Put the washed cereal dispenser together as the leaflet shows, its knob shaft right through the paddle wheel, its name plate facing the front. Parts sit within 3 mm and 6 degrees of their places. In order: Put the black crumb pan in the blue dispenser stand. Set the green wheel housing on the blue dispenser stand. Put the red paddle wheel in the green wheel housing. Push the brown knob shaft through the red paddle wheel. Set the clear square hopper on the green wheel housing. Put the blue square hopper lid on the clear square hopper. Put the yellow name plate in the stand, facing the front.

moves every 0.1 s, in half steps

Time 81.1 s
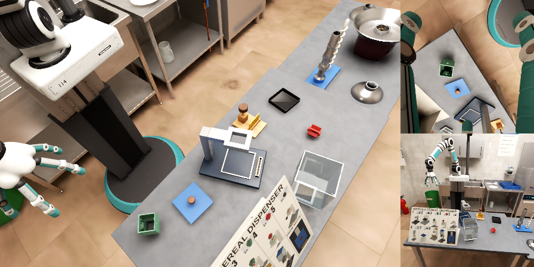C556 R384621302500600500561500580158t500410647i585472647m553573647r447573647l415472647e365496381

R498498502t500501500i498501500m499499500r501499500l502501500
Rt500503500i499500499m497496500r503496500l501500499
Rt500526507i499501499m497496501r503496501l501501499
Rt500527507i497501500m497495501r503495501l503501500
Rt500527505i495502500m496495501r504495501l505502500
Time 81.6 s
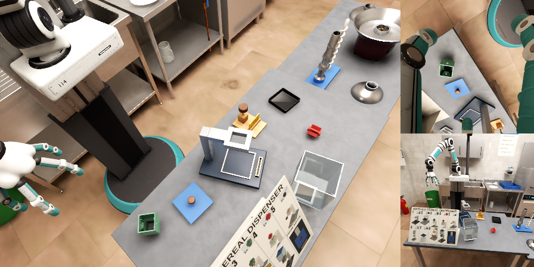C556 R384621302500600500561500580143t500430652i583473646m550568647r450568647l417473646e365496381

Rt500528502i495502501l505502501
Rt500528499i495502500m497496500r503496500l505502500
Rt500528496i494502500m497496500r503496500l506502500
Rt500529493m497495500r503495500
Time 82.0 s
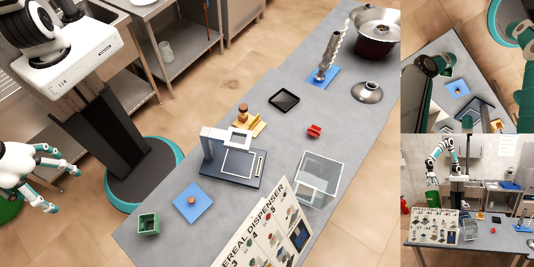C556 R384621302500600500561500580107t500468652i575476647m545562648r455562648l425476647e365496381

Rt500528490i494501500m497495500r503495500l506501500
Rt500524490i496501500m497495500r503495500l504501500
Rt500522488m497496499r503496499
Rt500519489m497496499r503496499
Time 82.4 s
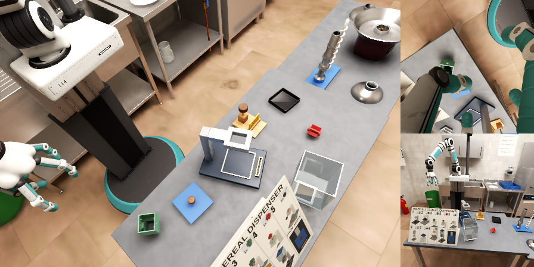C556 R384621302500600500561500580077t500500639i570477647m541556648r459556648l430477647e365496381

Rt500515490m497496499r503496499
Rt500509494
Rt500504498
Rt500501500
hold
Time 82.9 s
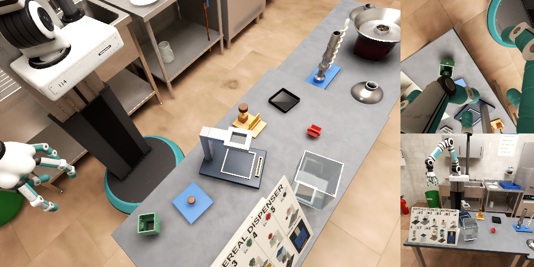C556 R384621302500600500561500580080t500511632i570477647m539553647r461553647l430477647e365496381

hold
B501501500
B504506500
R498498502 B510515500
B516526500
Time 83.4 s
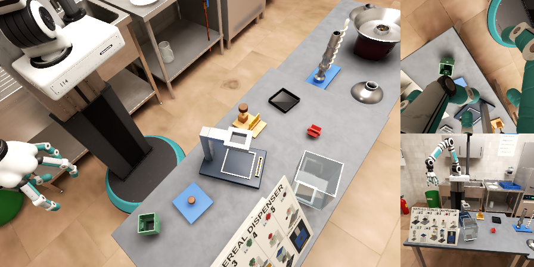C556 R385621302500600500561500580080t500511632i570477647m539553647r461553647l430477647e368496382

B522535500
B527542500
B531547500
B533551500
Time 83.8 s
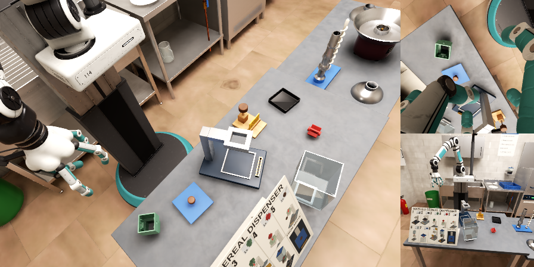C556 R407620311500600500561500580080t500511632i570477647m539553647r461553647l430477647e388496390

B534553500
B534553500
B532550500
B529545500
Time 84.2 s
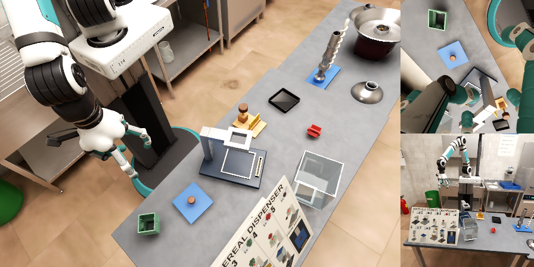C556 R434621320500600500561500580080t500511632i570477647m539553647r461553647l430477647e415496399

B525539500
B520532500
B514522501
B508512501
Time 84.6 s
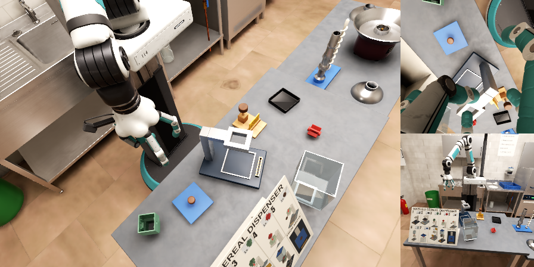C556 R449620326499600500561500580080t500511632i570477647m539553647r461553647l430477647e431496405

hold
hold
hold
hold
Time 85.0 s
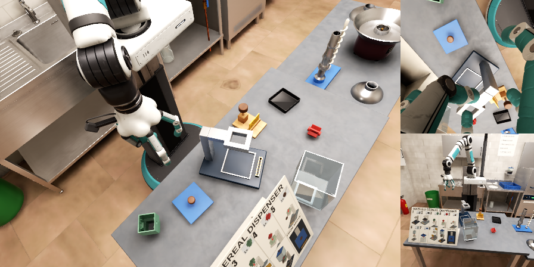C556 R450620326500600500560500580080t500511632i570477647m539553647r461553647l430477647e432496405

hold
R510504509500502498500t500499502
R521510519499506496500
R542520531501512496500t500499501
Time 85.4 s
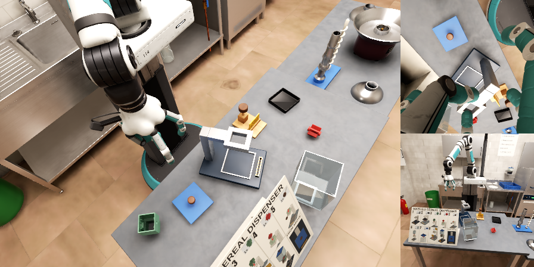C556 R453622328501600500562499578079t500511633i570477647m539553647r461553647l430477647e432496406

R561530547501518494500
R577538560502522489500
R587542570502524488500
R592544578502528488500
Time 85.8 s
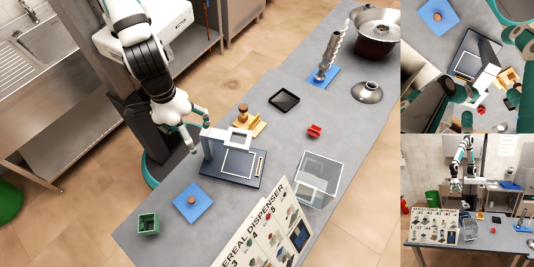C556 R470630340507600500574494567079t500510633i570477647m539553647r461553647l430477647e437496407

R591544580502530488500
R589544582502530486500
R589542584502530486500
R587540585502530486500
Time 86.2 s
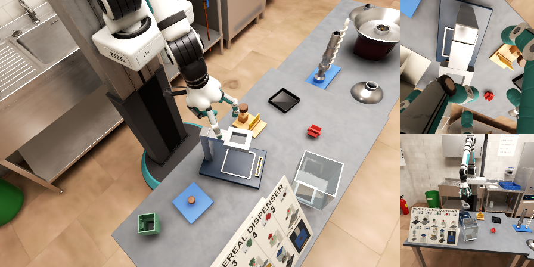C556 R492640358516599498587487548079t500510633i570477647m539553647r461553647l430477647e444497408

R586542587502532486500
R582542590500536488500
R580544590500538488500
R578548590500538486500
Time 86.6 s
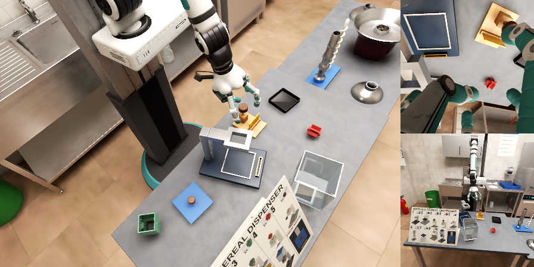C556 R509649375523597493594480527079t500510633i570477647m539553647r461553647l430477647e457500411

R576550591500540486500
R574552591498544486500
R573552593497546484500
R569554596497548482500
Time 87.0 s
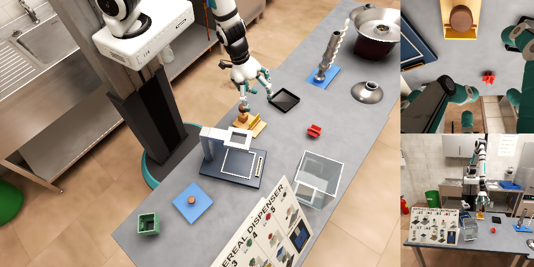C556 R528663397529594482595469492079t500510633i570477647m539553647r461553647l430477647e476509419

R565556598494548479500
R561558599492548475500
R556558602491548473500
R548558603493546469500
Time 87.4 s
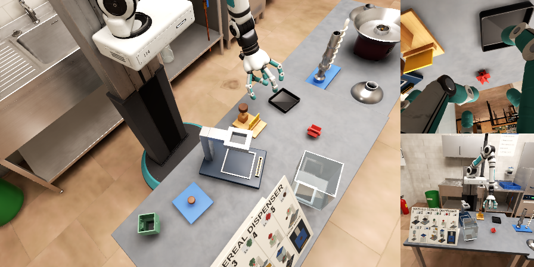C556 R542677419534587464579453461079t500510633i570477647m539553647r461553647l430477647e494524439

R541556601492542465500
R529548588492536467500
R516536572495528470500
R508524547496518478500
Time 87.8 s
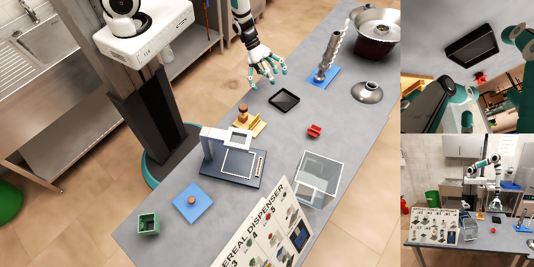C556 R550687438541575448551434445079t500510633i570477647m539553647r461553647l430477647e500541462

R502512526498510488500
R500504512499504494500
hold
hold
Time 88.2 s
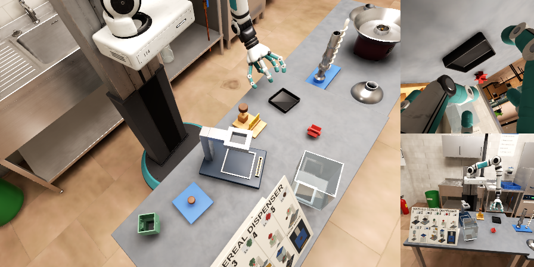C556 R551689442543572445545430444079t500510633i570477647m539553647r461553647l430477647e500545466

hold
hold
hold
R497498496
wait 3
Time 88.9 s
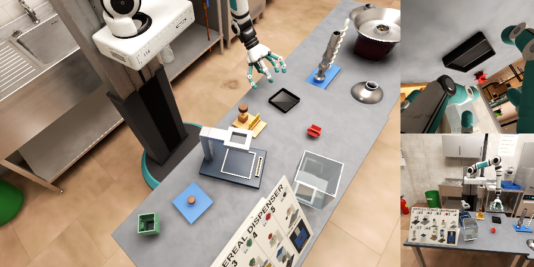C556 R551689441543572445545430444079t500510633i570477647m539553647r461553647l430477647e500545466

R506502489
R516506477
R528514461
R538520447
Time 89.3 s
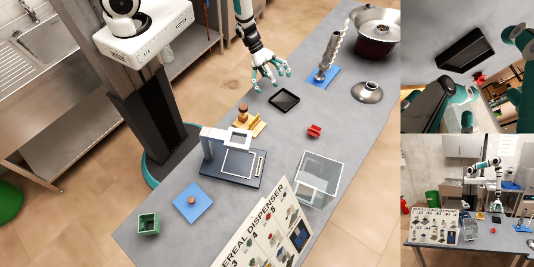C556 R556692435543572445545430444079t500510633i570477647m539553647r461553647l430477647e503547462

R543524442502500500500
R542522446
R533524456
R525524465
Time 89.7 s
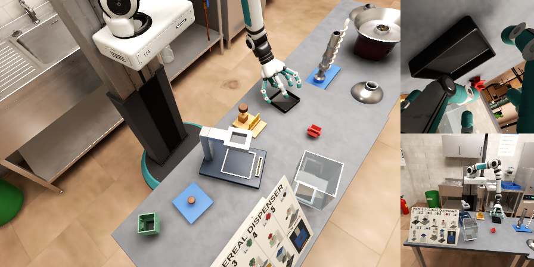C556 R565698424543572446545431443079t500510633i570477647m539553647r461553647l430477647e508554452

R516524475
R509524484
R504518489
R503510493
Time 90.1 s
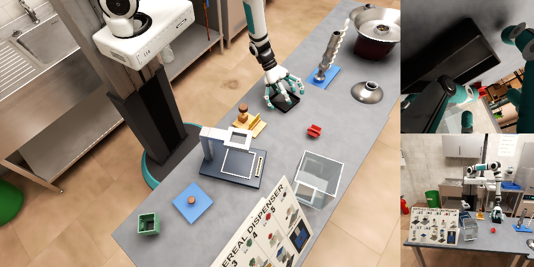C556 R567702420543572446545431443079t500510633i570477647m539553647r461553647l430477647e510560449

hold
hold
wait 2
Ri493502501l507502501
Ri490503501l510503501
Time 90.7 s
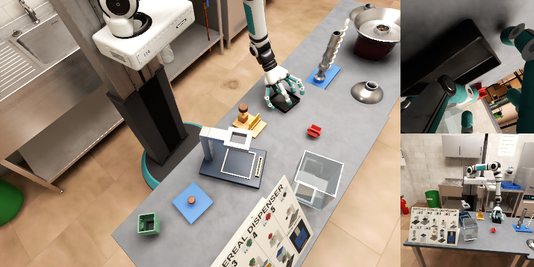C556 R567703420543572446545431443079t500510633i567478647m539553647r461553647l433478647e510560449

Ri490503501l510503501
Ri491503500l509503500
Ri491503500l509503500
Ri491503500l509503500
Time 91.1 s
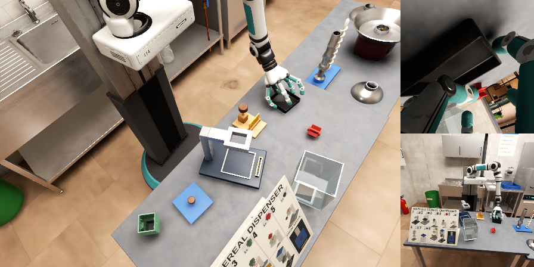C556 R567703420543572446545431443079t500510633i556482648m539553647r461553647l443482648e510560449

Ri491503500l509503500
Ri491503499l509503499
hold
Rt500501498i491501499
Rl509501500
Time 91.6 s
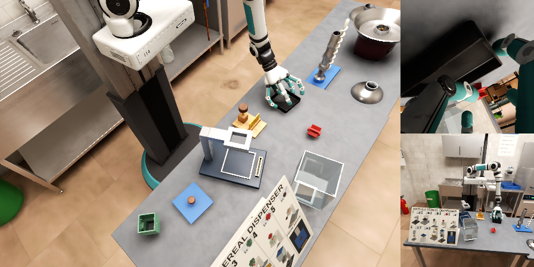C556 R567703420543572446545431443079t500510633i556483647m539553647r461553647l444483647e510560449

hold
Rt500501499
R498488498
R498474498
R496458501
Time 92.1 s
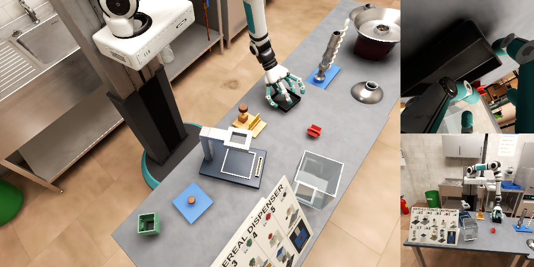C556 R567701420543572446545431443080t500512631i556483647m539553647r461553647l444483648e510558449

R496450501
R498458500
R498472498
R498486498
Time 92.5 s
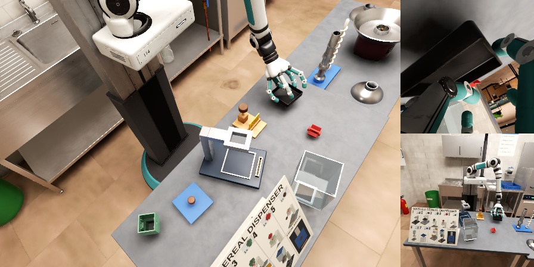C556 R567693420543572446545431443080t500512631i556483647m539553647r461553647l444483648e507551448

hold
hold
hold
R494496487500506498500
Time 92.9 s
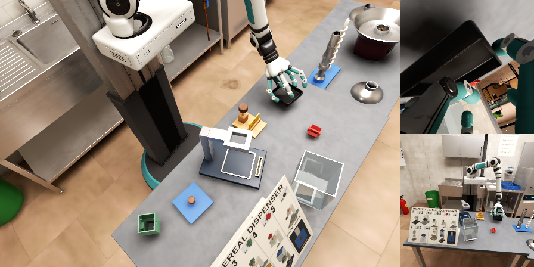C556 R567692420543572446544431443080t500512631i556483647m539553647r461553647l444483648e507550448

R491494471500512498500
R487492447497522496500
R483488424497534494500
R476486405497544494500
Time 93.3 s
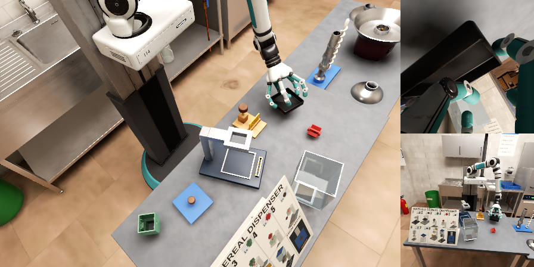C556 R564690406533570436529429436080t500512631i556483647m539553647r461553647l444483648e508551444

R467484390495550493500
R458482385491552493500
R451482389489552496500
R442482394490550500500
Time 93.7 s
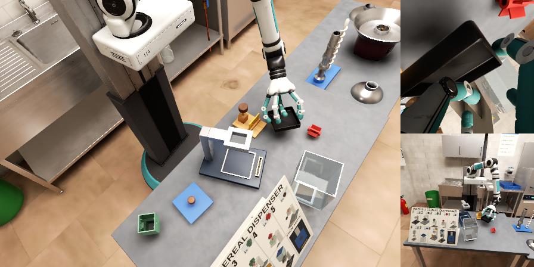C556 R554687380507565424501424435080t500512631i556483647m539553647r461553647l444483648e509552432

R430484400490550502500
R422488410489546504500
R414494421489538508500
R416500435493528507500
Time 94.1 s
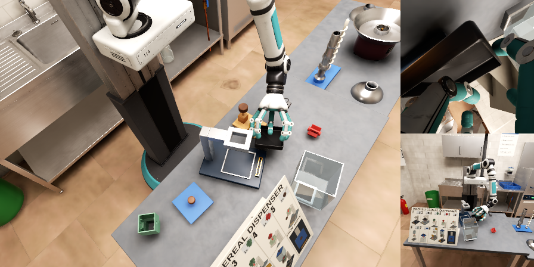C556 R536685361480559422484419443080t500512631i556483647m539553647r461553647l444483648e508554420

R420506447495520505500
R433510461496512503500
R447512473
R465508484
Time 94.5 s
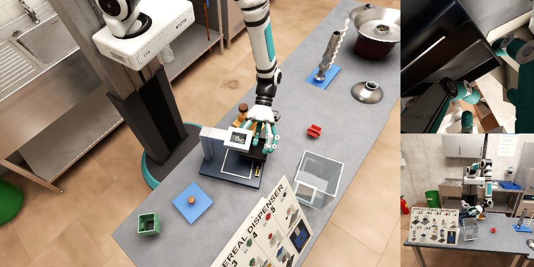C556 R523687354473557423481418446080t500512631i556483647m539553647r461553647l444483648e507555412

R478504492
R489500498
hold
hold
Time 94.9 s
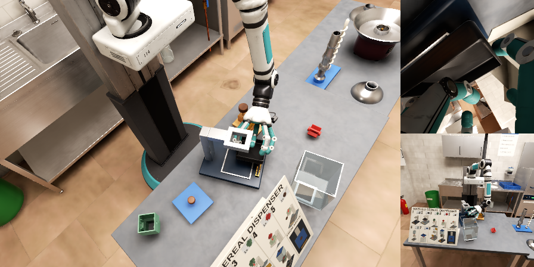C556 R520688353473557423481418446080t500512631i556483647m539553647r461553647l444483648e506555411

R480504491
R464510482
R454512477
R452512478
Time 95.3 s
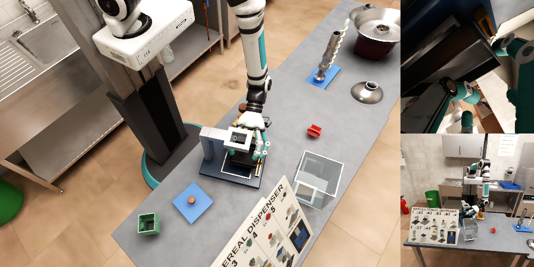C556 R513690349473557423481418446080t500512631i556483647m539553647r461553647l444483648e505556407

R458514481
R469516483
R482518489502500498500
R491518497504500497500
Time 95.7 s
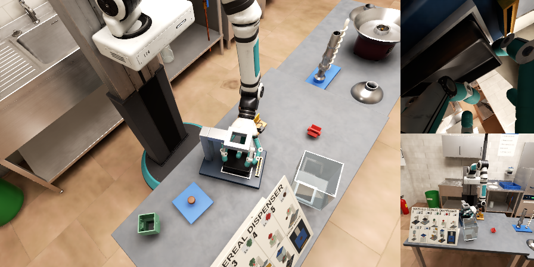C556 R507695346474558423481419445080t500512631i556483647m539553647r461553647l444483648e504558402

R498512500508500497500
R498508500511500496500
R498506498513500496500
R497504496513500496500
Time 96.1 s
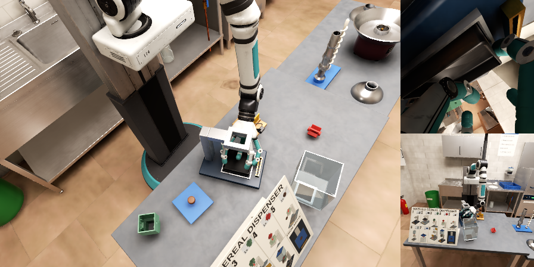C556 R507697346475564428479423439080t500512631i556483647m539553647r461553647l444484648e503557400

R495504497511498496500
R495504497510498496500
R498502498506500497500
hold
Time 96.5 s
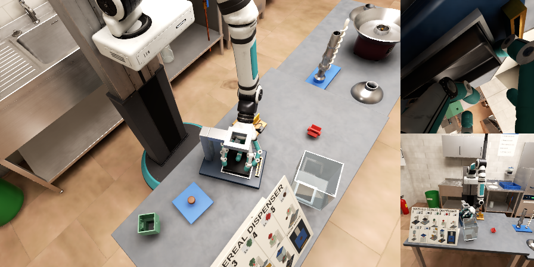C556 R507698346477570432477428434080t500512631i556484647m539553647r461553647l444484648e501555398

hold
Rt500500499i507498500l493498500
Ri509497500l491497500
Rt500500499i509497500l491496500
Rt500501498i505497499l494497499
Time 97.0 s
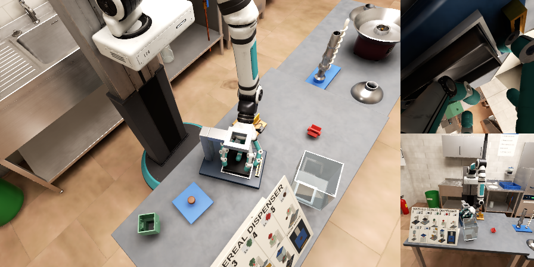C556 R507698346477570432477428434080t500512629i562482647m539553647r461553647l436481648e501555398

Rt500501498i502497499l500499499
Ri501496499l502500500
Rt500500501l503501500
Rt500498504i500497500
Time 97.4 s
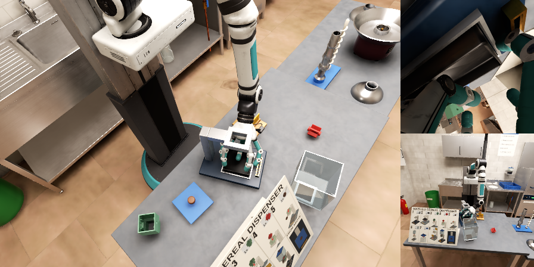C556 R507698346477570432477428434081t500513629i562480647m539553647r461553647l437481647e501555398

Rt500498503
Rt500498503i501499501
Rt500499501i502501501
Ri502502501
Rt500500501i502504501
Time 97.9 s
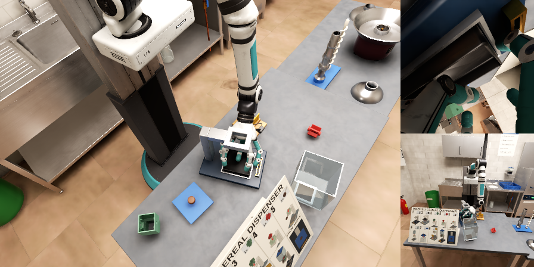C556 R507698346477570432477428434079t500511632i562481648m539553647r461553647l438481647e501555398

R498494502498500500500i502504500
R499488508496500501500t500499501i502502499
R503478520492500503500i500499499l500499500
R507472531492500503500i499497499
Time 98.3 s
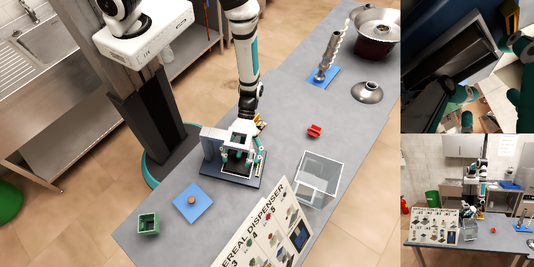C556 R508696348476567430478426437079t500510633i563484647m539553647r461553647l438481647e502554401

R514470546494500503500i499496499l500499499
R516468558494502501500
R519472566
R519476562500500500500
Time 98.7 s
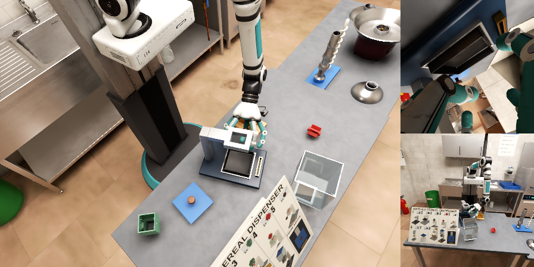C556 R512689360475564427478423440078t500510633i562480646m539553647r461553647l438480647e505550412

R512484545
R504490526
R502494510
hold
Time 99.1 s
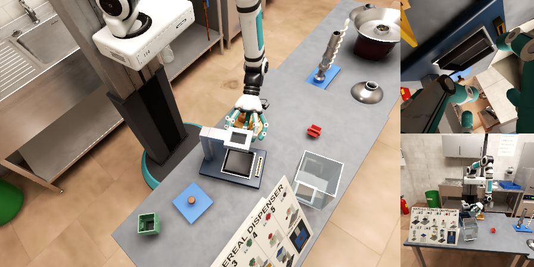C556 R515687367475564428479424439078t500510633i562480646m539553647r461553647l438480646e505548418

hold
hold
R498488500
R498480500
R496476499
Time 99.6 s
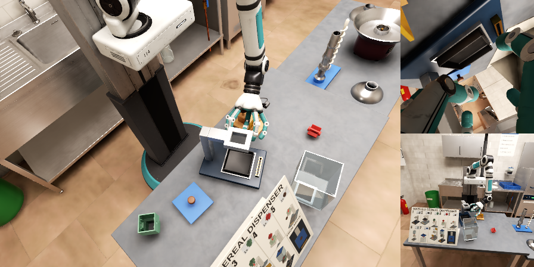C556 R515685367476564428479424439078t500510633i562480646m539553647r461553647l438480646e505546418

R496478499
R498486500
R498494500
hold
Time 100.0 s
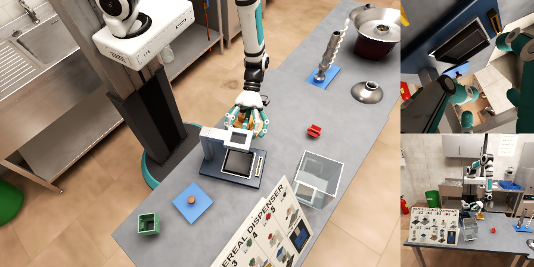C556 R515682367475564428479424439078t500510633i562480646m539553647r461553647l438480646e504543418

hold
R505488503502498500500t500487506i478507500m486481500r514481500l522507500
R512472510504494497500t500459513i479507500m487482500r513482500l521506500
R518452513507488495500t500451512i486504500m491488499r509488499l514504500
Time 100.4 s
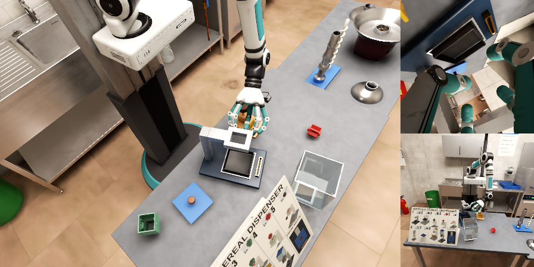C556 R517678369479566428480425437058t500485643i545485647m528539647r472539647l454485647e502540419

R520432513509484494500t500456507i499500500m499500500r501500500l501500500
R519414503511478496500t500474502m502503500r498503500l497499500
R514404487512472498500t500488500i503499500
R500404464512468500500
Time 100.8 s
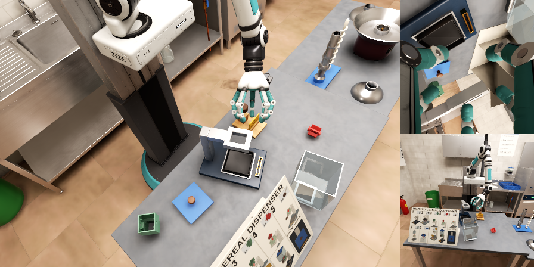C556 R522659368494573432491431428083t500451647i547485647m529540647r471540647l453485647e490521420

R484410440512464502500
R468420420511460504500
R456434408509458507500
R445454404508458511500
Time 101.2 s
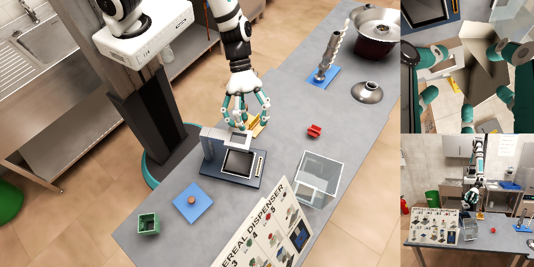C556 R514643350511578439518438424084t500450647i547484647m529540647r471540647l453485647e468505413

R435474403508458513500
R427496407511458514500
R420514410511456518500
R413530415514456520500
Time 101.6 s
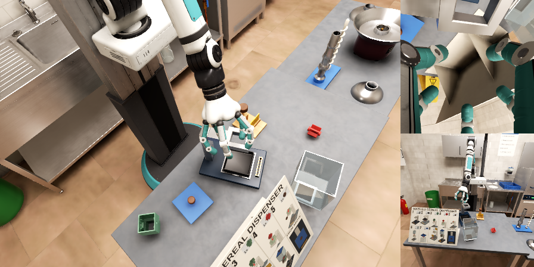C556 R501643332519584450547447429084t500450647i547484647m529540647r471540647l453485647e454503402

R410538424514458520500
R428534443511466514500
R447526462508476511500
R457522473506482509500
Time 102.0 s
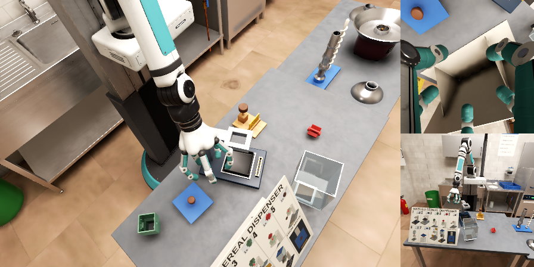C556 R483651318521591464571461442084t500450647i547484647m529540647r471540647l453485647e448507390

R457522475506484509500
R448526468508480511500
R425538454511468516500
R401550444514458520500
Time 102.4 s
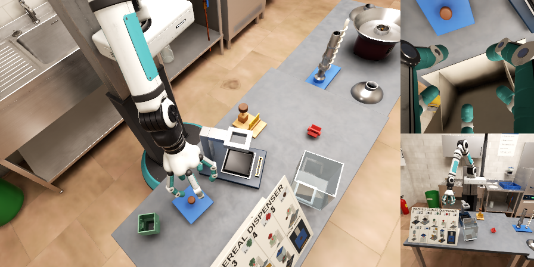C556 R469659310517595475586473456084t500450647i547484647m529540647r471540647l453485647e443512380

R391552441514454520500
R389550444514454520500
R389548446516454520500
R394546451513456518500
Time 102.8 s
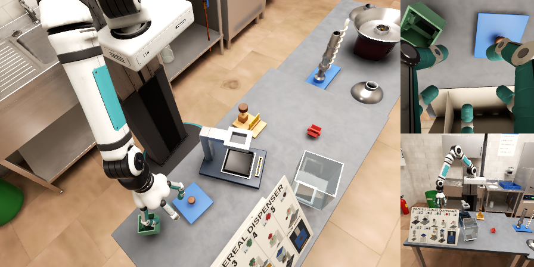C556 R444671298509599492599490488084t500450647i547484647m529540647r471540647l453485647e433525365

R406540459511462516500
R422530469509470515500
R446518479506480511500
R470508489503488508500
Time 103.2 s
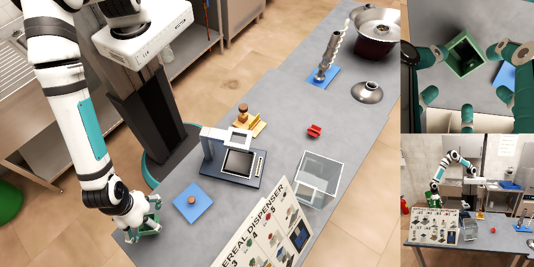C556 R429677292502600500600498508084t500450647i547484647m529540647r471540647l453485647e426536358

R489502498
hold
hold
hold
hold
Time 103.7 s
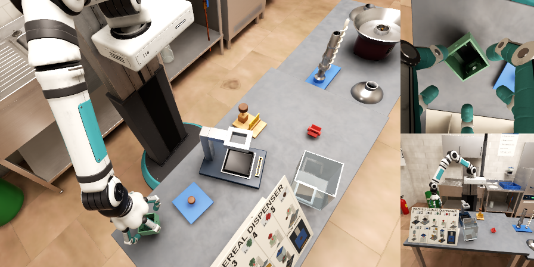C556 R428678291500600500600500510084t500450647i547484647m529540647r471540647l453485647e426537357

hold
R501496506
hold
hold
hold
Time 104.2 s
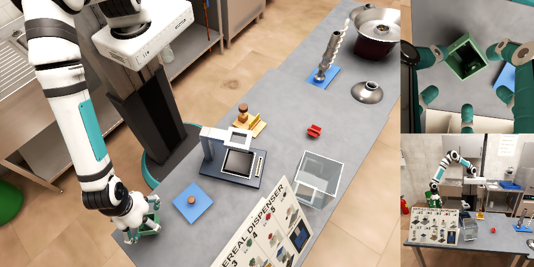C556 R428677291500600500600500510084t500450647i547484647m529540647r471540647l453485647e426537357

R499510504t500502500i498501500m498498500r502498500l503501500
R497526505
R496540503t500507499i490503498m494491498r506491498l510503498
R496548503t500502500i498501500m499498500r501498500l502501500
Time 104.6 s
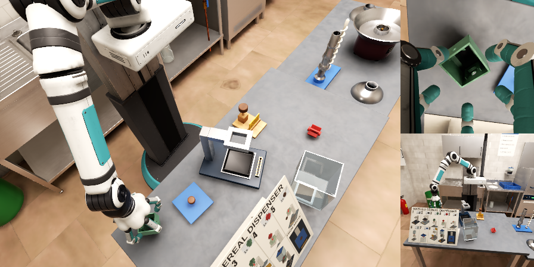C556 R428683292500600500600500510077t500453646i544486646m527538647r473538647l456486646e426541355

R496546503t500505499i494502499m496494499r504494499l507502499
R498536502t500499501i502499501m502502501r499502501l497499501
R498522502m501502500r499502500
R501512504
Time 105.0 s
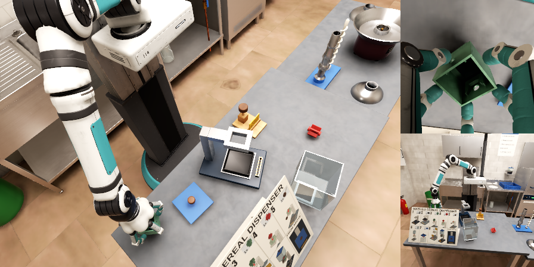C556 R427692291500600500600500510073t500455647i542486646m526536647r474536647l458486647e426547353

R501506504
hold
hold
R498496502
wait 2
Rt500504500i497501500m498497500r502497500l504501500
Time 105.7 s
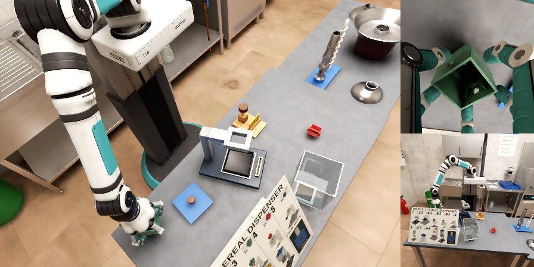C556 R427693292500600500600500510076t500454647i543486647m527537646r473537646l456486647e426548352

Rt500506500i495502500m497496500r503496500l505502500
Rt500506500l505502500
Rt500506500i495502500m498496500r502496500l505502500
Rt500506500i495502500m498496500r502496500l505502500
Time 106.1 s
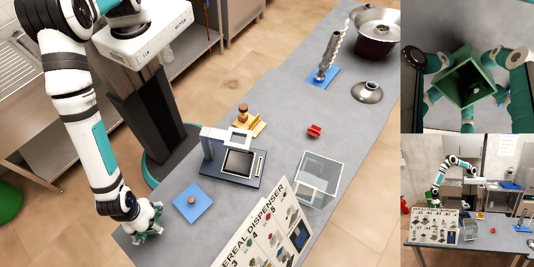C556 R427693292500600500600500510064t500461647i538488647m524533646r476533646l462488647e426548352

Rt500501500i495502500l505502500
Ri495502500m500501500r500501500l502500500
Rt500503499i499500500m500499500r500499500
Rt500510497i491503497m494492498r505492498l510503497
Rt500516495i483505493m489484494r511484494l519506493
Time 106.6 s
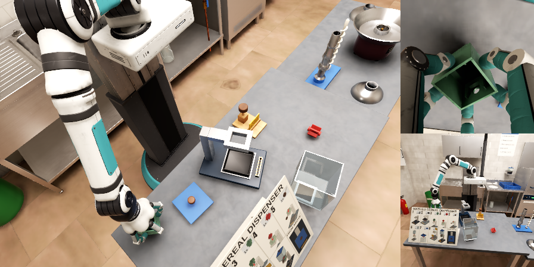C556 R427693292500600500600500510062t500462647i534489647m523532647r477532647l464489647e426548352

Rt500519492i477507489m486479490r515479490l524508489
Rr513480491
R500490502i478506490m489481491r511480491
R500478502t500518493r510480491l523506490
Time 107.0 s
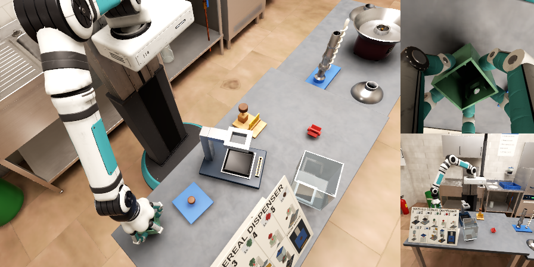C556 R427691292500600500600500510058t500463646i534490646m521531646r480531646l465490646e426548352

R500460502r509480491
R499442504
R498442502m491480492
R499458504
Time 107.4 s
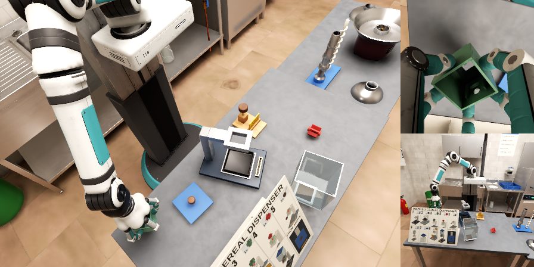C556 R427681292500600500600500509058t500463647i534490646m521531646r480531646l465490646e426540356

R500476502
R500490502r508479492l523506490
hold
hold
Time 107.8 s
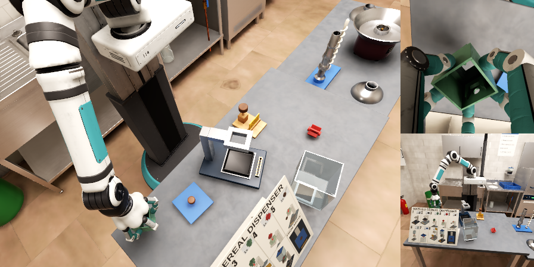C556 R427679292500600500600500510058t500463647i534490646m521531646r480531646l466490646e426538357

R510490509500502500500
R525480514502504500500m492479491r507479491
R544468521502504502500
R564456530502506502500
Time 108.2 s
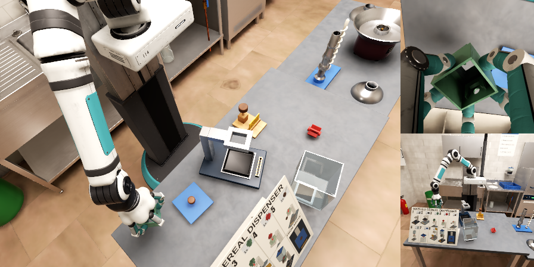C556 R435674295499600501600501507058t500463647i534489646m521531646r479531646l466489646e429535359

R582444541502510502500
R592436551504512501500m493480492r506479492
R596432555504512501500
R597432557502512500500
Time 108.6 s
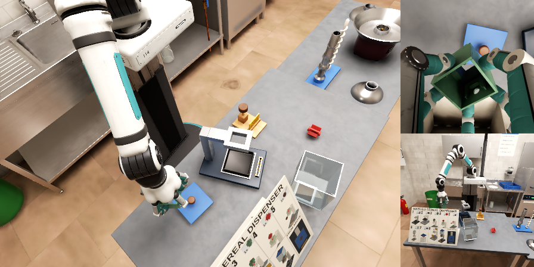C556 R456660305498600503600502497058t500463647i534489646m521531646r479530646l466489646e439523368

R595432559500512500500
R593432559500512500500
R592434562500514500500m494479492r506479492
R592434564500514498500
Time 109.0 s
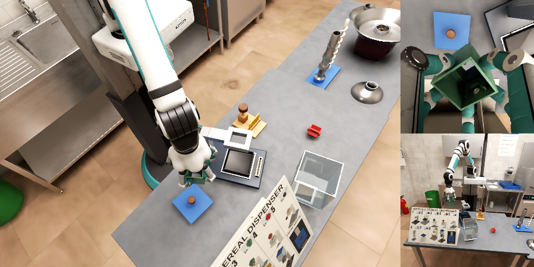C556 R477646318498600502599502487058t500463647i534489646m521530646r479530646l466489646e447513381

R591436568500514498500
R589442570500514498500
R586452575500514498500m495479492r505479492
R580464578500516498500
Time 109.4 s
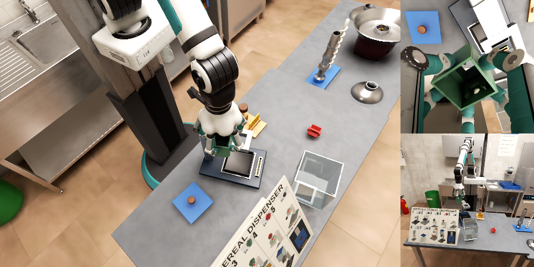C556 R497634334499600501597501476058t500462647i534489646m521530646r479530646l466489646e452505395

R569480572500514498500
R555498562500512498500
R536512543500510498500r504478492
R520518525500506500500
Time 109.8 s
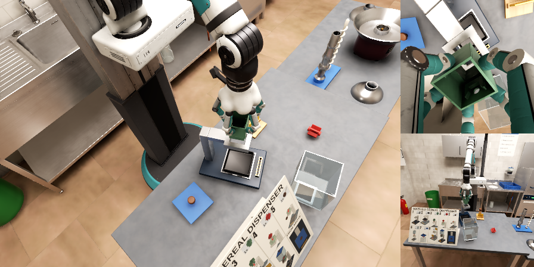C556 R508635346499600500595501468058t500462647i534489646m521530646r479530646l466489646e456504401

R508518513
R501514504
R496506501500500498500m496479492r503479492
hold
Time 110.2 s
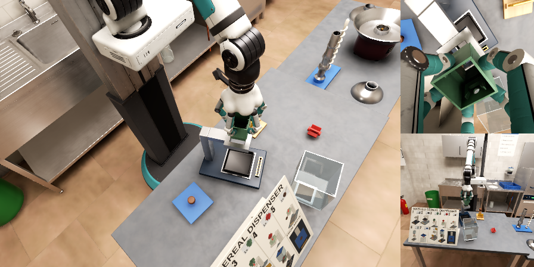C556 R509637347500600500594500467058t500462647i534489646m521530646r479530646l466489646e458505401

hold
hold
hold
R495500497
Ri478506490m497479493
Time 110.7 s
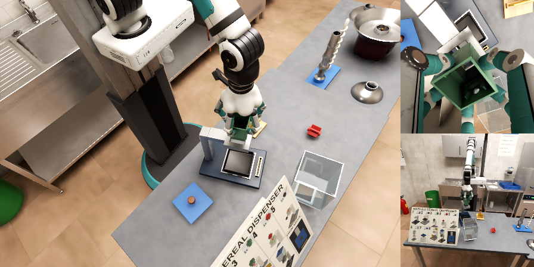C556 R509638347500600500594500467058t500462647i534489646m521530646r479530646l466489646e458505400

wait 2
R496498501r502478493l524507489
R496500501
R496504501
R496508501500498502500
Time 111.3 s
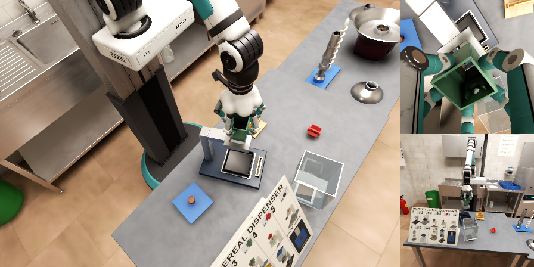C556 R509638347500600500594500467058t500462647i534489646m521530646r479530646l466489646e458505400

R496512499
R496516499
R496520501
R498524500i477506490m498479493r501478493l523507490
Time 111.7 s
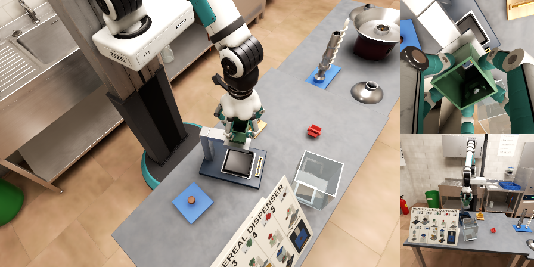C556 R508642346499600500595501468058t500462647i534489646m521530646r479530646l466489646e460507398

R498526500
R496524501
R496518501
R498510500
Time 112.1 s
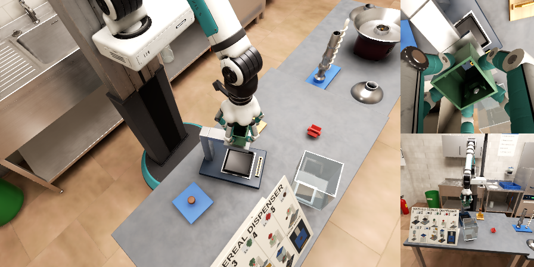C556 R508648346499600500595501468058t500462647i533489646m521530646r479530646l466489646e462509396

R498504500
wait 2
Rt500515495i482505493m497485495r503484495l512503496
Rt500500502i503498503m506496502r494496502l495498503
Rt500475506i540487504m517518506r483517506l460487503
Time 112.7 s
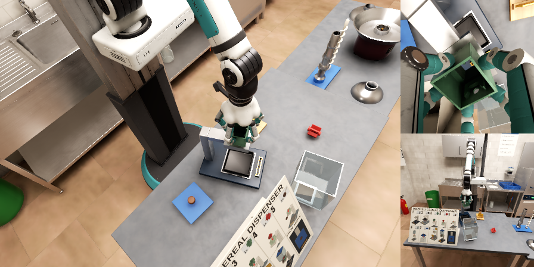C556 R509648346499600500595501468059t500461647i534488647m522530646r478530646l464488647e462510396

Rt500459502i564480493m529538502r476530504l434479491
R496502501t500458498i569479482m521535500r478536500l436480484
Rt500471495i545486480m514525496r484528496l461488483
Rt500486496m508513496r490517495l483495489
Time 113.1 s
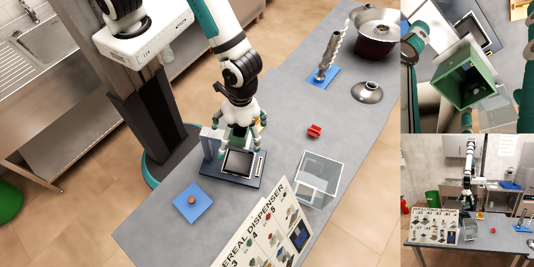C556 R508649346499600500595501468147t500416649i604466637m547565649r453564650l397467638e462510395

Rt500494498i507498494l492497493
Rt500496498i504499496r497504498l493498494
Ri503499497
R498496500t500505500m499499500r501499500
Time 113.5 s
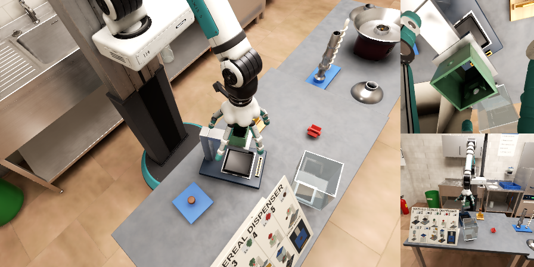C556 R508649346499600500595501468158t500409646i610464632m552572647r447572647l389464631e462510395

R498490500t500510501m497496500r503496500l498499498
R498482500t500512500m495493500r505493500
R501470504t500510500m494492500r506492500
R509458507502496500500t500507500m494492500r506492500
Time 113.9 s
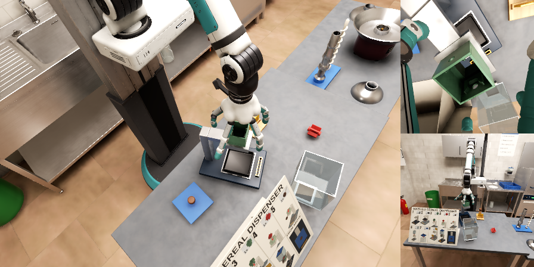C556 R509645347499600500595501468144t500422647i611464631m547565647r452565647l387463629e461508397

R526456512504490501500t500506500m494492500r506492500
R544460521507482503500t500505500m494492500r506491500
R568476531507474505500t500505500m494492500r506491500
R586494542507466505500t500506500m494491500r506491500
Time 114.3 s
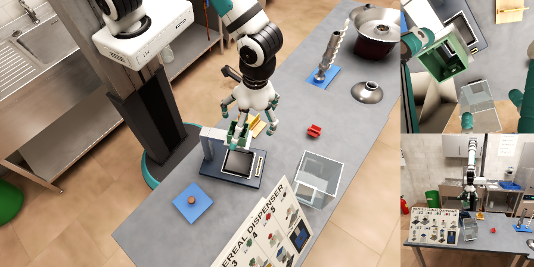C556 R519637351496600504598504481122t500429647i611464631m540555647r460555647l387463629e464508400

R599516546509460503500t500507500m494491500r507491500
R603532547508458501500t500507500m494491500r507491500
R601548544506456499500t500508500m494491500r507491500
R598560538504456497500t500508500m493491500r507491500
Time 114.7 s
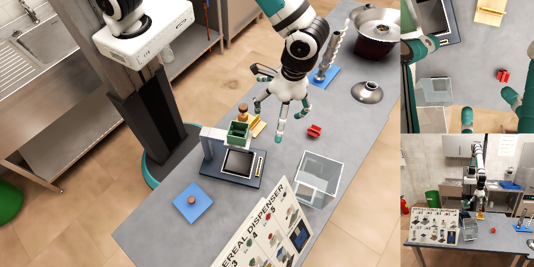C556 R542644361492599507599507514100t500438647i611464631m533545647r468544647l387463629e479519400

R595570535501456496500t500508500m493491500r507491500
R592578531499456492500t500508500m493491500r507491500
R588582530499458492500t500509500m493490500r507490500
R584584528499458492500t500510499m493490499r507490499
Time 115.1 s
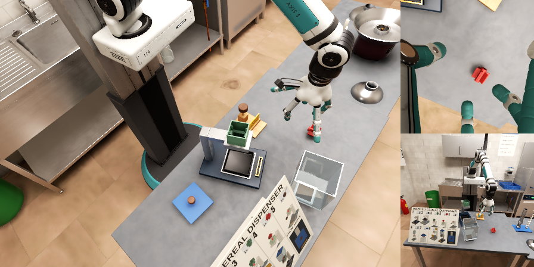C556 R564661368493600505589504546075t500448647i611464631m525534647r476534647l387463629e495537401

R582588527496458490500t500511500m493491500r504494500
R577588525496460490500t500511500m496495500r503495500
R565576524496466490500t500511500m497496500r503496500
R550562520496472490500t500511500
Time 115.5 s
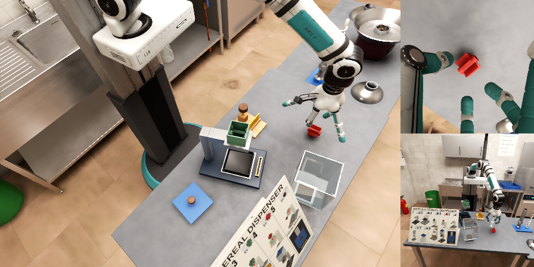C556 R581680374496600502571501570053t500462647i611464631m519526647r480527647l387463629e505559404

R531542513497482492500t500503499i501499499m498497499r503497499
R515524506499490494500t500501500i502499498m500499500r501500500
R506508501t500502500
R500500500500498498500t500504499i501500499m499499499r501498499
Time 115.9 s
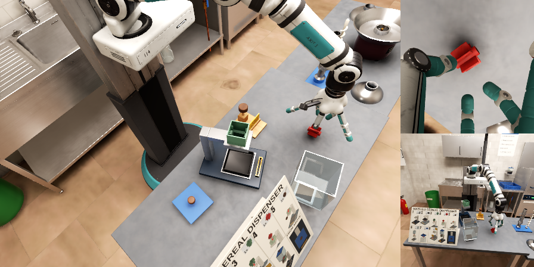C556 R587687376500600500564500577047t500466647i612463630m518524647r483525647l387463629e507567405

Rt500501500m500501500r499500500
Rt500501500m500500499r500499500
R496500499m499499501
R496510499t500504500m498497500r502497500
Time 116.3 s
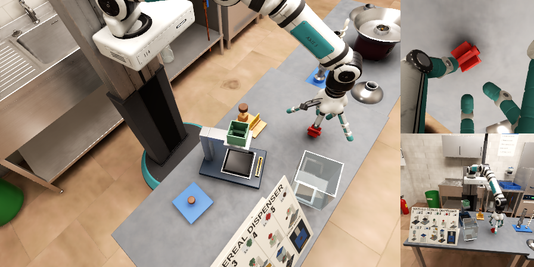C556 R587687376500600500563500578045t500469646i611464631m518524646r482524646l387463629e507567405

R496524499t500504500
R494538499t500504500
R494548499t500502499m498497499r502498499l501500500
R494546499t500501500m500499500r500499500l500500499
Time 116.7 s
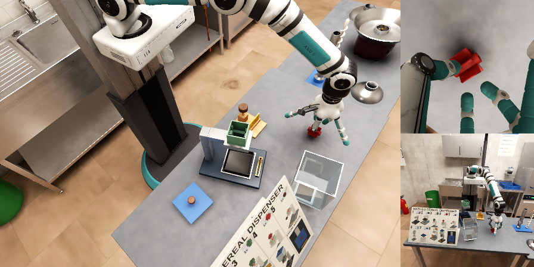C556 R586695376500600500563500577037t500473646i611464631m516521646r484521646l388463630e508574405

R496536499t500501500m499499500r501499500l500500499
R498522498t500504499i500500499m498498499r502497499l502501502
R496512499t500500501i502499498m500501500r500500501l499500500
R498504498i504499497
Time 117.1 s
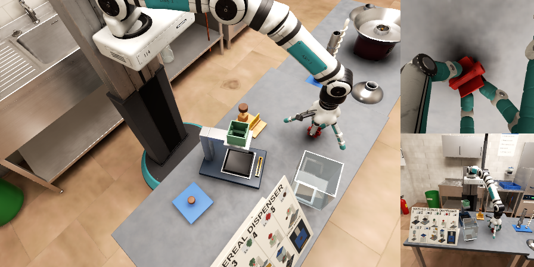C556 R586701376500600500563500577033t500476646i609465633m514520646r486519646l388464630e508579405

R496500501i503499497m501501501
Ri502499498
hold
Rt500503500m499499500r502498500
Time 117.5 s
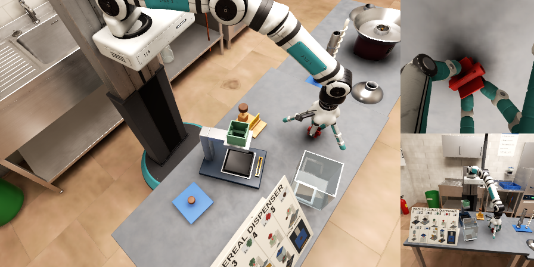C556 R586702376500600500563500577036t500474647i613463629m515521647r485521647l387463629e508579405

Rt500506500m497496500r504495500
Rm497496500
Rt500500499m497496500r504495500
Rm497496500r504495500
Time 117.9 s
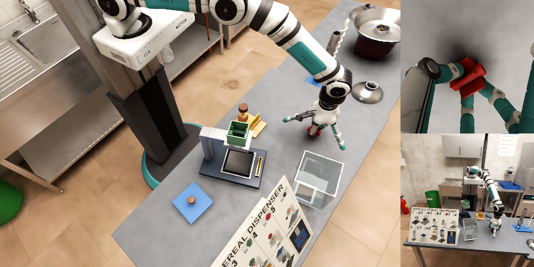C556 R586702376500600500563500577026t500479647i613463629m513517647r488516647l387463629e508579405

Rm497496500r504495500
Rt500499500m497495500r504495499
Rm497495499r504495499
Rm497495500r503495500
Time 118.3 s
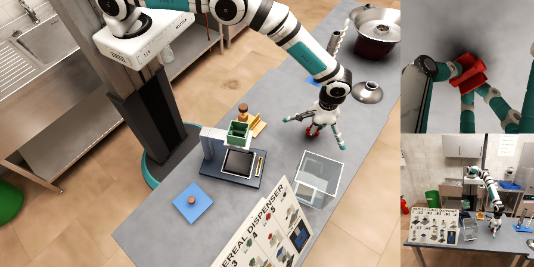C556 R586702376500600500563500577018t500476646i613463629m509512647r493510647l387463629e508579405

Rm497496500r503496500
Rm497496500r500499500
Rm496495499
Rm495495500
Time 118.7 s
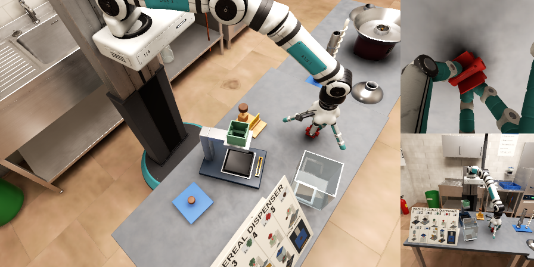C556 R586702376500600500563500577015t500475647i613463629m507508647r493508647l387463629e508579405

Rm495495501
Rt500504499m498498498r504497498
Rt500508496i497501503m497497495r506494496l503501503
R498498498t500512495i493502506m496495494r507492495l507502506
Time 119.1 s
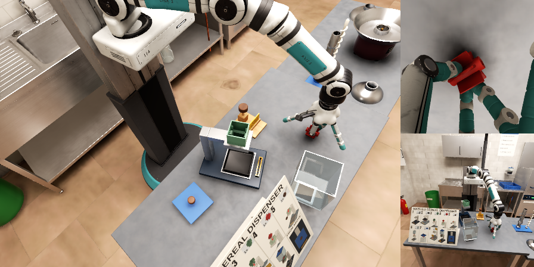C556 R586702376500600500563500577012t500477646i612463630m506507647r493507647l388464630e508580405

R498486498t500509496i493503506m495494494l507502506
R498470500i493502505m494493495r506493495l507502506
R496450501i494502505m494494495l506502505
R496438501i494502504l506502505
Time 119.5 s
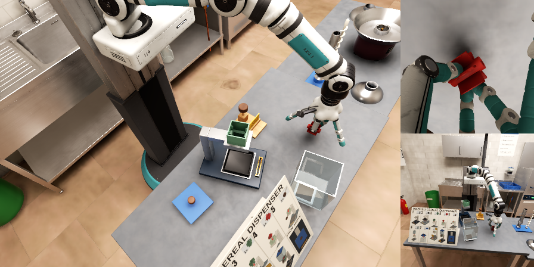C556 R586694376500600500563500577012t500477646i604466637m506507647r494507647l397466637e508574405

R498448500i494502504
R498466500
R498482498i494502504r506493495
Ri494502504
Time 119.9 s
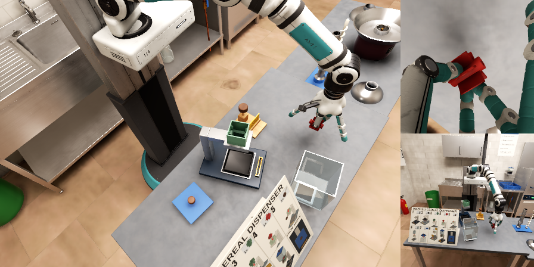C556 R586688376500600500563500577012t500477646i598468641m506507647r494507647l400467640e507567405

hold
hold
R489488496500498500500
R480476487500496502500
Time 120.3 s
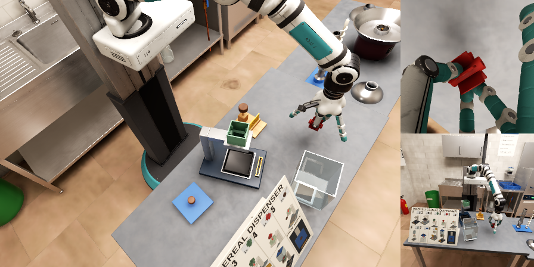C556 R585687375500600500562500578012t500477646i593470644m506507647r494507647l400467640e507566405

R468456477500494502500
R454442467503492504500
R438424460503490504500
R426414456501490504500
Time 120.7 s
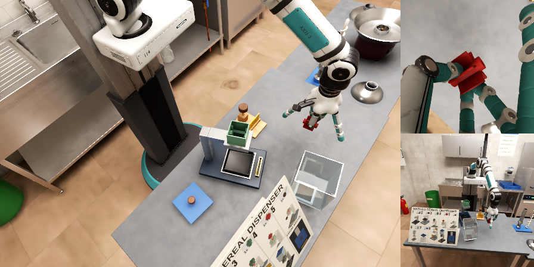C556 R576675369498600501558500581012t500477646i592470644m506507647r494507647l400467640e502552401

R422408456500490502500i501500499m493495496r507493495
R418410457502488502500
R416410457502488502500
R414410460500488502500i498501501r506493495
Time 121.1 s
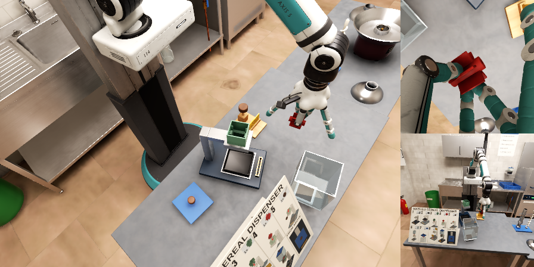C556 R556653358497600502550500587011t500477646i593470643m506507647r494507647l400467640e489531399

R410414462498488500500
R409418463498488500500
R405424465500488500500
R399436468500488500500
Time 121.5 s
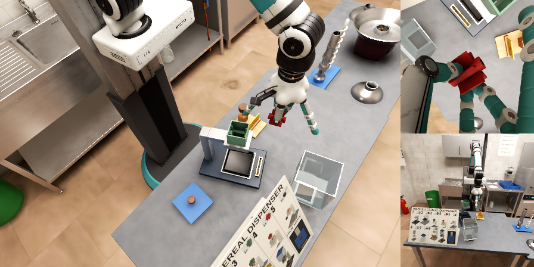C556 R535636351499600500542500591011t500477646i591471645m506507647r494507647l400467640e473514400

R396454475500490498500
R397472481500490498500
R409494487500492500500
R424512493500494500500
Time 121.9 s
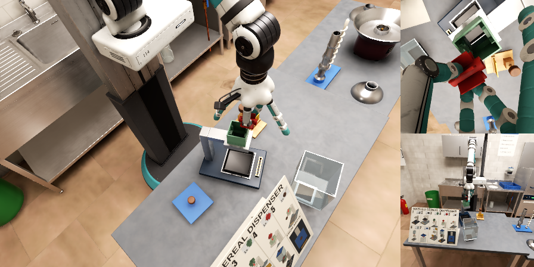C556 R514632347500600500535500594011t500477646i591471645m506507647r494507647l400467640e459505402

R446522495500496500500
R465524498
R482518499500498502500
R494512501
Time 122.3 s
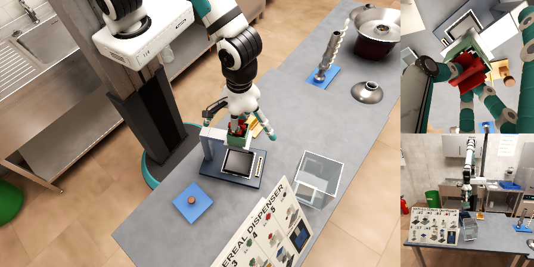C556 R508637347500600500533500594011t500477646i591471645m506507647r494507647l400467640e457504401

hold
R498500500
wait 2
R496500501
R496502501
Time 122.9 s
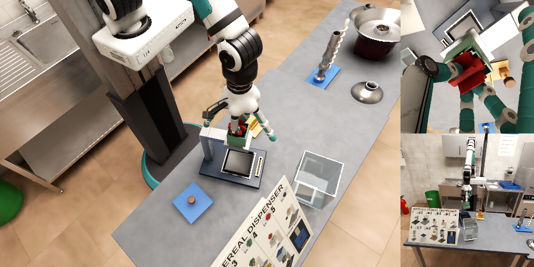C556 R508637347500600500533500594011t500477646i591471645m506507647r494507647l400467640e457505400

R496504501500500498500i499500500m492496495
R496508501
R496512501
R496518501i499500500m494493495
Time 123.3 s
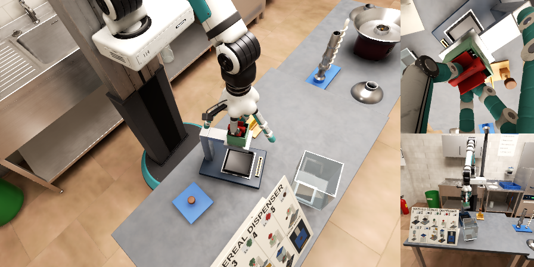C556 R508640347500600500533500594011t500477646i590471645m506507647r494507647l400467640e458505400

R498522500
R496524501m495494496
R494526503
R492528503t500508497
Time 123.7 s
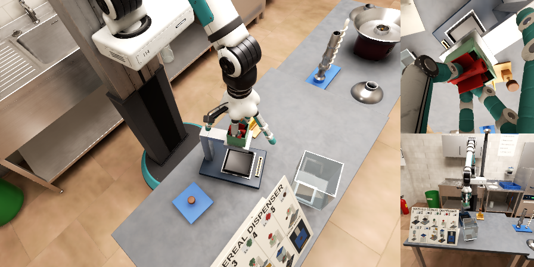C556 R508642346500600499533501594011t500478645i589471645m505507646r493508647l400467640e459506398

R492528503
hold
hold
R492520503
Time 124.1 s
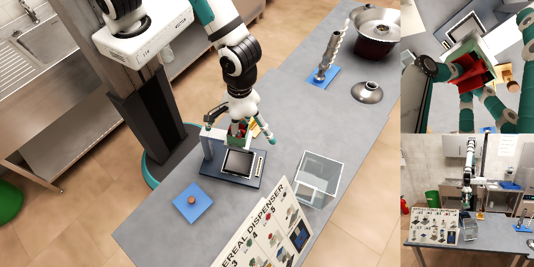C556 R508642346500600498533502594011t500478645i589471645m505507646r493508648l400467640e459507399

R492510503
R492496503
R492484503
R494478503
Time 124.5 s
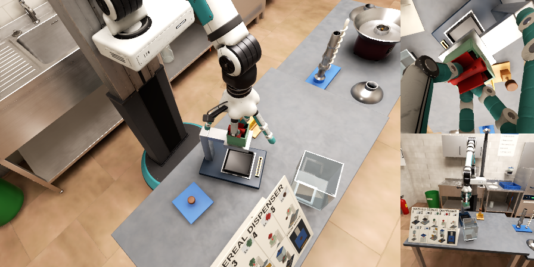C556 R508640347500600500533500594012t500477646i589471645m505507646r493508647l400467640e458506400

R496478503m495494495
R498488500
hold
Rm494494496
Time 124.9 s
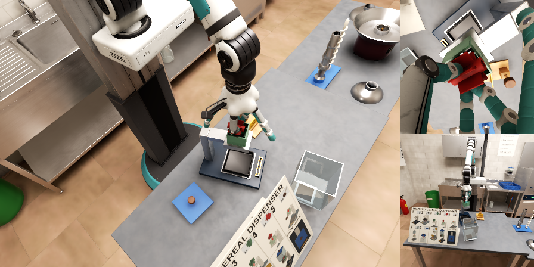C556 R508638347500600500533500594012t500477646i589471645m506507646r494508647l400467640e457505401

hold
hold
R498498502499500496500
R498498502499500494500
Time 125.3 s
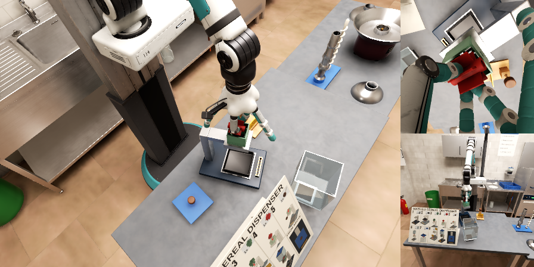C556 R508638347502600500533500594011t500477646i589471645m505507646r493507647l400467640e457504401

R498498502498500490500
R499498504498500488500
R499496504496500490500
R498498502497500492500
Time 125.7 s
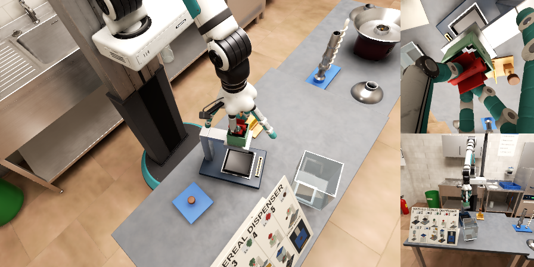C556 R508638348508600498533499594011t500477646i589471645m505507646r493507647l400467640e455503402

hold
hold
hold
R496498503
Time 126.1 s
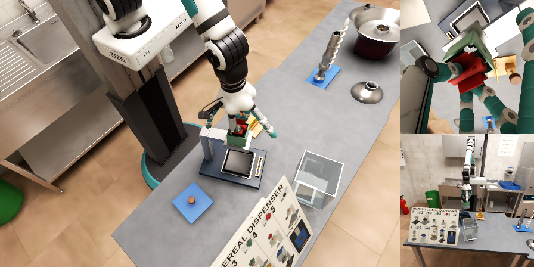C556 R509638348510599497533499594011t500477646i589471645m505507646r493507647l400467640e454503402

R496500503500498500500
R496506503498498500500
R498512502
R498518502
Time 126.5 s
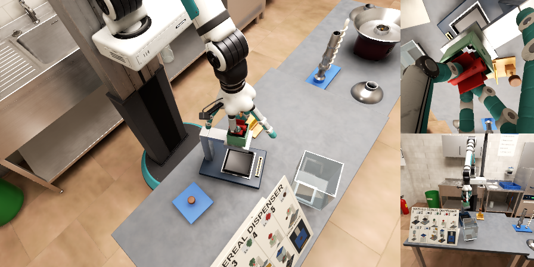C556 R509640348510599497532500595011t500477646i589471645m505507646r493507647l400467640e455503402

R498524500
R496524501
R494524501
R492522503
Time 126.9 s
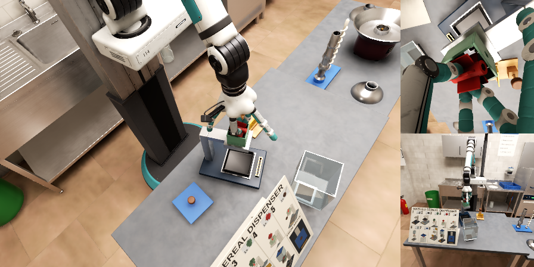C556 R509642348510599496532501595011t500478646i589471645m503506645r492508648l400467640e456504400

hold
hold
R492512503
R492504503
R492490503
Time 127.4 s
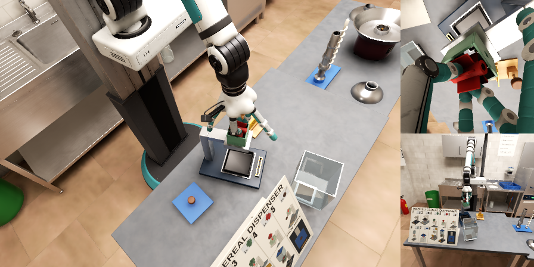C556 R509642348510599496532501595011t500477646i589471645m503506645r492508648l400467640e456504401

R492478503
R494474501
R496480501
R500488500
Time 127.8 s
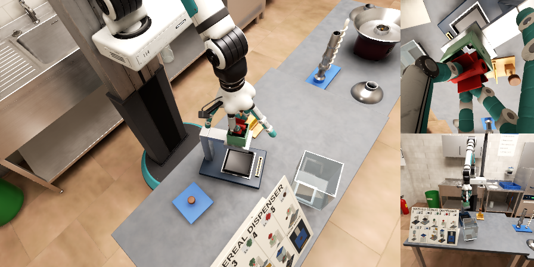C556 R508638348510599497532500595012t500477646i589471645m504506646r492508648l400467640e454502403

hold
hold
R496500501
hold
hold
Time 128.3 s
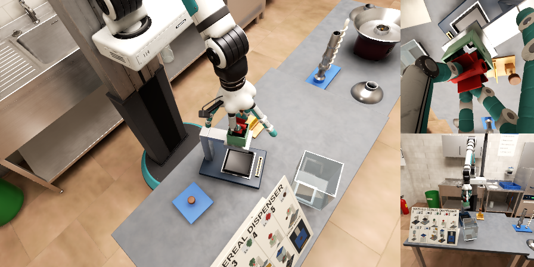C556 R509637348510599497532500595012t500477646i589471645m504506646r492508648l400467640e454502403

R496498501498498498500
R496498501495496495500
R496500501495496493500
R494502501494494491500
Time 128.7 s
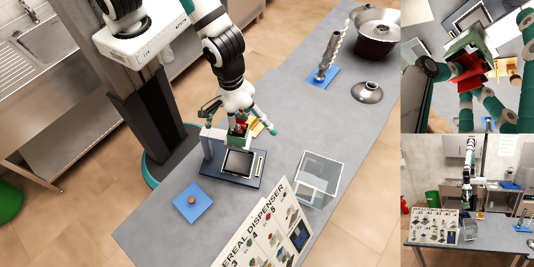C556 R508637348513599494530501595012t500477646i589471645m504506646r492508648l400467640e453501404

R496500499494494491500
R496500499495496495500
hold
R496498501500500498500
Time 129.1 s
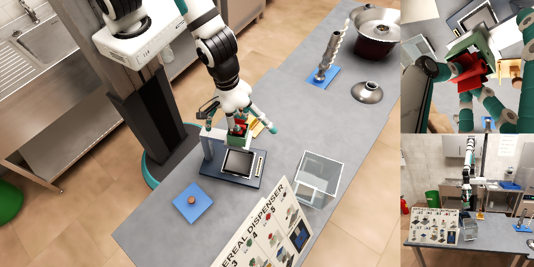C556 R508638348518598491528503596012t500477646i589471645m504506646r492508648l400467640e452501404

hold
hold
R498500502500502498500
R498500502499504494500
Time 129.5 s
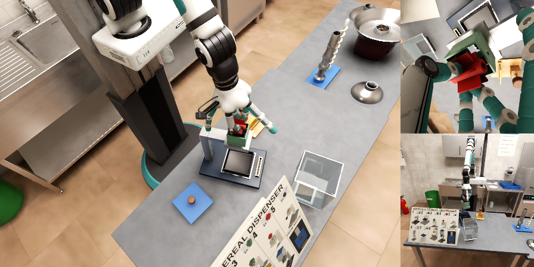C556 R508638348519598491528503596012t500477646i589471645m504506646r492508648l400467640e451501405

R497500505498504490500
R494502503498504488500m495495496
R494506501496504490500
R496512501
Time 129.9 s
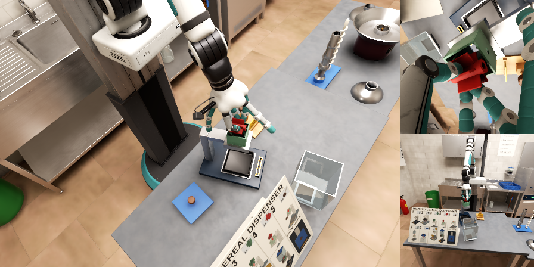C556 R508639349526596489532503595012t500477646i589471645m503506646r492508648l400467640e450500405

R498520500500502498500
R498526502
R496524503
R495522505
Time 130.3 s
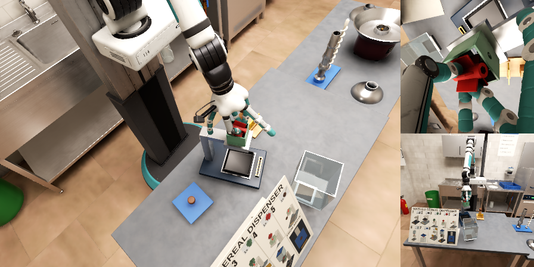C556 R509642348527596487532503595011t500477646i589471645m501506644r491508648l400467640e452501403

R491518506m499495498
R491518506
hold
hold
R493510507
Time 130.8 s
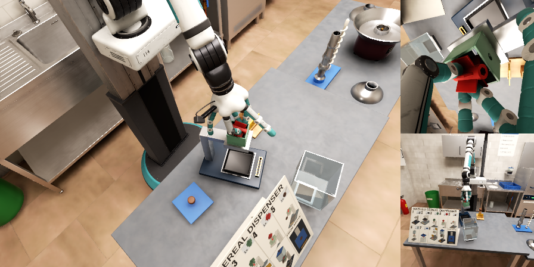C556 R509642348527595487532504595011t500477646i589471645m501506644r490508648l400467640e452502403

R493502507
R493490505
R493478505
R496472503
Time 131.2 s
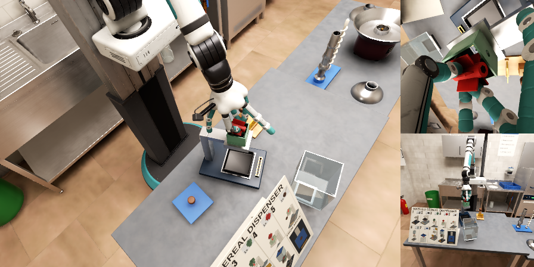C556 R508639349526596488532503595011t500477647i589471645m502506644r491508648l400467640e450500405

R496478501
hold
hold
R498498500
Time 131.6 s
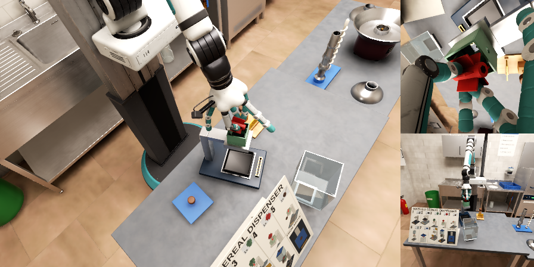C556 R508638349526596488532503595011t500477647i589471645m502506644r491508648l400467640e449500406

hold
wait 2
R498500500
R498504500500498500500
R496508501m497496498
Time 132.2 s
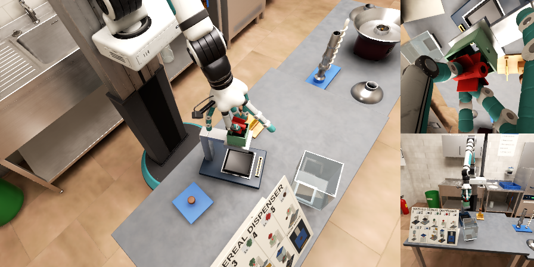C556 R508638349526596488532503595011t500477647i589471645m502506644r491508648l400467640e449500406

R496512501
R496518501
R496526501
R494528503
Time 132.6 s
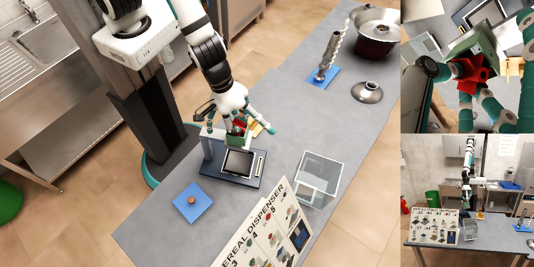C556 R509641348527596488531504595012t500478646i589471645m501507645r491510649l400467640e451501404

R491530506502500500500m499493497
R489528508
hold
hold
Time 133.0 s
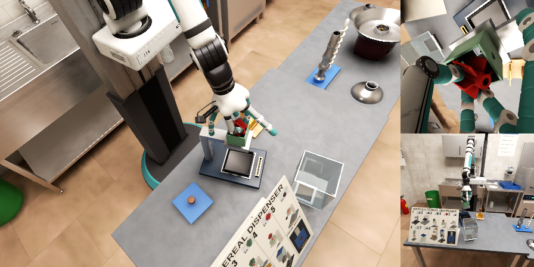C556 R509642348527595486531505595013t500482643i589471645m502510647r491513650l400467640e452502403

hold
R485510507
R485502507
R489490506
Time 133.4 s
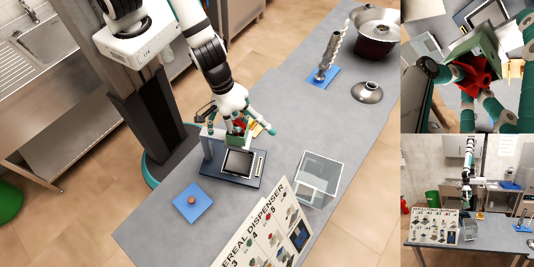C556 R509642348527595487531504595013t500481644i589471645m502509647r491512650l400467640e451501403

R491480506
R490476504
R494480501m499494497
hold
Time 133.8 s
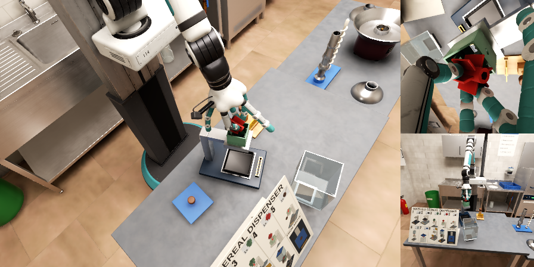C556 R507638349527596488531503595013t500478646i589471645m502507646r492510649l400467640e449499406

hold
hold
hold
R498492502t500508496m499496498
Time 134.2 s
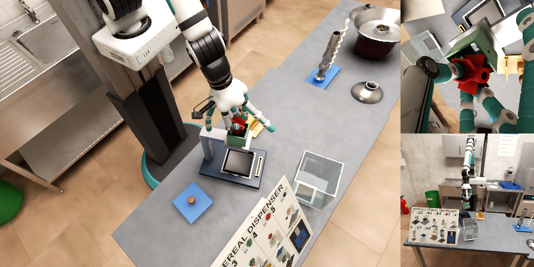C556 R508638349527596488531503595013t500479646i589471645m503507646r492510649l400467640e449499406

R498486502
R501478504502500500500
R507472507
R525470516504498497500
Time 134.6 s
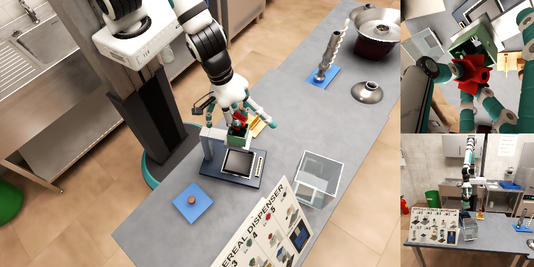C556 R509633349527596489531502595013t500479646i589471645m503508646r492511649l400467640e447498408

R545474529510496496500
R566486542514494498500
R580506551514492498500t500509496m500497499
R586530554511490496500
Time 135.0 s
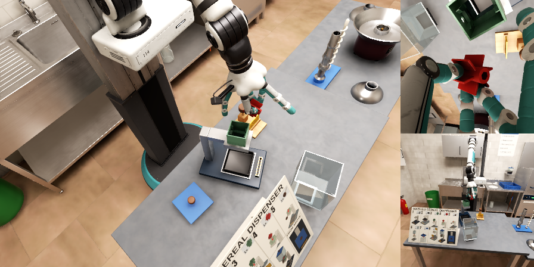C556 R523631358529596498527493596013t500479646i589471645m503508646r492511649l400467640e452499409

R588552552512488498500
R585574545508486499500
R580590541504484497500
R576598540502484498500
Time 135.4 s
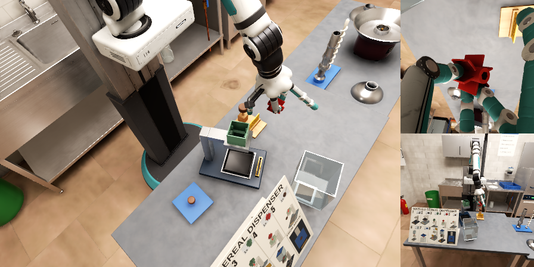C556 R543647369529596507517488598013t500479646i589471645m503508646r492511649l400467640e470510403

R573602538500484498500
R571604537498482498500
R567606535495482497500
R561608536495486497500
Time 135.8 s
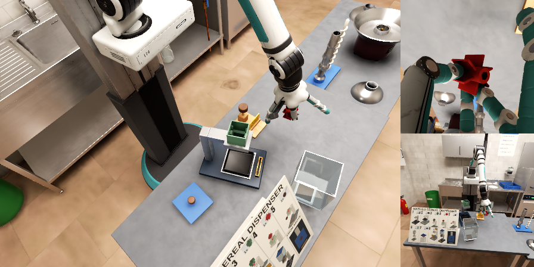C556 R558667376527596510505488599013t500479646i589471645m503508646r492511649l400467640e488529400

R552606534497488496500
R539594526497490494500
R525580516497492496500
R512560508
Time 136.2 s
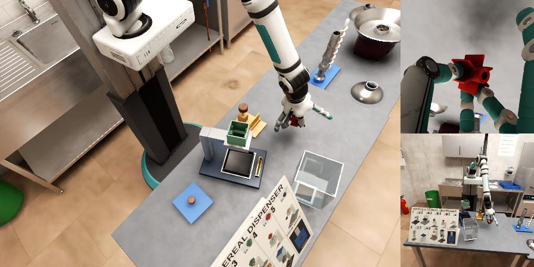C556 R570692383528595511495490599013t500479646i589471645m503508646r492511649l400467640e500547401

R502540502
R500522500
R498512498500500498500
hold
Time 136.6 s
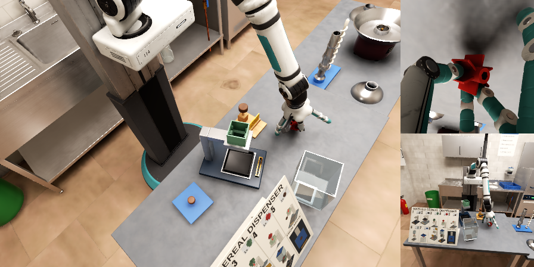C556 R571698384528595511495491599013t500479646i589471645m503508646r492511649l400467640e502553400

R496498499498500498500
hold
R498498500
hold
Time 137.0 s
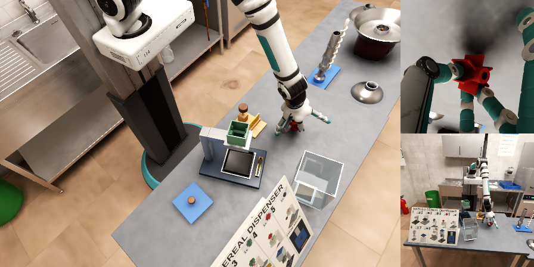C556 R570698384529595510495492600013t500479646i589471645m503508646r492511649l400467640e502553400

R496500501
R496504499502500500500
R496508499
R496510499502502500500
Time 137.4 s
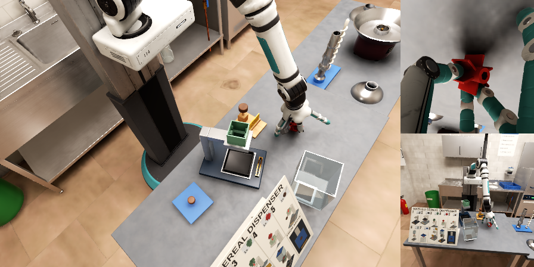C556 R570699384529595510495491599013t500479646i589471645m503508646r492511649l400467640e502554400

R496506499
R496504501
R498502500
hold
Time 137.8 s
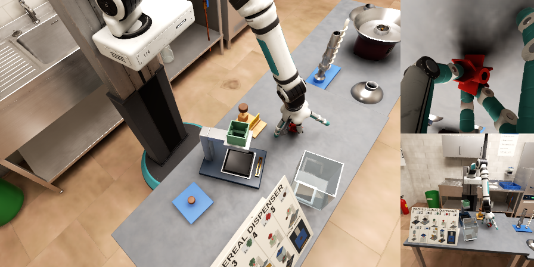C556 R570701384529595511496490599013t500479646i589471645m503508646r492511649l400467640e502555400

hold
Rt500505498m500499500r504494497
Rt500499500m500499500r500499500
Rm501500500r500501500
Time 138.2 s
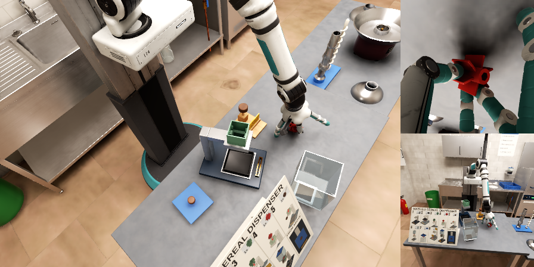C556 R570701384529595511496490599014t500478646i589471645m502508646r491512650l400467640e502555400

Rm501501500r500500499
Rt500499500m502501500r500500499
Rt500498500m502502500r500500499
Rt500494500i502500499m505505500r498503499l499500499
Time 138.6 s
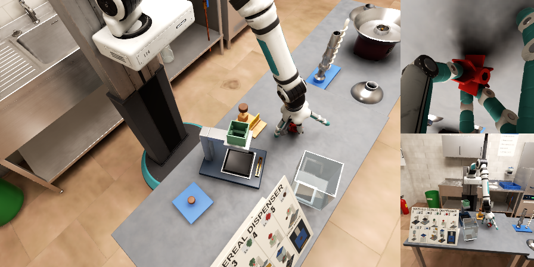C556 R570701384529595511496490599017t500477645i589471645m503509646r490513650l400467640e502555400

R496500501t500488501i511496494m511511500r496507498l494498495
Rt500483501i516495491m517518500r493511498l493498494
Rt500488501r493511499l491497492
Rt500492501i512496491m509510501r495507499l492497493
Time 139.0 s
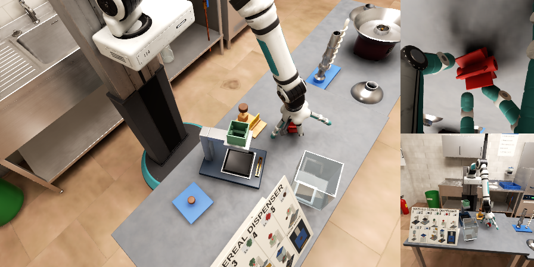C556 R570701384529595511496490599046t500462646i603466637m517523645r484522647l394466635e502555400

Rt500500501i509497492m502503501
Rt500503500i507498494m499499501l496499497
Rt500504500
Rt500504500i502499498
Rt500503500
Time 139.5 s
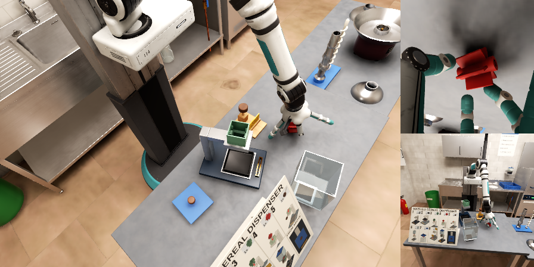C556 R570701384529595511496490599050t500464647i612464630m518525647r482525647l387463629e502555400

Rt500503500
Rt500503500
Rt500503500
hold
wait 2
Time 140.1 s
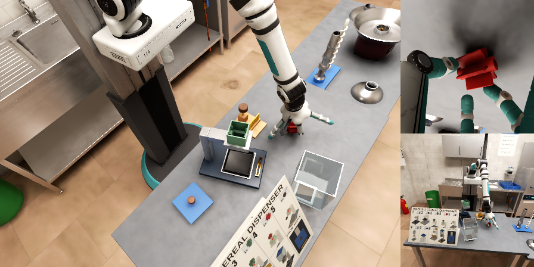C556 R570701384529595511496490599046t500469647i612463629m518525647r482525647l387464629e502555400

R496498501499502504500t500501500
R494496499496504513500t500504499i499501501m498497499r502497499l501500501
R490496500493506519500t500502500i501500500m499499500r501499500l500500499
R490496500492508524500t500502500r501499500
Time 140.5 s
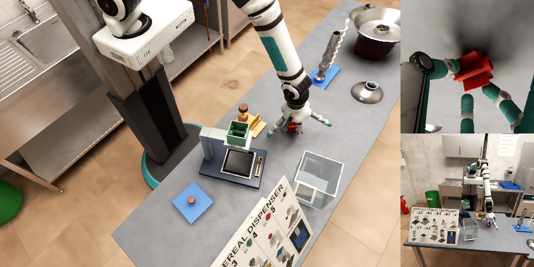C556 R569701384521598507499493600042t500471646i612464629m517524646r483524646l388464630e503555402

R489498498492508524500t500504499i498501502m498497499r502497499l501500501
R489500498492508524500t500501500i499500500m500499500r500499500l498499498
R491502497493506519500m500499500r500499500
R494502499494504515500i502499499
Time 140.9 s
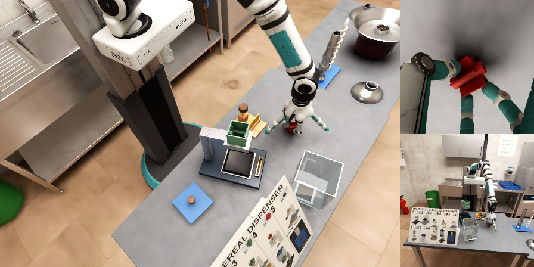C556 R567702383503600501506499600039t500473646i612464630m517522646r483522646l389464631e505559405

R494498499
hold
hold
hold
Rt500502500m499499500r501499500
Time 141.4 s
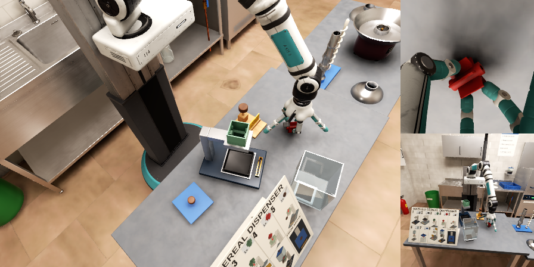C556 R566702383500600500506500600040t500473647i613463629m517522646r483522646l389464631e506560405

Rt500505500m497497500r503497500
hold
Rt500505500m497497500r503496500
Rt500505500m497496500r503496500
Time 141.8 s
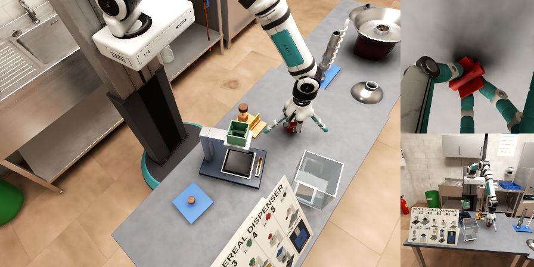C556 R567702383501600500506500600030t500478647i613463629m514519646r486519646l389464631e506560405

Rt500505500r503496500
Rt500505500m498496500r503496500
Rt500505500m497496500r503496500
Rt500503500m497496500r503496500
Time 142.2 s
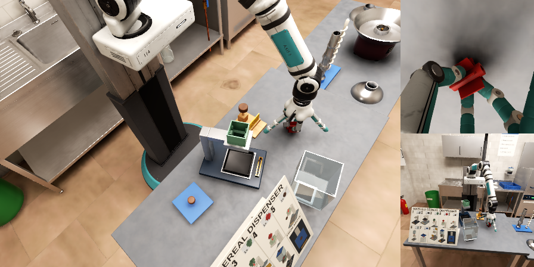C556 R567702383501600500506500600021t500483647i613463629m511516647r489516647l389464631e506560405

Rt500501499m500499499r501499499
Rt500504497i498501502m499497498r502497498l499500499
Rt500508495i494502505m497495496r503495496l502501501
R498496500t500510495m496494496r504493496l505502504
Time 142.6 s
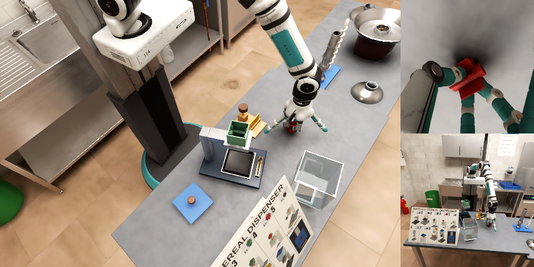C556 R567702383501600500506500600018t500484646i610464632m510515646r490515646l392465634e506560405

R498486500t500508496i494502505l506502505
R498470498i494502505m497495497r503494497l505501504
R498450498i494502505l502501502
R496440501i494502504l501500501
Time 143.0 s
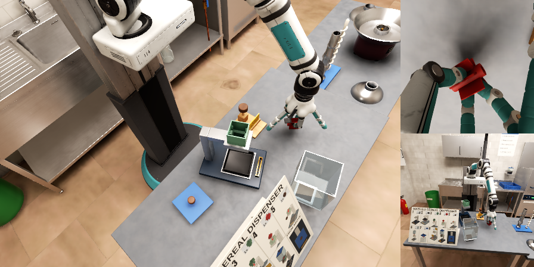C556 R567694383501600500506500600018t500485646i603466637m510515646r490515646l399467639e504555406

R496450501i494502504
R498466500i494502504l501500501
R500482498i493502504r502493497
Ri493502504
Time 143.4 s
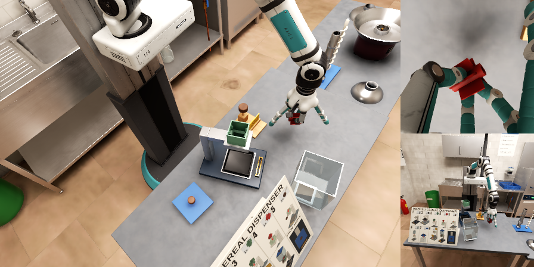C556 R567688383501600500506500600018t500485646i596468641m510515646r490515646l400467640e502549406

hold
R496498501i495502502
R496496499
R493486495500502500500
R486470488500504502500
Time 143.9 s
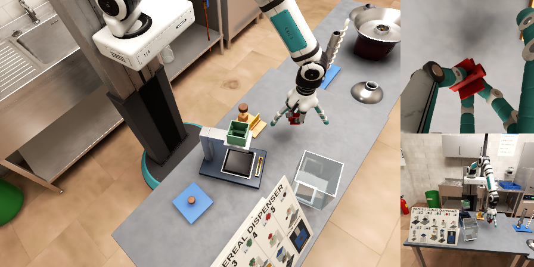C556 R566688383500600500507500600018t500485646i589471645m510515646r490514646l400467640e502548406

R474448476500506502500
R464428466502508502500
R453406459502510502500m498494498
R443394453502512502500
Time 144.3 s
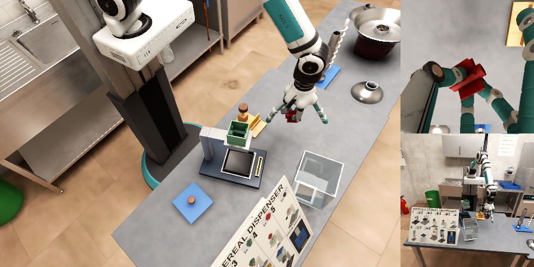C556 R560675377499600501512499599018t500485646i589471645m510515646r490514646l400467640e495535404

R439390451500512500500
R435390452500512500500
R433394451500510500500
R429400449498510500500
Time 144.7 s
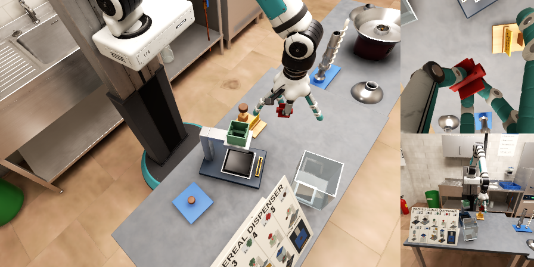C556 R545648365501600501522499598017t500485646i589471645m510514646r490514646l400467640e479517403

R422412446498508500500
R414426448498506500500
R407448451498506500500
R403470454498506500500
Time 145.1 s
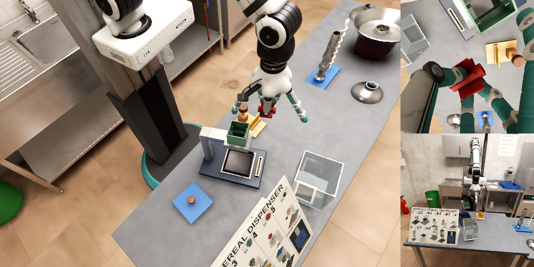C556 R526632354501600499528500596017t500485646i589471645m510514646r490514646l400467640e463506404

R410494462498506500500
R422514473498506500500
R444524481m499494497
R466526490500502502500
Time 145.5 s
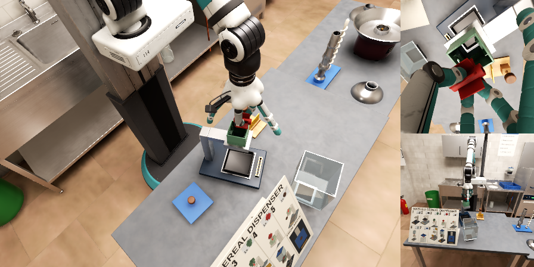C556 R510634347502600498531501595017t500485646i589471645m510514646r490514646l400467640e456503403

R483522497
R494514501
R496504501
hold
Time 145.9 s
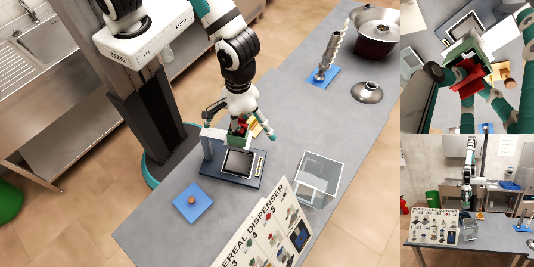C556 R508638347501600499532501595017t500485646i589471645m510514646r490514646l400467640e457504401

hold
hold
R498500500
R498502500
R496504501498502500500
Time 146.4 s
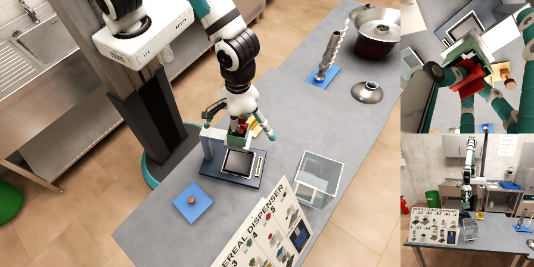C556 R508638347501600499532501595017t500485646i589471645m510514646r490514646l400467640e457504401

R496508503
R496512503
R498516500
R498520498
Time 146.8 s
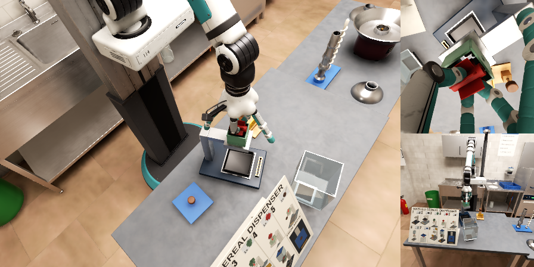C556 R508642347501600498533502594017t500485646i589471645m510514646r490514646l400467640e458505400

R498522500
R498518500
R496512501
R496506501
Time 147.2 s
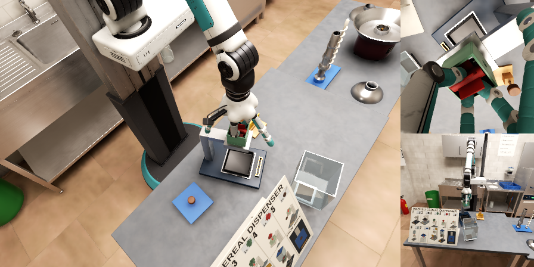C556 R508645347501600498533502594017t500485646i589471645m510514646r490514646l400467640e460507398

hold
hold
R498498500t500505498m499495498r501495498
R498496500t500502499m500498499r500498499
Rt500499500m500501500r500501500
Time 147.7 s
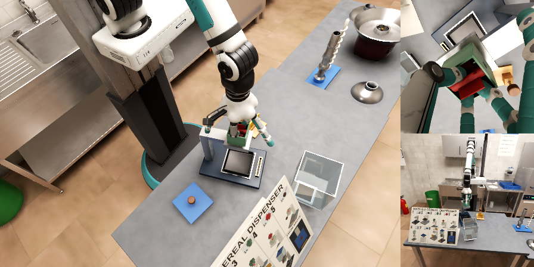C556 R508645347501600498533502594018t500484646i589471645m510514646r490514646l400467640e460507398

R498496500m500501500
R498494500m501501500r499501500
R498494500t500499500m501501500
R498494500t500497500i502499499m502503500r497503500l499500499
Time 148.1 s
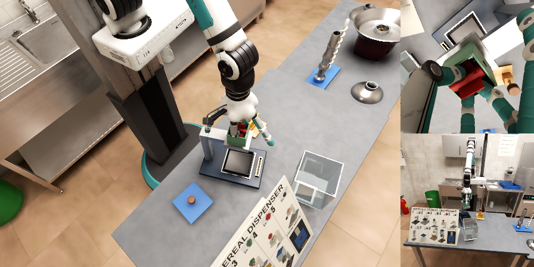C556 R508645347501600498533502594021t500483646i589471645m511516646r490516646l400467640e460507398

R498494500t500491500i509497496m505506500r494506500l495499496
R498492500t500490499i513496493m505507500r494507500l492498494
R496492501t500492500i513496492m504505501l490497492
R496488501t500494501i513496491m503505501r498503501l492497493
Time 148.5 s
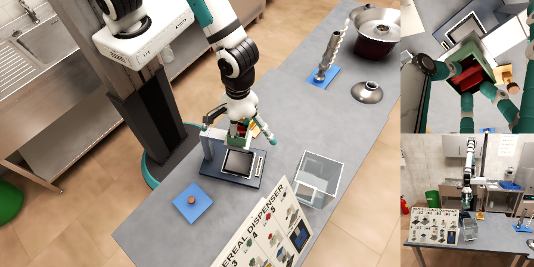C556 R508643347501600498533502594035t500475645i599468640m515520646r485521646l395466636e459506399

R498484500i511496491m502503501r500501501l495498495
R498480500t500499500i509497493m499500500l496499496
R498480500t500505498i502499498m497496498r502497498l500500499
R496486501t500501500i503499498m500499500r501499500l498499499
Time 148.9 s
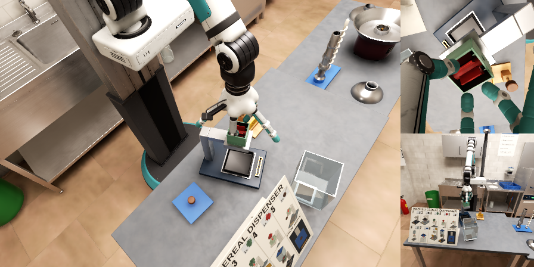C556 R508640347501600498533502594039t500472646i611464630m516522646r484522646l388464630e457505401

Rt500504499i499500500m499498499r502497499l501500501
Rt500506498i496501504m497496498r504495498l502501502
Rt500499501i501500499m500501501r499501501l499500500
Rt500489501m504506501r497505500l499500498
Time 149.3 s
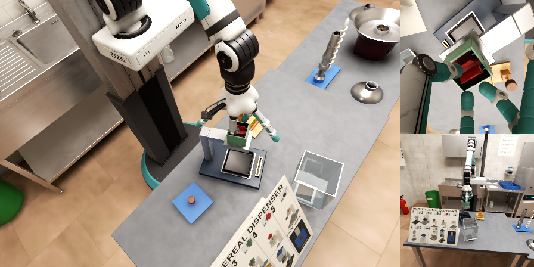C556 R507639347501600498533502594030t500477645i609464633m514519645r487518645l389464631e457504401

R498498500t500489501i500500499m505507502r495507502l507502506
Rt500489500i490503508m507509503r493509503l510503508
Rt500489501i490503508m507509503r493509503l510503507
Ri490503507m507509503r493509503l510503507
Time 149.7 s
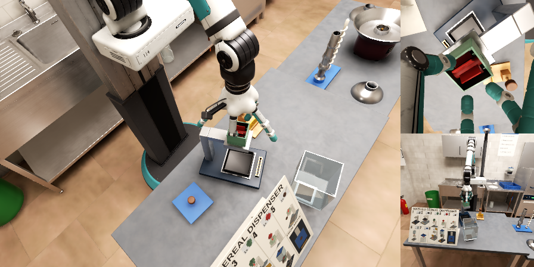C556 R508639347501600498533502594057t500462646i604466636m521529648r479528648l397466637e457505401

Ri490503507m507509502r493509502l510503506
Ri490504506m507510502r493509502l511503506
Ri489504506m507510501r493510501l511504506
Ri489504506m507510501r493510501l511504505
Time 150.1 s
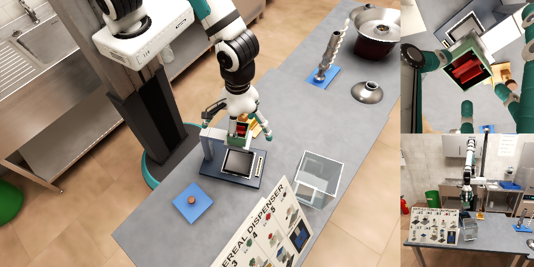C556 R508639347501600498533502594078t500457647i593470644m530540651r471539651l409470644e457505401

Ri489503505m507510500r493510500l511504505
Ri489503504m507510500r493510500l511504504
Ri489504504m507510499r493510499l511504504
Ri489504504m507510499r493510499l511504503
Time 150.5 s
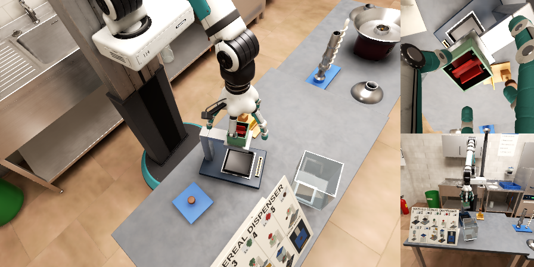C556 R508639347501600498533502594097t500457647i580474649m538552651r463551651l422475649e457505401

R498498500i489504503m507510498r493510498l512503503
R498492502i488504503m507510498r493510498l512503502
R501486504500504500500i489503502m507510497r493510497l512504502
R508480513502512502500i490503501m507510497r493510497l512504501
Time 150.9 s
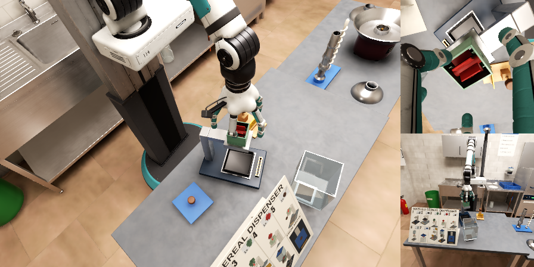C556 R508638347501600498533502594114t500457647i568478653m545562649r456561649l434478652e457504402

R516478522505520505500m507509496r493510496l511504501
R526480534506532509500i494502500m507509496r493509496l508503500
R534488547506542513500i495502500m507509496r493509496l506502500
R540502556509548515500i495502500m507509495r493509495l504501499
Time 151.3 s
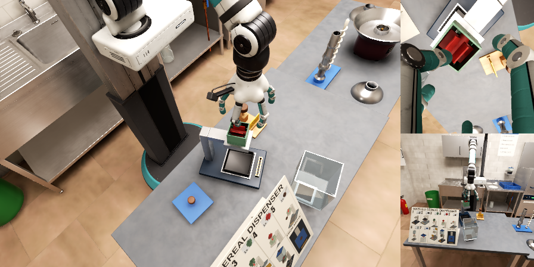C556 R514634355494600502555502583135t500457647i558481653m555575645r447573644l446483653e460504404

R541516560509552517500i496501499m506509495r493509495l504501499
R535528561505554519500i496501499m506509494r494508495l503501499
R531538562503554520500i496501499m505508494r496506496l503501499
R522544557503554520500i496501499r497505497l503501499
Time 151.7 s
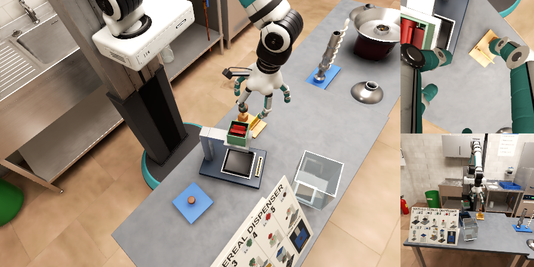C556 R522640369482598511583509555152t500457647i553483652m562585638r439583639l451484651e471510404

R513548551502554522500t500501500i496501499r497504498l503501499
R505550544500554524500t500501499i496501499r498503498l503501499
R499550541500552524500i496501499r499502499l503501499
R495550539498552527500i496502499l503501499
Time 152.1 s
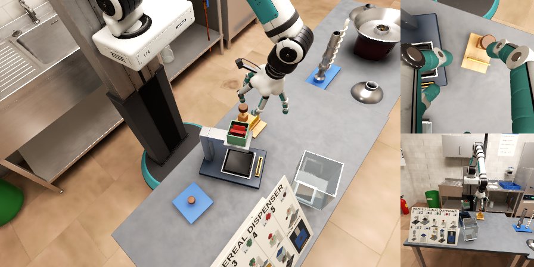C556 R524651379471593521595526517156t500458646i548484651m563588636r437587637l454485650e481520402

R490550538497552529500t500501500i496501499l503501498
R490550536495550529500i497501499l503501498
R490548536493550530500i497501499l503501498
R488548537493548532500i497501498l504501498
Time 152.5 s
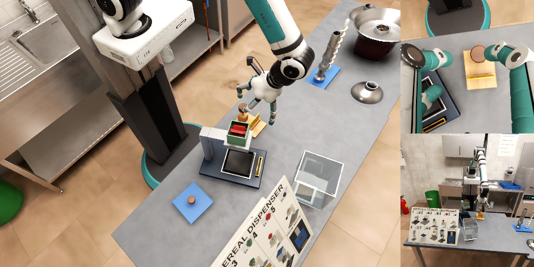C556 R523663388460586531586547478156t500459646i544485650m563588636r436588636l458486648e489530400

R486546537493546532500
R487540531494540527500t500499500i497501498
R490532524495532521500i497501498
R491520518496522515500
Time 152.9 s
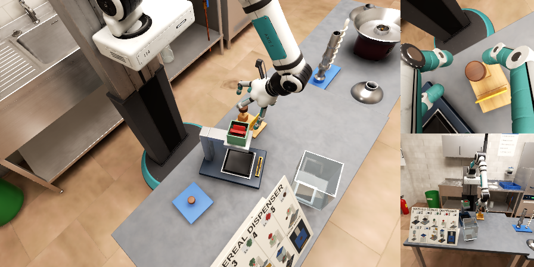C556 R521672396453578541563562453157t500458646i541487647m563588636r436588636l461487647e495541398

R494510511498514511500i498501499
R495504505
hold
Rt500499500
R498498498
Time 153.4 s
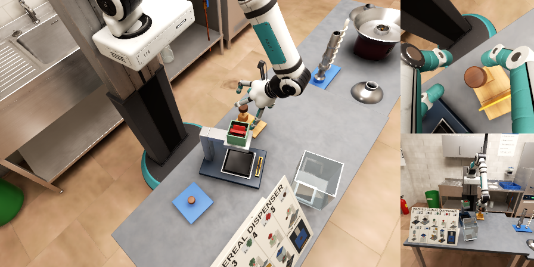C556 R520673397452576543557564449157t500457646i539487647m563588636r436588636l461487647e496543398

R498502498
R498518498
R496536499
R496548499
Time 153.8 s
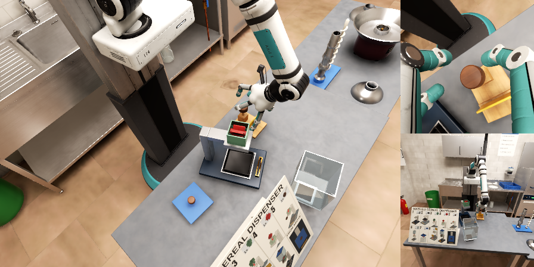C556 R520679397452576543557565449158t500457646i539487647m563588636r436588636l461487647e497547397

R498552498498500498500
R498540498
R496522501
R496508501
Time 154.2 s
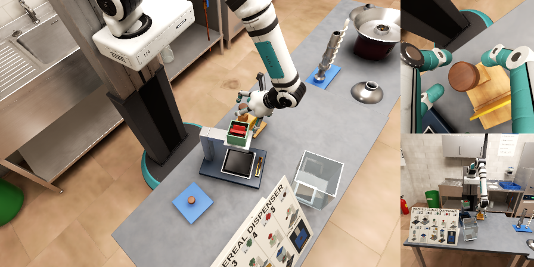C556 R520687397452577543557564448158t500457646i539487647m563588636r436588636l461487647e500553396

hold
hold
Ri495502501l505502501
Rl504502501
Rl504502501
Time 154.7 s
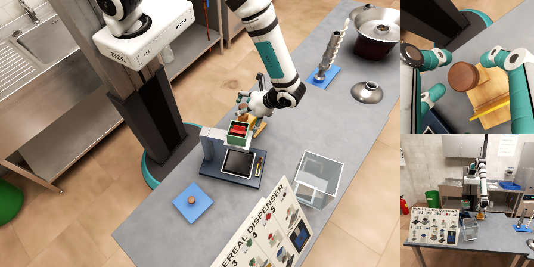C556 R520687397453577543557564448158t500457646i536489647m563588636r436588636l464488647e500553396

Ri495501501l505502501
Ri495501501
Ri495501501l505501501
Ri495502501l505501501
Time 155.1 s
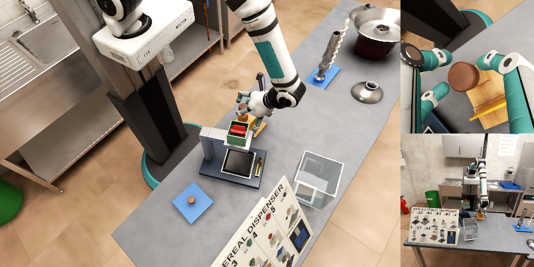C556 R520687397453577543557564448158t500457646i531490649m563588636r436588636l468490649e500553396

Ri495502501l505501501
Ri495502501l505502501
Ri495501500l505502500
Ri495501500l505502500
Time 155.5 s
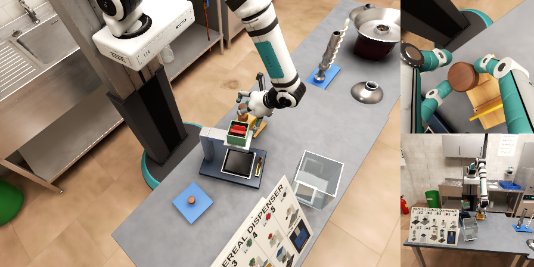C556 R520687397453577543557564448158t500457646i526492650m563588636r436588636l473491650e500553396

Ri495501500l505501500
Rl505501500
R498494498i495502500l505501500
R498488498l505501500
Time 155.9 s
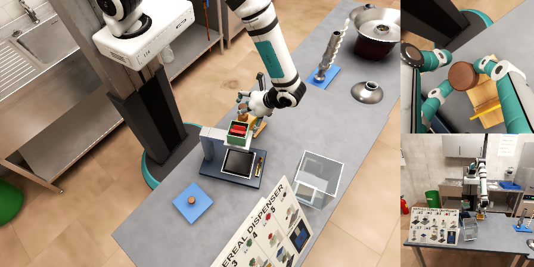C556 R520686397453577543557564448158t500457646i525493652m563588636r436588636l474492652e500553396

R498476500i495501500l505501500
R496464501i493500499l506501499
R496456501
R498454498
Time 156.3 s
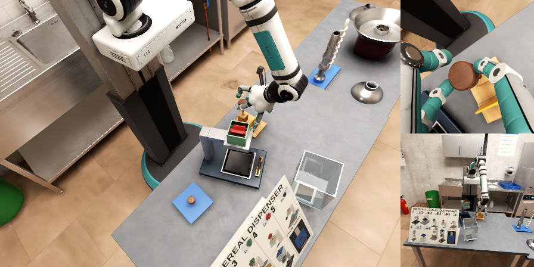C556 R520678397453577542557563448158t500457646i525493653m563588636r436588636l474492653e498547397

R503460493
R510468488
R517482483
R521494480
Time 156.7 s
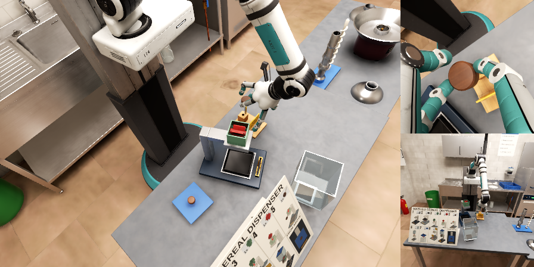C556 R523673395453577543557564448158t500457646i525493653m563588636r436588636l474492653e496544397

R519508481
R514518485
R505524493
R496526501
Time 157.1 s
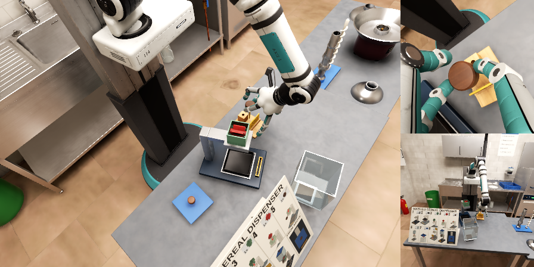C556 R526678391452577543557564448158t500457646i525493653m563588636r436588636l474493653e498550396

R487522508500500500500
R478514516
R473510521
R471506523
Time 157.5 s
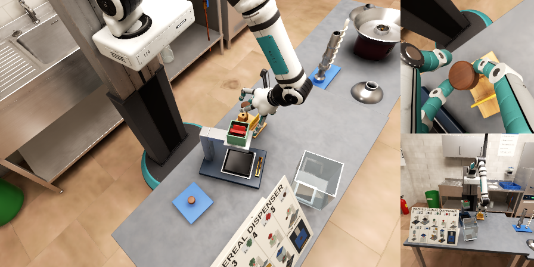C556 R522681395452577543557564448158t500457646i524493653m563588636r436588636l474493653e499551396

R471506523502500500500
R475506520
R477510518
R476512516500500502500
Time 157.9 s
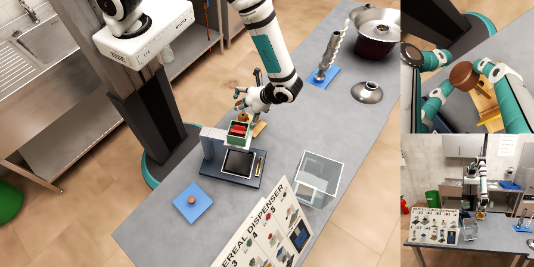C556 R517684400452576543557565449158t500457646i524493653m563588636r436588636l475493653e499549397

R478516516
R480518516
R482520513
R482522513
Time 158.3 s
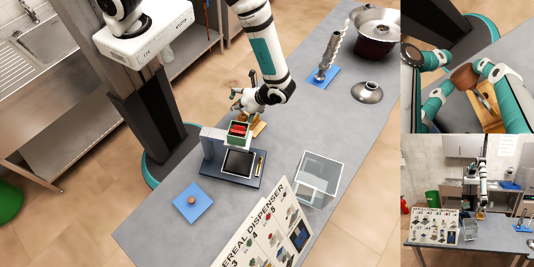C556 R513688403452576543556565449158t500457646i524493652m563588636r436588636l475493653e499550398

R484524511
R487524508
R491526506502500500500
R492522503
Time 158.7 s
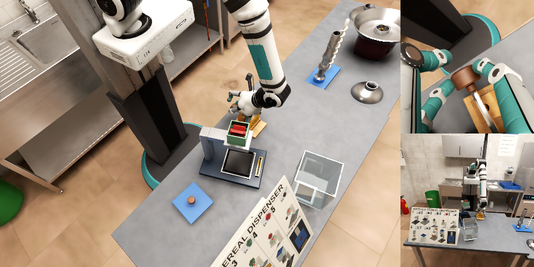C556 R511694405451575544556566449158t500457646i523493652m563588636r436588636l475493652e501555397

R494506503
R496486501
R496466501
R496458501
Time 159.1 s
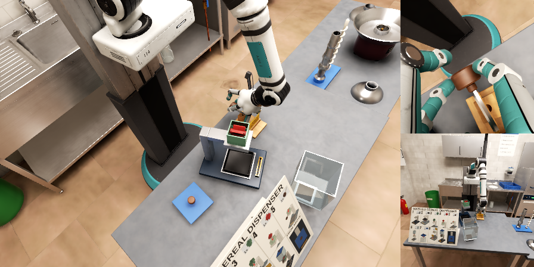C556 R510690406452576544556565449158t500457646i523493652m563588636r436588636l475493652e500552398

R498470498
hold
R498498500500500502500
hold
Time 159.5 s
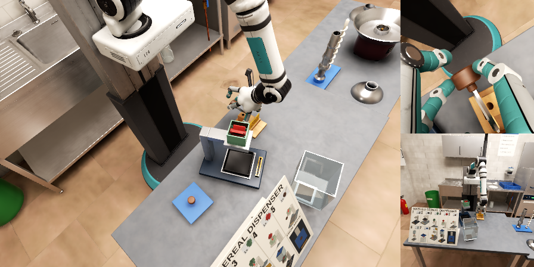C556 R510688406451575544556566449158t500457646i523493652m563588636r436588636l475493652e499550398

hold
R498498498t500509500
Rt500510501
Rt500510500
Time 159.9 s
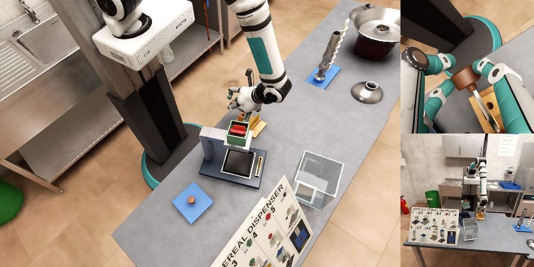C556 R510688405451575544556566449152t500465647i523493652m563588636r436588636l475493652e499550398

Rt500506500
hold
hold
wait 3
R500490502498504498500
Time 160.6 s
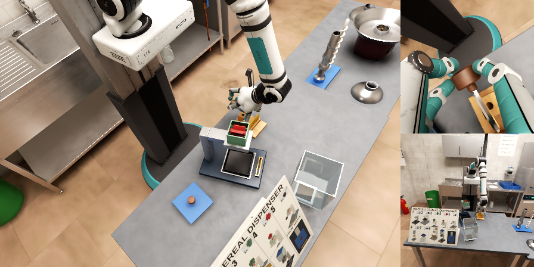C556 R511688405451575544556566449149t500469647i523493652m563588636r436588636l475493652e499550398

R505478505496508499500
R513462506493516497500
R521448503489526496500
R529438491485536496500
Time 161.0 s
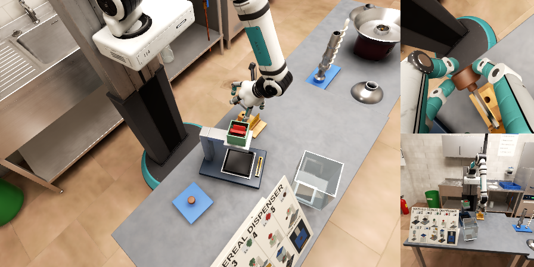C556 R514681406458579545550561439149t500469647i523493652m563588636r436588636l475493652e496541400

R535434480481544495500
R535436466479550493500
R533442456479554495500
R532446448479556495500
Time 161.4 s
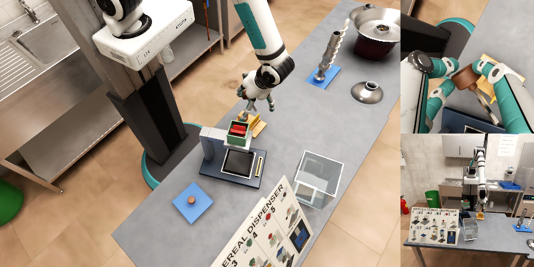C556 R522669401476586544528550418149t500469647i523493652m563588636r436588636l475493652e487528400

R531450442481558495500
R529450442483558495500
R526450441485558494500
R525452441487560494500
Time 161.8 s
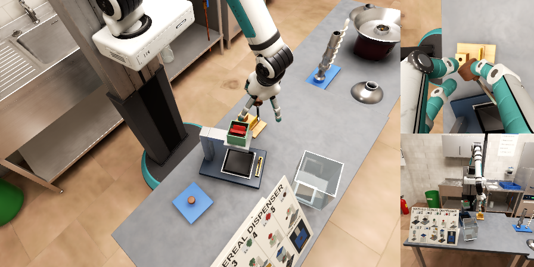C556 R531656386500593536484536408149t500469647i520493651m563588636r436588636l479493651e478518399

R523454441489560494500
R520454440491560493500
R518454440493560493500
R515456443494560491500
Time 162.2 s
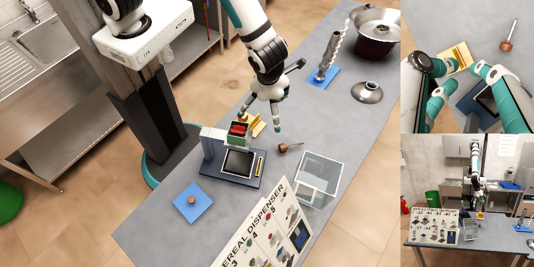C556 R536646372519595525445531423149t500469647i519493651m563588636r436588636l480493651e470512400

R511460443496560490500
R506464442499560492500
R502468441501560492500
R496474442502560489500
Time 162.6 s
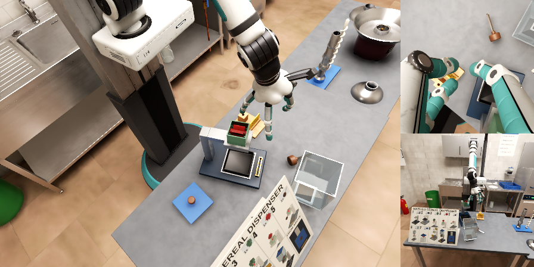C556 R539639359534593511417535456149t500469647i518493651m563588636r436588636l480493651e464508400

R490480443502560489500
R486486443504560489500
R485494446504560489500
R483506450505554491500
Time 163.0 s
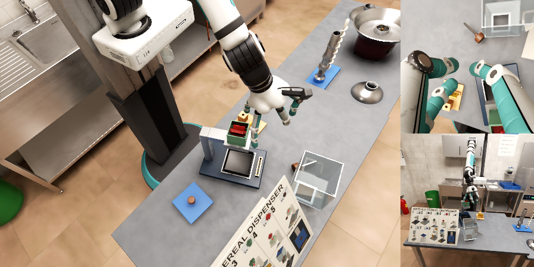C556 R537636346543590496410543499149t500469647i518493651m563588636r436588636l480493651e460506399

R482516456505548491500
R484528468503538493500
R489536482501526496500
R492538491502512498500
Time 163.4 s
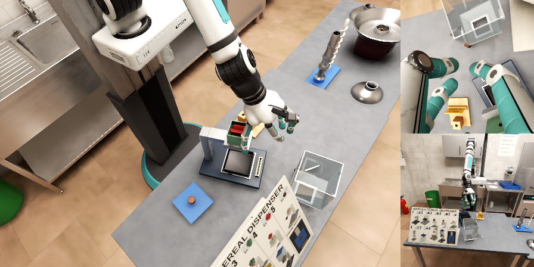C556 R534642338545588486416547526149t500469647i518493651m563588636r436588636l480493651e461509396

R493532497500504500500
R496524499
R496514501
hold
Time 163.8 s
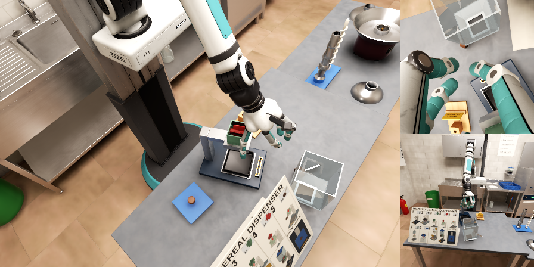C556 R534648337544588485416547528149t500469647i518493651m563588636r436588636l480493651e463512393

hold
R498498500
hold
hold
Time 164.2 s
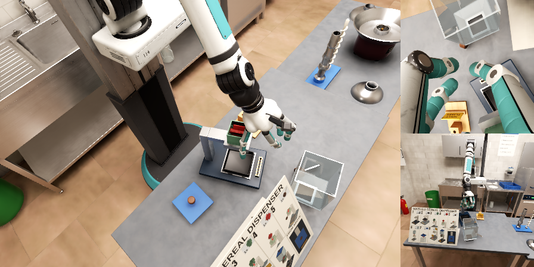C556 R534648337544588485416547528149t500469647i518493651m563588636r436588636l480493651e463512393

hold
hold
R506498499500494498500t500468500i552484502m476466511r525466511l448483501
R515498493498486498500t500464500i593471480m478469511r522469511l410471480
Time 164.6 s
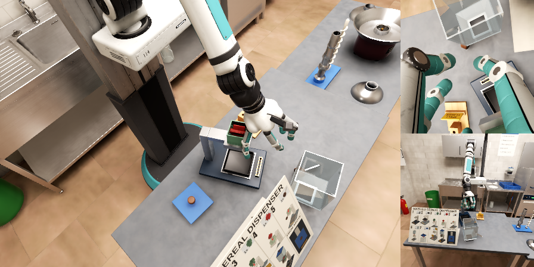C556 R534648337545588486416547526143t500463647i527490653m559582639r441582640l472490653e463512393

R528500487496474501500t500466499m483476507r516478507l418474478
R541500481496464503500t500481499i544486481m496495501
R547500476495454505500t500487500i514496490m502503501r498503500
R548500472491446508500t500490500i507498494m504505500r497504500l492497493
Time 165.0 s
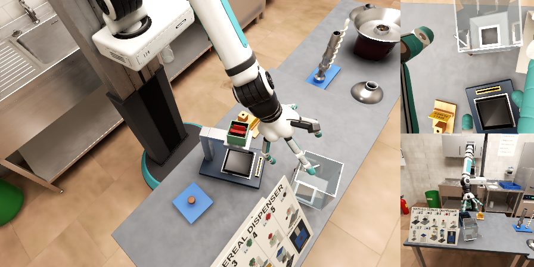C556 R544648333545589497411545495135t500425647i606466635m544561647r456561647l391465632e467518388

R546502470490442512500t500494500i507498493
R541502469490442514500
R537502467491444516500i503499497l499500499
R535502466489446516500
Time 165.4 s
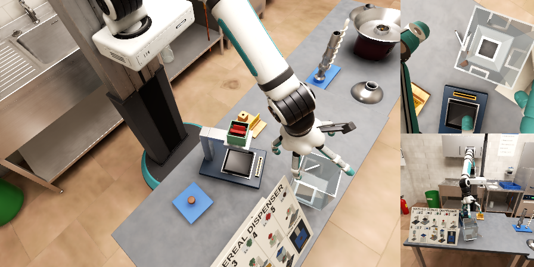C556 R554649325533594507418532453142t500421647i612464629m546564647r454564647l387463629e475529382

R533504466487450518500
R529504469486452523500
R525504469486456523500
R521506470486460523500
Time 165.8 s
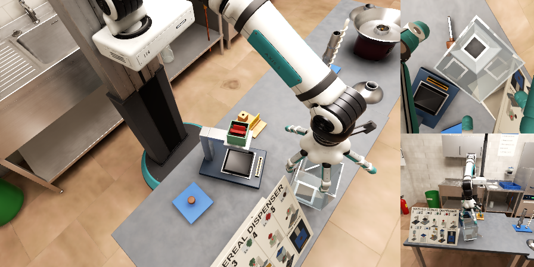C556 R559651319516598507434516427142t500421647i613463629m546564646r454564647l387463629e483544378

R516504475487466520500
R511502482489474518500
R506500489492484512500
R501500494495490507500
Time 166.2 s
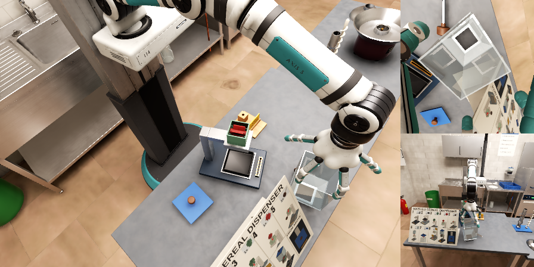C556 R562652314501600501449501414142t500421647i613463629m546564646r454564647l387463629e488557378

hold
hold
R498498500
hold
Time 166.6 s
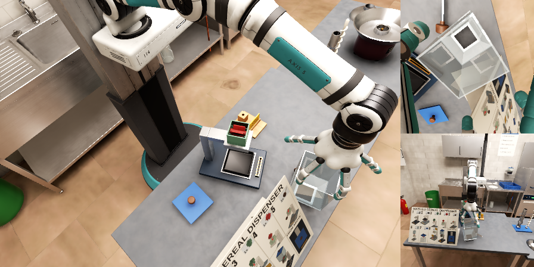C556 R562652313500600500451500413142t500421647i613463629m546564646r454564647l387463629e489558378

hold
R496518501t500502500m499498500
R494538501t500504500m498497500r502497500
R492550501t500507501i499500501m496495501r502496501l501500501
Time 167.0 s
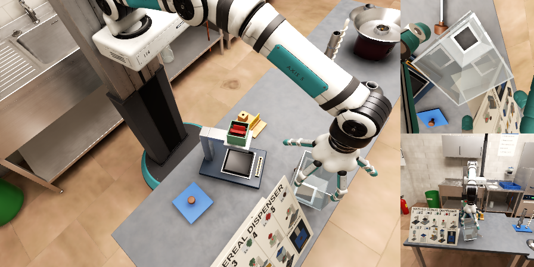C556 R562658314500600500451500413137t500423647i613463629m545562646r455562647l387463629e489560378

R494550501t500500499i500500501m499499500r500500499l499500500
R496538501t500500499r501499499
R496522501t500505501i498501502m496494501r504495501l502501502
R496508501t500499500i499500500m500500499r500499500l501500500
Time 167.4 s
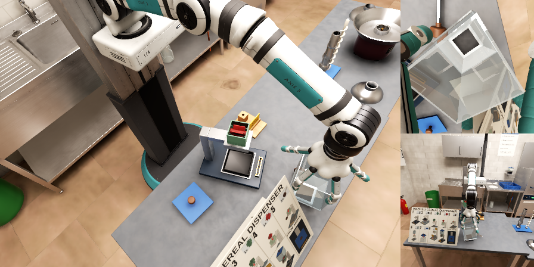C556 R561665314500600500451500413129t500427647i611464631m543558647r457559647l389464631e490565377

Rt500499500i502499498m500501500l499499498
Rl496499496
Rl496499496
R498498500t500502500i501500498m499498500r501500500l497499497
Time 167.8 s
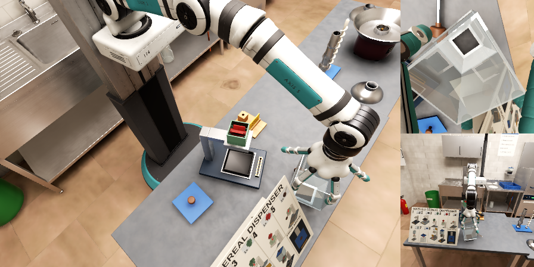C556 R561666314500600500451500413134t500425647i613463629m544561647r456560647l390464632e490566377

Rt500506500m498496500r503497500
Rl497499497
Rm497496500r503497500
Rm497496500r503496500
Rt500501500m497496500
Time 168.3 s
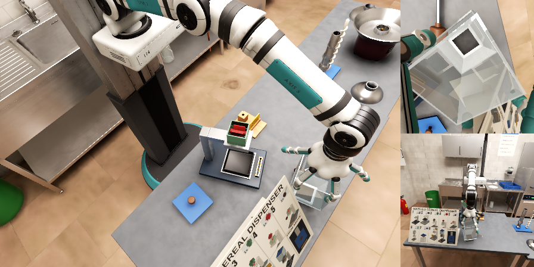C556 R561666314500600500451500413121t500430647i612464629m540555647r460556647l390464632e490566377

Rt500502500m497496500r502496500
Rt500503500m500501500r503496500
Rt500500501m499499500r500499500
Rt500509500i500500501m495492500r505493500l499500499
Rt500519500i498501503m490485500r509486500l502500501
Rt500525498i495502505m487482499r513482499l505501504
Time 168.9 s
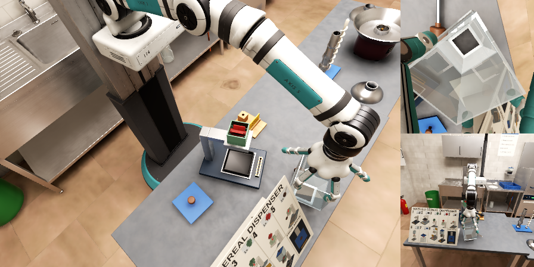C556 R561666314500600500451500413117t500432647i613464629m538553647r462554647l392465633e490566377

R496496501i494502505m488482499r512482499l505502504
R496484501t500526497i494502505m487480498r513480498l504502503
R498468500i494502505m488480498r511480498l502501502
R498448500i494502505m489481498
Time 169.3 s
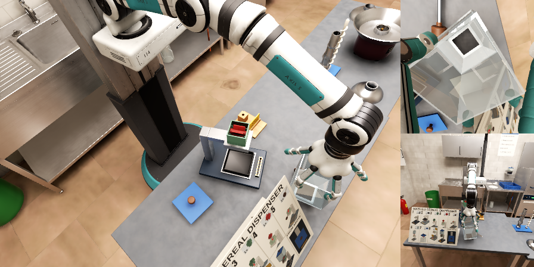C556 R561662314500600500451500413115t500433647i605466636m536553647r463553647l401468640e490564377

R496434501i494502504l499500499
R496444501i494502504m490480498
R498464500i493502504r510480498l501500501
R498482500i493502504l504501502
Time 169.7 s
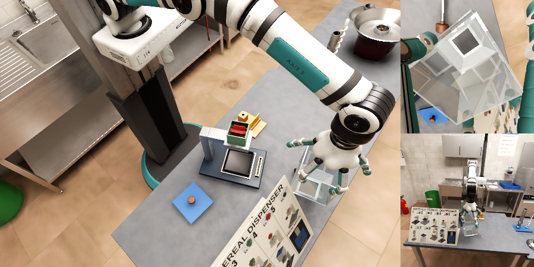C556 R561652313500600500451500413115t500433647i597469641m537553647r463553647l400468640e489557378

hold
Ri494502503l502501501
Rm491479498r509479498l504501502
hold
hold
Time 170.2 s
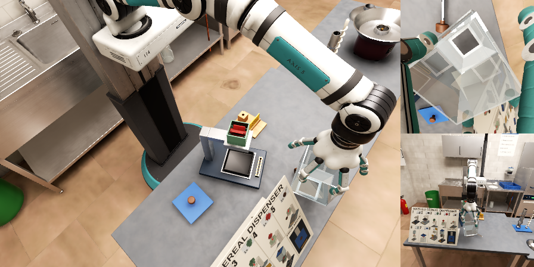C556 R561652313500600500451500413115t500433647i591471644m537553647r463553647l406470643e489557378

R502492512i498500501l503501501
R506488525
R517482550r508479498l503501501
R527480575
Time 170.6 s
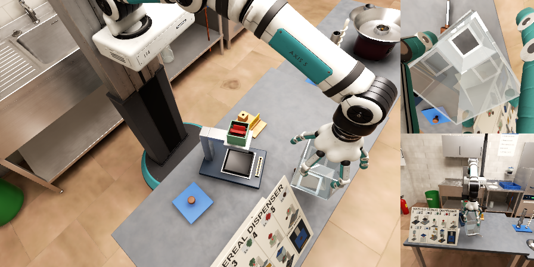C556 R563651317500600500451500413115t500433647i589471645m537552647r463553647l409470644e490553381

R531484602
R533490620500498500500
R530496629m492479498r508479498
R524502632502498500500
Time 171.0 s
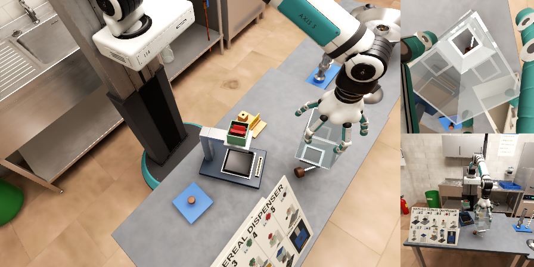C556 R572649345500600499452499412114t500432647i589471645m537552647r463552647l410471645e493542393

R518506633502498500500
R512508632502498500500
R505512627
R500516618502502500500m493479498r507479498
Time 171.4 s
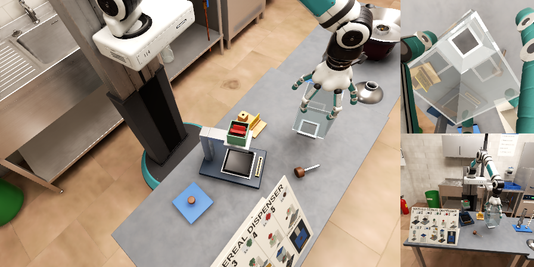C556 R576652374500600500453500412114t500432647i589471645m537552647r463552647l410471645e495534407

R495524592
R495532566502502500500
R496538537
R495538517
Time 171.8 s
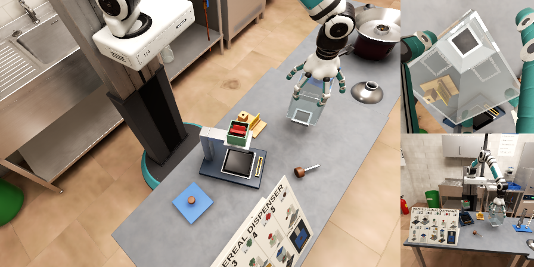C556 R576660390500600500452500412114t500432647i589471645m537552647r462552647l410471645e498535413

R494530503m494479498r507479498
R496520501
R496510499
R498502498
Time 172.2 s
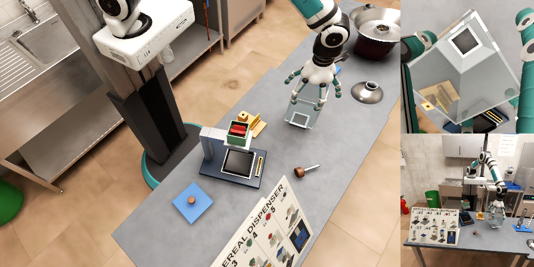C556 R575666391500600501452500412114t500432647i589471645m537552647r462552647l410471645e500538413

hold
Rm495478498r506478498
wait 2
R496498501t500514500m497490500r503490500
Rt500501500m500501500r500501500
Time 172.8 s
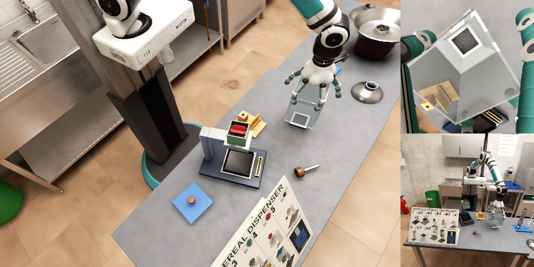C556 R576666391500600500452500412115t500431647i589471645m537551647r462551647l410471645e500538413

Rt500499500
R498498500500502500500m501501500r499501500
hold
Rt500500501m501501500r499501500
Rt500496500i502500499m504504500r496504500l498500499
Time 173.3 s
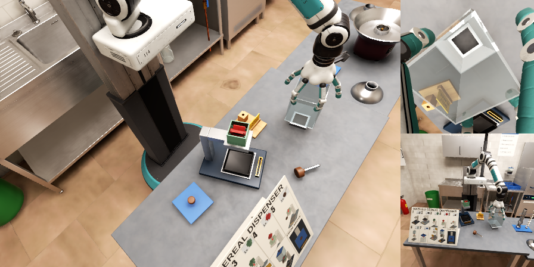C556 R576666391500600500451500413119t500429647i589471645m537553647r461553647l410471645e500538413

Rt500492500i512496493m509510500r493509500l489496494
R496498499i516495491m507508500r494507500l487496492
Rt500497500i513496492l487496492
Ri512496491r499501500l488496492
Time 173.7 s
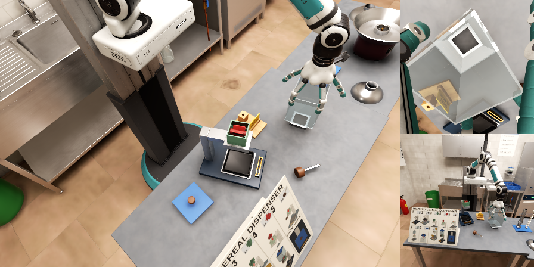C556 R576666391500600500451500413138t500421647i603466638m545562647r455561647l399467638e500538413

Rt500502500i508497493l491497493
Rt500502500i508498493l493497494
hold
Rl497499497
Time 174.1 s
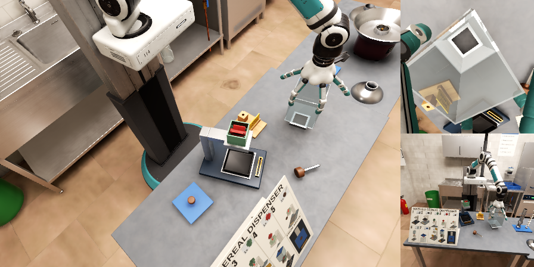C556 R575666391500600500451500413137t500424647i611464630m545562647r455561647l389464630e500538413

R498492500
R498480500
R496466499
R496454499
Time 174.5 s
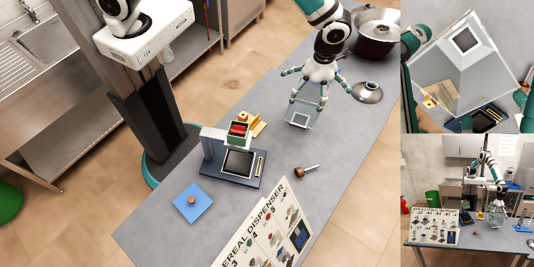C556 R576662391500600500451500413137t500424647i612464629m545562647r455561647l387463629e498536413

R496456501
R498466500
R498478498
R498490498
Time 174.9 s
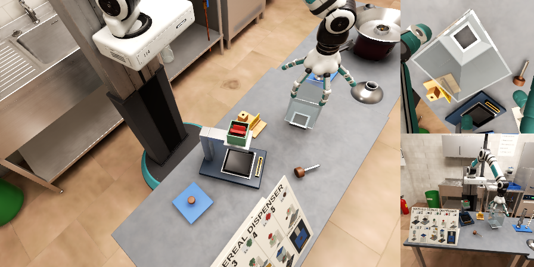C556 R576655391500600500451500413137t500424647i612464629m545562647r455561647l387463629e496532414

hold
hold
hold
Rt500516502i497500502m504506499r496506499l503501502
Rt500520502i489503508m507510496r493511496l510503509
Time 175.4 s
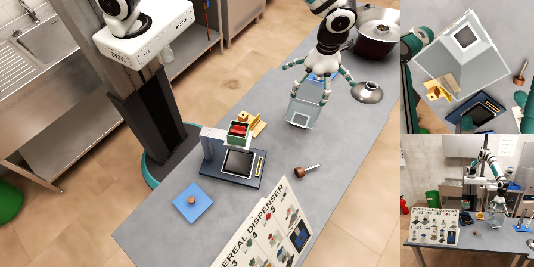C556 R576655391500600500451500413136t500432648i611464631m547565647r453564647l389464630e496532414

Rt500520501i489503508m507510496r493511496l511504508
Rt500520500i489504508m507510496r493510496l511504508
Rt500520498i489504507m506508496r494508496l511504507
Rt500519497i489504507m505507497r495507497l512504507
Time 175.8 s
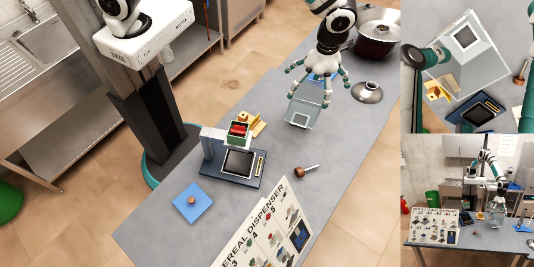C556 R576655391500600500451500413137t500458648i597469640m555576642r445576642l402468640e496532414

Rt500515496i488504506m504506497r496505497l512504506
Ri488504506m503504498r497504498l512504506
Rt500505499i488504505m503504499r497503499l512504505
Rt500503499i488504504m502503499r498503499l512504504
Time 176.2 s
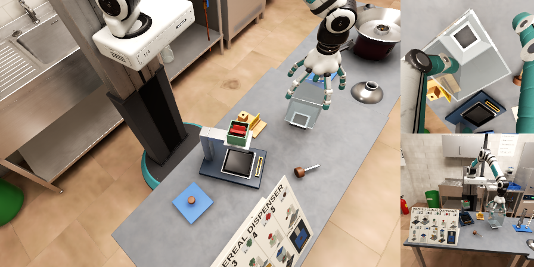C556 R576655391500600500451500413139t500470645i583473647m559582639r441581639l417473647e496532414

Ri488504504m502503499r498503499l512504504
Rt500502499i487504503m503504498r498503499l513504503
R498496498500498500500t500502499i488504503r498503499l512504503
R496494490500492498500t500501499i488504502m503504497r498503498l512504502
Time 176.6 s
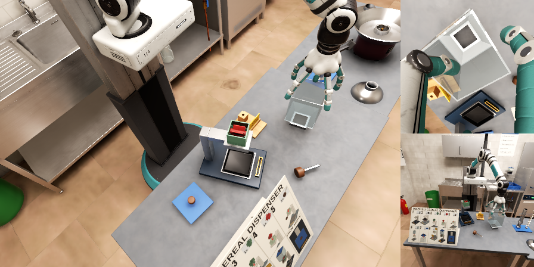C556 R576654390500600500451500413143t500472644i570477651m562586638r439585638l430477651e496532414

R495494481500486498500i488504502m501502499r498503498l512504502
R494492465502474500500t500499500i488504501m501501499l512504501
R493490448502462498500t500499501i489503501l511503501
R491492435501450496500t500499501i492503500l508502500
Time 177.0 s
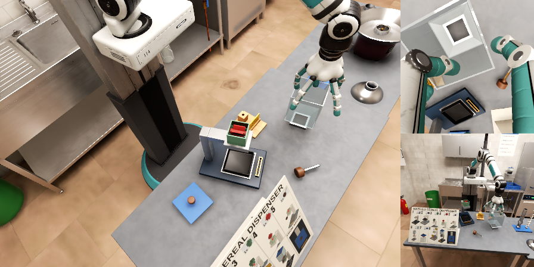C556 R575653381501600501475501403147t500471644i555482652m564588636r437587636l445482653e495532410

R489496425501444496500t500499501i494502499l506502499
R489502423501440494500t500499501i496501499
R489506425499440494500t500499501i496501499l504501499
R488512427497440494500t500499501i496501499l504501499
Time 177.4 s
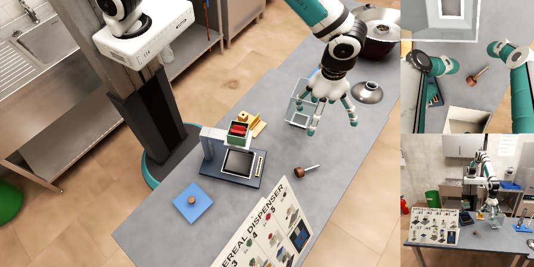C556 R573654364504600503520502402148t500470645i549484651m564588636r437587636l451484651e494535402

R487520433497438494500t500498501i496501499l504501499
R486528442497436494500i496501499l503501499
R487534447497436494500i497501499l503501499
R486540454495436497500i497501499l503501499
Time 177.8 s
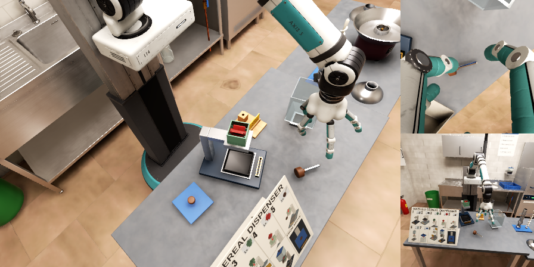C556 R570661351506600503564499423149t500468646i545485650m564588636r437587636l455485650e493541394

R485544460495436497500i497501498l503501499
R486550464495438497500t500499501i497501498l503501498
R486552468495438497500i497501498l503501498
R484552468495436497500i497501498l503501498
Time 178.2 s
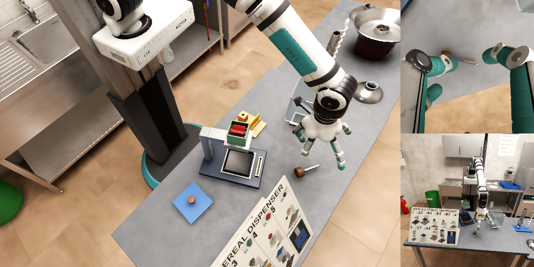C556 R568673343506600503593495463150t500467647i541486648m564588636r437587636l458486648e494550389

R484552468495436495500i497501499l503501498
R485552470495438495500i498501499
R485552472495440497500
R486546476495446497500
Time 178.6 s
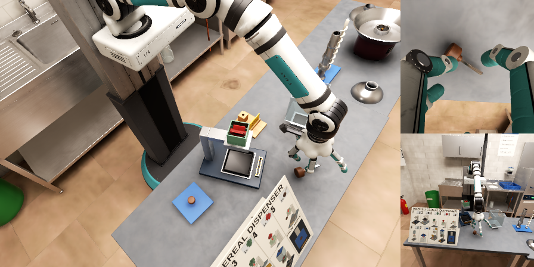C556 R565685337507600504599492510150t500467647i539487647m564588636r437587636l461487647e494560384

R488538480495454497500
R491524485495468497500
R492512491498482498500
R495504497
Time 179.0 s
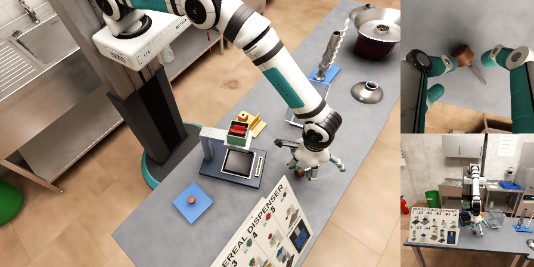C556 R564690334508600503595491531150t500467647i539487647m564588636r437587636l461487646e494566382

R496500501498498500500
hold
hold
R496518499502502498500
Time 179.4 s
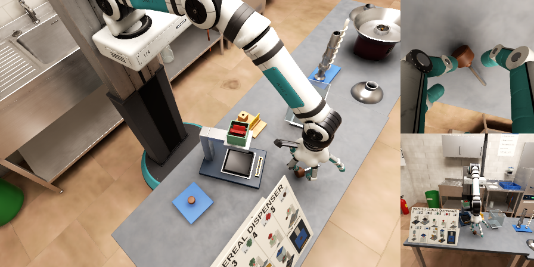C556 R564691334508600502595492531150t500467647i539488647m564588636r437587636l461487646e494566382

R496538499502504498500
R496550499500506500500
R498550498
R496540501
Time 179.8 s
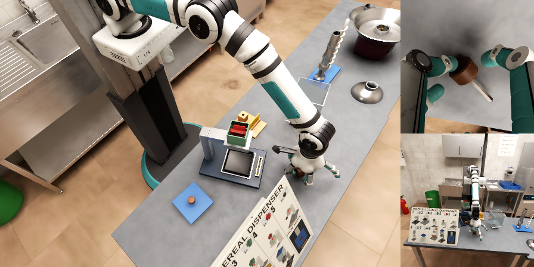C556 R563702334508600503596491528150t500467647i539488647m564588636r437587636l461487646e495575381

R496522501
R498508500
hold
hold
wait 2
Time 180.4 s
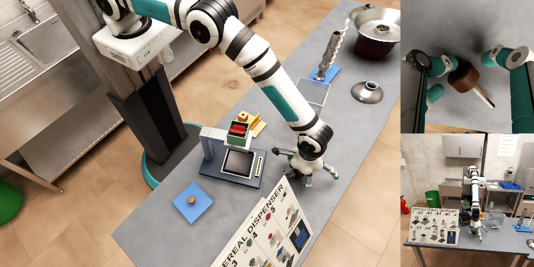C556 R563704334508600503596491528150t500467647i539488647m564588636r437587636l461487646e495578381

Ri495502501l505502501
hold
hold
Ri495501501l505502501
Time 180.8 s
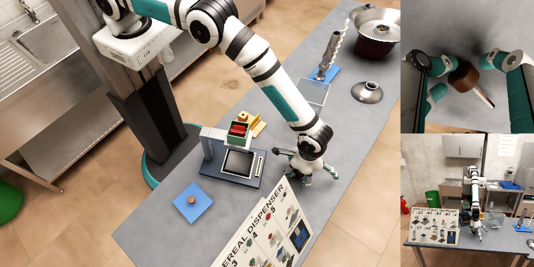C556 R563704334508600503595491528150t500467647i534489648m564588636r437587636l465489647e495578381

Ri495501501l505501501
Ri495501501l505501501
Ri495502501l505501501
Ri495502501l505502501
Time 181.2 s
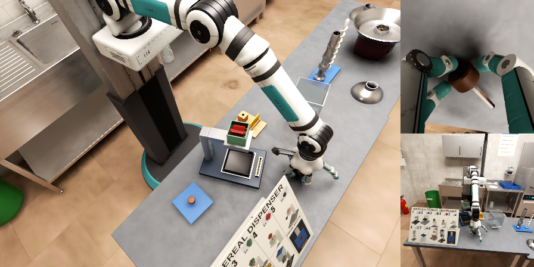C556 R563704334508600503595491528150t500467647i529491649m564588636r437587636l471490649e495578381

Ri495502501l505502501
Ri495502500l505502500
Ri495501500l505502500
Ri495501500l505502500
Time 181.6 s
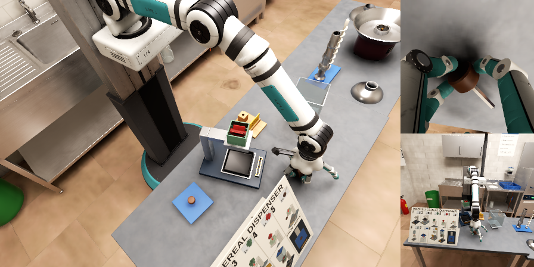C556 R563704334508600503595491528150t500467647i525492650m564588636r437587636l475492650e495578381

hold
R496490501i495501500l505501500
R496482501i495500500l505500500
R498470500
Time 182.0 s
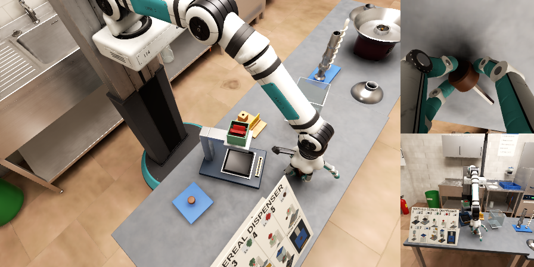C556 R563702334508600502595491528150t500467647i525492652m564588636r437587636l475492652e495576381

R498462500i493500499l507499499
R498456500
R496458501
R498456500
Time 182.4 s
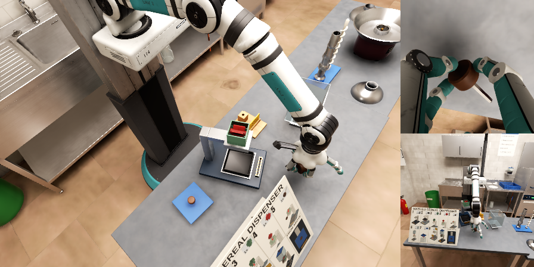C556 R563693334509600502595491528150t500467647i525492653m564588636r437587636l475491653e494568381

R498458500
R498468500
R498478498
R496488499
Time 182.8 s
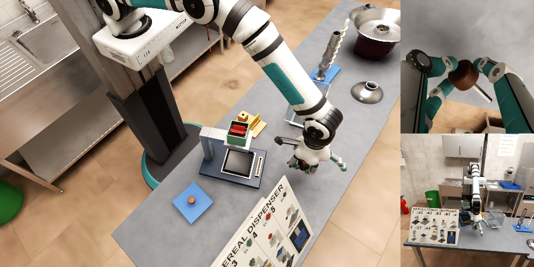C556 R564687334509600502595491528150t500467647i525492653m564588636r437587636l475491653e493563382

R496496501
hold
hold
R496492501500494500500
R492484503498486502500
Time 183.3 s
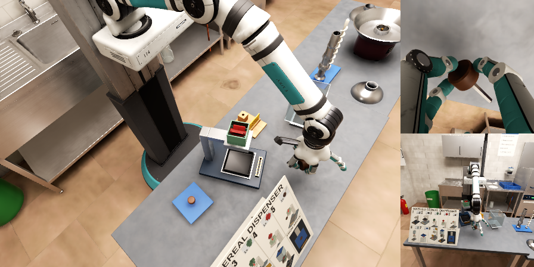C556 R563686334508600503595491530150t500467647i525492653m564588636r437587636l475491653e493562382

R489474504497476507500
R485466507495466509500
R481458509494454511500
R480450512494446513500
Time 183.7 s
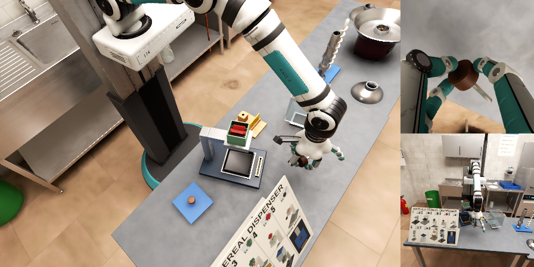C556 R561681335503600501587497549150t500467647i525492653m564588636r437587636l475491653e493556384

R477446510494444515500
R477446510496442515500
R478446512496442515500
R477446510497444517500
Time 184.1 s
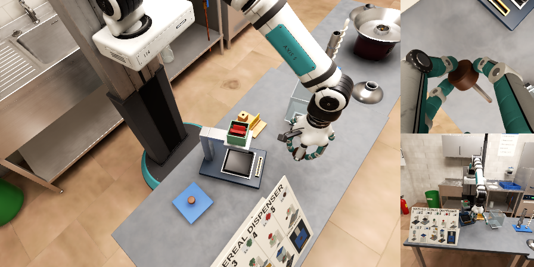C556 R556668338491599495552509585150t500467647i525492653m564588636r437587636l475491653e492547388

R477444510497444517500
R477446510497444517500
R477446510499444518500
R477448508501444520500
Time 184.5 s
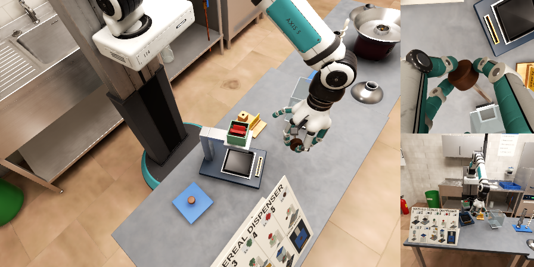C556 R551656340482598487509515599150t500467647i525492653m564588636r437587636l475491653e491538393

R477450508501444520500
R475452506501444520500
R474454504501444520500
R474458502502444522500
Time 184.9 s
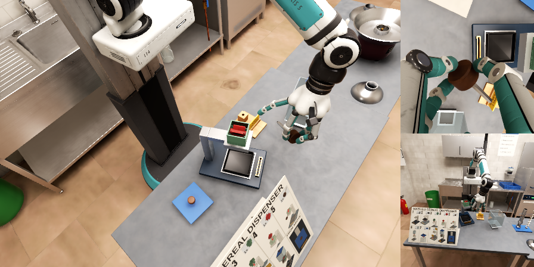C556 R546646341475594479464511593150t500467647i525492653m564588636r437587636l475491653e488530398

R471464499504446522500
R471470497506446521500
R471474495506446523500
R471482495506448523500
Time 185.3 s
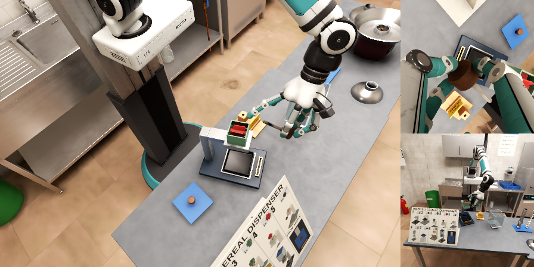C556 R540639340470590470428499569150t500467647i525492653m564588636r437587636l475491653e485525401

R473496494506452521500
R477508496507460519500
R483522497504472513500
R489532498504482510500
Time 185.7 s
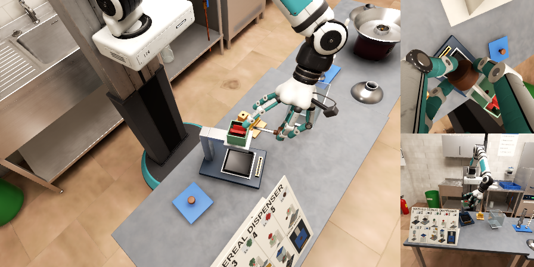C556 R535641339467587464411484544150t500467647i525492653m564588636r437587636l475491653e485524401

R494532499503490504500
R496530499
R496520501
R496510501
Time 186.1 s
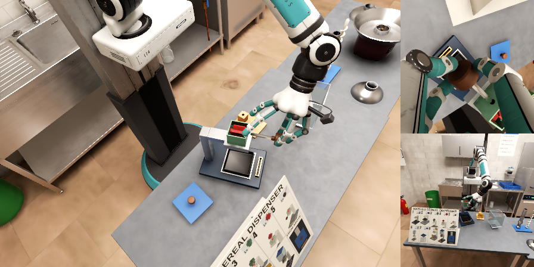C556 R535647339467587464410482539150t500467647i525492653m564588636r437587636l475491653e487527400

R496504501
hold
hold
R496498499
R494496499
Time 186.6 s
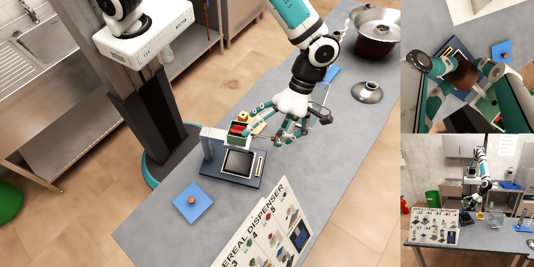C556 R535648339467587464410482539150t500467647i525492653m564588636r437587636l475491653e487528400

R488496500498498500500
R482498501
R479498506
R479496506
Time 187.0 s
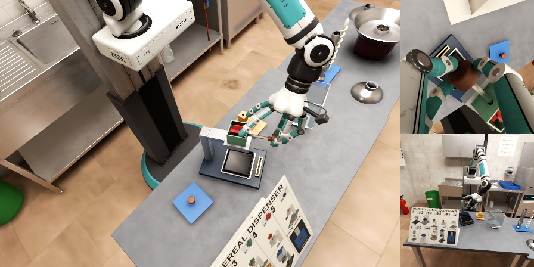C556 R532648340467587463409482539150t500467647i525492653m564588636r437587636l475491653e486526401

R483496505
R486498502
hold
hold
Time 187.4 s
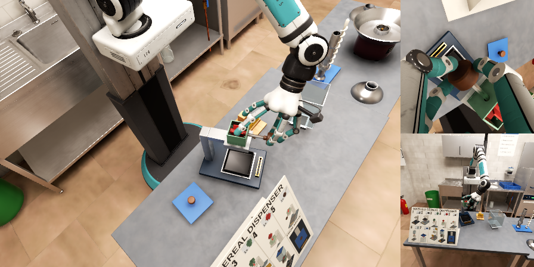C556 R530648341467587463410482539150t500467647i525492653m564588636r437587636l475491653e485524401

hold
R487498504
R475498508
R465498510
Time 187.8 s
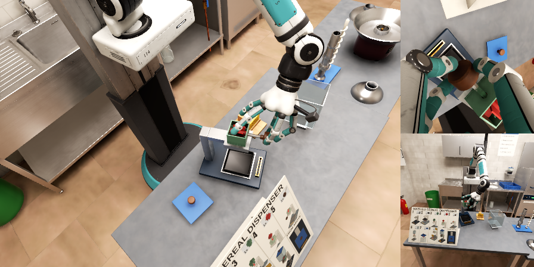C556 R526648342467587463410482539150t500467647i525492653m564588636r437587636l475491653e484523401

R459498511
R462498513
R467498512
R479500506
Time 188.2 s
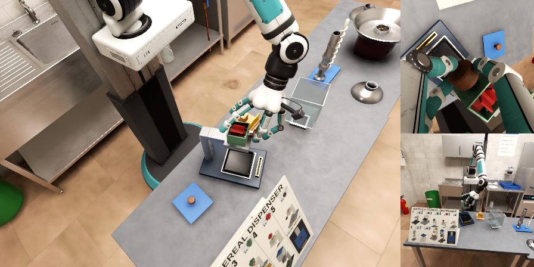C556 R519648344467587463409483539150t500467647i525492653m564588636r437587636l475491653e480519403

R486500502
R490500502
hold
hold
Rt500490500i505498500l495498500
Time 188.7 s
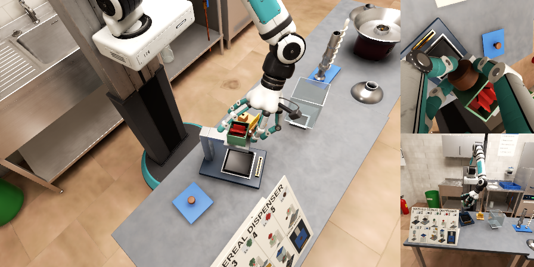C556 R518648345467587463410482539150t500467647i525491653m564588636r437587636l475491653e480518403

Ri505499500l495499500
Ri505499500l495500500
Ri505499500l495500500
Ri505499500l495499499
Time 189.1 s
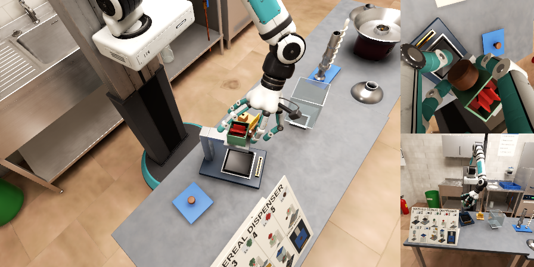C556 R518648345467587463410482539157t500457647i530490653m564588636r437587636l470490653e480518403

Ri505499499l495498499
Ri505498499l495498499
Ri505498499l495499499
Ri505498499l495499499
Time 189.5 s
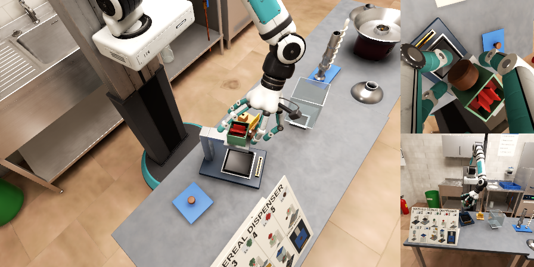C556 R518648345467587463410482539157t500457647i536488652m564588636r437587636l465488651e480518403

Ri505498499l495499499
Ri505499499l496498499
Ri505499499l496498499
R498498500t500479500i538488498m485480509r515480509l463488499
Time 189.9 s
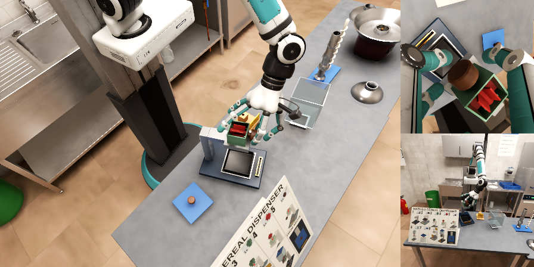C556 R518648345467587463410482539156t500457647i542487651m563587636r437587637l459486650e480518403

R500492502t500472500i563479486m480472511r520472511l427477479
R503484506t500473499i562480480m484478508r516478508
R508472511t500482499m493491503r506491503
R515462518t500489499i516495488m500499500r500500501
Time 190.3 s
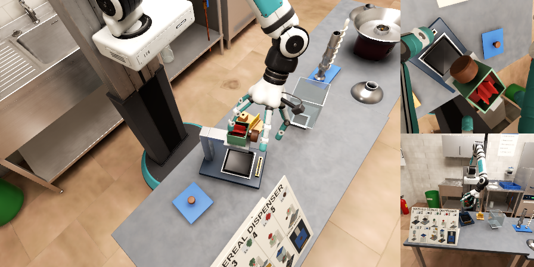C556 R520644347467587463409483539138t500425647i607466634m546563647r454563647l389464631e479517404

R527460528504502497500t500494500i508497493m501501500r499501500l496498496
R539466538507504495500
R555484550510506490500
R569500559514506485500
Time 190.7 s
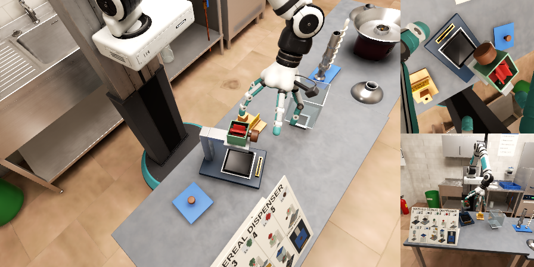C556 R531639356471591469410485541142t500421647i613463629m547564646r454564647l387463629e479515408

R578514568517506483500
R585522573519506483500
R588526574519508481500
R588528576519508479500
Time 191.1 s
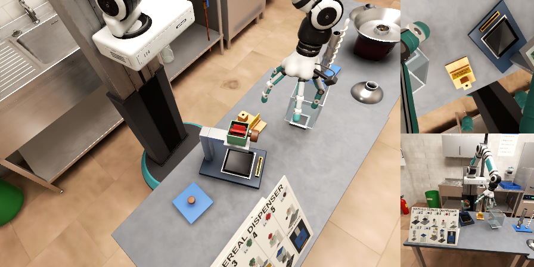C556 R552644373483597483411492544142t500421647i613463629m547564646r454564647l387463629e486520412

R588528578519506479500
R584528575519506481500
R572524567517506483500
R558518555513506484500
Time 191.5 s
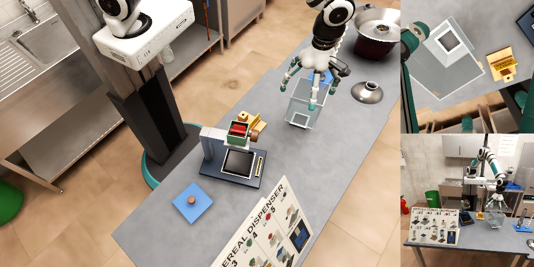C556 R570650389495600496412498547142t500421647i613463629m547564646r454564647l387463629e493527415

R541512538510504488500
R522506523507502493500
R510502509503502495500
hold
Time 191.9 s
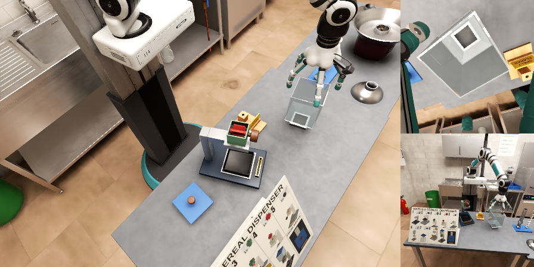C556 R575652394499600499413500549142t500421647i613463629m547564646r454564647l387463629e495530416

hold
R496498501
R496498501
hold
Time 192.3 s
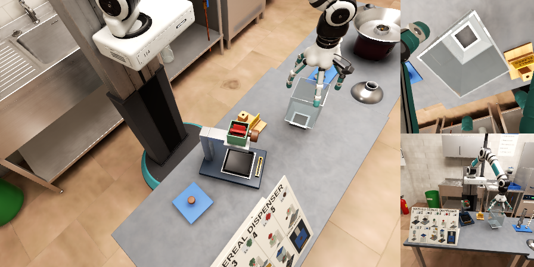C556 R575652394500600500413500549142t500421647i613463629m547564646r454564647l387463629e495530416

R496508499t500504500m497497500r502497500
R496526499t500505501i499500501m498497501r502497501l501500501
R496542499502500498500t500511501i496501504m495493502r505493502l504502504
R496550499t500501500i501500500m499499500r501499500l500501500
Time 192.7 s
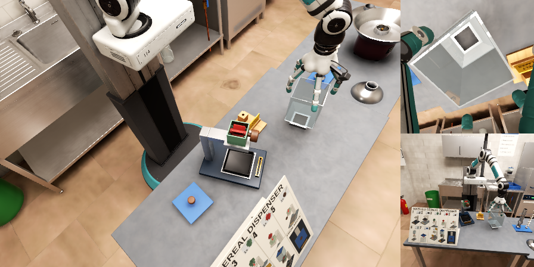C556 R575659394500600500413500549130t500429648i611464631m543560648r457559648l389464631e497532415

R494546499t500502500i499500501m497496500r503496500l501501501
R496528499t500507500i498501502m494492500r505493500l504501503
R496512499t500498499i501500499m500501499r499501499l499499499
R498504500t500495499m503504499r497504499l498499498
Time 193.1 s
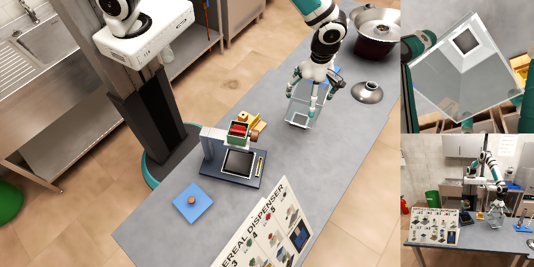C556 R575665393500600500413500549122t500431647i610464632m540555647r459556647l390465632e499536414

Rt500493499m505506499
Rt500497500i503499497m503503500
Rm501501500
R496496499t500507500i502499498m497496500r502497500
Rt500508500r503496500
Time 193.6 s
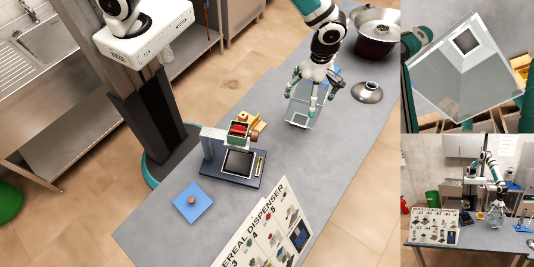C556 R575665394501600500413500549130t500428647i612464630m543559646r457559646l387464629e499537414

Rt500505500m497496500r503496500
Rm497496500r503496500
Rt500496500m497496500r503496500
Rt500496500m497496500r503496500
Rm497496500r503496500
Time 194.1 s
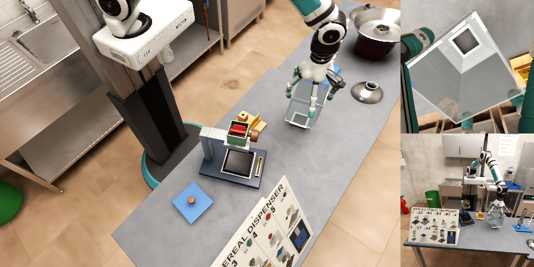C556 R575665394501600500413500549121t500427647i612463630m539554646r461554646l387463629e499537414

Rm497495500r503495500
Rm497495500r503495500
Rm497495500r503495500
Rt500508500m497497500r502497500
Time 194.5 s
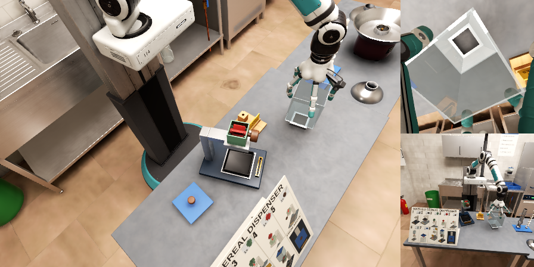C556 R575665394501600500413500549116t500426647i612463630m537550646r463550646l387463629e499537414

Rt500519500i498501502m493491500r507491500l504501504
Rt500528499i495502504m489485499r511485499l506502505
Rt500527498i492503507m488481498r512481498l506502505
R498490500t500528498i492502506m487478497r513478497l506502505
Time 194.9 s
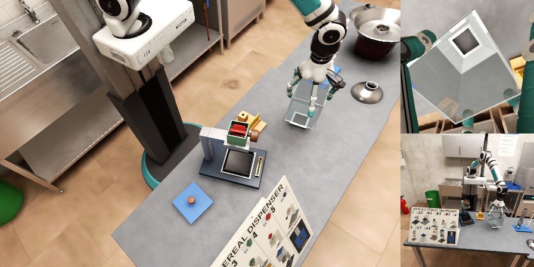C556 R575665394501600500413500549113t500431647i604466637m535551646r465551646l393465634e499537414

R498478500i495501504l506502505
R498458500l506502505
R496440499m488479497l506502504
R496438499i500501500r512479497l506502504
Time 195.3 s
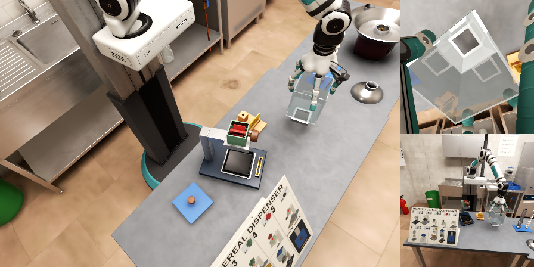C556 R575656394501600500413501549112t500430647i601467640m535550647r465551647l400468640e497532415

R498452500
R498474500m489478497l505502503
R498488500i498500501r511478497
hold
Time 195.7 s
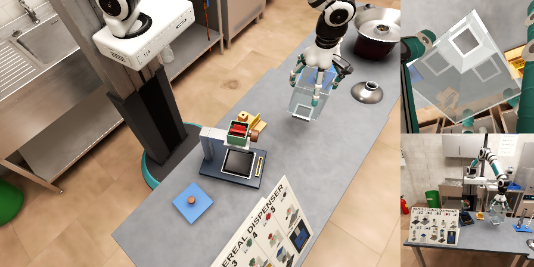C556 R575652394501600500413500549112t500430647i599468640m535550647r465551647l405469643e495529416

Ri497501502l503501501
R496496499
Ri498501501l503501501
Rm490478497l503501502
R496496499
Ri498500501r510478497
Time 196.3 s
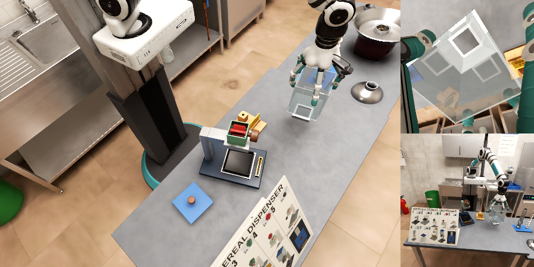C556 R575652393500600500413500549112t500430647i596469642m535550647r465550647l410471645e495529416

Ri497501501l501500500
hold
Ri497501501
R496494499i496501502
R489484494500506500500
R480470487500512500500
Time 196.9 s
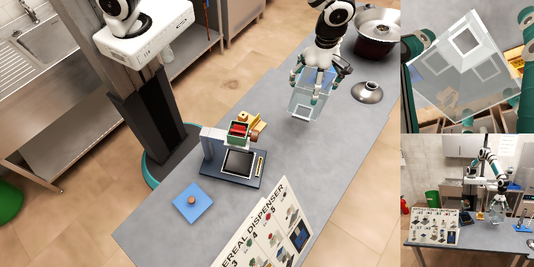C556 R574651393500600500414500551112t500430647i590471645m535550647r465550647l411471645e494528415

R465446475500522500500
R449426464500532500500
R434410456500542500500
R423400454500548502500
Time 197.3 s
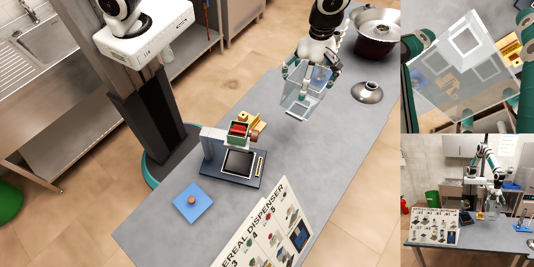C556 R564636386501600500428500570112t500430647i589471645m535549647r465550647l411471645e483516414

R417396453500550502500t500530497m491478497r509478497
R415398454498550502500
R411400456498550502500
R408402459500550502500
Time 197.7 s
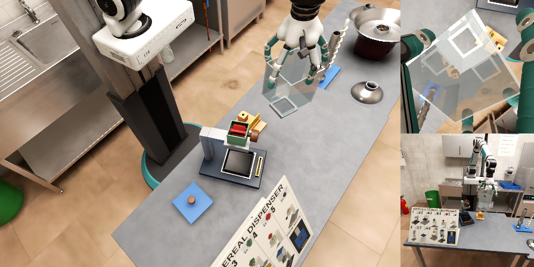C556 R545614376500600500460500592112t500430647i589471645m535549647r465549647l411471645e464503416

R404406457500552500500
R401414456500554500500
R399430452500554500500
R400446448498552500500
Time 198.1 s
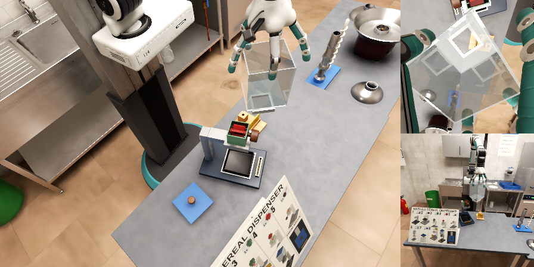C556 R524596366502600500501500600112t500430647i589471645m535549647r465549647l411471645e446495421

R412470446491546497500
R426492448487538496500
R447510460489526496500
R469518473489514496500m492478497r508478497
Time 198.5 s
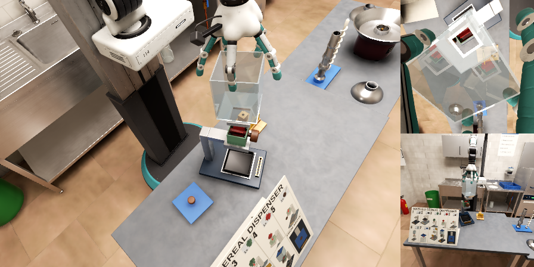C556 R509593357503600493528506596112t500429647i589471645m535549647r465549647l411471645e436492424

R485518486
R493512495496502501500
hold
hold
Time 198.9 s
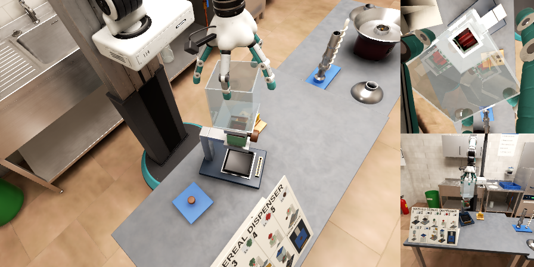C556 R506597354504599489532509594112t500429647i589471645m535549647r465549647l411471645e436492424

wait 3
R498498502
hold
hold
Rm493477497
hold
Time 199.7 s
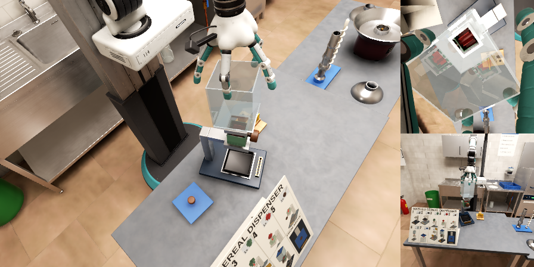C556 R506598354504599489532509594112t500429647i589471645m536549647r465549647l411471645e436492424

R496496501500500498500
R494500501
R492506499
R494510499
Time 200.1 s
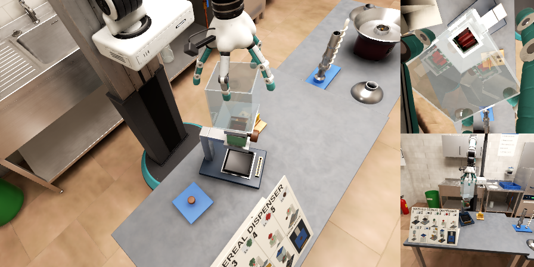C556 R506599354505599489532509594112t500429647i589471645m536549647r465549647l411471645e436492424

R496510499
R498506498r507478497
R499502494
R502500489504500501500
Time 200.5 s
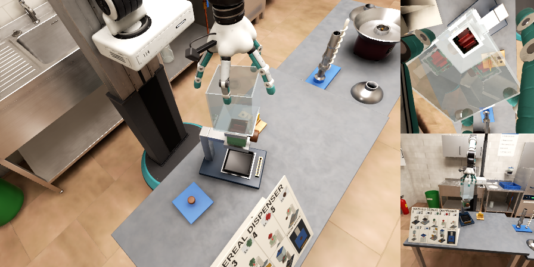C556 R506601353504599489532509594112t500429647i589471645m536549647r465549647l411471645e437493423

R506502485509500503500
R507506481509500505500
R505508483509500505500
R502506489507500503500
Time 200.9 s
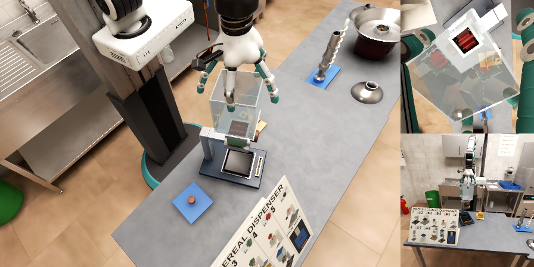C556 R508603350501600496532503595112t500429647i589471645m536549647r465549647l411471645e443495417

R499502496
R498498498500500500500
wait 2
Rm493478497r506477497
hold
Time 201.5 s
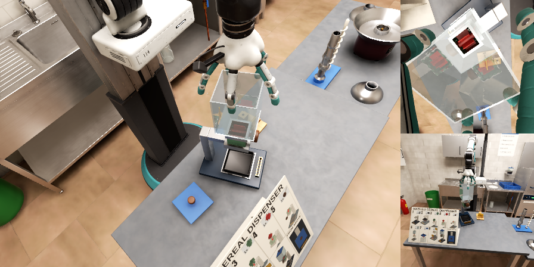C556 R508603349501600498532502595112t500429647i589471645m536549647r464549647l411471645e444495416

R496500501500500500500t500515500m496489499r504489499
Rt500501500m500500501r501500500
Rt500499500m501500500r500501500
Rm501501500
Rr499500500
R496498501t500500501m501501500r499501500
Rt500496500i502500499m504504500r496504500l498500499
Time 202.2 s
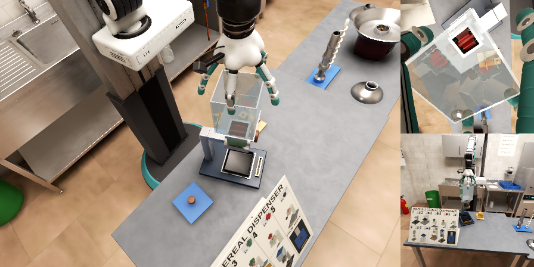C556 R508603349501600498532502595117t500426647i589471645m537551647r464552647l411471645e444495415

Rt500491500i512496493m509511500r491511500l488496493
Ri518494489l484495491
Rt500497500i518494488l485495490
Rt500502500i512496491m501502500r498502500l488496491
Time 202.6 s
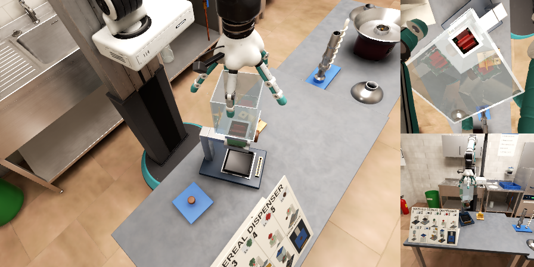C556 R508603349500600498532502595140t500419647i606465635m545561647r455562647l394466635e444495416

Rt500503500i507498494l495498496
Rt500503500i505499496l493497493
Rt500502500i503499497l496499496
Rt500503500l497499497
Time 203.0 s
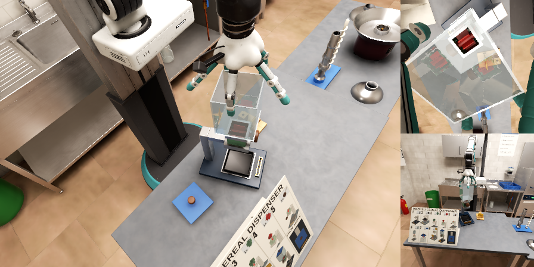C556 R508603349500600498532502595137t500422647i612464630m545561647r455562647l389464630e444495415

Rt500502500
hold
Ri502499498
hold
R496494501t500503500i504499496m499498500r502498500
R496486501t500506500m497495500r504495500
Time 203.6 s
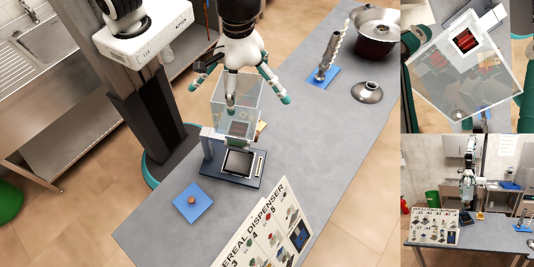C556 R508603349500600498532502595135t500425647i609464633m544561647r455562647l387463629e444495416

R495472497500502500500t500509500m495493500r506492500
R492456489500504500500m494491500r506491500
R485448474498512498500t500495500m493491500r506491500
R476448453496520499500m493491500r507491500
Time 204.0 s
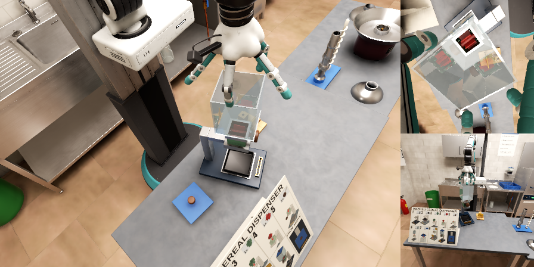C556 R507595346501600497537503593116t500431647i609465632m538552647r462552647l387463629e441494417

R462458429496530499500t500493500m493491500r507491500
R448476407493540497500m493491500r507491500
R441496401493544497500m493491500r507490500
R442516406493542497500m493491500r507490500
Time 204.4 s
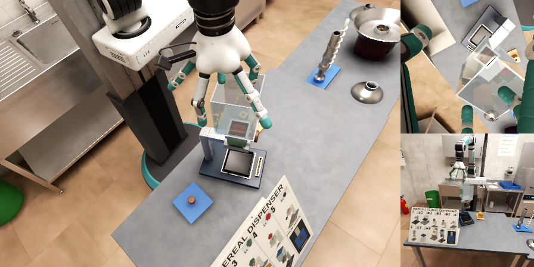C556 R496589327501600493561505579103t500424647i609465632m530542647r470541647l387463629e441495412

R446540420493540497500m493490500r507490500
R452564435495538497500m493490500r507490500
R457588452500536498500m493490500r507490500
R462608466502536498500t500505500m497496500r503496500
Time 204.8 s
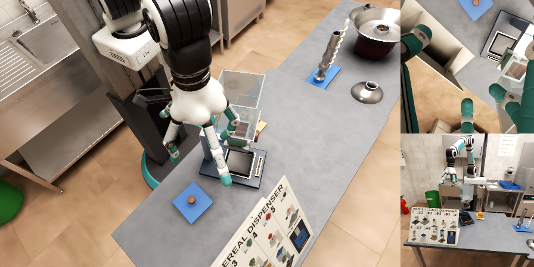C556 R486603312501600491582505557084t500424647i609465632m522530647r478530647l387463629e442500401

R464622478502534498500t500515499i503499497m498497498r502497498l501500501
R463628488504532499500t500508500m499498500r501498500l499500500
R465630496504530499500t500507500m497496500r502497500
R465630500504528499500t500505500
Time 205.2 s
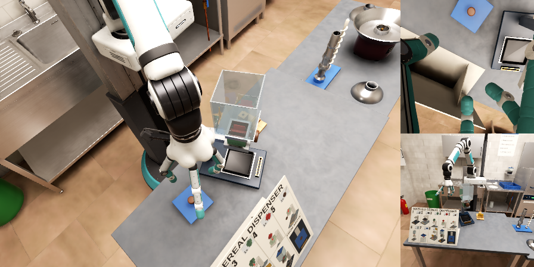C556 R478632308500600494594502535071t500435647i609465633m519527647r481526647l387463629e445508387

R466628502504528499500t500509500r502498500
R462628504504528499500t500511500
R463628508504526499500t500511500
R461628511502526500500t500511500
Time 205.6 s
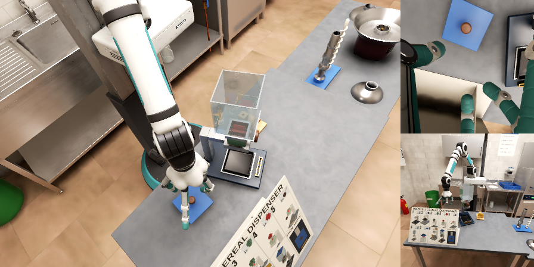C556 R470661309499600499599501514059t500447647i609465633m517524647r482524647l388464630e448521373

R463618510502526498500t500511500
R467602512502522498500t500511500
R473576511500516500500t500511500
R483550509498512500500t500511500
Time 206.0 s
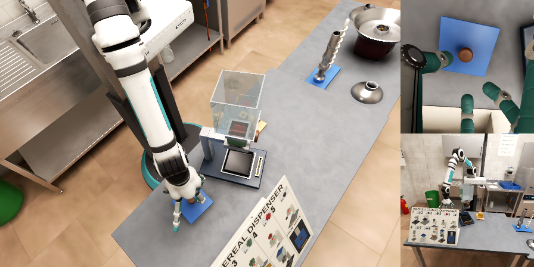C556 R463684311500600500600500497050t500460647i609465633m517524647r482524647l388464630e447535362

R491526508t500502499m499498499r501498499
R495508505500502500500t500507497i501499499m496494497r505494497l501500501
Rt500503500i504499496m501500500r499500500l499499499
Ri504499496m501502501r499502501
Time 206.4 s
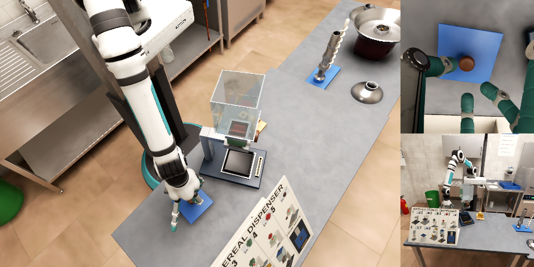C556 R462688312500600500600500494040t500468645i609464632m515521645r485521645l389464631e447537361

Rt500502502
Rt500503499i502499498m498498499r502498499
R500498502t500501500m501501500r499501500
R502498502
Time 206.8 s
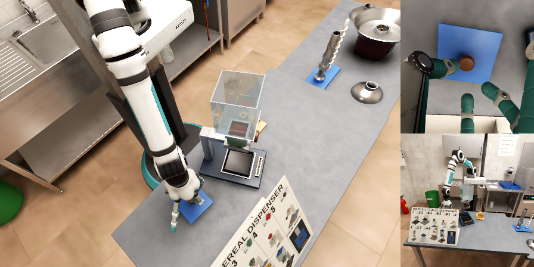C556 R462688312500600500600500494041t500471646i610464632m517523646r483523646l387463629e447537361

Ri504499496
hold
hold
R496516503t500503500i503499497m498498500r501498500
R496536503t500503499i502499498m499499500r501499500
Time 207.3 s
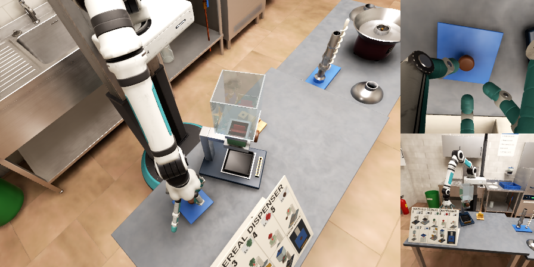C556 R462688312500600500600500494044t500470647i610464632m518524646r482524646l387463629e447538360

R496550501t500508497i500500499m496495498r504495498l502501502
R496552501t500501500i503499497m499499500r501499500l500501500
R498540502t500502499i503499497m499498499r501498499
R498522502t500506498i501499499m497495498r503495498l502501501
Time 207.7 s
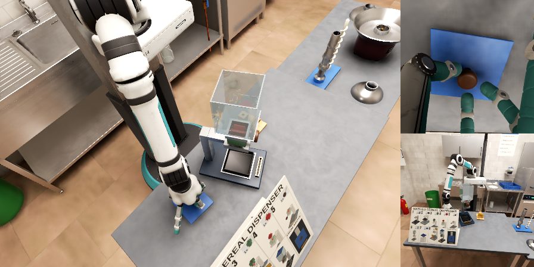C556 R462700312500600501600500494036t500475645i609465632m515521646r484522646l388464630e448547356

R500508502t500498501i503499497m501501501r499501501l499499499
Rt500501500i502499498m499498500r501499500l501500501
Rt500495502i504499496m502503502r498503502l498499498
hold
Rt500499501m500500501r500501501
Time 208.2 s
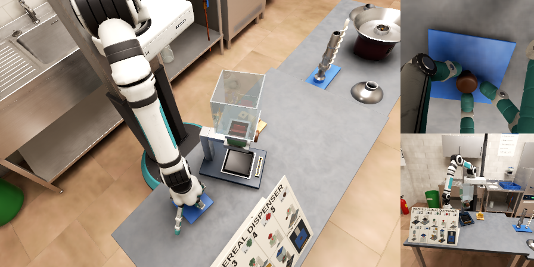C556 R462701312500600500600500494037t500474646i610464632m516521646r484522646l388464629e449548356

Rt500503501i503499497m497497501r502497501
Rm497496500
Rt500505500m497495500r503496500
Rt500505500m497495500r504495500
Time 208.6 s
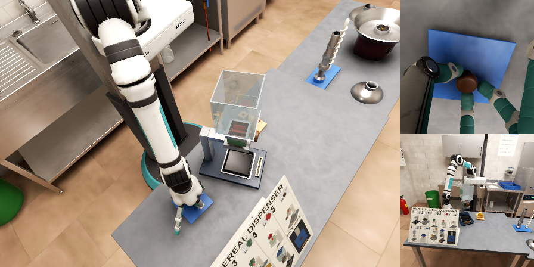C556 R462701312500600500600500494028t500478647i610464632m513517647r487518647l387463629e449548356

Rt500505500m497495500r504495500
Rt500503500m496495500r503495500
Rt500504498m497497498r502497498l500500501
Rt500510494i500500499m494492494r505493494l503501503
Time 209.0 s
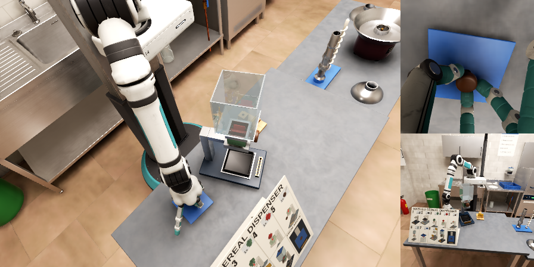C556 R462701312500600500600500494023t500480647i610464632m511515648r488516648l386463628e449548356

Rt500516491i497501502m491488491r509489492l506502505
R498496500t500516490i495502504m491488491r509488491l508503507
R498484502i495502504r509488492l507502505
R498470502t500515491i497501502l504501503
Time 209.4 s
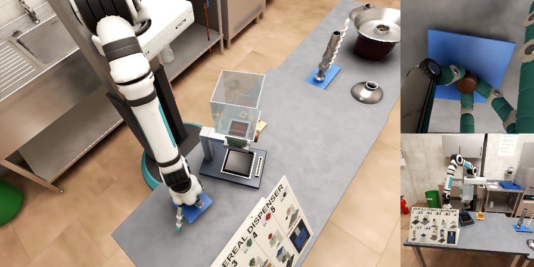C556 R462699312500600500600500494021t500481646i601468639m511515647r489515646l399467639e448547356

R500452502i499500501
R500440502t500515492l499500500
R498448502
R498466502
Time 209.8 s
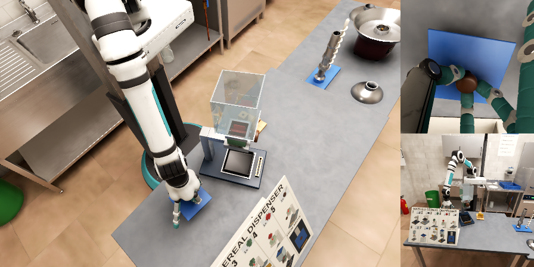C556 R462689312500600500600500494021t500481646i600468640m511515646r489515646l400468640e447538360

R500484500i500500499l501500500
R500494500l502501501
Rl503501502
Rl505501503
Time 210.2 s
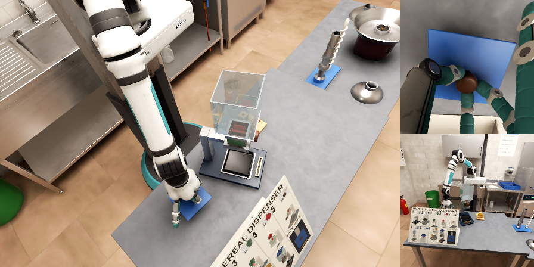C556 R462688312500600500600500494021t500481646i596469643m511515646r489515646l402468641e447537361

R498496502
R500484502500502500500
R504466499500506500500
R510438496500510500500
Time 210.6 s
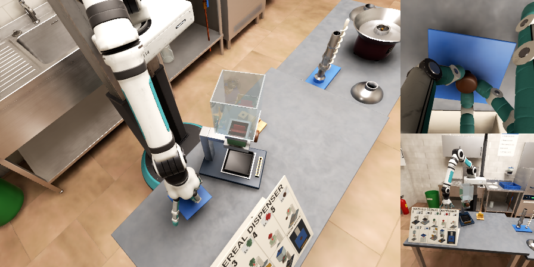C556 R463683311500600500600500491021t500481646i595469643m511515646r489515646l406469643e447534362

R513412494502514500500
R517386493502518500500
R519372493502520500500
R518366497502520498500
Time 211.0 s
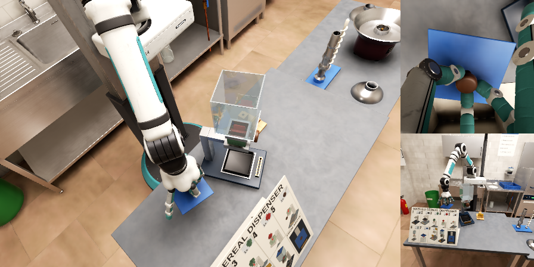C556 R467657310500600501597500477021t500481646i595469643m511515646r489515646l406469643e445521372

R518364499502520498500
R518364501500522498500
R519364503500522498500
R519366505500522498500
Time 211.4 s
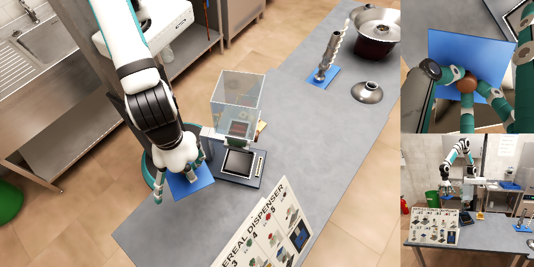C556 R471627310502600500592498461021t500481646i595469643m511515646r489515646l406469643e442507387

R521366507500524498500
R525368514501526496500
R530372519501528496500
R537384528502528498500
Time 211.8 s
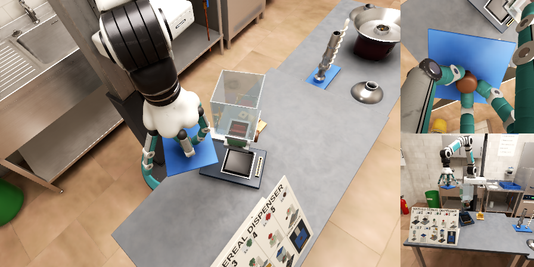C556 R477598313505600499582496443021t500481646i595469643m511515646r489515646l406469643e439499400

R547400539502530498500
R558420555504532499500
R567440570507532503500
R575460581507532505500m492488493l501501500
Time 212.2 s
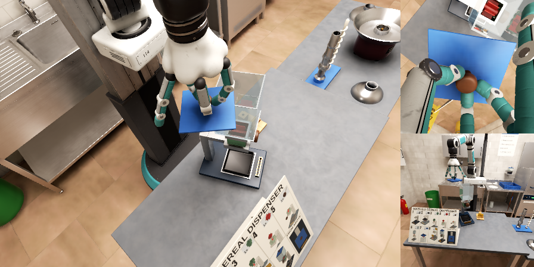C556 R491582326503600501565498424021t500481646i595469643m511515646r489515646l406469643e439496410

R576478589509532507500
R567498586507528507500
R557514574505524505500m492487492r508489493l503501501
R538524554505518503500
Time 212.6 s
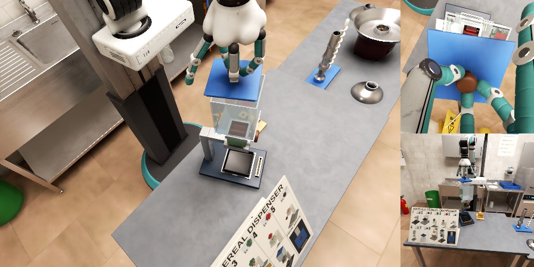C556 R505582342499600504550504413021t500481646i595469643m511514647r489515646l408470644e442495415

R522528533505512503500
R509524515
R499516506
R494506503
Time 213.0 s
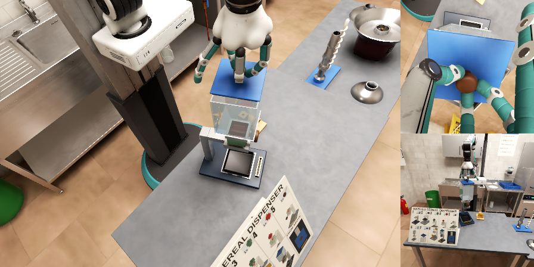C556 R509588347497600506545507411021t500481646i595469643m511514647r489515646l410471645e444495414

R496500501500502498500
hold
hold
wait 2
R496498499
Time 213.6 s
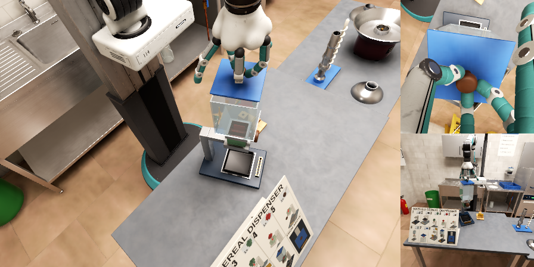C556 R509588347498600506544506411021t500481646i595469643m511514647r489515646l410471645e444495415

hold
R496498499
hold
hold
R494504499
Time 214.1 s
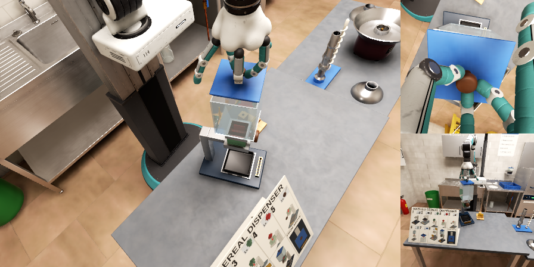C556 R508588347498600506544506411021t500481646i595469643m511514647r489515646l410471645e444495414

R491510497500502500500
R493512497
R496510499
R500506498
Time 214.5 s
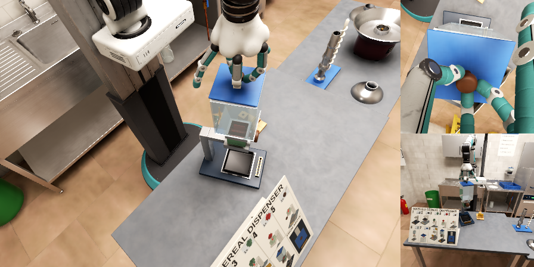C556 R508591346498600506543507410021t500481646i595469643m511514647r489515646l410471645e444496414

R499502496
R498504498498500498500
R496508501495500497500
R495508505493500497500
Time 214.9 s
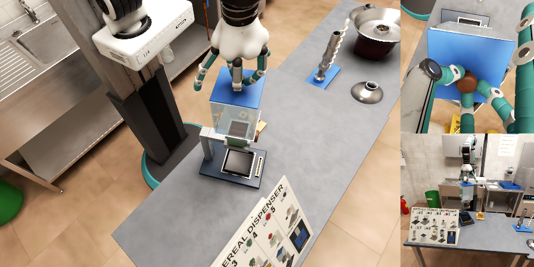C556 R508593346500600504544504410021t500481646i595469643m511514647r489515646l410471645e444496414

R495506505493500497500
R495504505
R496502503498500498500
hold
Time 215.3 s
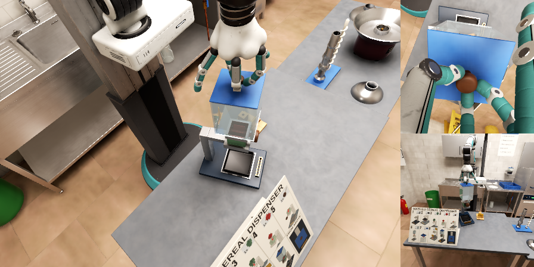C556 R508594346501600501543501410021t500481646i595469643m511514647r489515646l410471645e443495415

hold
R496500501t500512494i504499498m493491494r506492495
Rt500504498i501500499m498497498r502497498
Rt500499500i499500500m501500500r500501500
Ri499500501
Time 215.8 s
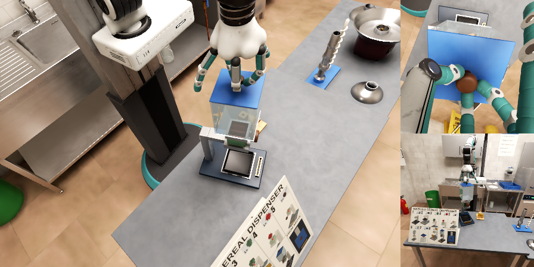C556 R507594346501600501544501410023t500480646i596469643m512515647r489516646l410471645e442495416

Rt500499500m500501500r500501500
Rm500501500r499501500
Rt500497500i502499499m502503500r498502500l496499498
Rt500493500i508498495m505507500r496505500l490497494
Rt500493500i508497494m504506499l487496492
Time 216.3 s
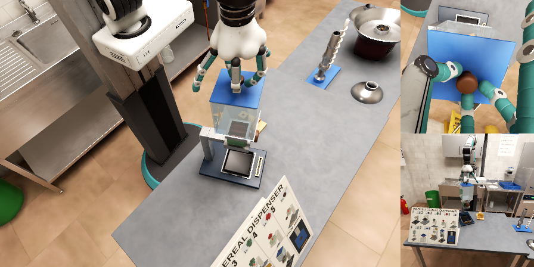C556 R507594346501600501544501410034t500474647i599468640m515520647r486520646l404469641e443495416

Rt500497500i512496491l487496492
Rm500501500l490497493
Ri507498494l492497494
Rl493497494
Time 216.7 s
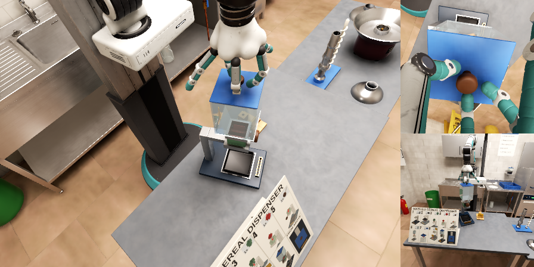C556 R507594346501600501544501410038t500473646i607465635m516522647r484522647l393466634e443495416

Ri504499497
Rl497499497
R496496501t500502500i507498493m499498500r501498500l498500498
R498488500t500502499i505498495m498498499r501498499l499500500
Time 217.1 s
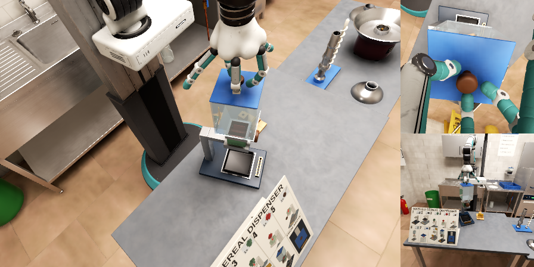C556 R507594346501600501544501410036t500474646i609465633m515521647r485521647l388464629e442495416

R498478500t500506497i502499498m496495497r504495497l502501502
R499466506t500501500i504499496m499499500r501499500l499500500
R505458515498498502500t500503499i503499497m498497499r502497499l502500502
R514462532497498505500t500506498i500501500m497496498r503496498l506502505
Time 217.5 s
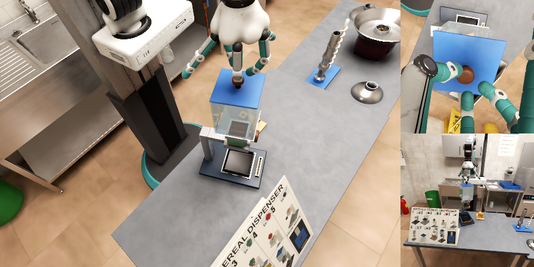C556 R509586349500600500544500410029t500477645i608465633m513518645r487519645l388464630e441494418

R525474551495498507500t500498501i504499496m501502501r499501501l500500499
R534500571494496511500i504499496m502503502
R539528587492494513500i504498496
R539558589491494516500l498499499
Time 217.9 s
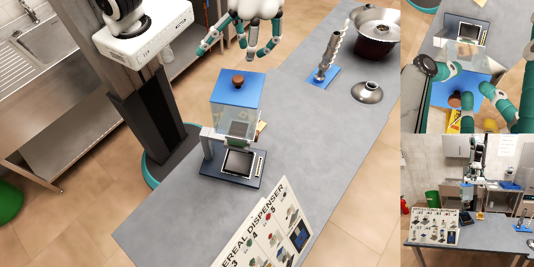C556 R517589365491599494547499412033t500475646i607465634m514520647r486520646l388464629e442494422

R535582585491494516500l499499499
R530600572491492516500
R526610558488490514500
R524620547490490514500l499500499
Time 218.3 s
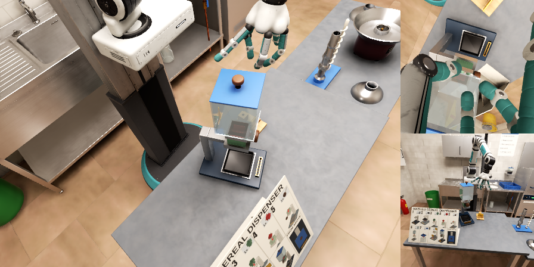C556 R524612380479596484553498415033t500475646i607465634m514520647r486520646l391464632e455497422

R523624541490490514500l498500498
R522626535490486514500
R522626533490484512500
R522626533492486512500l498499498
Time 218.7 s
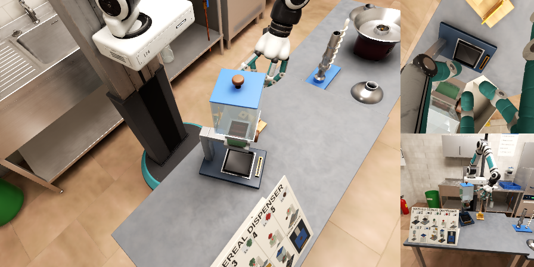C556 R529638386470592476561498420033t500475646i607465634m514520647r486520646l392465634e477509421

R520628535494486511500
R518628533493484509500
R516624534493484507500
R511612531493486507500l496499497
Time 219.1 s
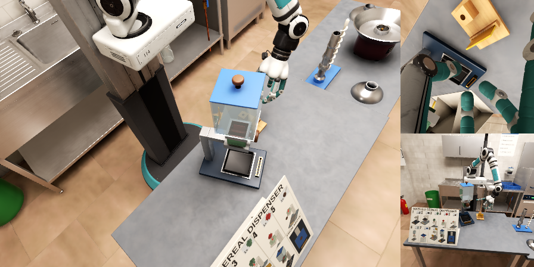C556 R534667394465588467569500428033t500475646i607465634m514520647r486520646l393465634e496529424

R508594525495488505500
R503566518498492502500
R500538512500494500500l497499497
R499516504
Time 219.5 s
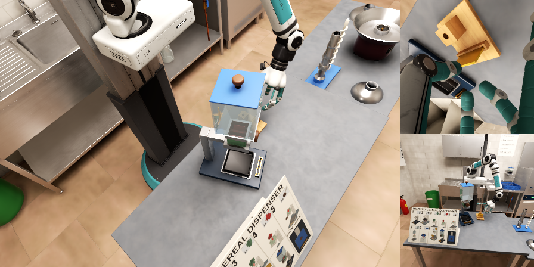C556 R536683398464586462574501433033t500475646i607465634m514520647r486520646l389464631e504542427

hold
hold
R498498500500500500500
hold
R498500498t500501500i506498495m499498500r501499500
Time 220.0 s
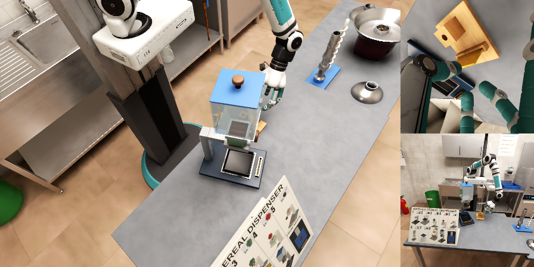C556 R536683398465586462574501433033t500475646i607465634m514520647r486520646l387463629e505543427

R495508497t500505500m497495500r503496500
R493520495
R491532493498500498500t500505500m497496500r503496500
R488538490t500501499m498498499r501498499
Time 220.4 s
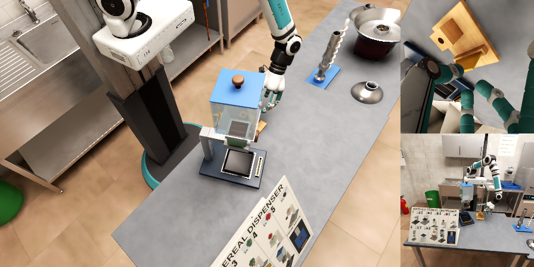C556 R535688397465585462574500433024t500480646i611464631m511516647r488516647l387463629e506546427

R488534488t500506497i500501500m496494497r504495497l503501502
R488526488t500500501i502500498m499499500r500499500l499500500
R490518491t500504499i501500499m498497498r502497499l501500501
R491512495t500507496i499500501m496494496r504495497l503501503
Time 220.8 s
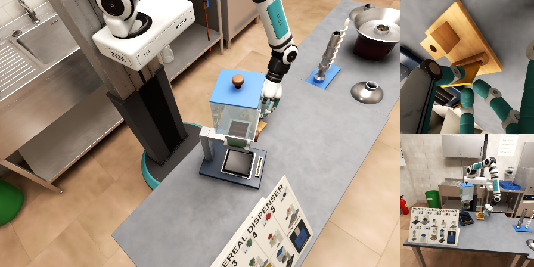C556 R533695395465585461574500433018t500482646i610465632m509513646r490514646l388464630e508551425

Rt500500501i504498496m501502501r500501501l499500499
Ri504498496
hold
hold
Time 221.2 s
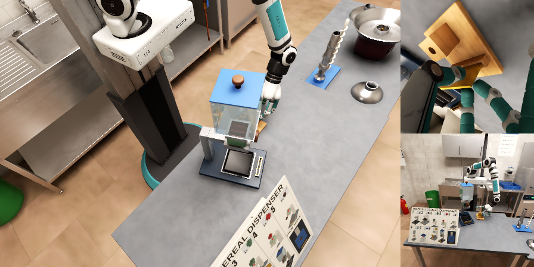C556 R533695395465585461574500433018t500483647i612463630m510514646r490514646l388464629e508551425

R498498498t500502500i501500499m500499500r500499500
Rt500505500m497496500r502496500
Rt500505500
Rt500505500m497496500r503496500
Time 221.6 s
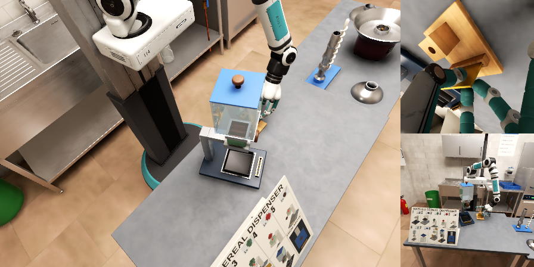C556 R533695395465585461574500433014t500486647i611464631m509512647r491512647l387464629e508551425

Rt500505500m497496500r503496500
Rt500505500m497496500r503496500
Rt500505500m497495500r503496500
Rt500501499m496495501r505495501
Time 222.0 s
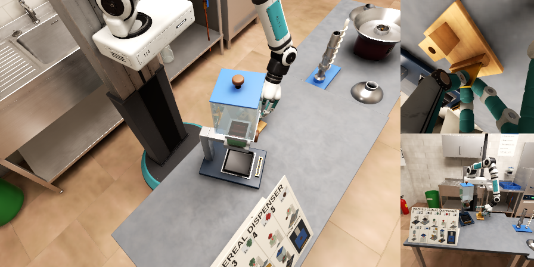C556 R533695395465585461574500433005t500491648i611464631m507509648r493509648l387464629e508551425

Rt500506496i501500499m496495496r504495496l501500502
Rt500513492i498501501m493491492r507491492l504501504
R498496500t500518489i495501504m490488488r510488488l506502505
R498484500t500516489i494502505l508503507
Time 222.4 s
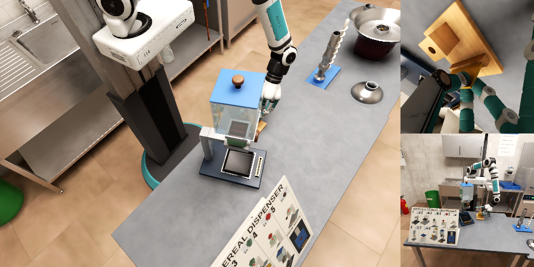C556 R533695395465585461574500433002t500493646i607466635m506508647r494508647l391465633e508551425

R496470501t500515490i495501504m490486489r510487490l507502506
R496452499i497501502l504501503
R498442498t500515491i498501501l503501502
R498450500
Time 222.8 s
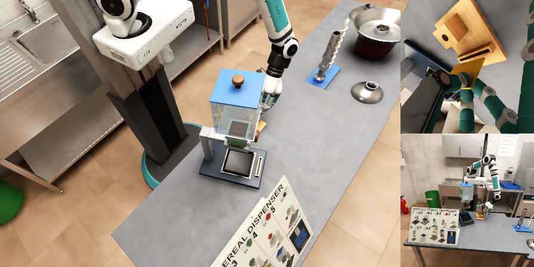C556 R533687395466586461574500433001t500493646i601467639m506508647r494508647l399467639e505543425

R498466500i497501502m490487490l502501501
R496484499i495502503l503501502
R498494498
Rt500515490i496501502l504501502
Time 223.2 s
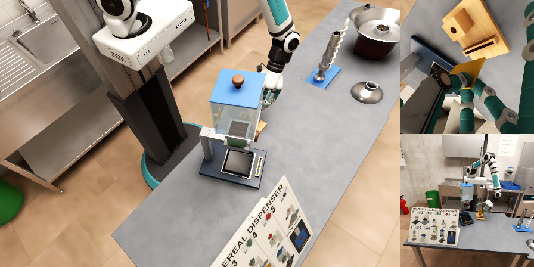C556 R533682395465586461574500433002t500493646i596469642m506508647r494508647l402468641e503540425

Ri496501502l502501501
R498498498
R506500489500496498500i496501502l503501501
R516504473502490498500
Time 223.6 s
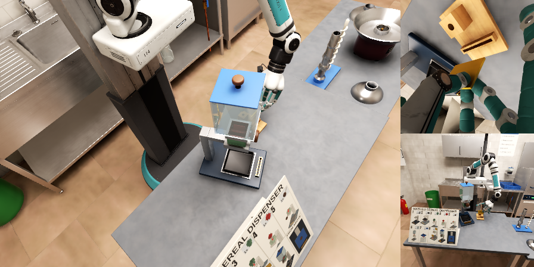C556 R534682393467586461576499435001t500493646i592470644m506508647r494508647l406470643e503540425

R530508450501482496500
R541510428501474494500i498501501l504501502
R544512411499470492500
R538510400499468494500
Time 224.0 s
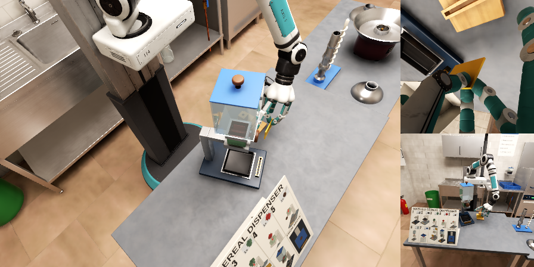C556 R544685376478587456587497451001t500493646i590471645m506508647r494508647l410471645e504544418

R520504393498472498500
R497498389496478501500
R476496395496482501500
R462496407496486503500
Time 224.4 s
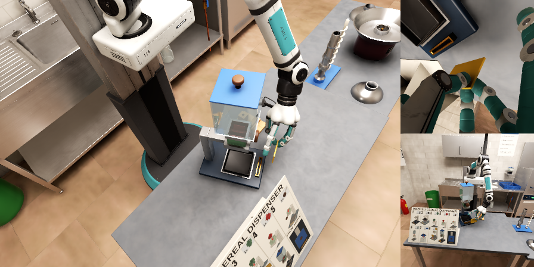C556 R542685352485586451594497465001t500493646i590471645m506508647r494508647l411471645e501546405

R453500437496490503500
R448504466498494502500
R450506490498496500500
R456508505
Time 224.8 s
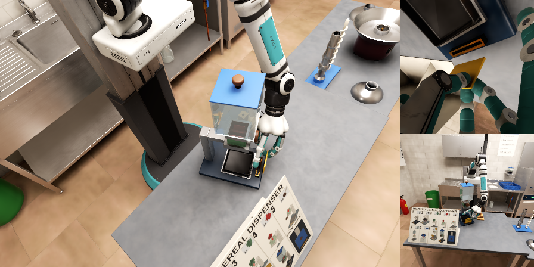C556 R532687346486585450595498470001t500493646i590471645m506508647r494508647l411471645e497544399

R467506510
R479502506
R488500502
hold
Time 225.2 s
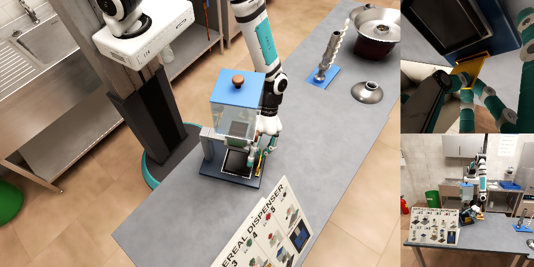C556 R528687347486585449595498470001t500493646i590471645m506508647r494508647l411471645e497543399

hold
R498500500
R498502498
R498504498
R496508499502500500500
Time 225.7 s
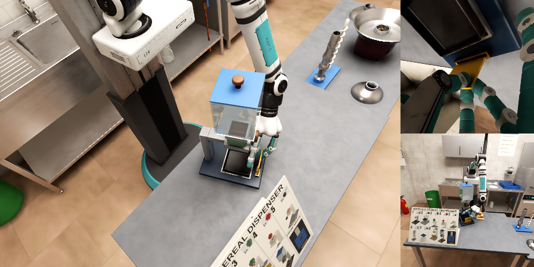C556 R528688347486585450595498470001t500493646i590471645m506508647r494508647l411471645e497543399

R496516499
R496520499
R498518500t500516490r510488491
R498512500
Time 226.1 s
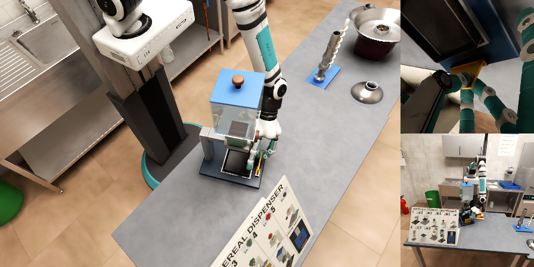C556 R528693347486586450595498470002t500493646i590471645m506508647r494508647l411471645e498547398

hold
hold
hold
R498500500t500512493m492490493r508491493
Rt500504498m497497498r503497498
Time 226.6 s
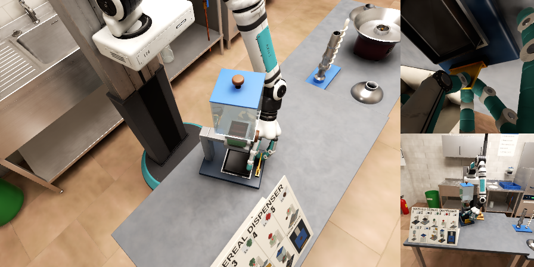C556 R528693347486586450595498470002t500494646i590471645m506508647r494508647l411471645e498547398

Rt500499500m501500500r500501500
hold
Rt500499499m501500499r500500499
Rm500501499r500500499
Rt500497499m501502499r498502499
Rt500493500i508497496m503504500r497505500l492497496
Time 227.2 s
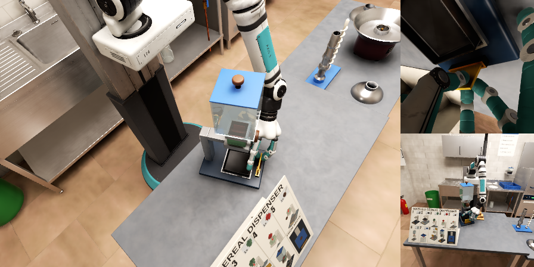C556 R528693347486586450595498470007t500491646i590471645m508510647r492510647l411471645e498547398

Rt500489501i513496492m504506500r495507500l487496492
Rt500490501i516495489m504506500r496506500l484495489
Ri515495489l485495489
Rt500498500
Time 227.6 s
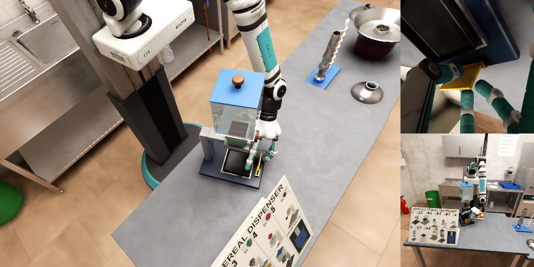C556 R528693347486586450595498470024t500479647i605466635m512516647r488516647l395466635e498547398

Ri507498494l494498495
Ri503499497l496499497
hold
hold
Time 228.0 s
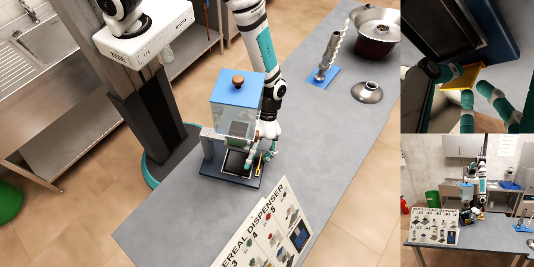C556 R528693347486586450595498470026t500479647i612464630m512517647r488517647l387463629e498547398

R498490502t500497500m502503500r498503500
R501482508t500493500m504506500r496505500
R512470512t500490500m506508500r494508500
R526458512t500489500m507509500r494509500
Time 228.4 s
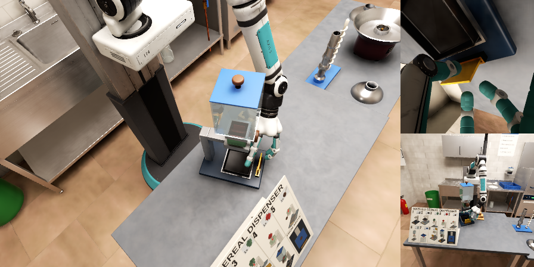C556 R530690348486586450595498470037t500473647i612464630m515521647r484521647l387464629e498545399

R550444506498500500500m505507500r495507500
R569436499
R585430490
R590424481
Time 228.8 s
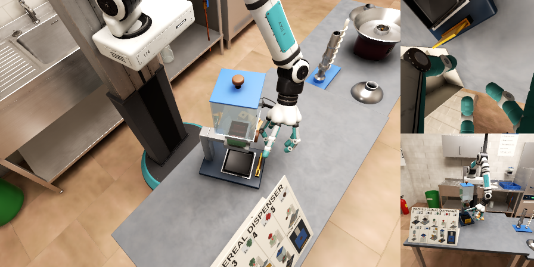C556 R545676348486585449595498470053t500465647i612464629m520528647r480528647l387464629e498541404

R580424480
R562432483
R540450487502500500500
R523470490
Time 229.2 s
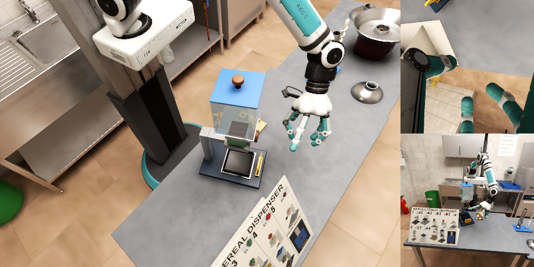C556 R560662344485586450595498469054t500465647i612464629m520528647r480528647l387464629e498540405

R509486494
hold
hold
hold
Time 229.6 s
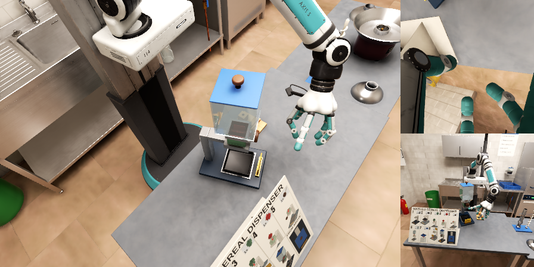C556 R561661344485586450595499469054t500465647i612464629m520528647r480528647l387464629e498541405

hold
hold
hold
hold
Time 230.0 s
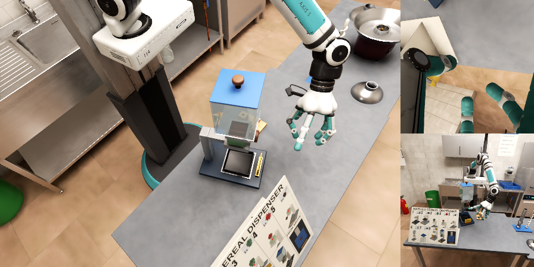C556 R561661344486586450595498470054t500465647i612464629m520528647r480528647l387464629e498541405

hold
hold
hold
hold
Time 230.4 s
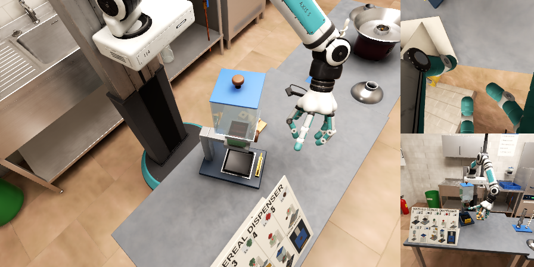C556 R561661344486586450595498470054t500465647i612464629m520528647r480528647l387464629e498541405

done
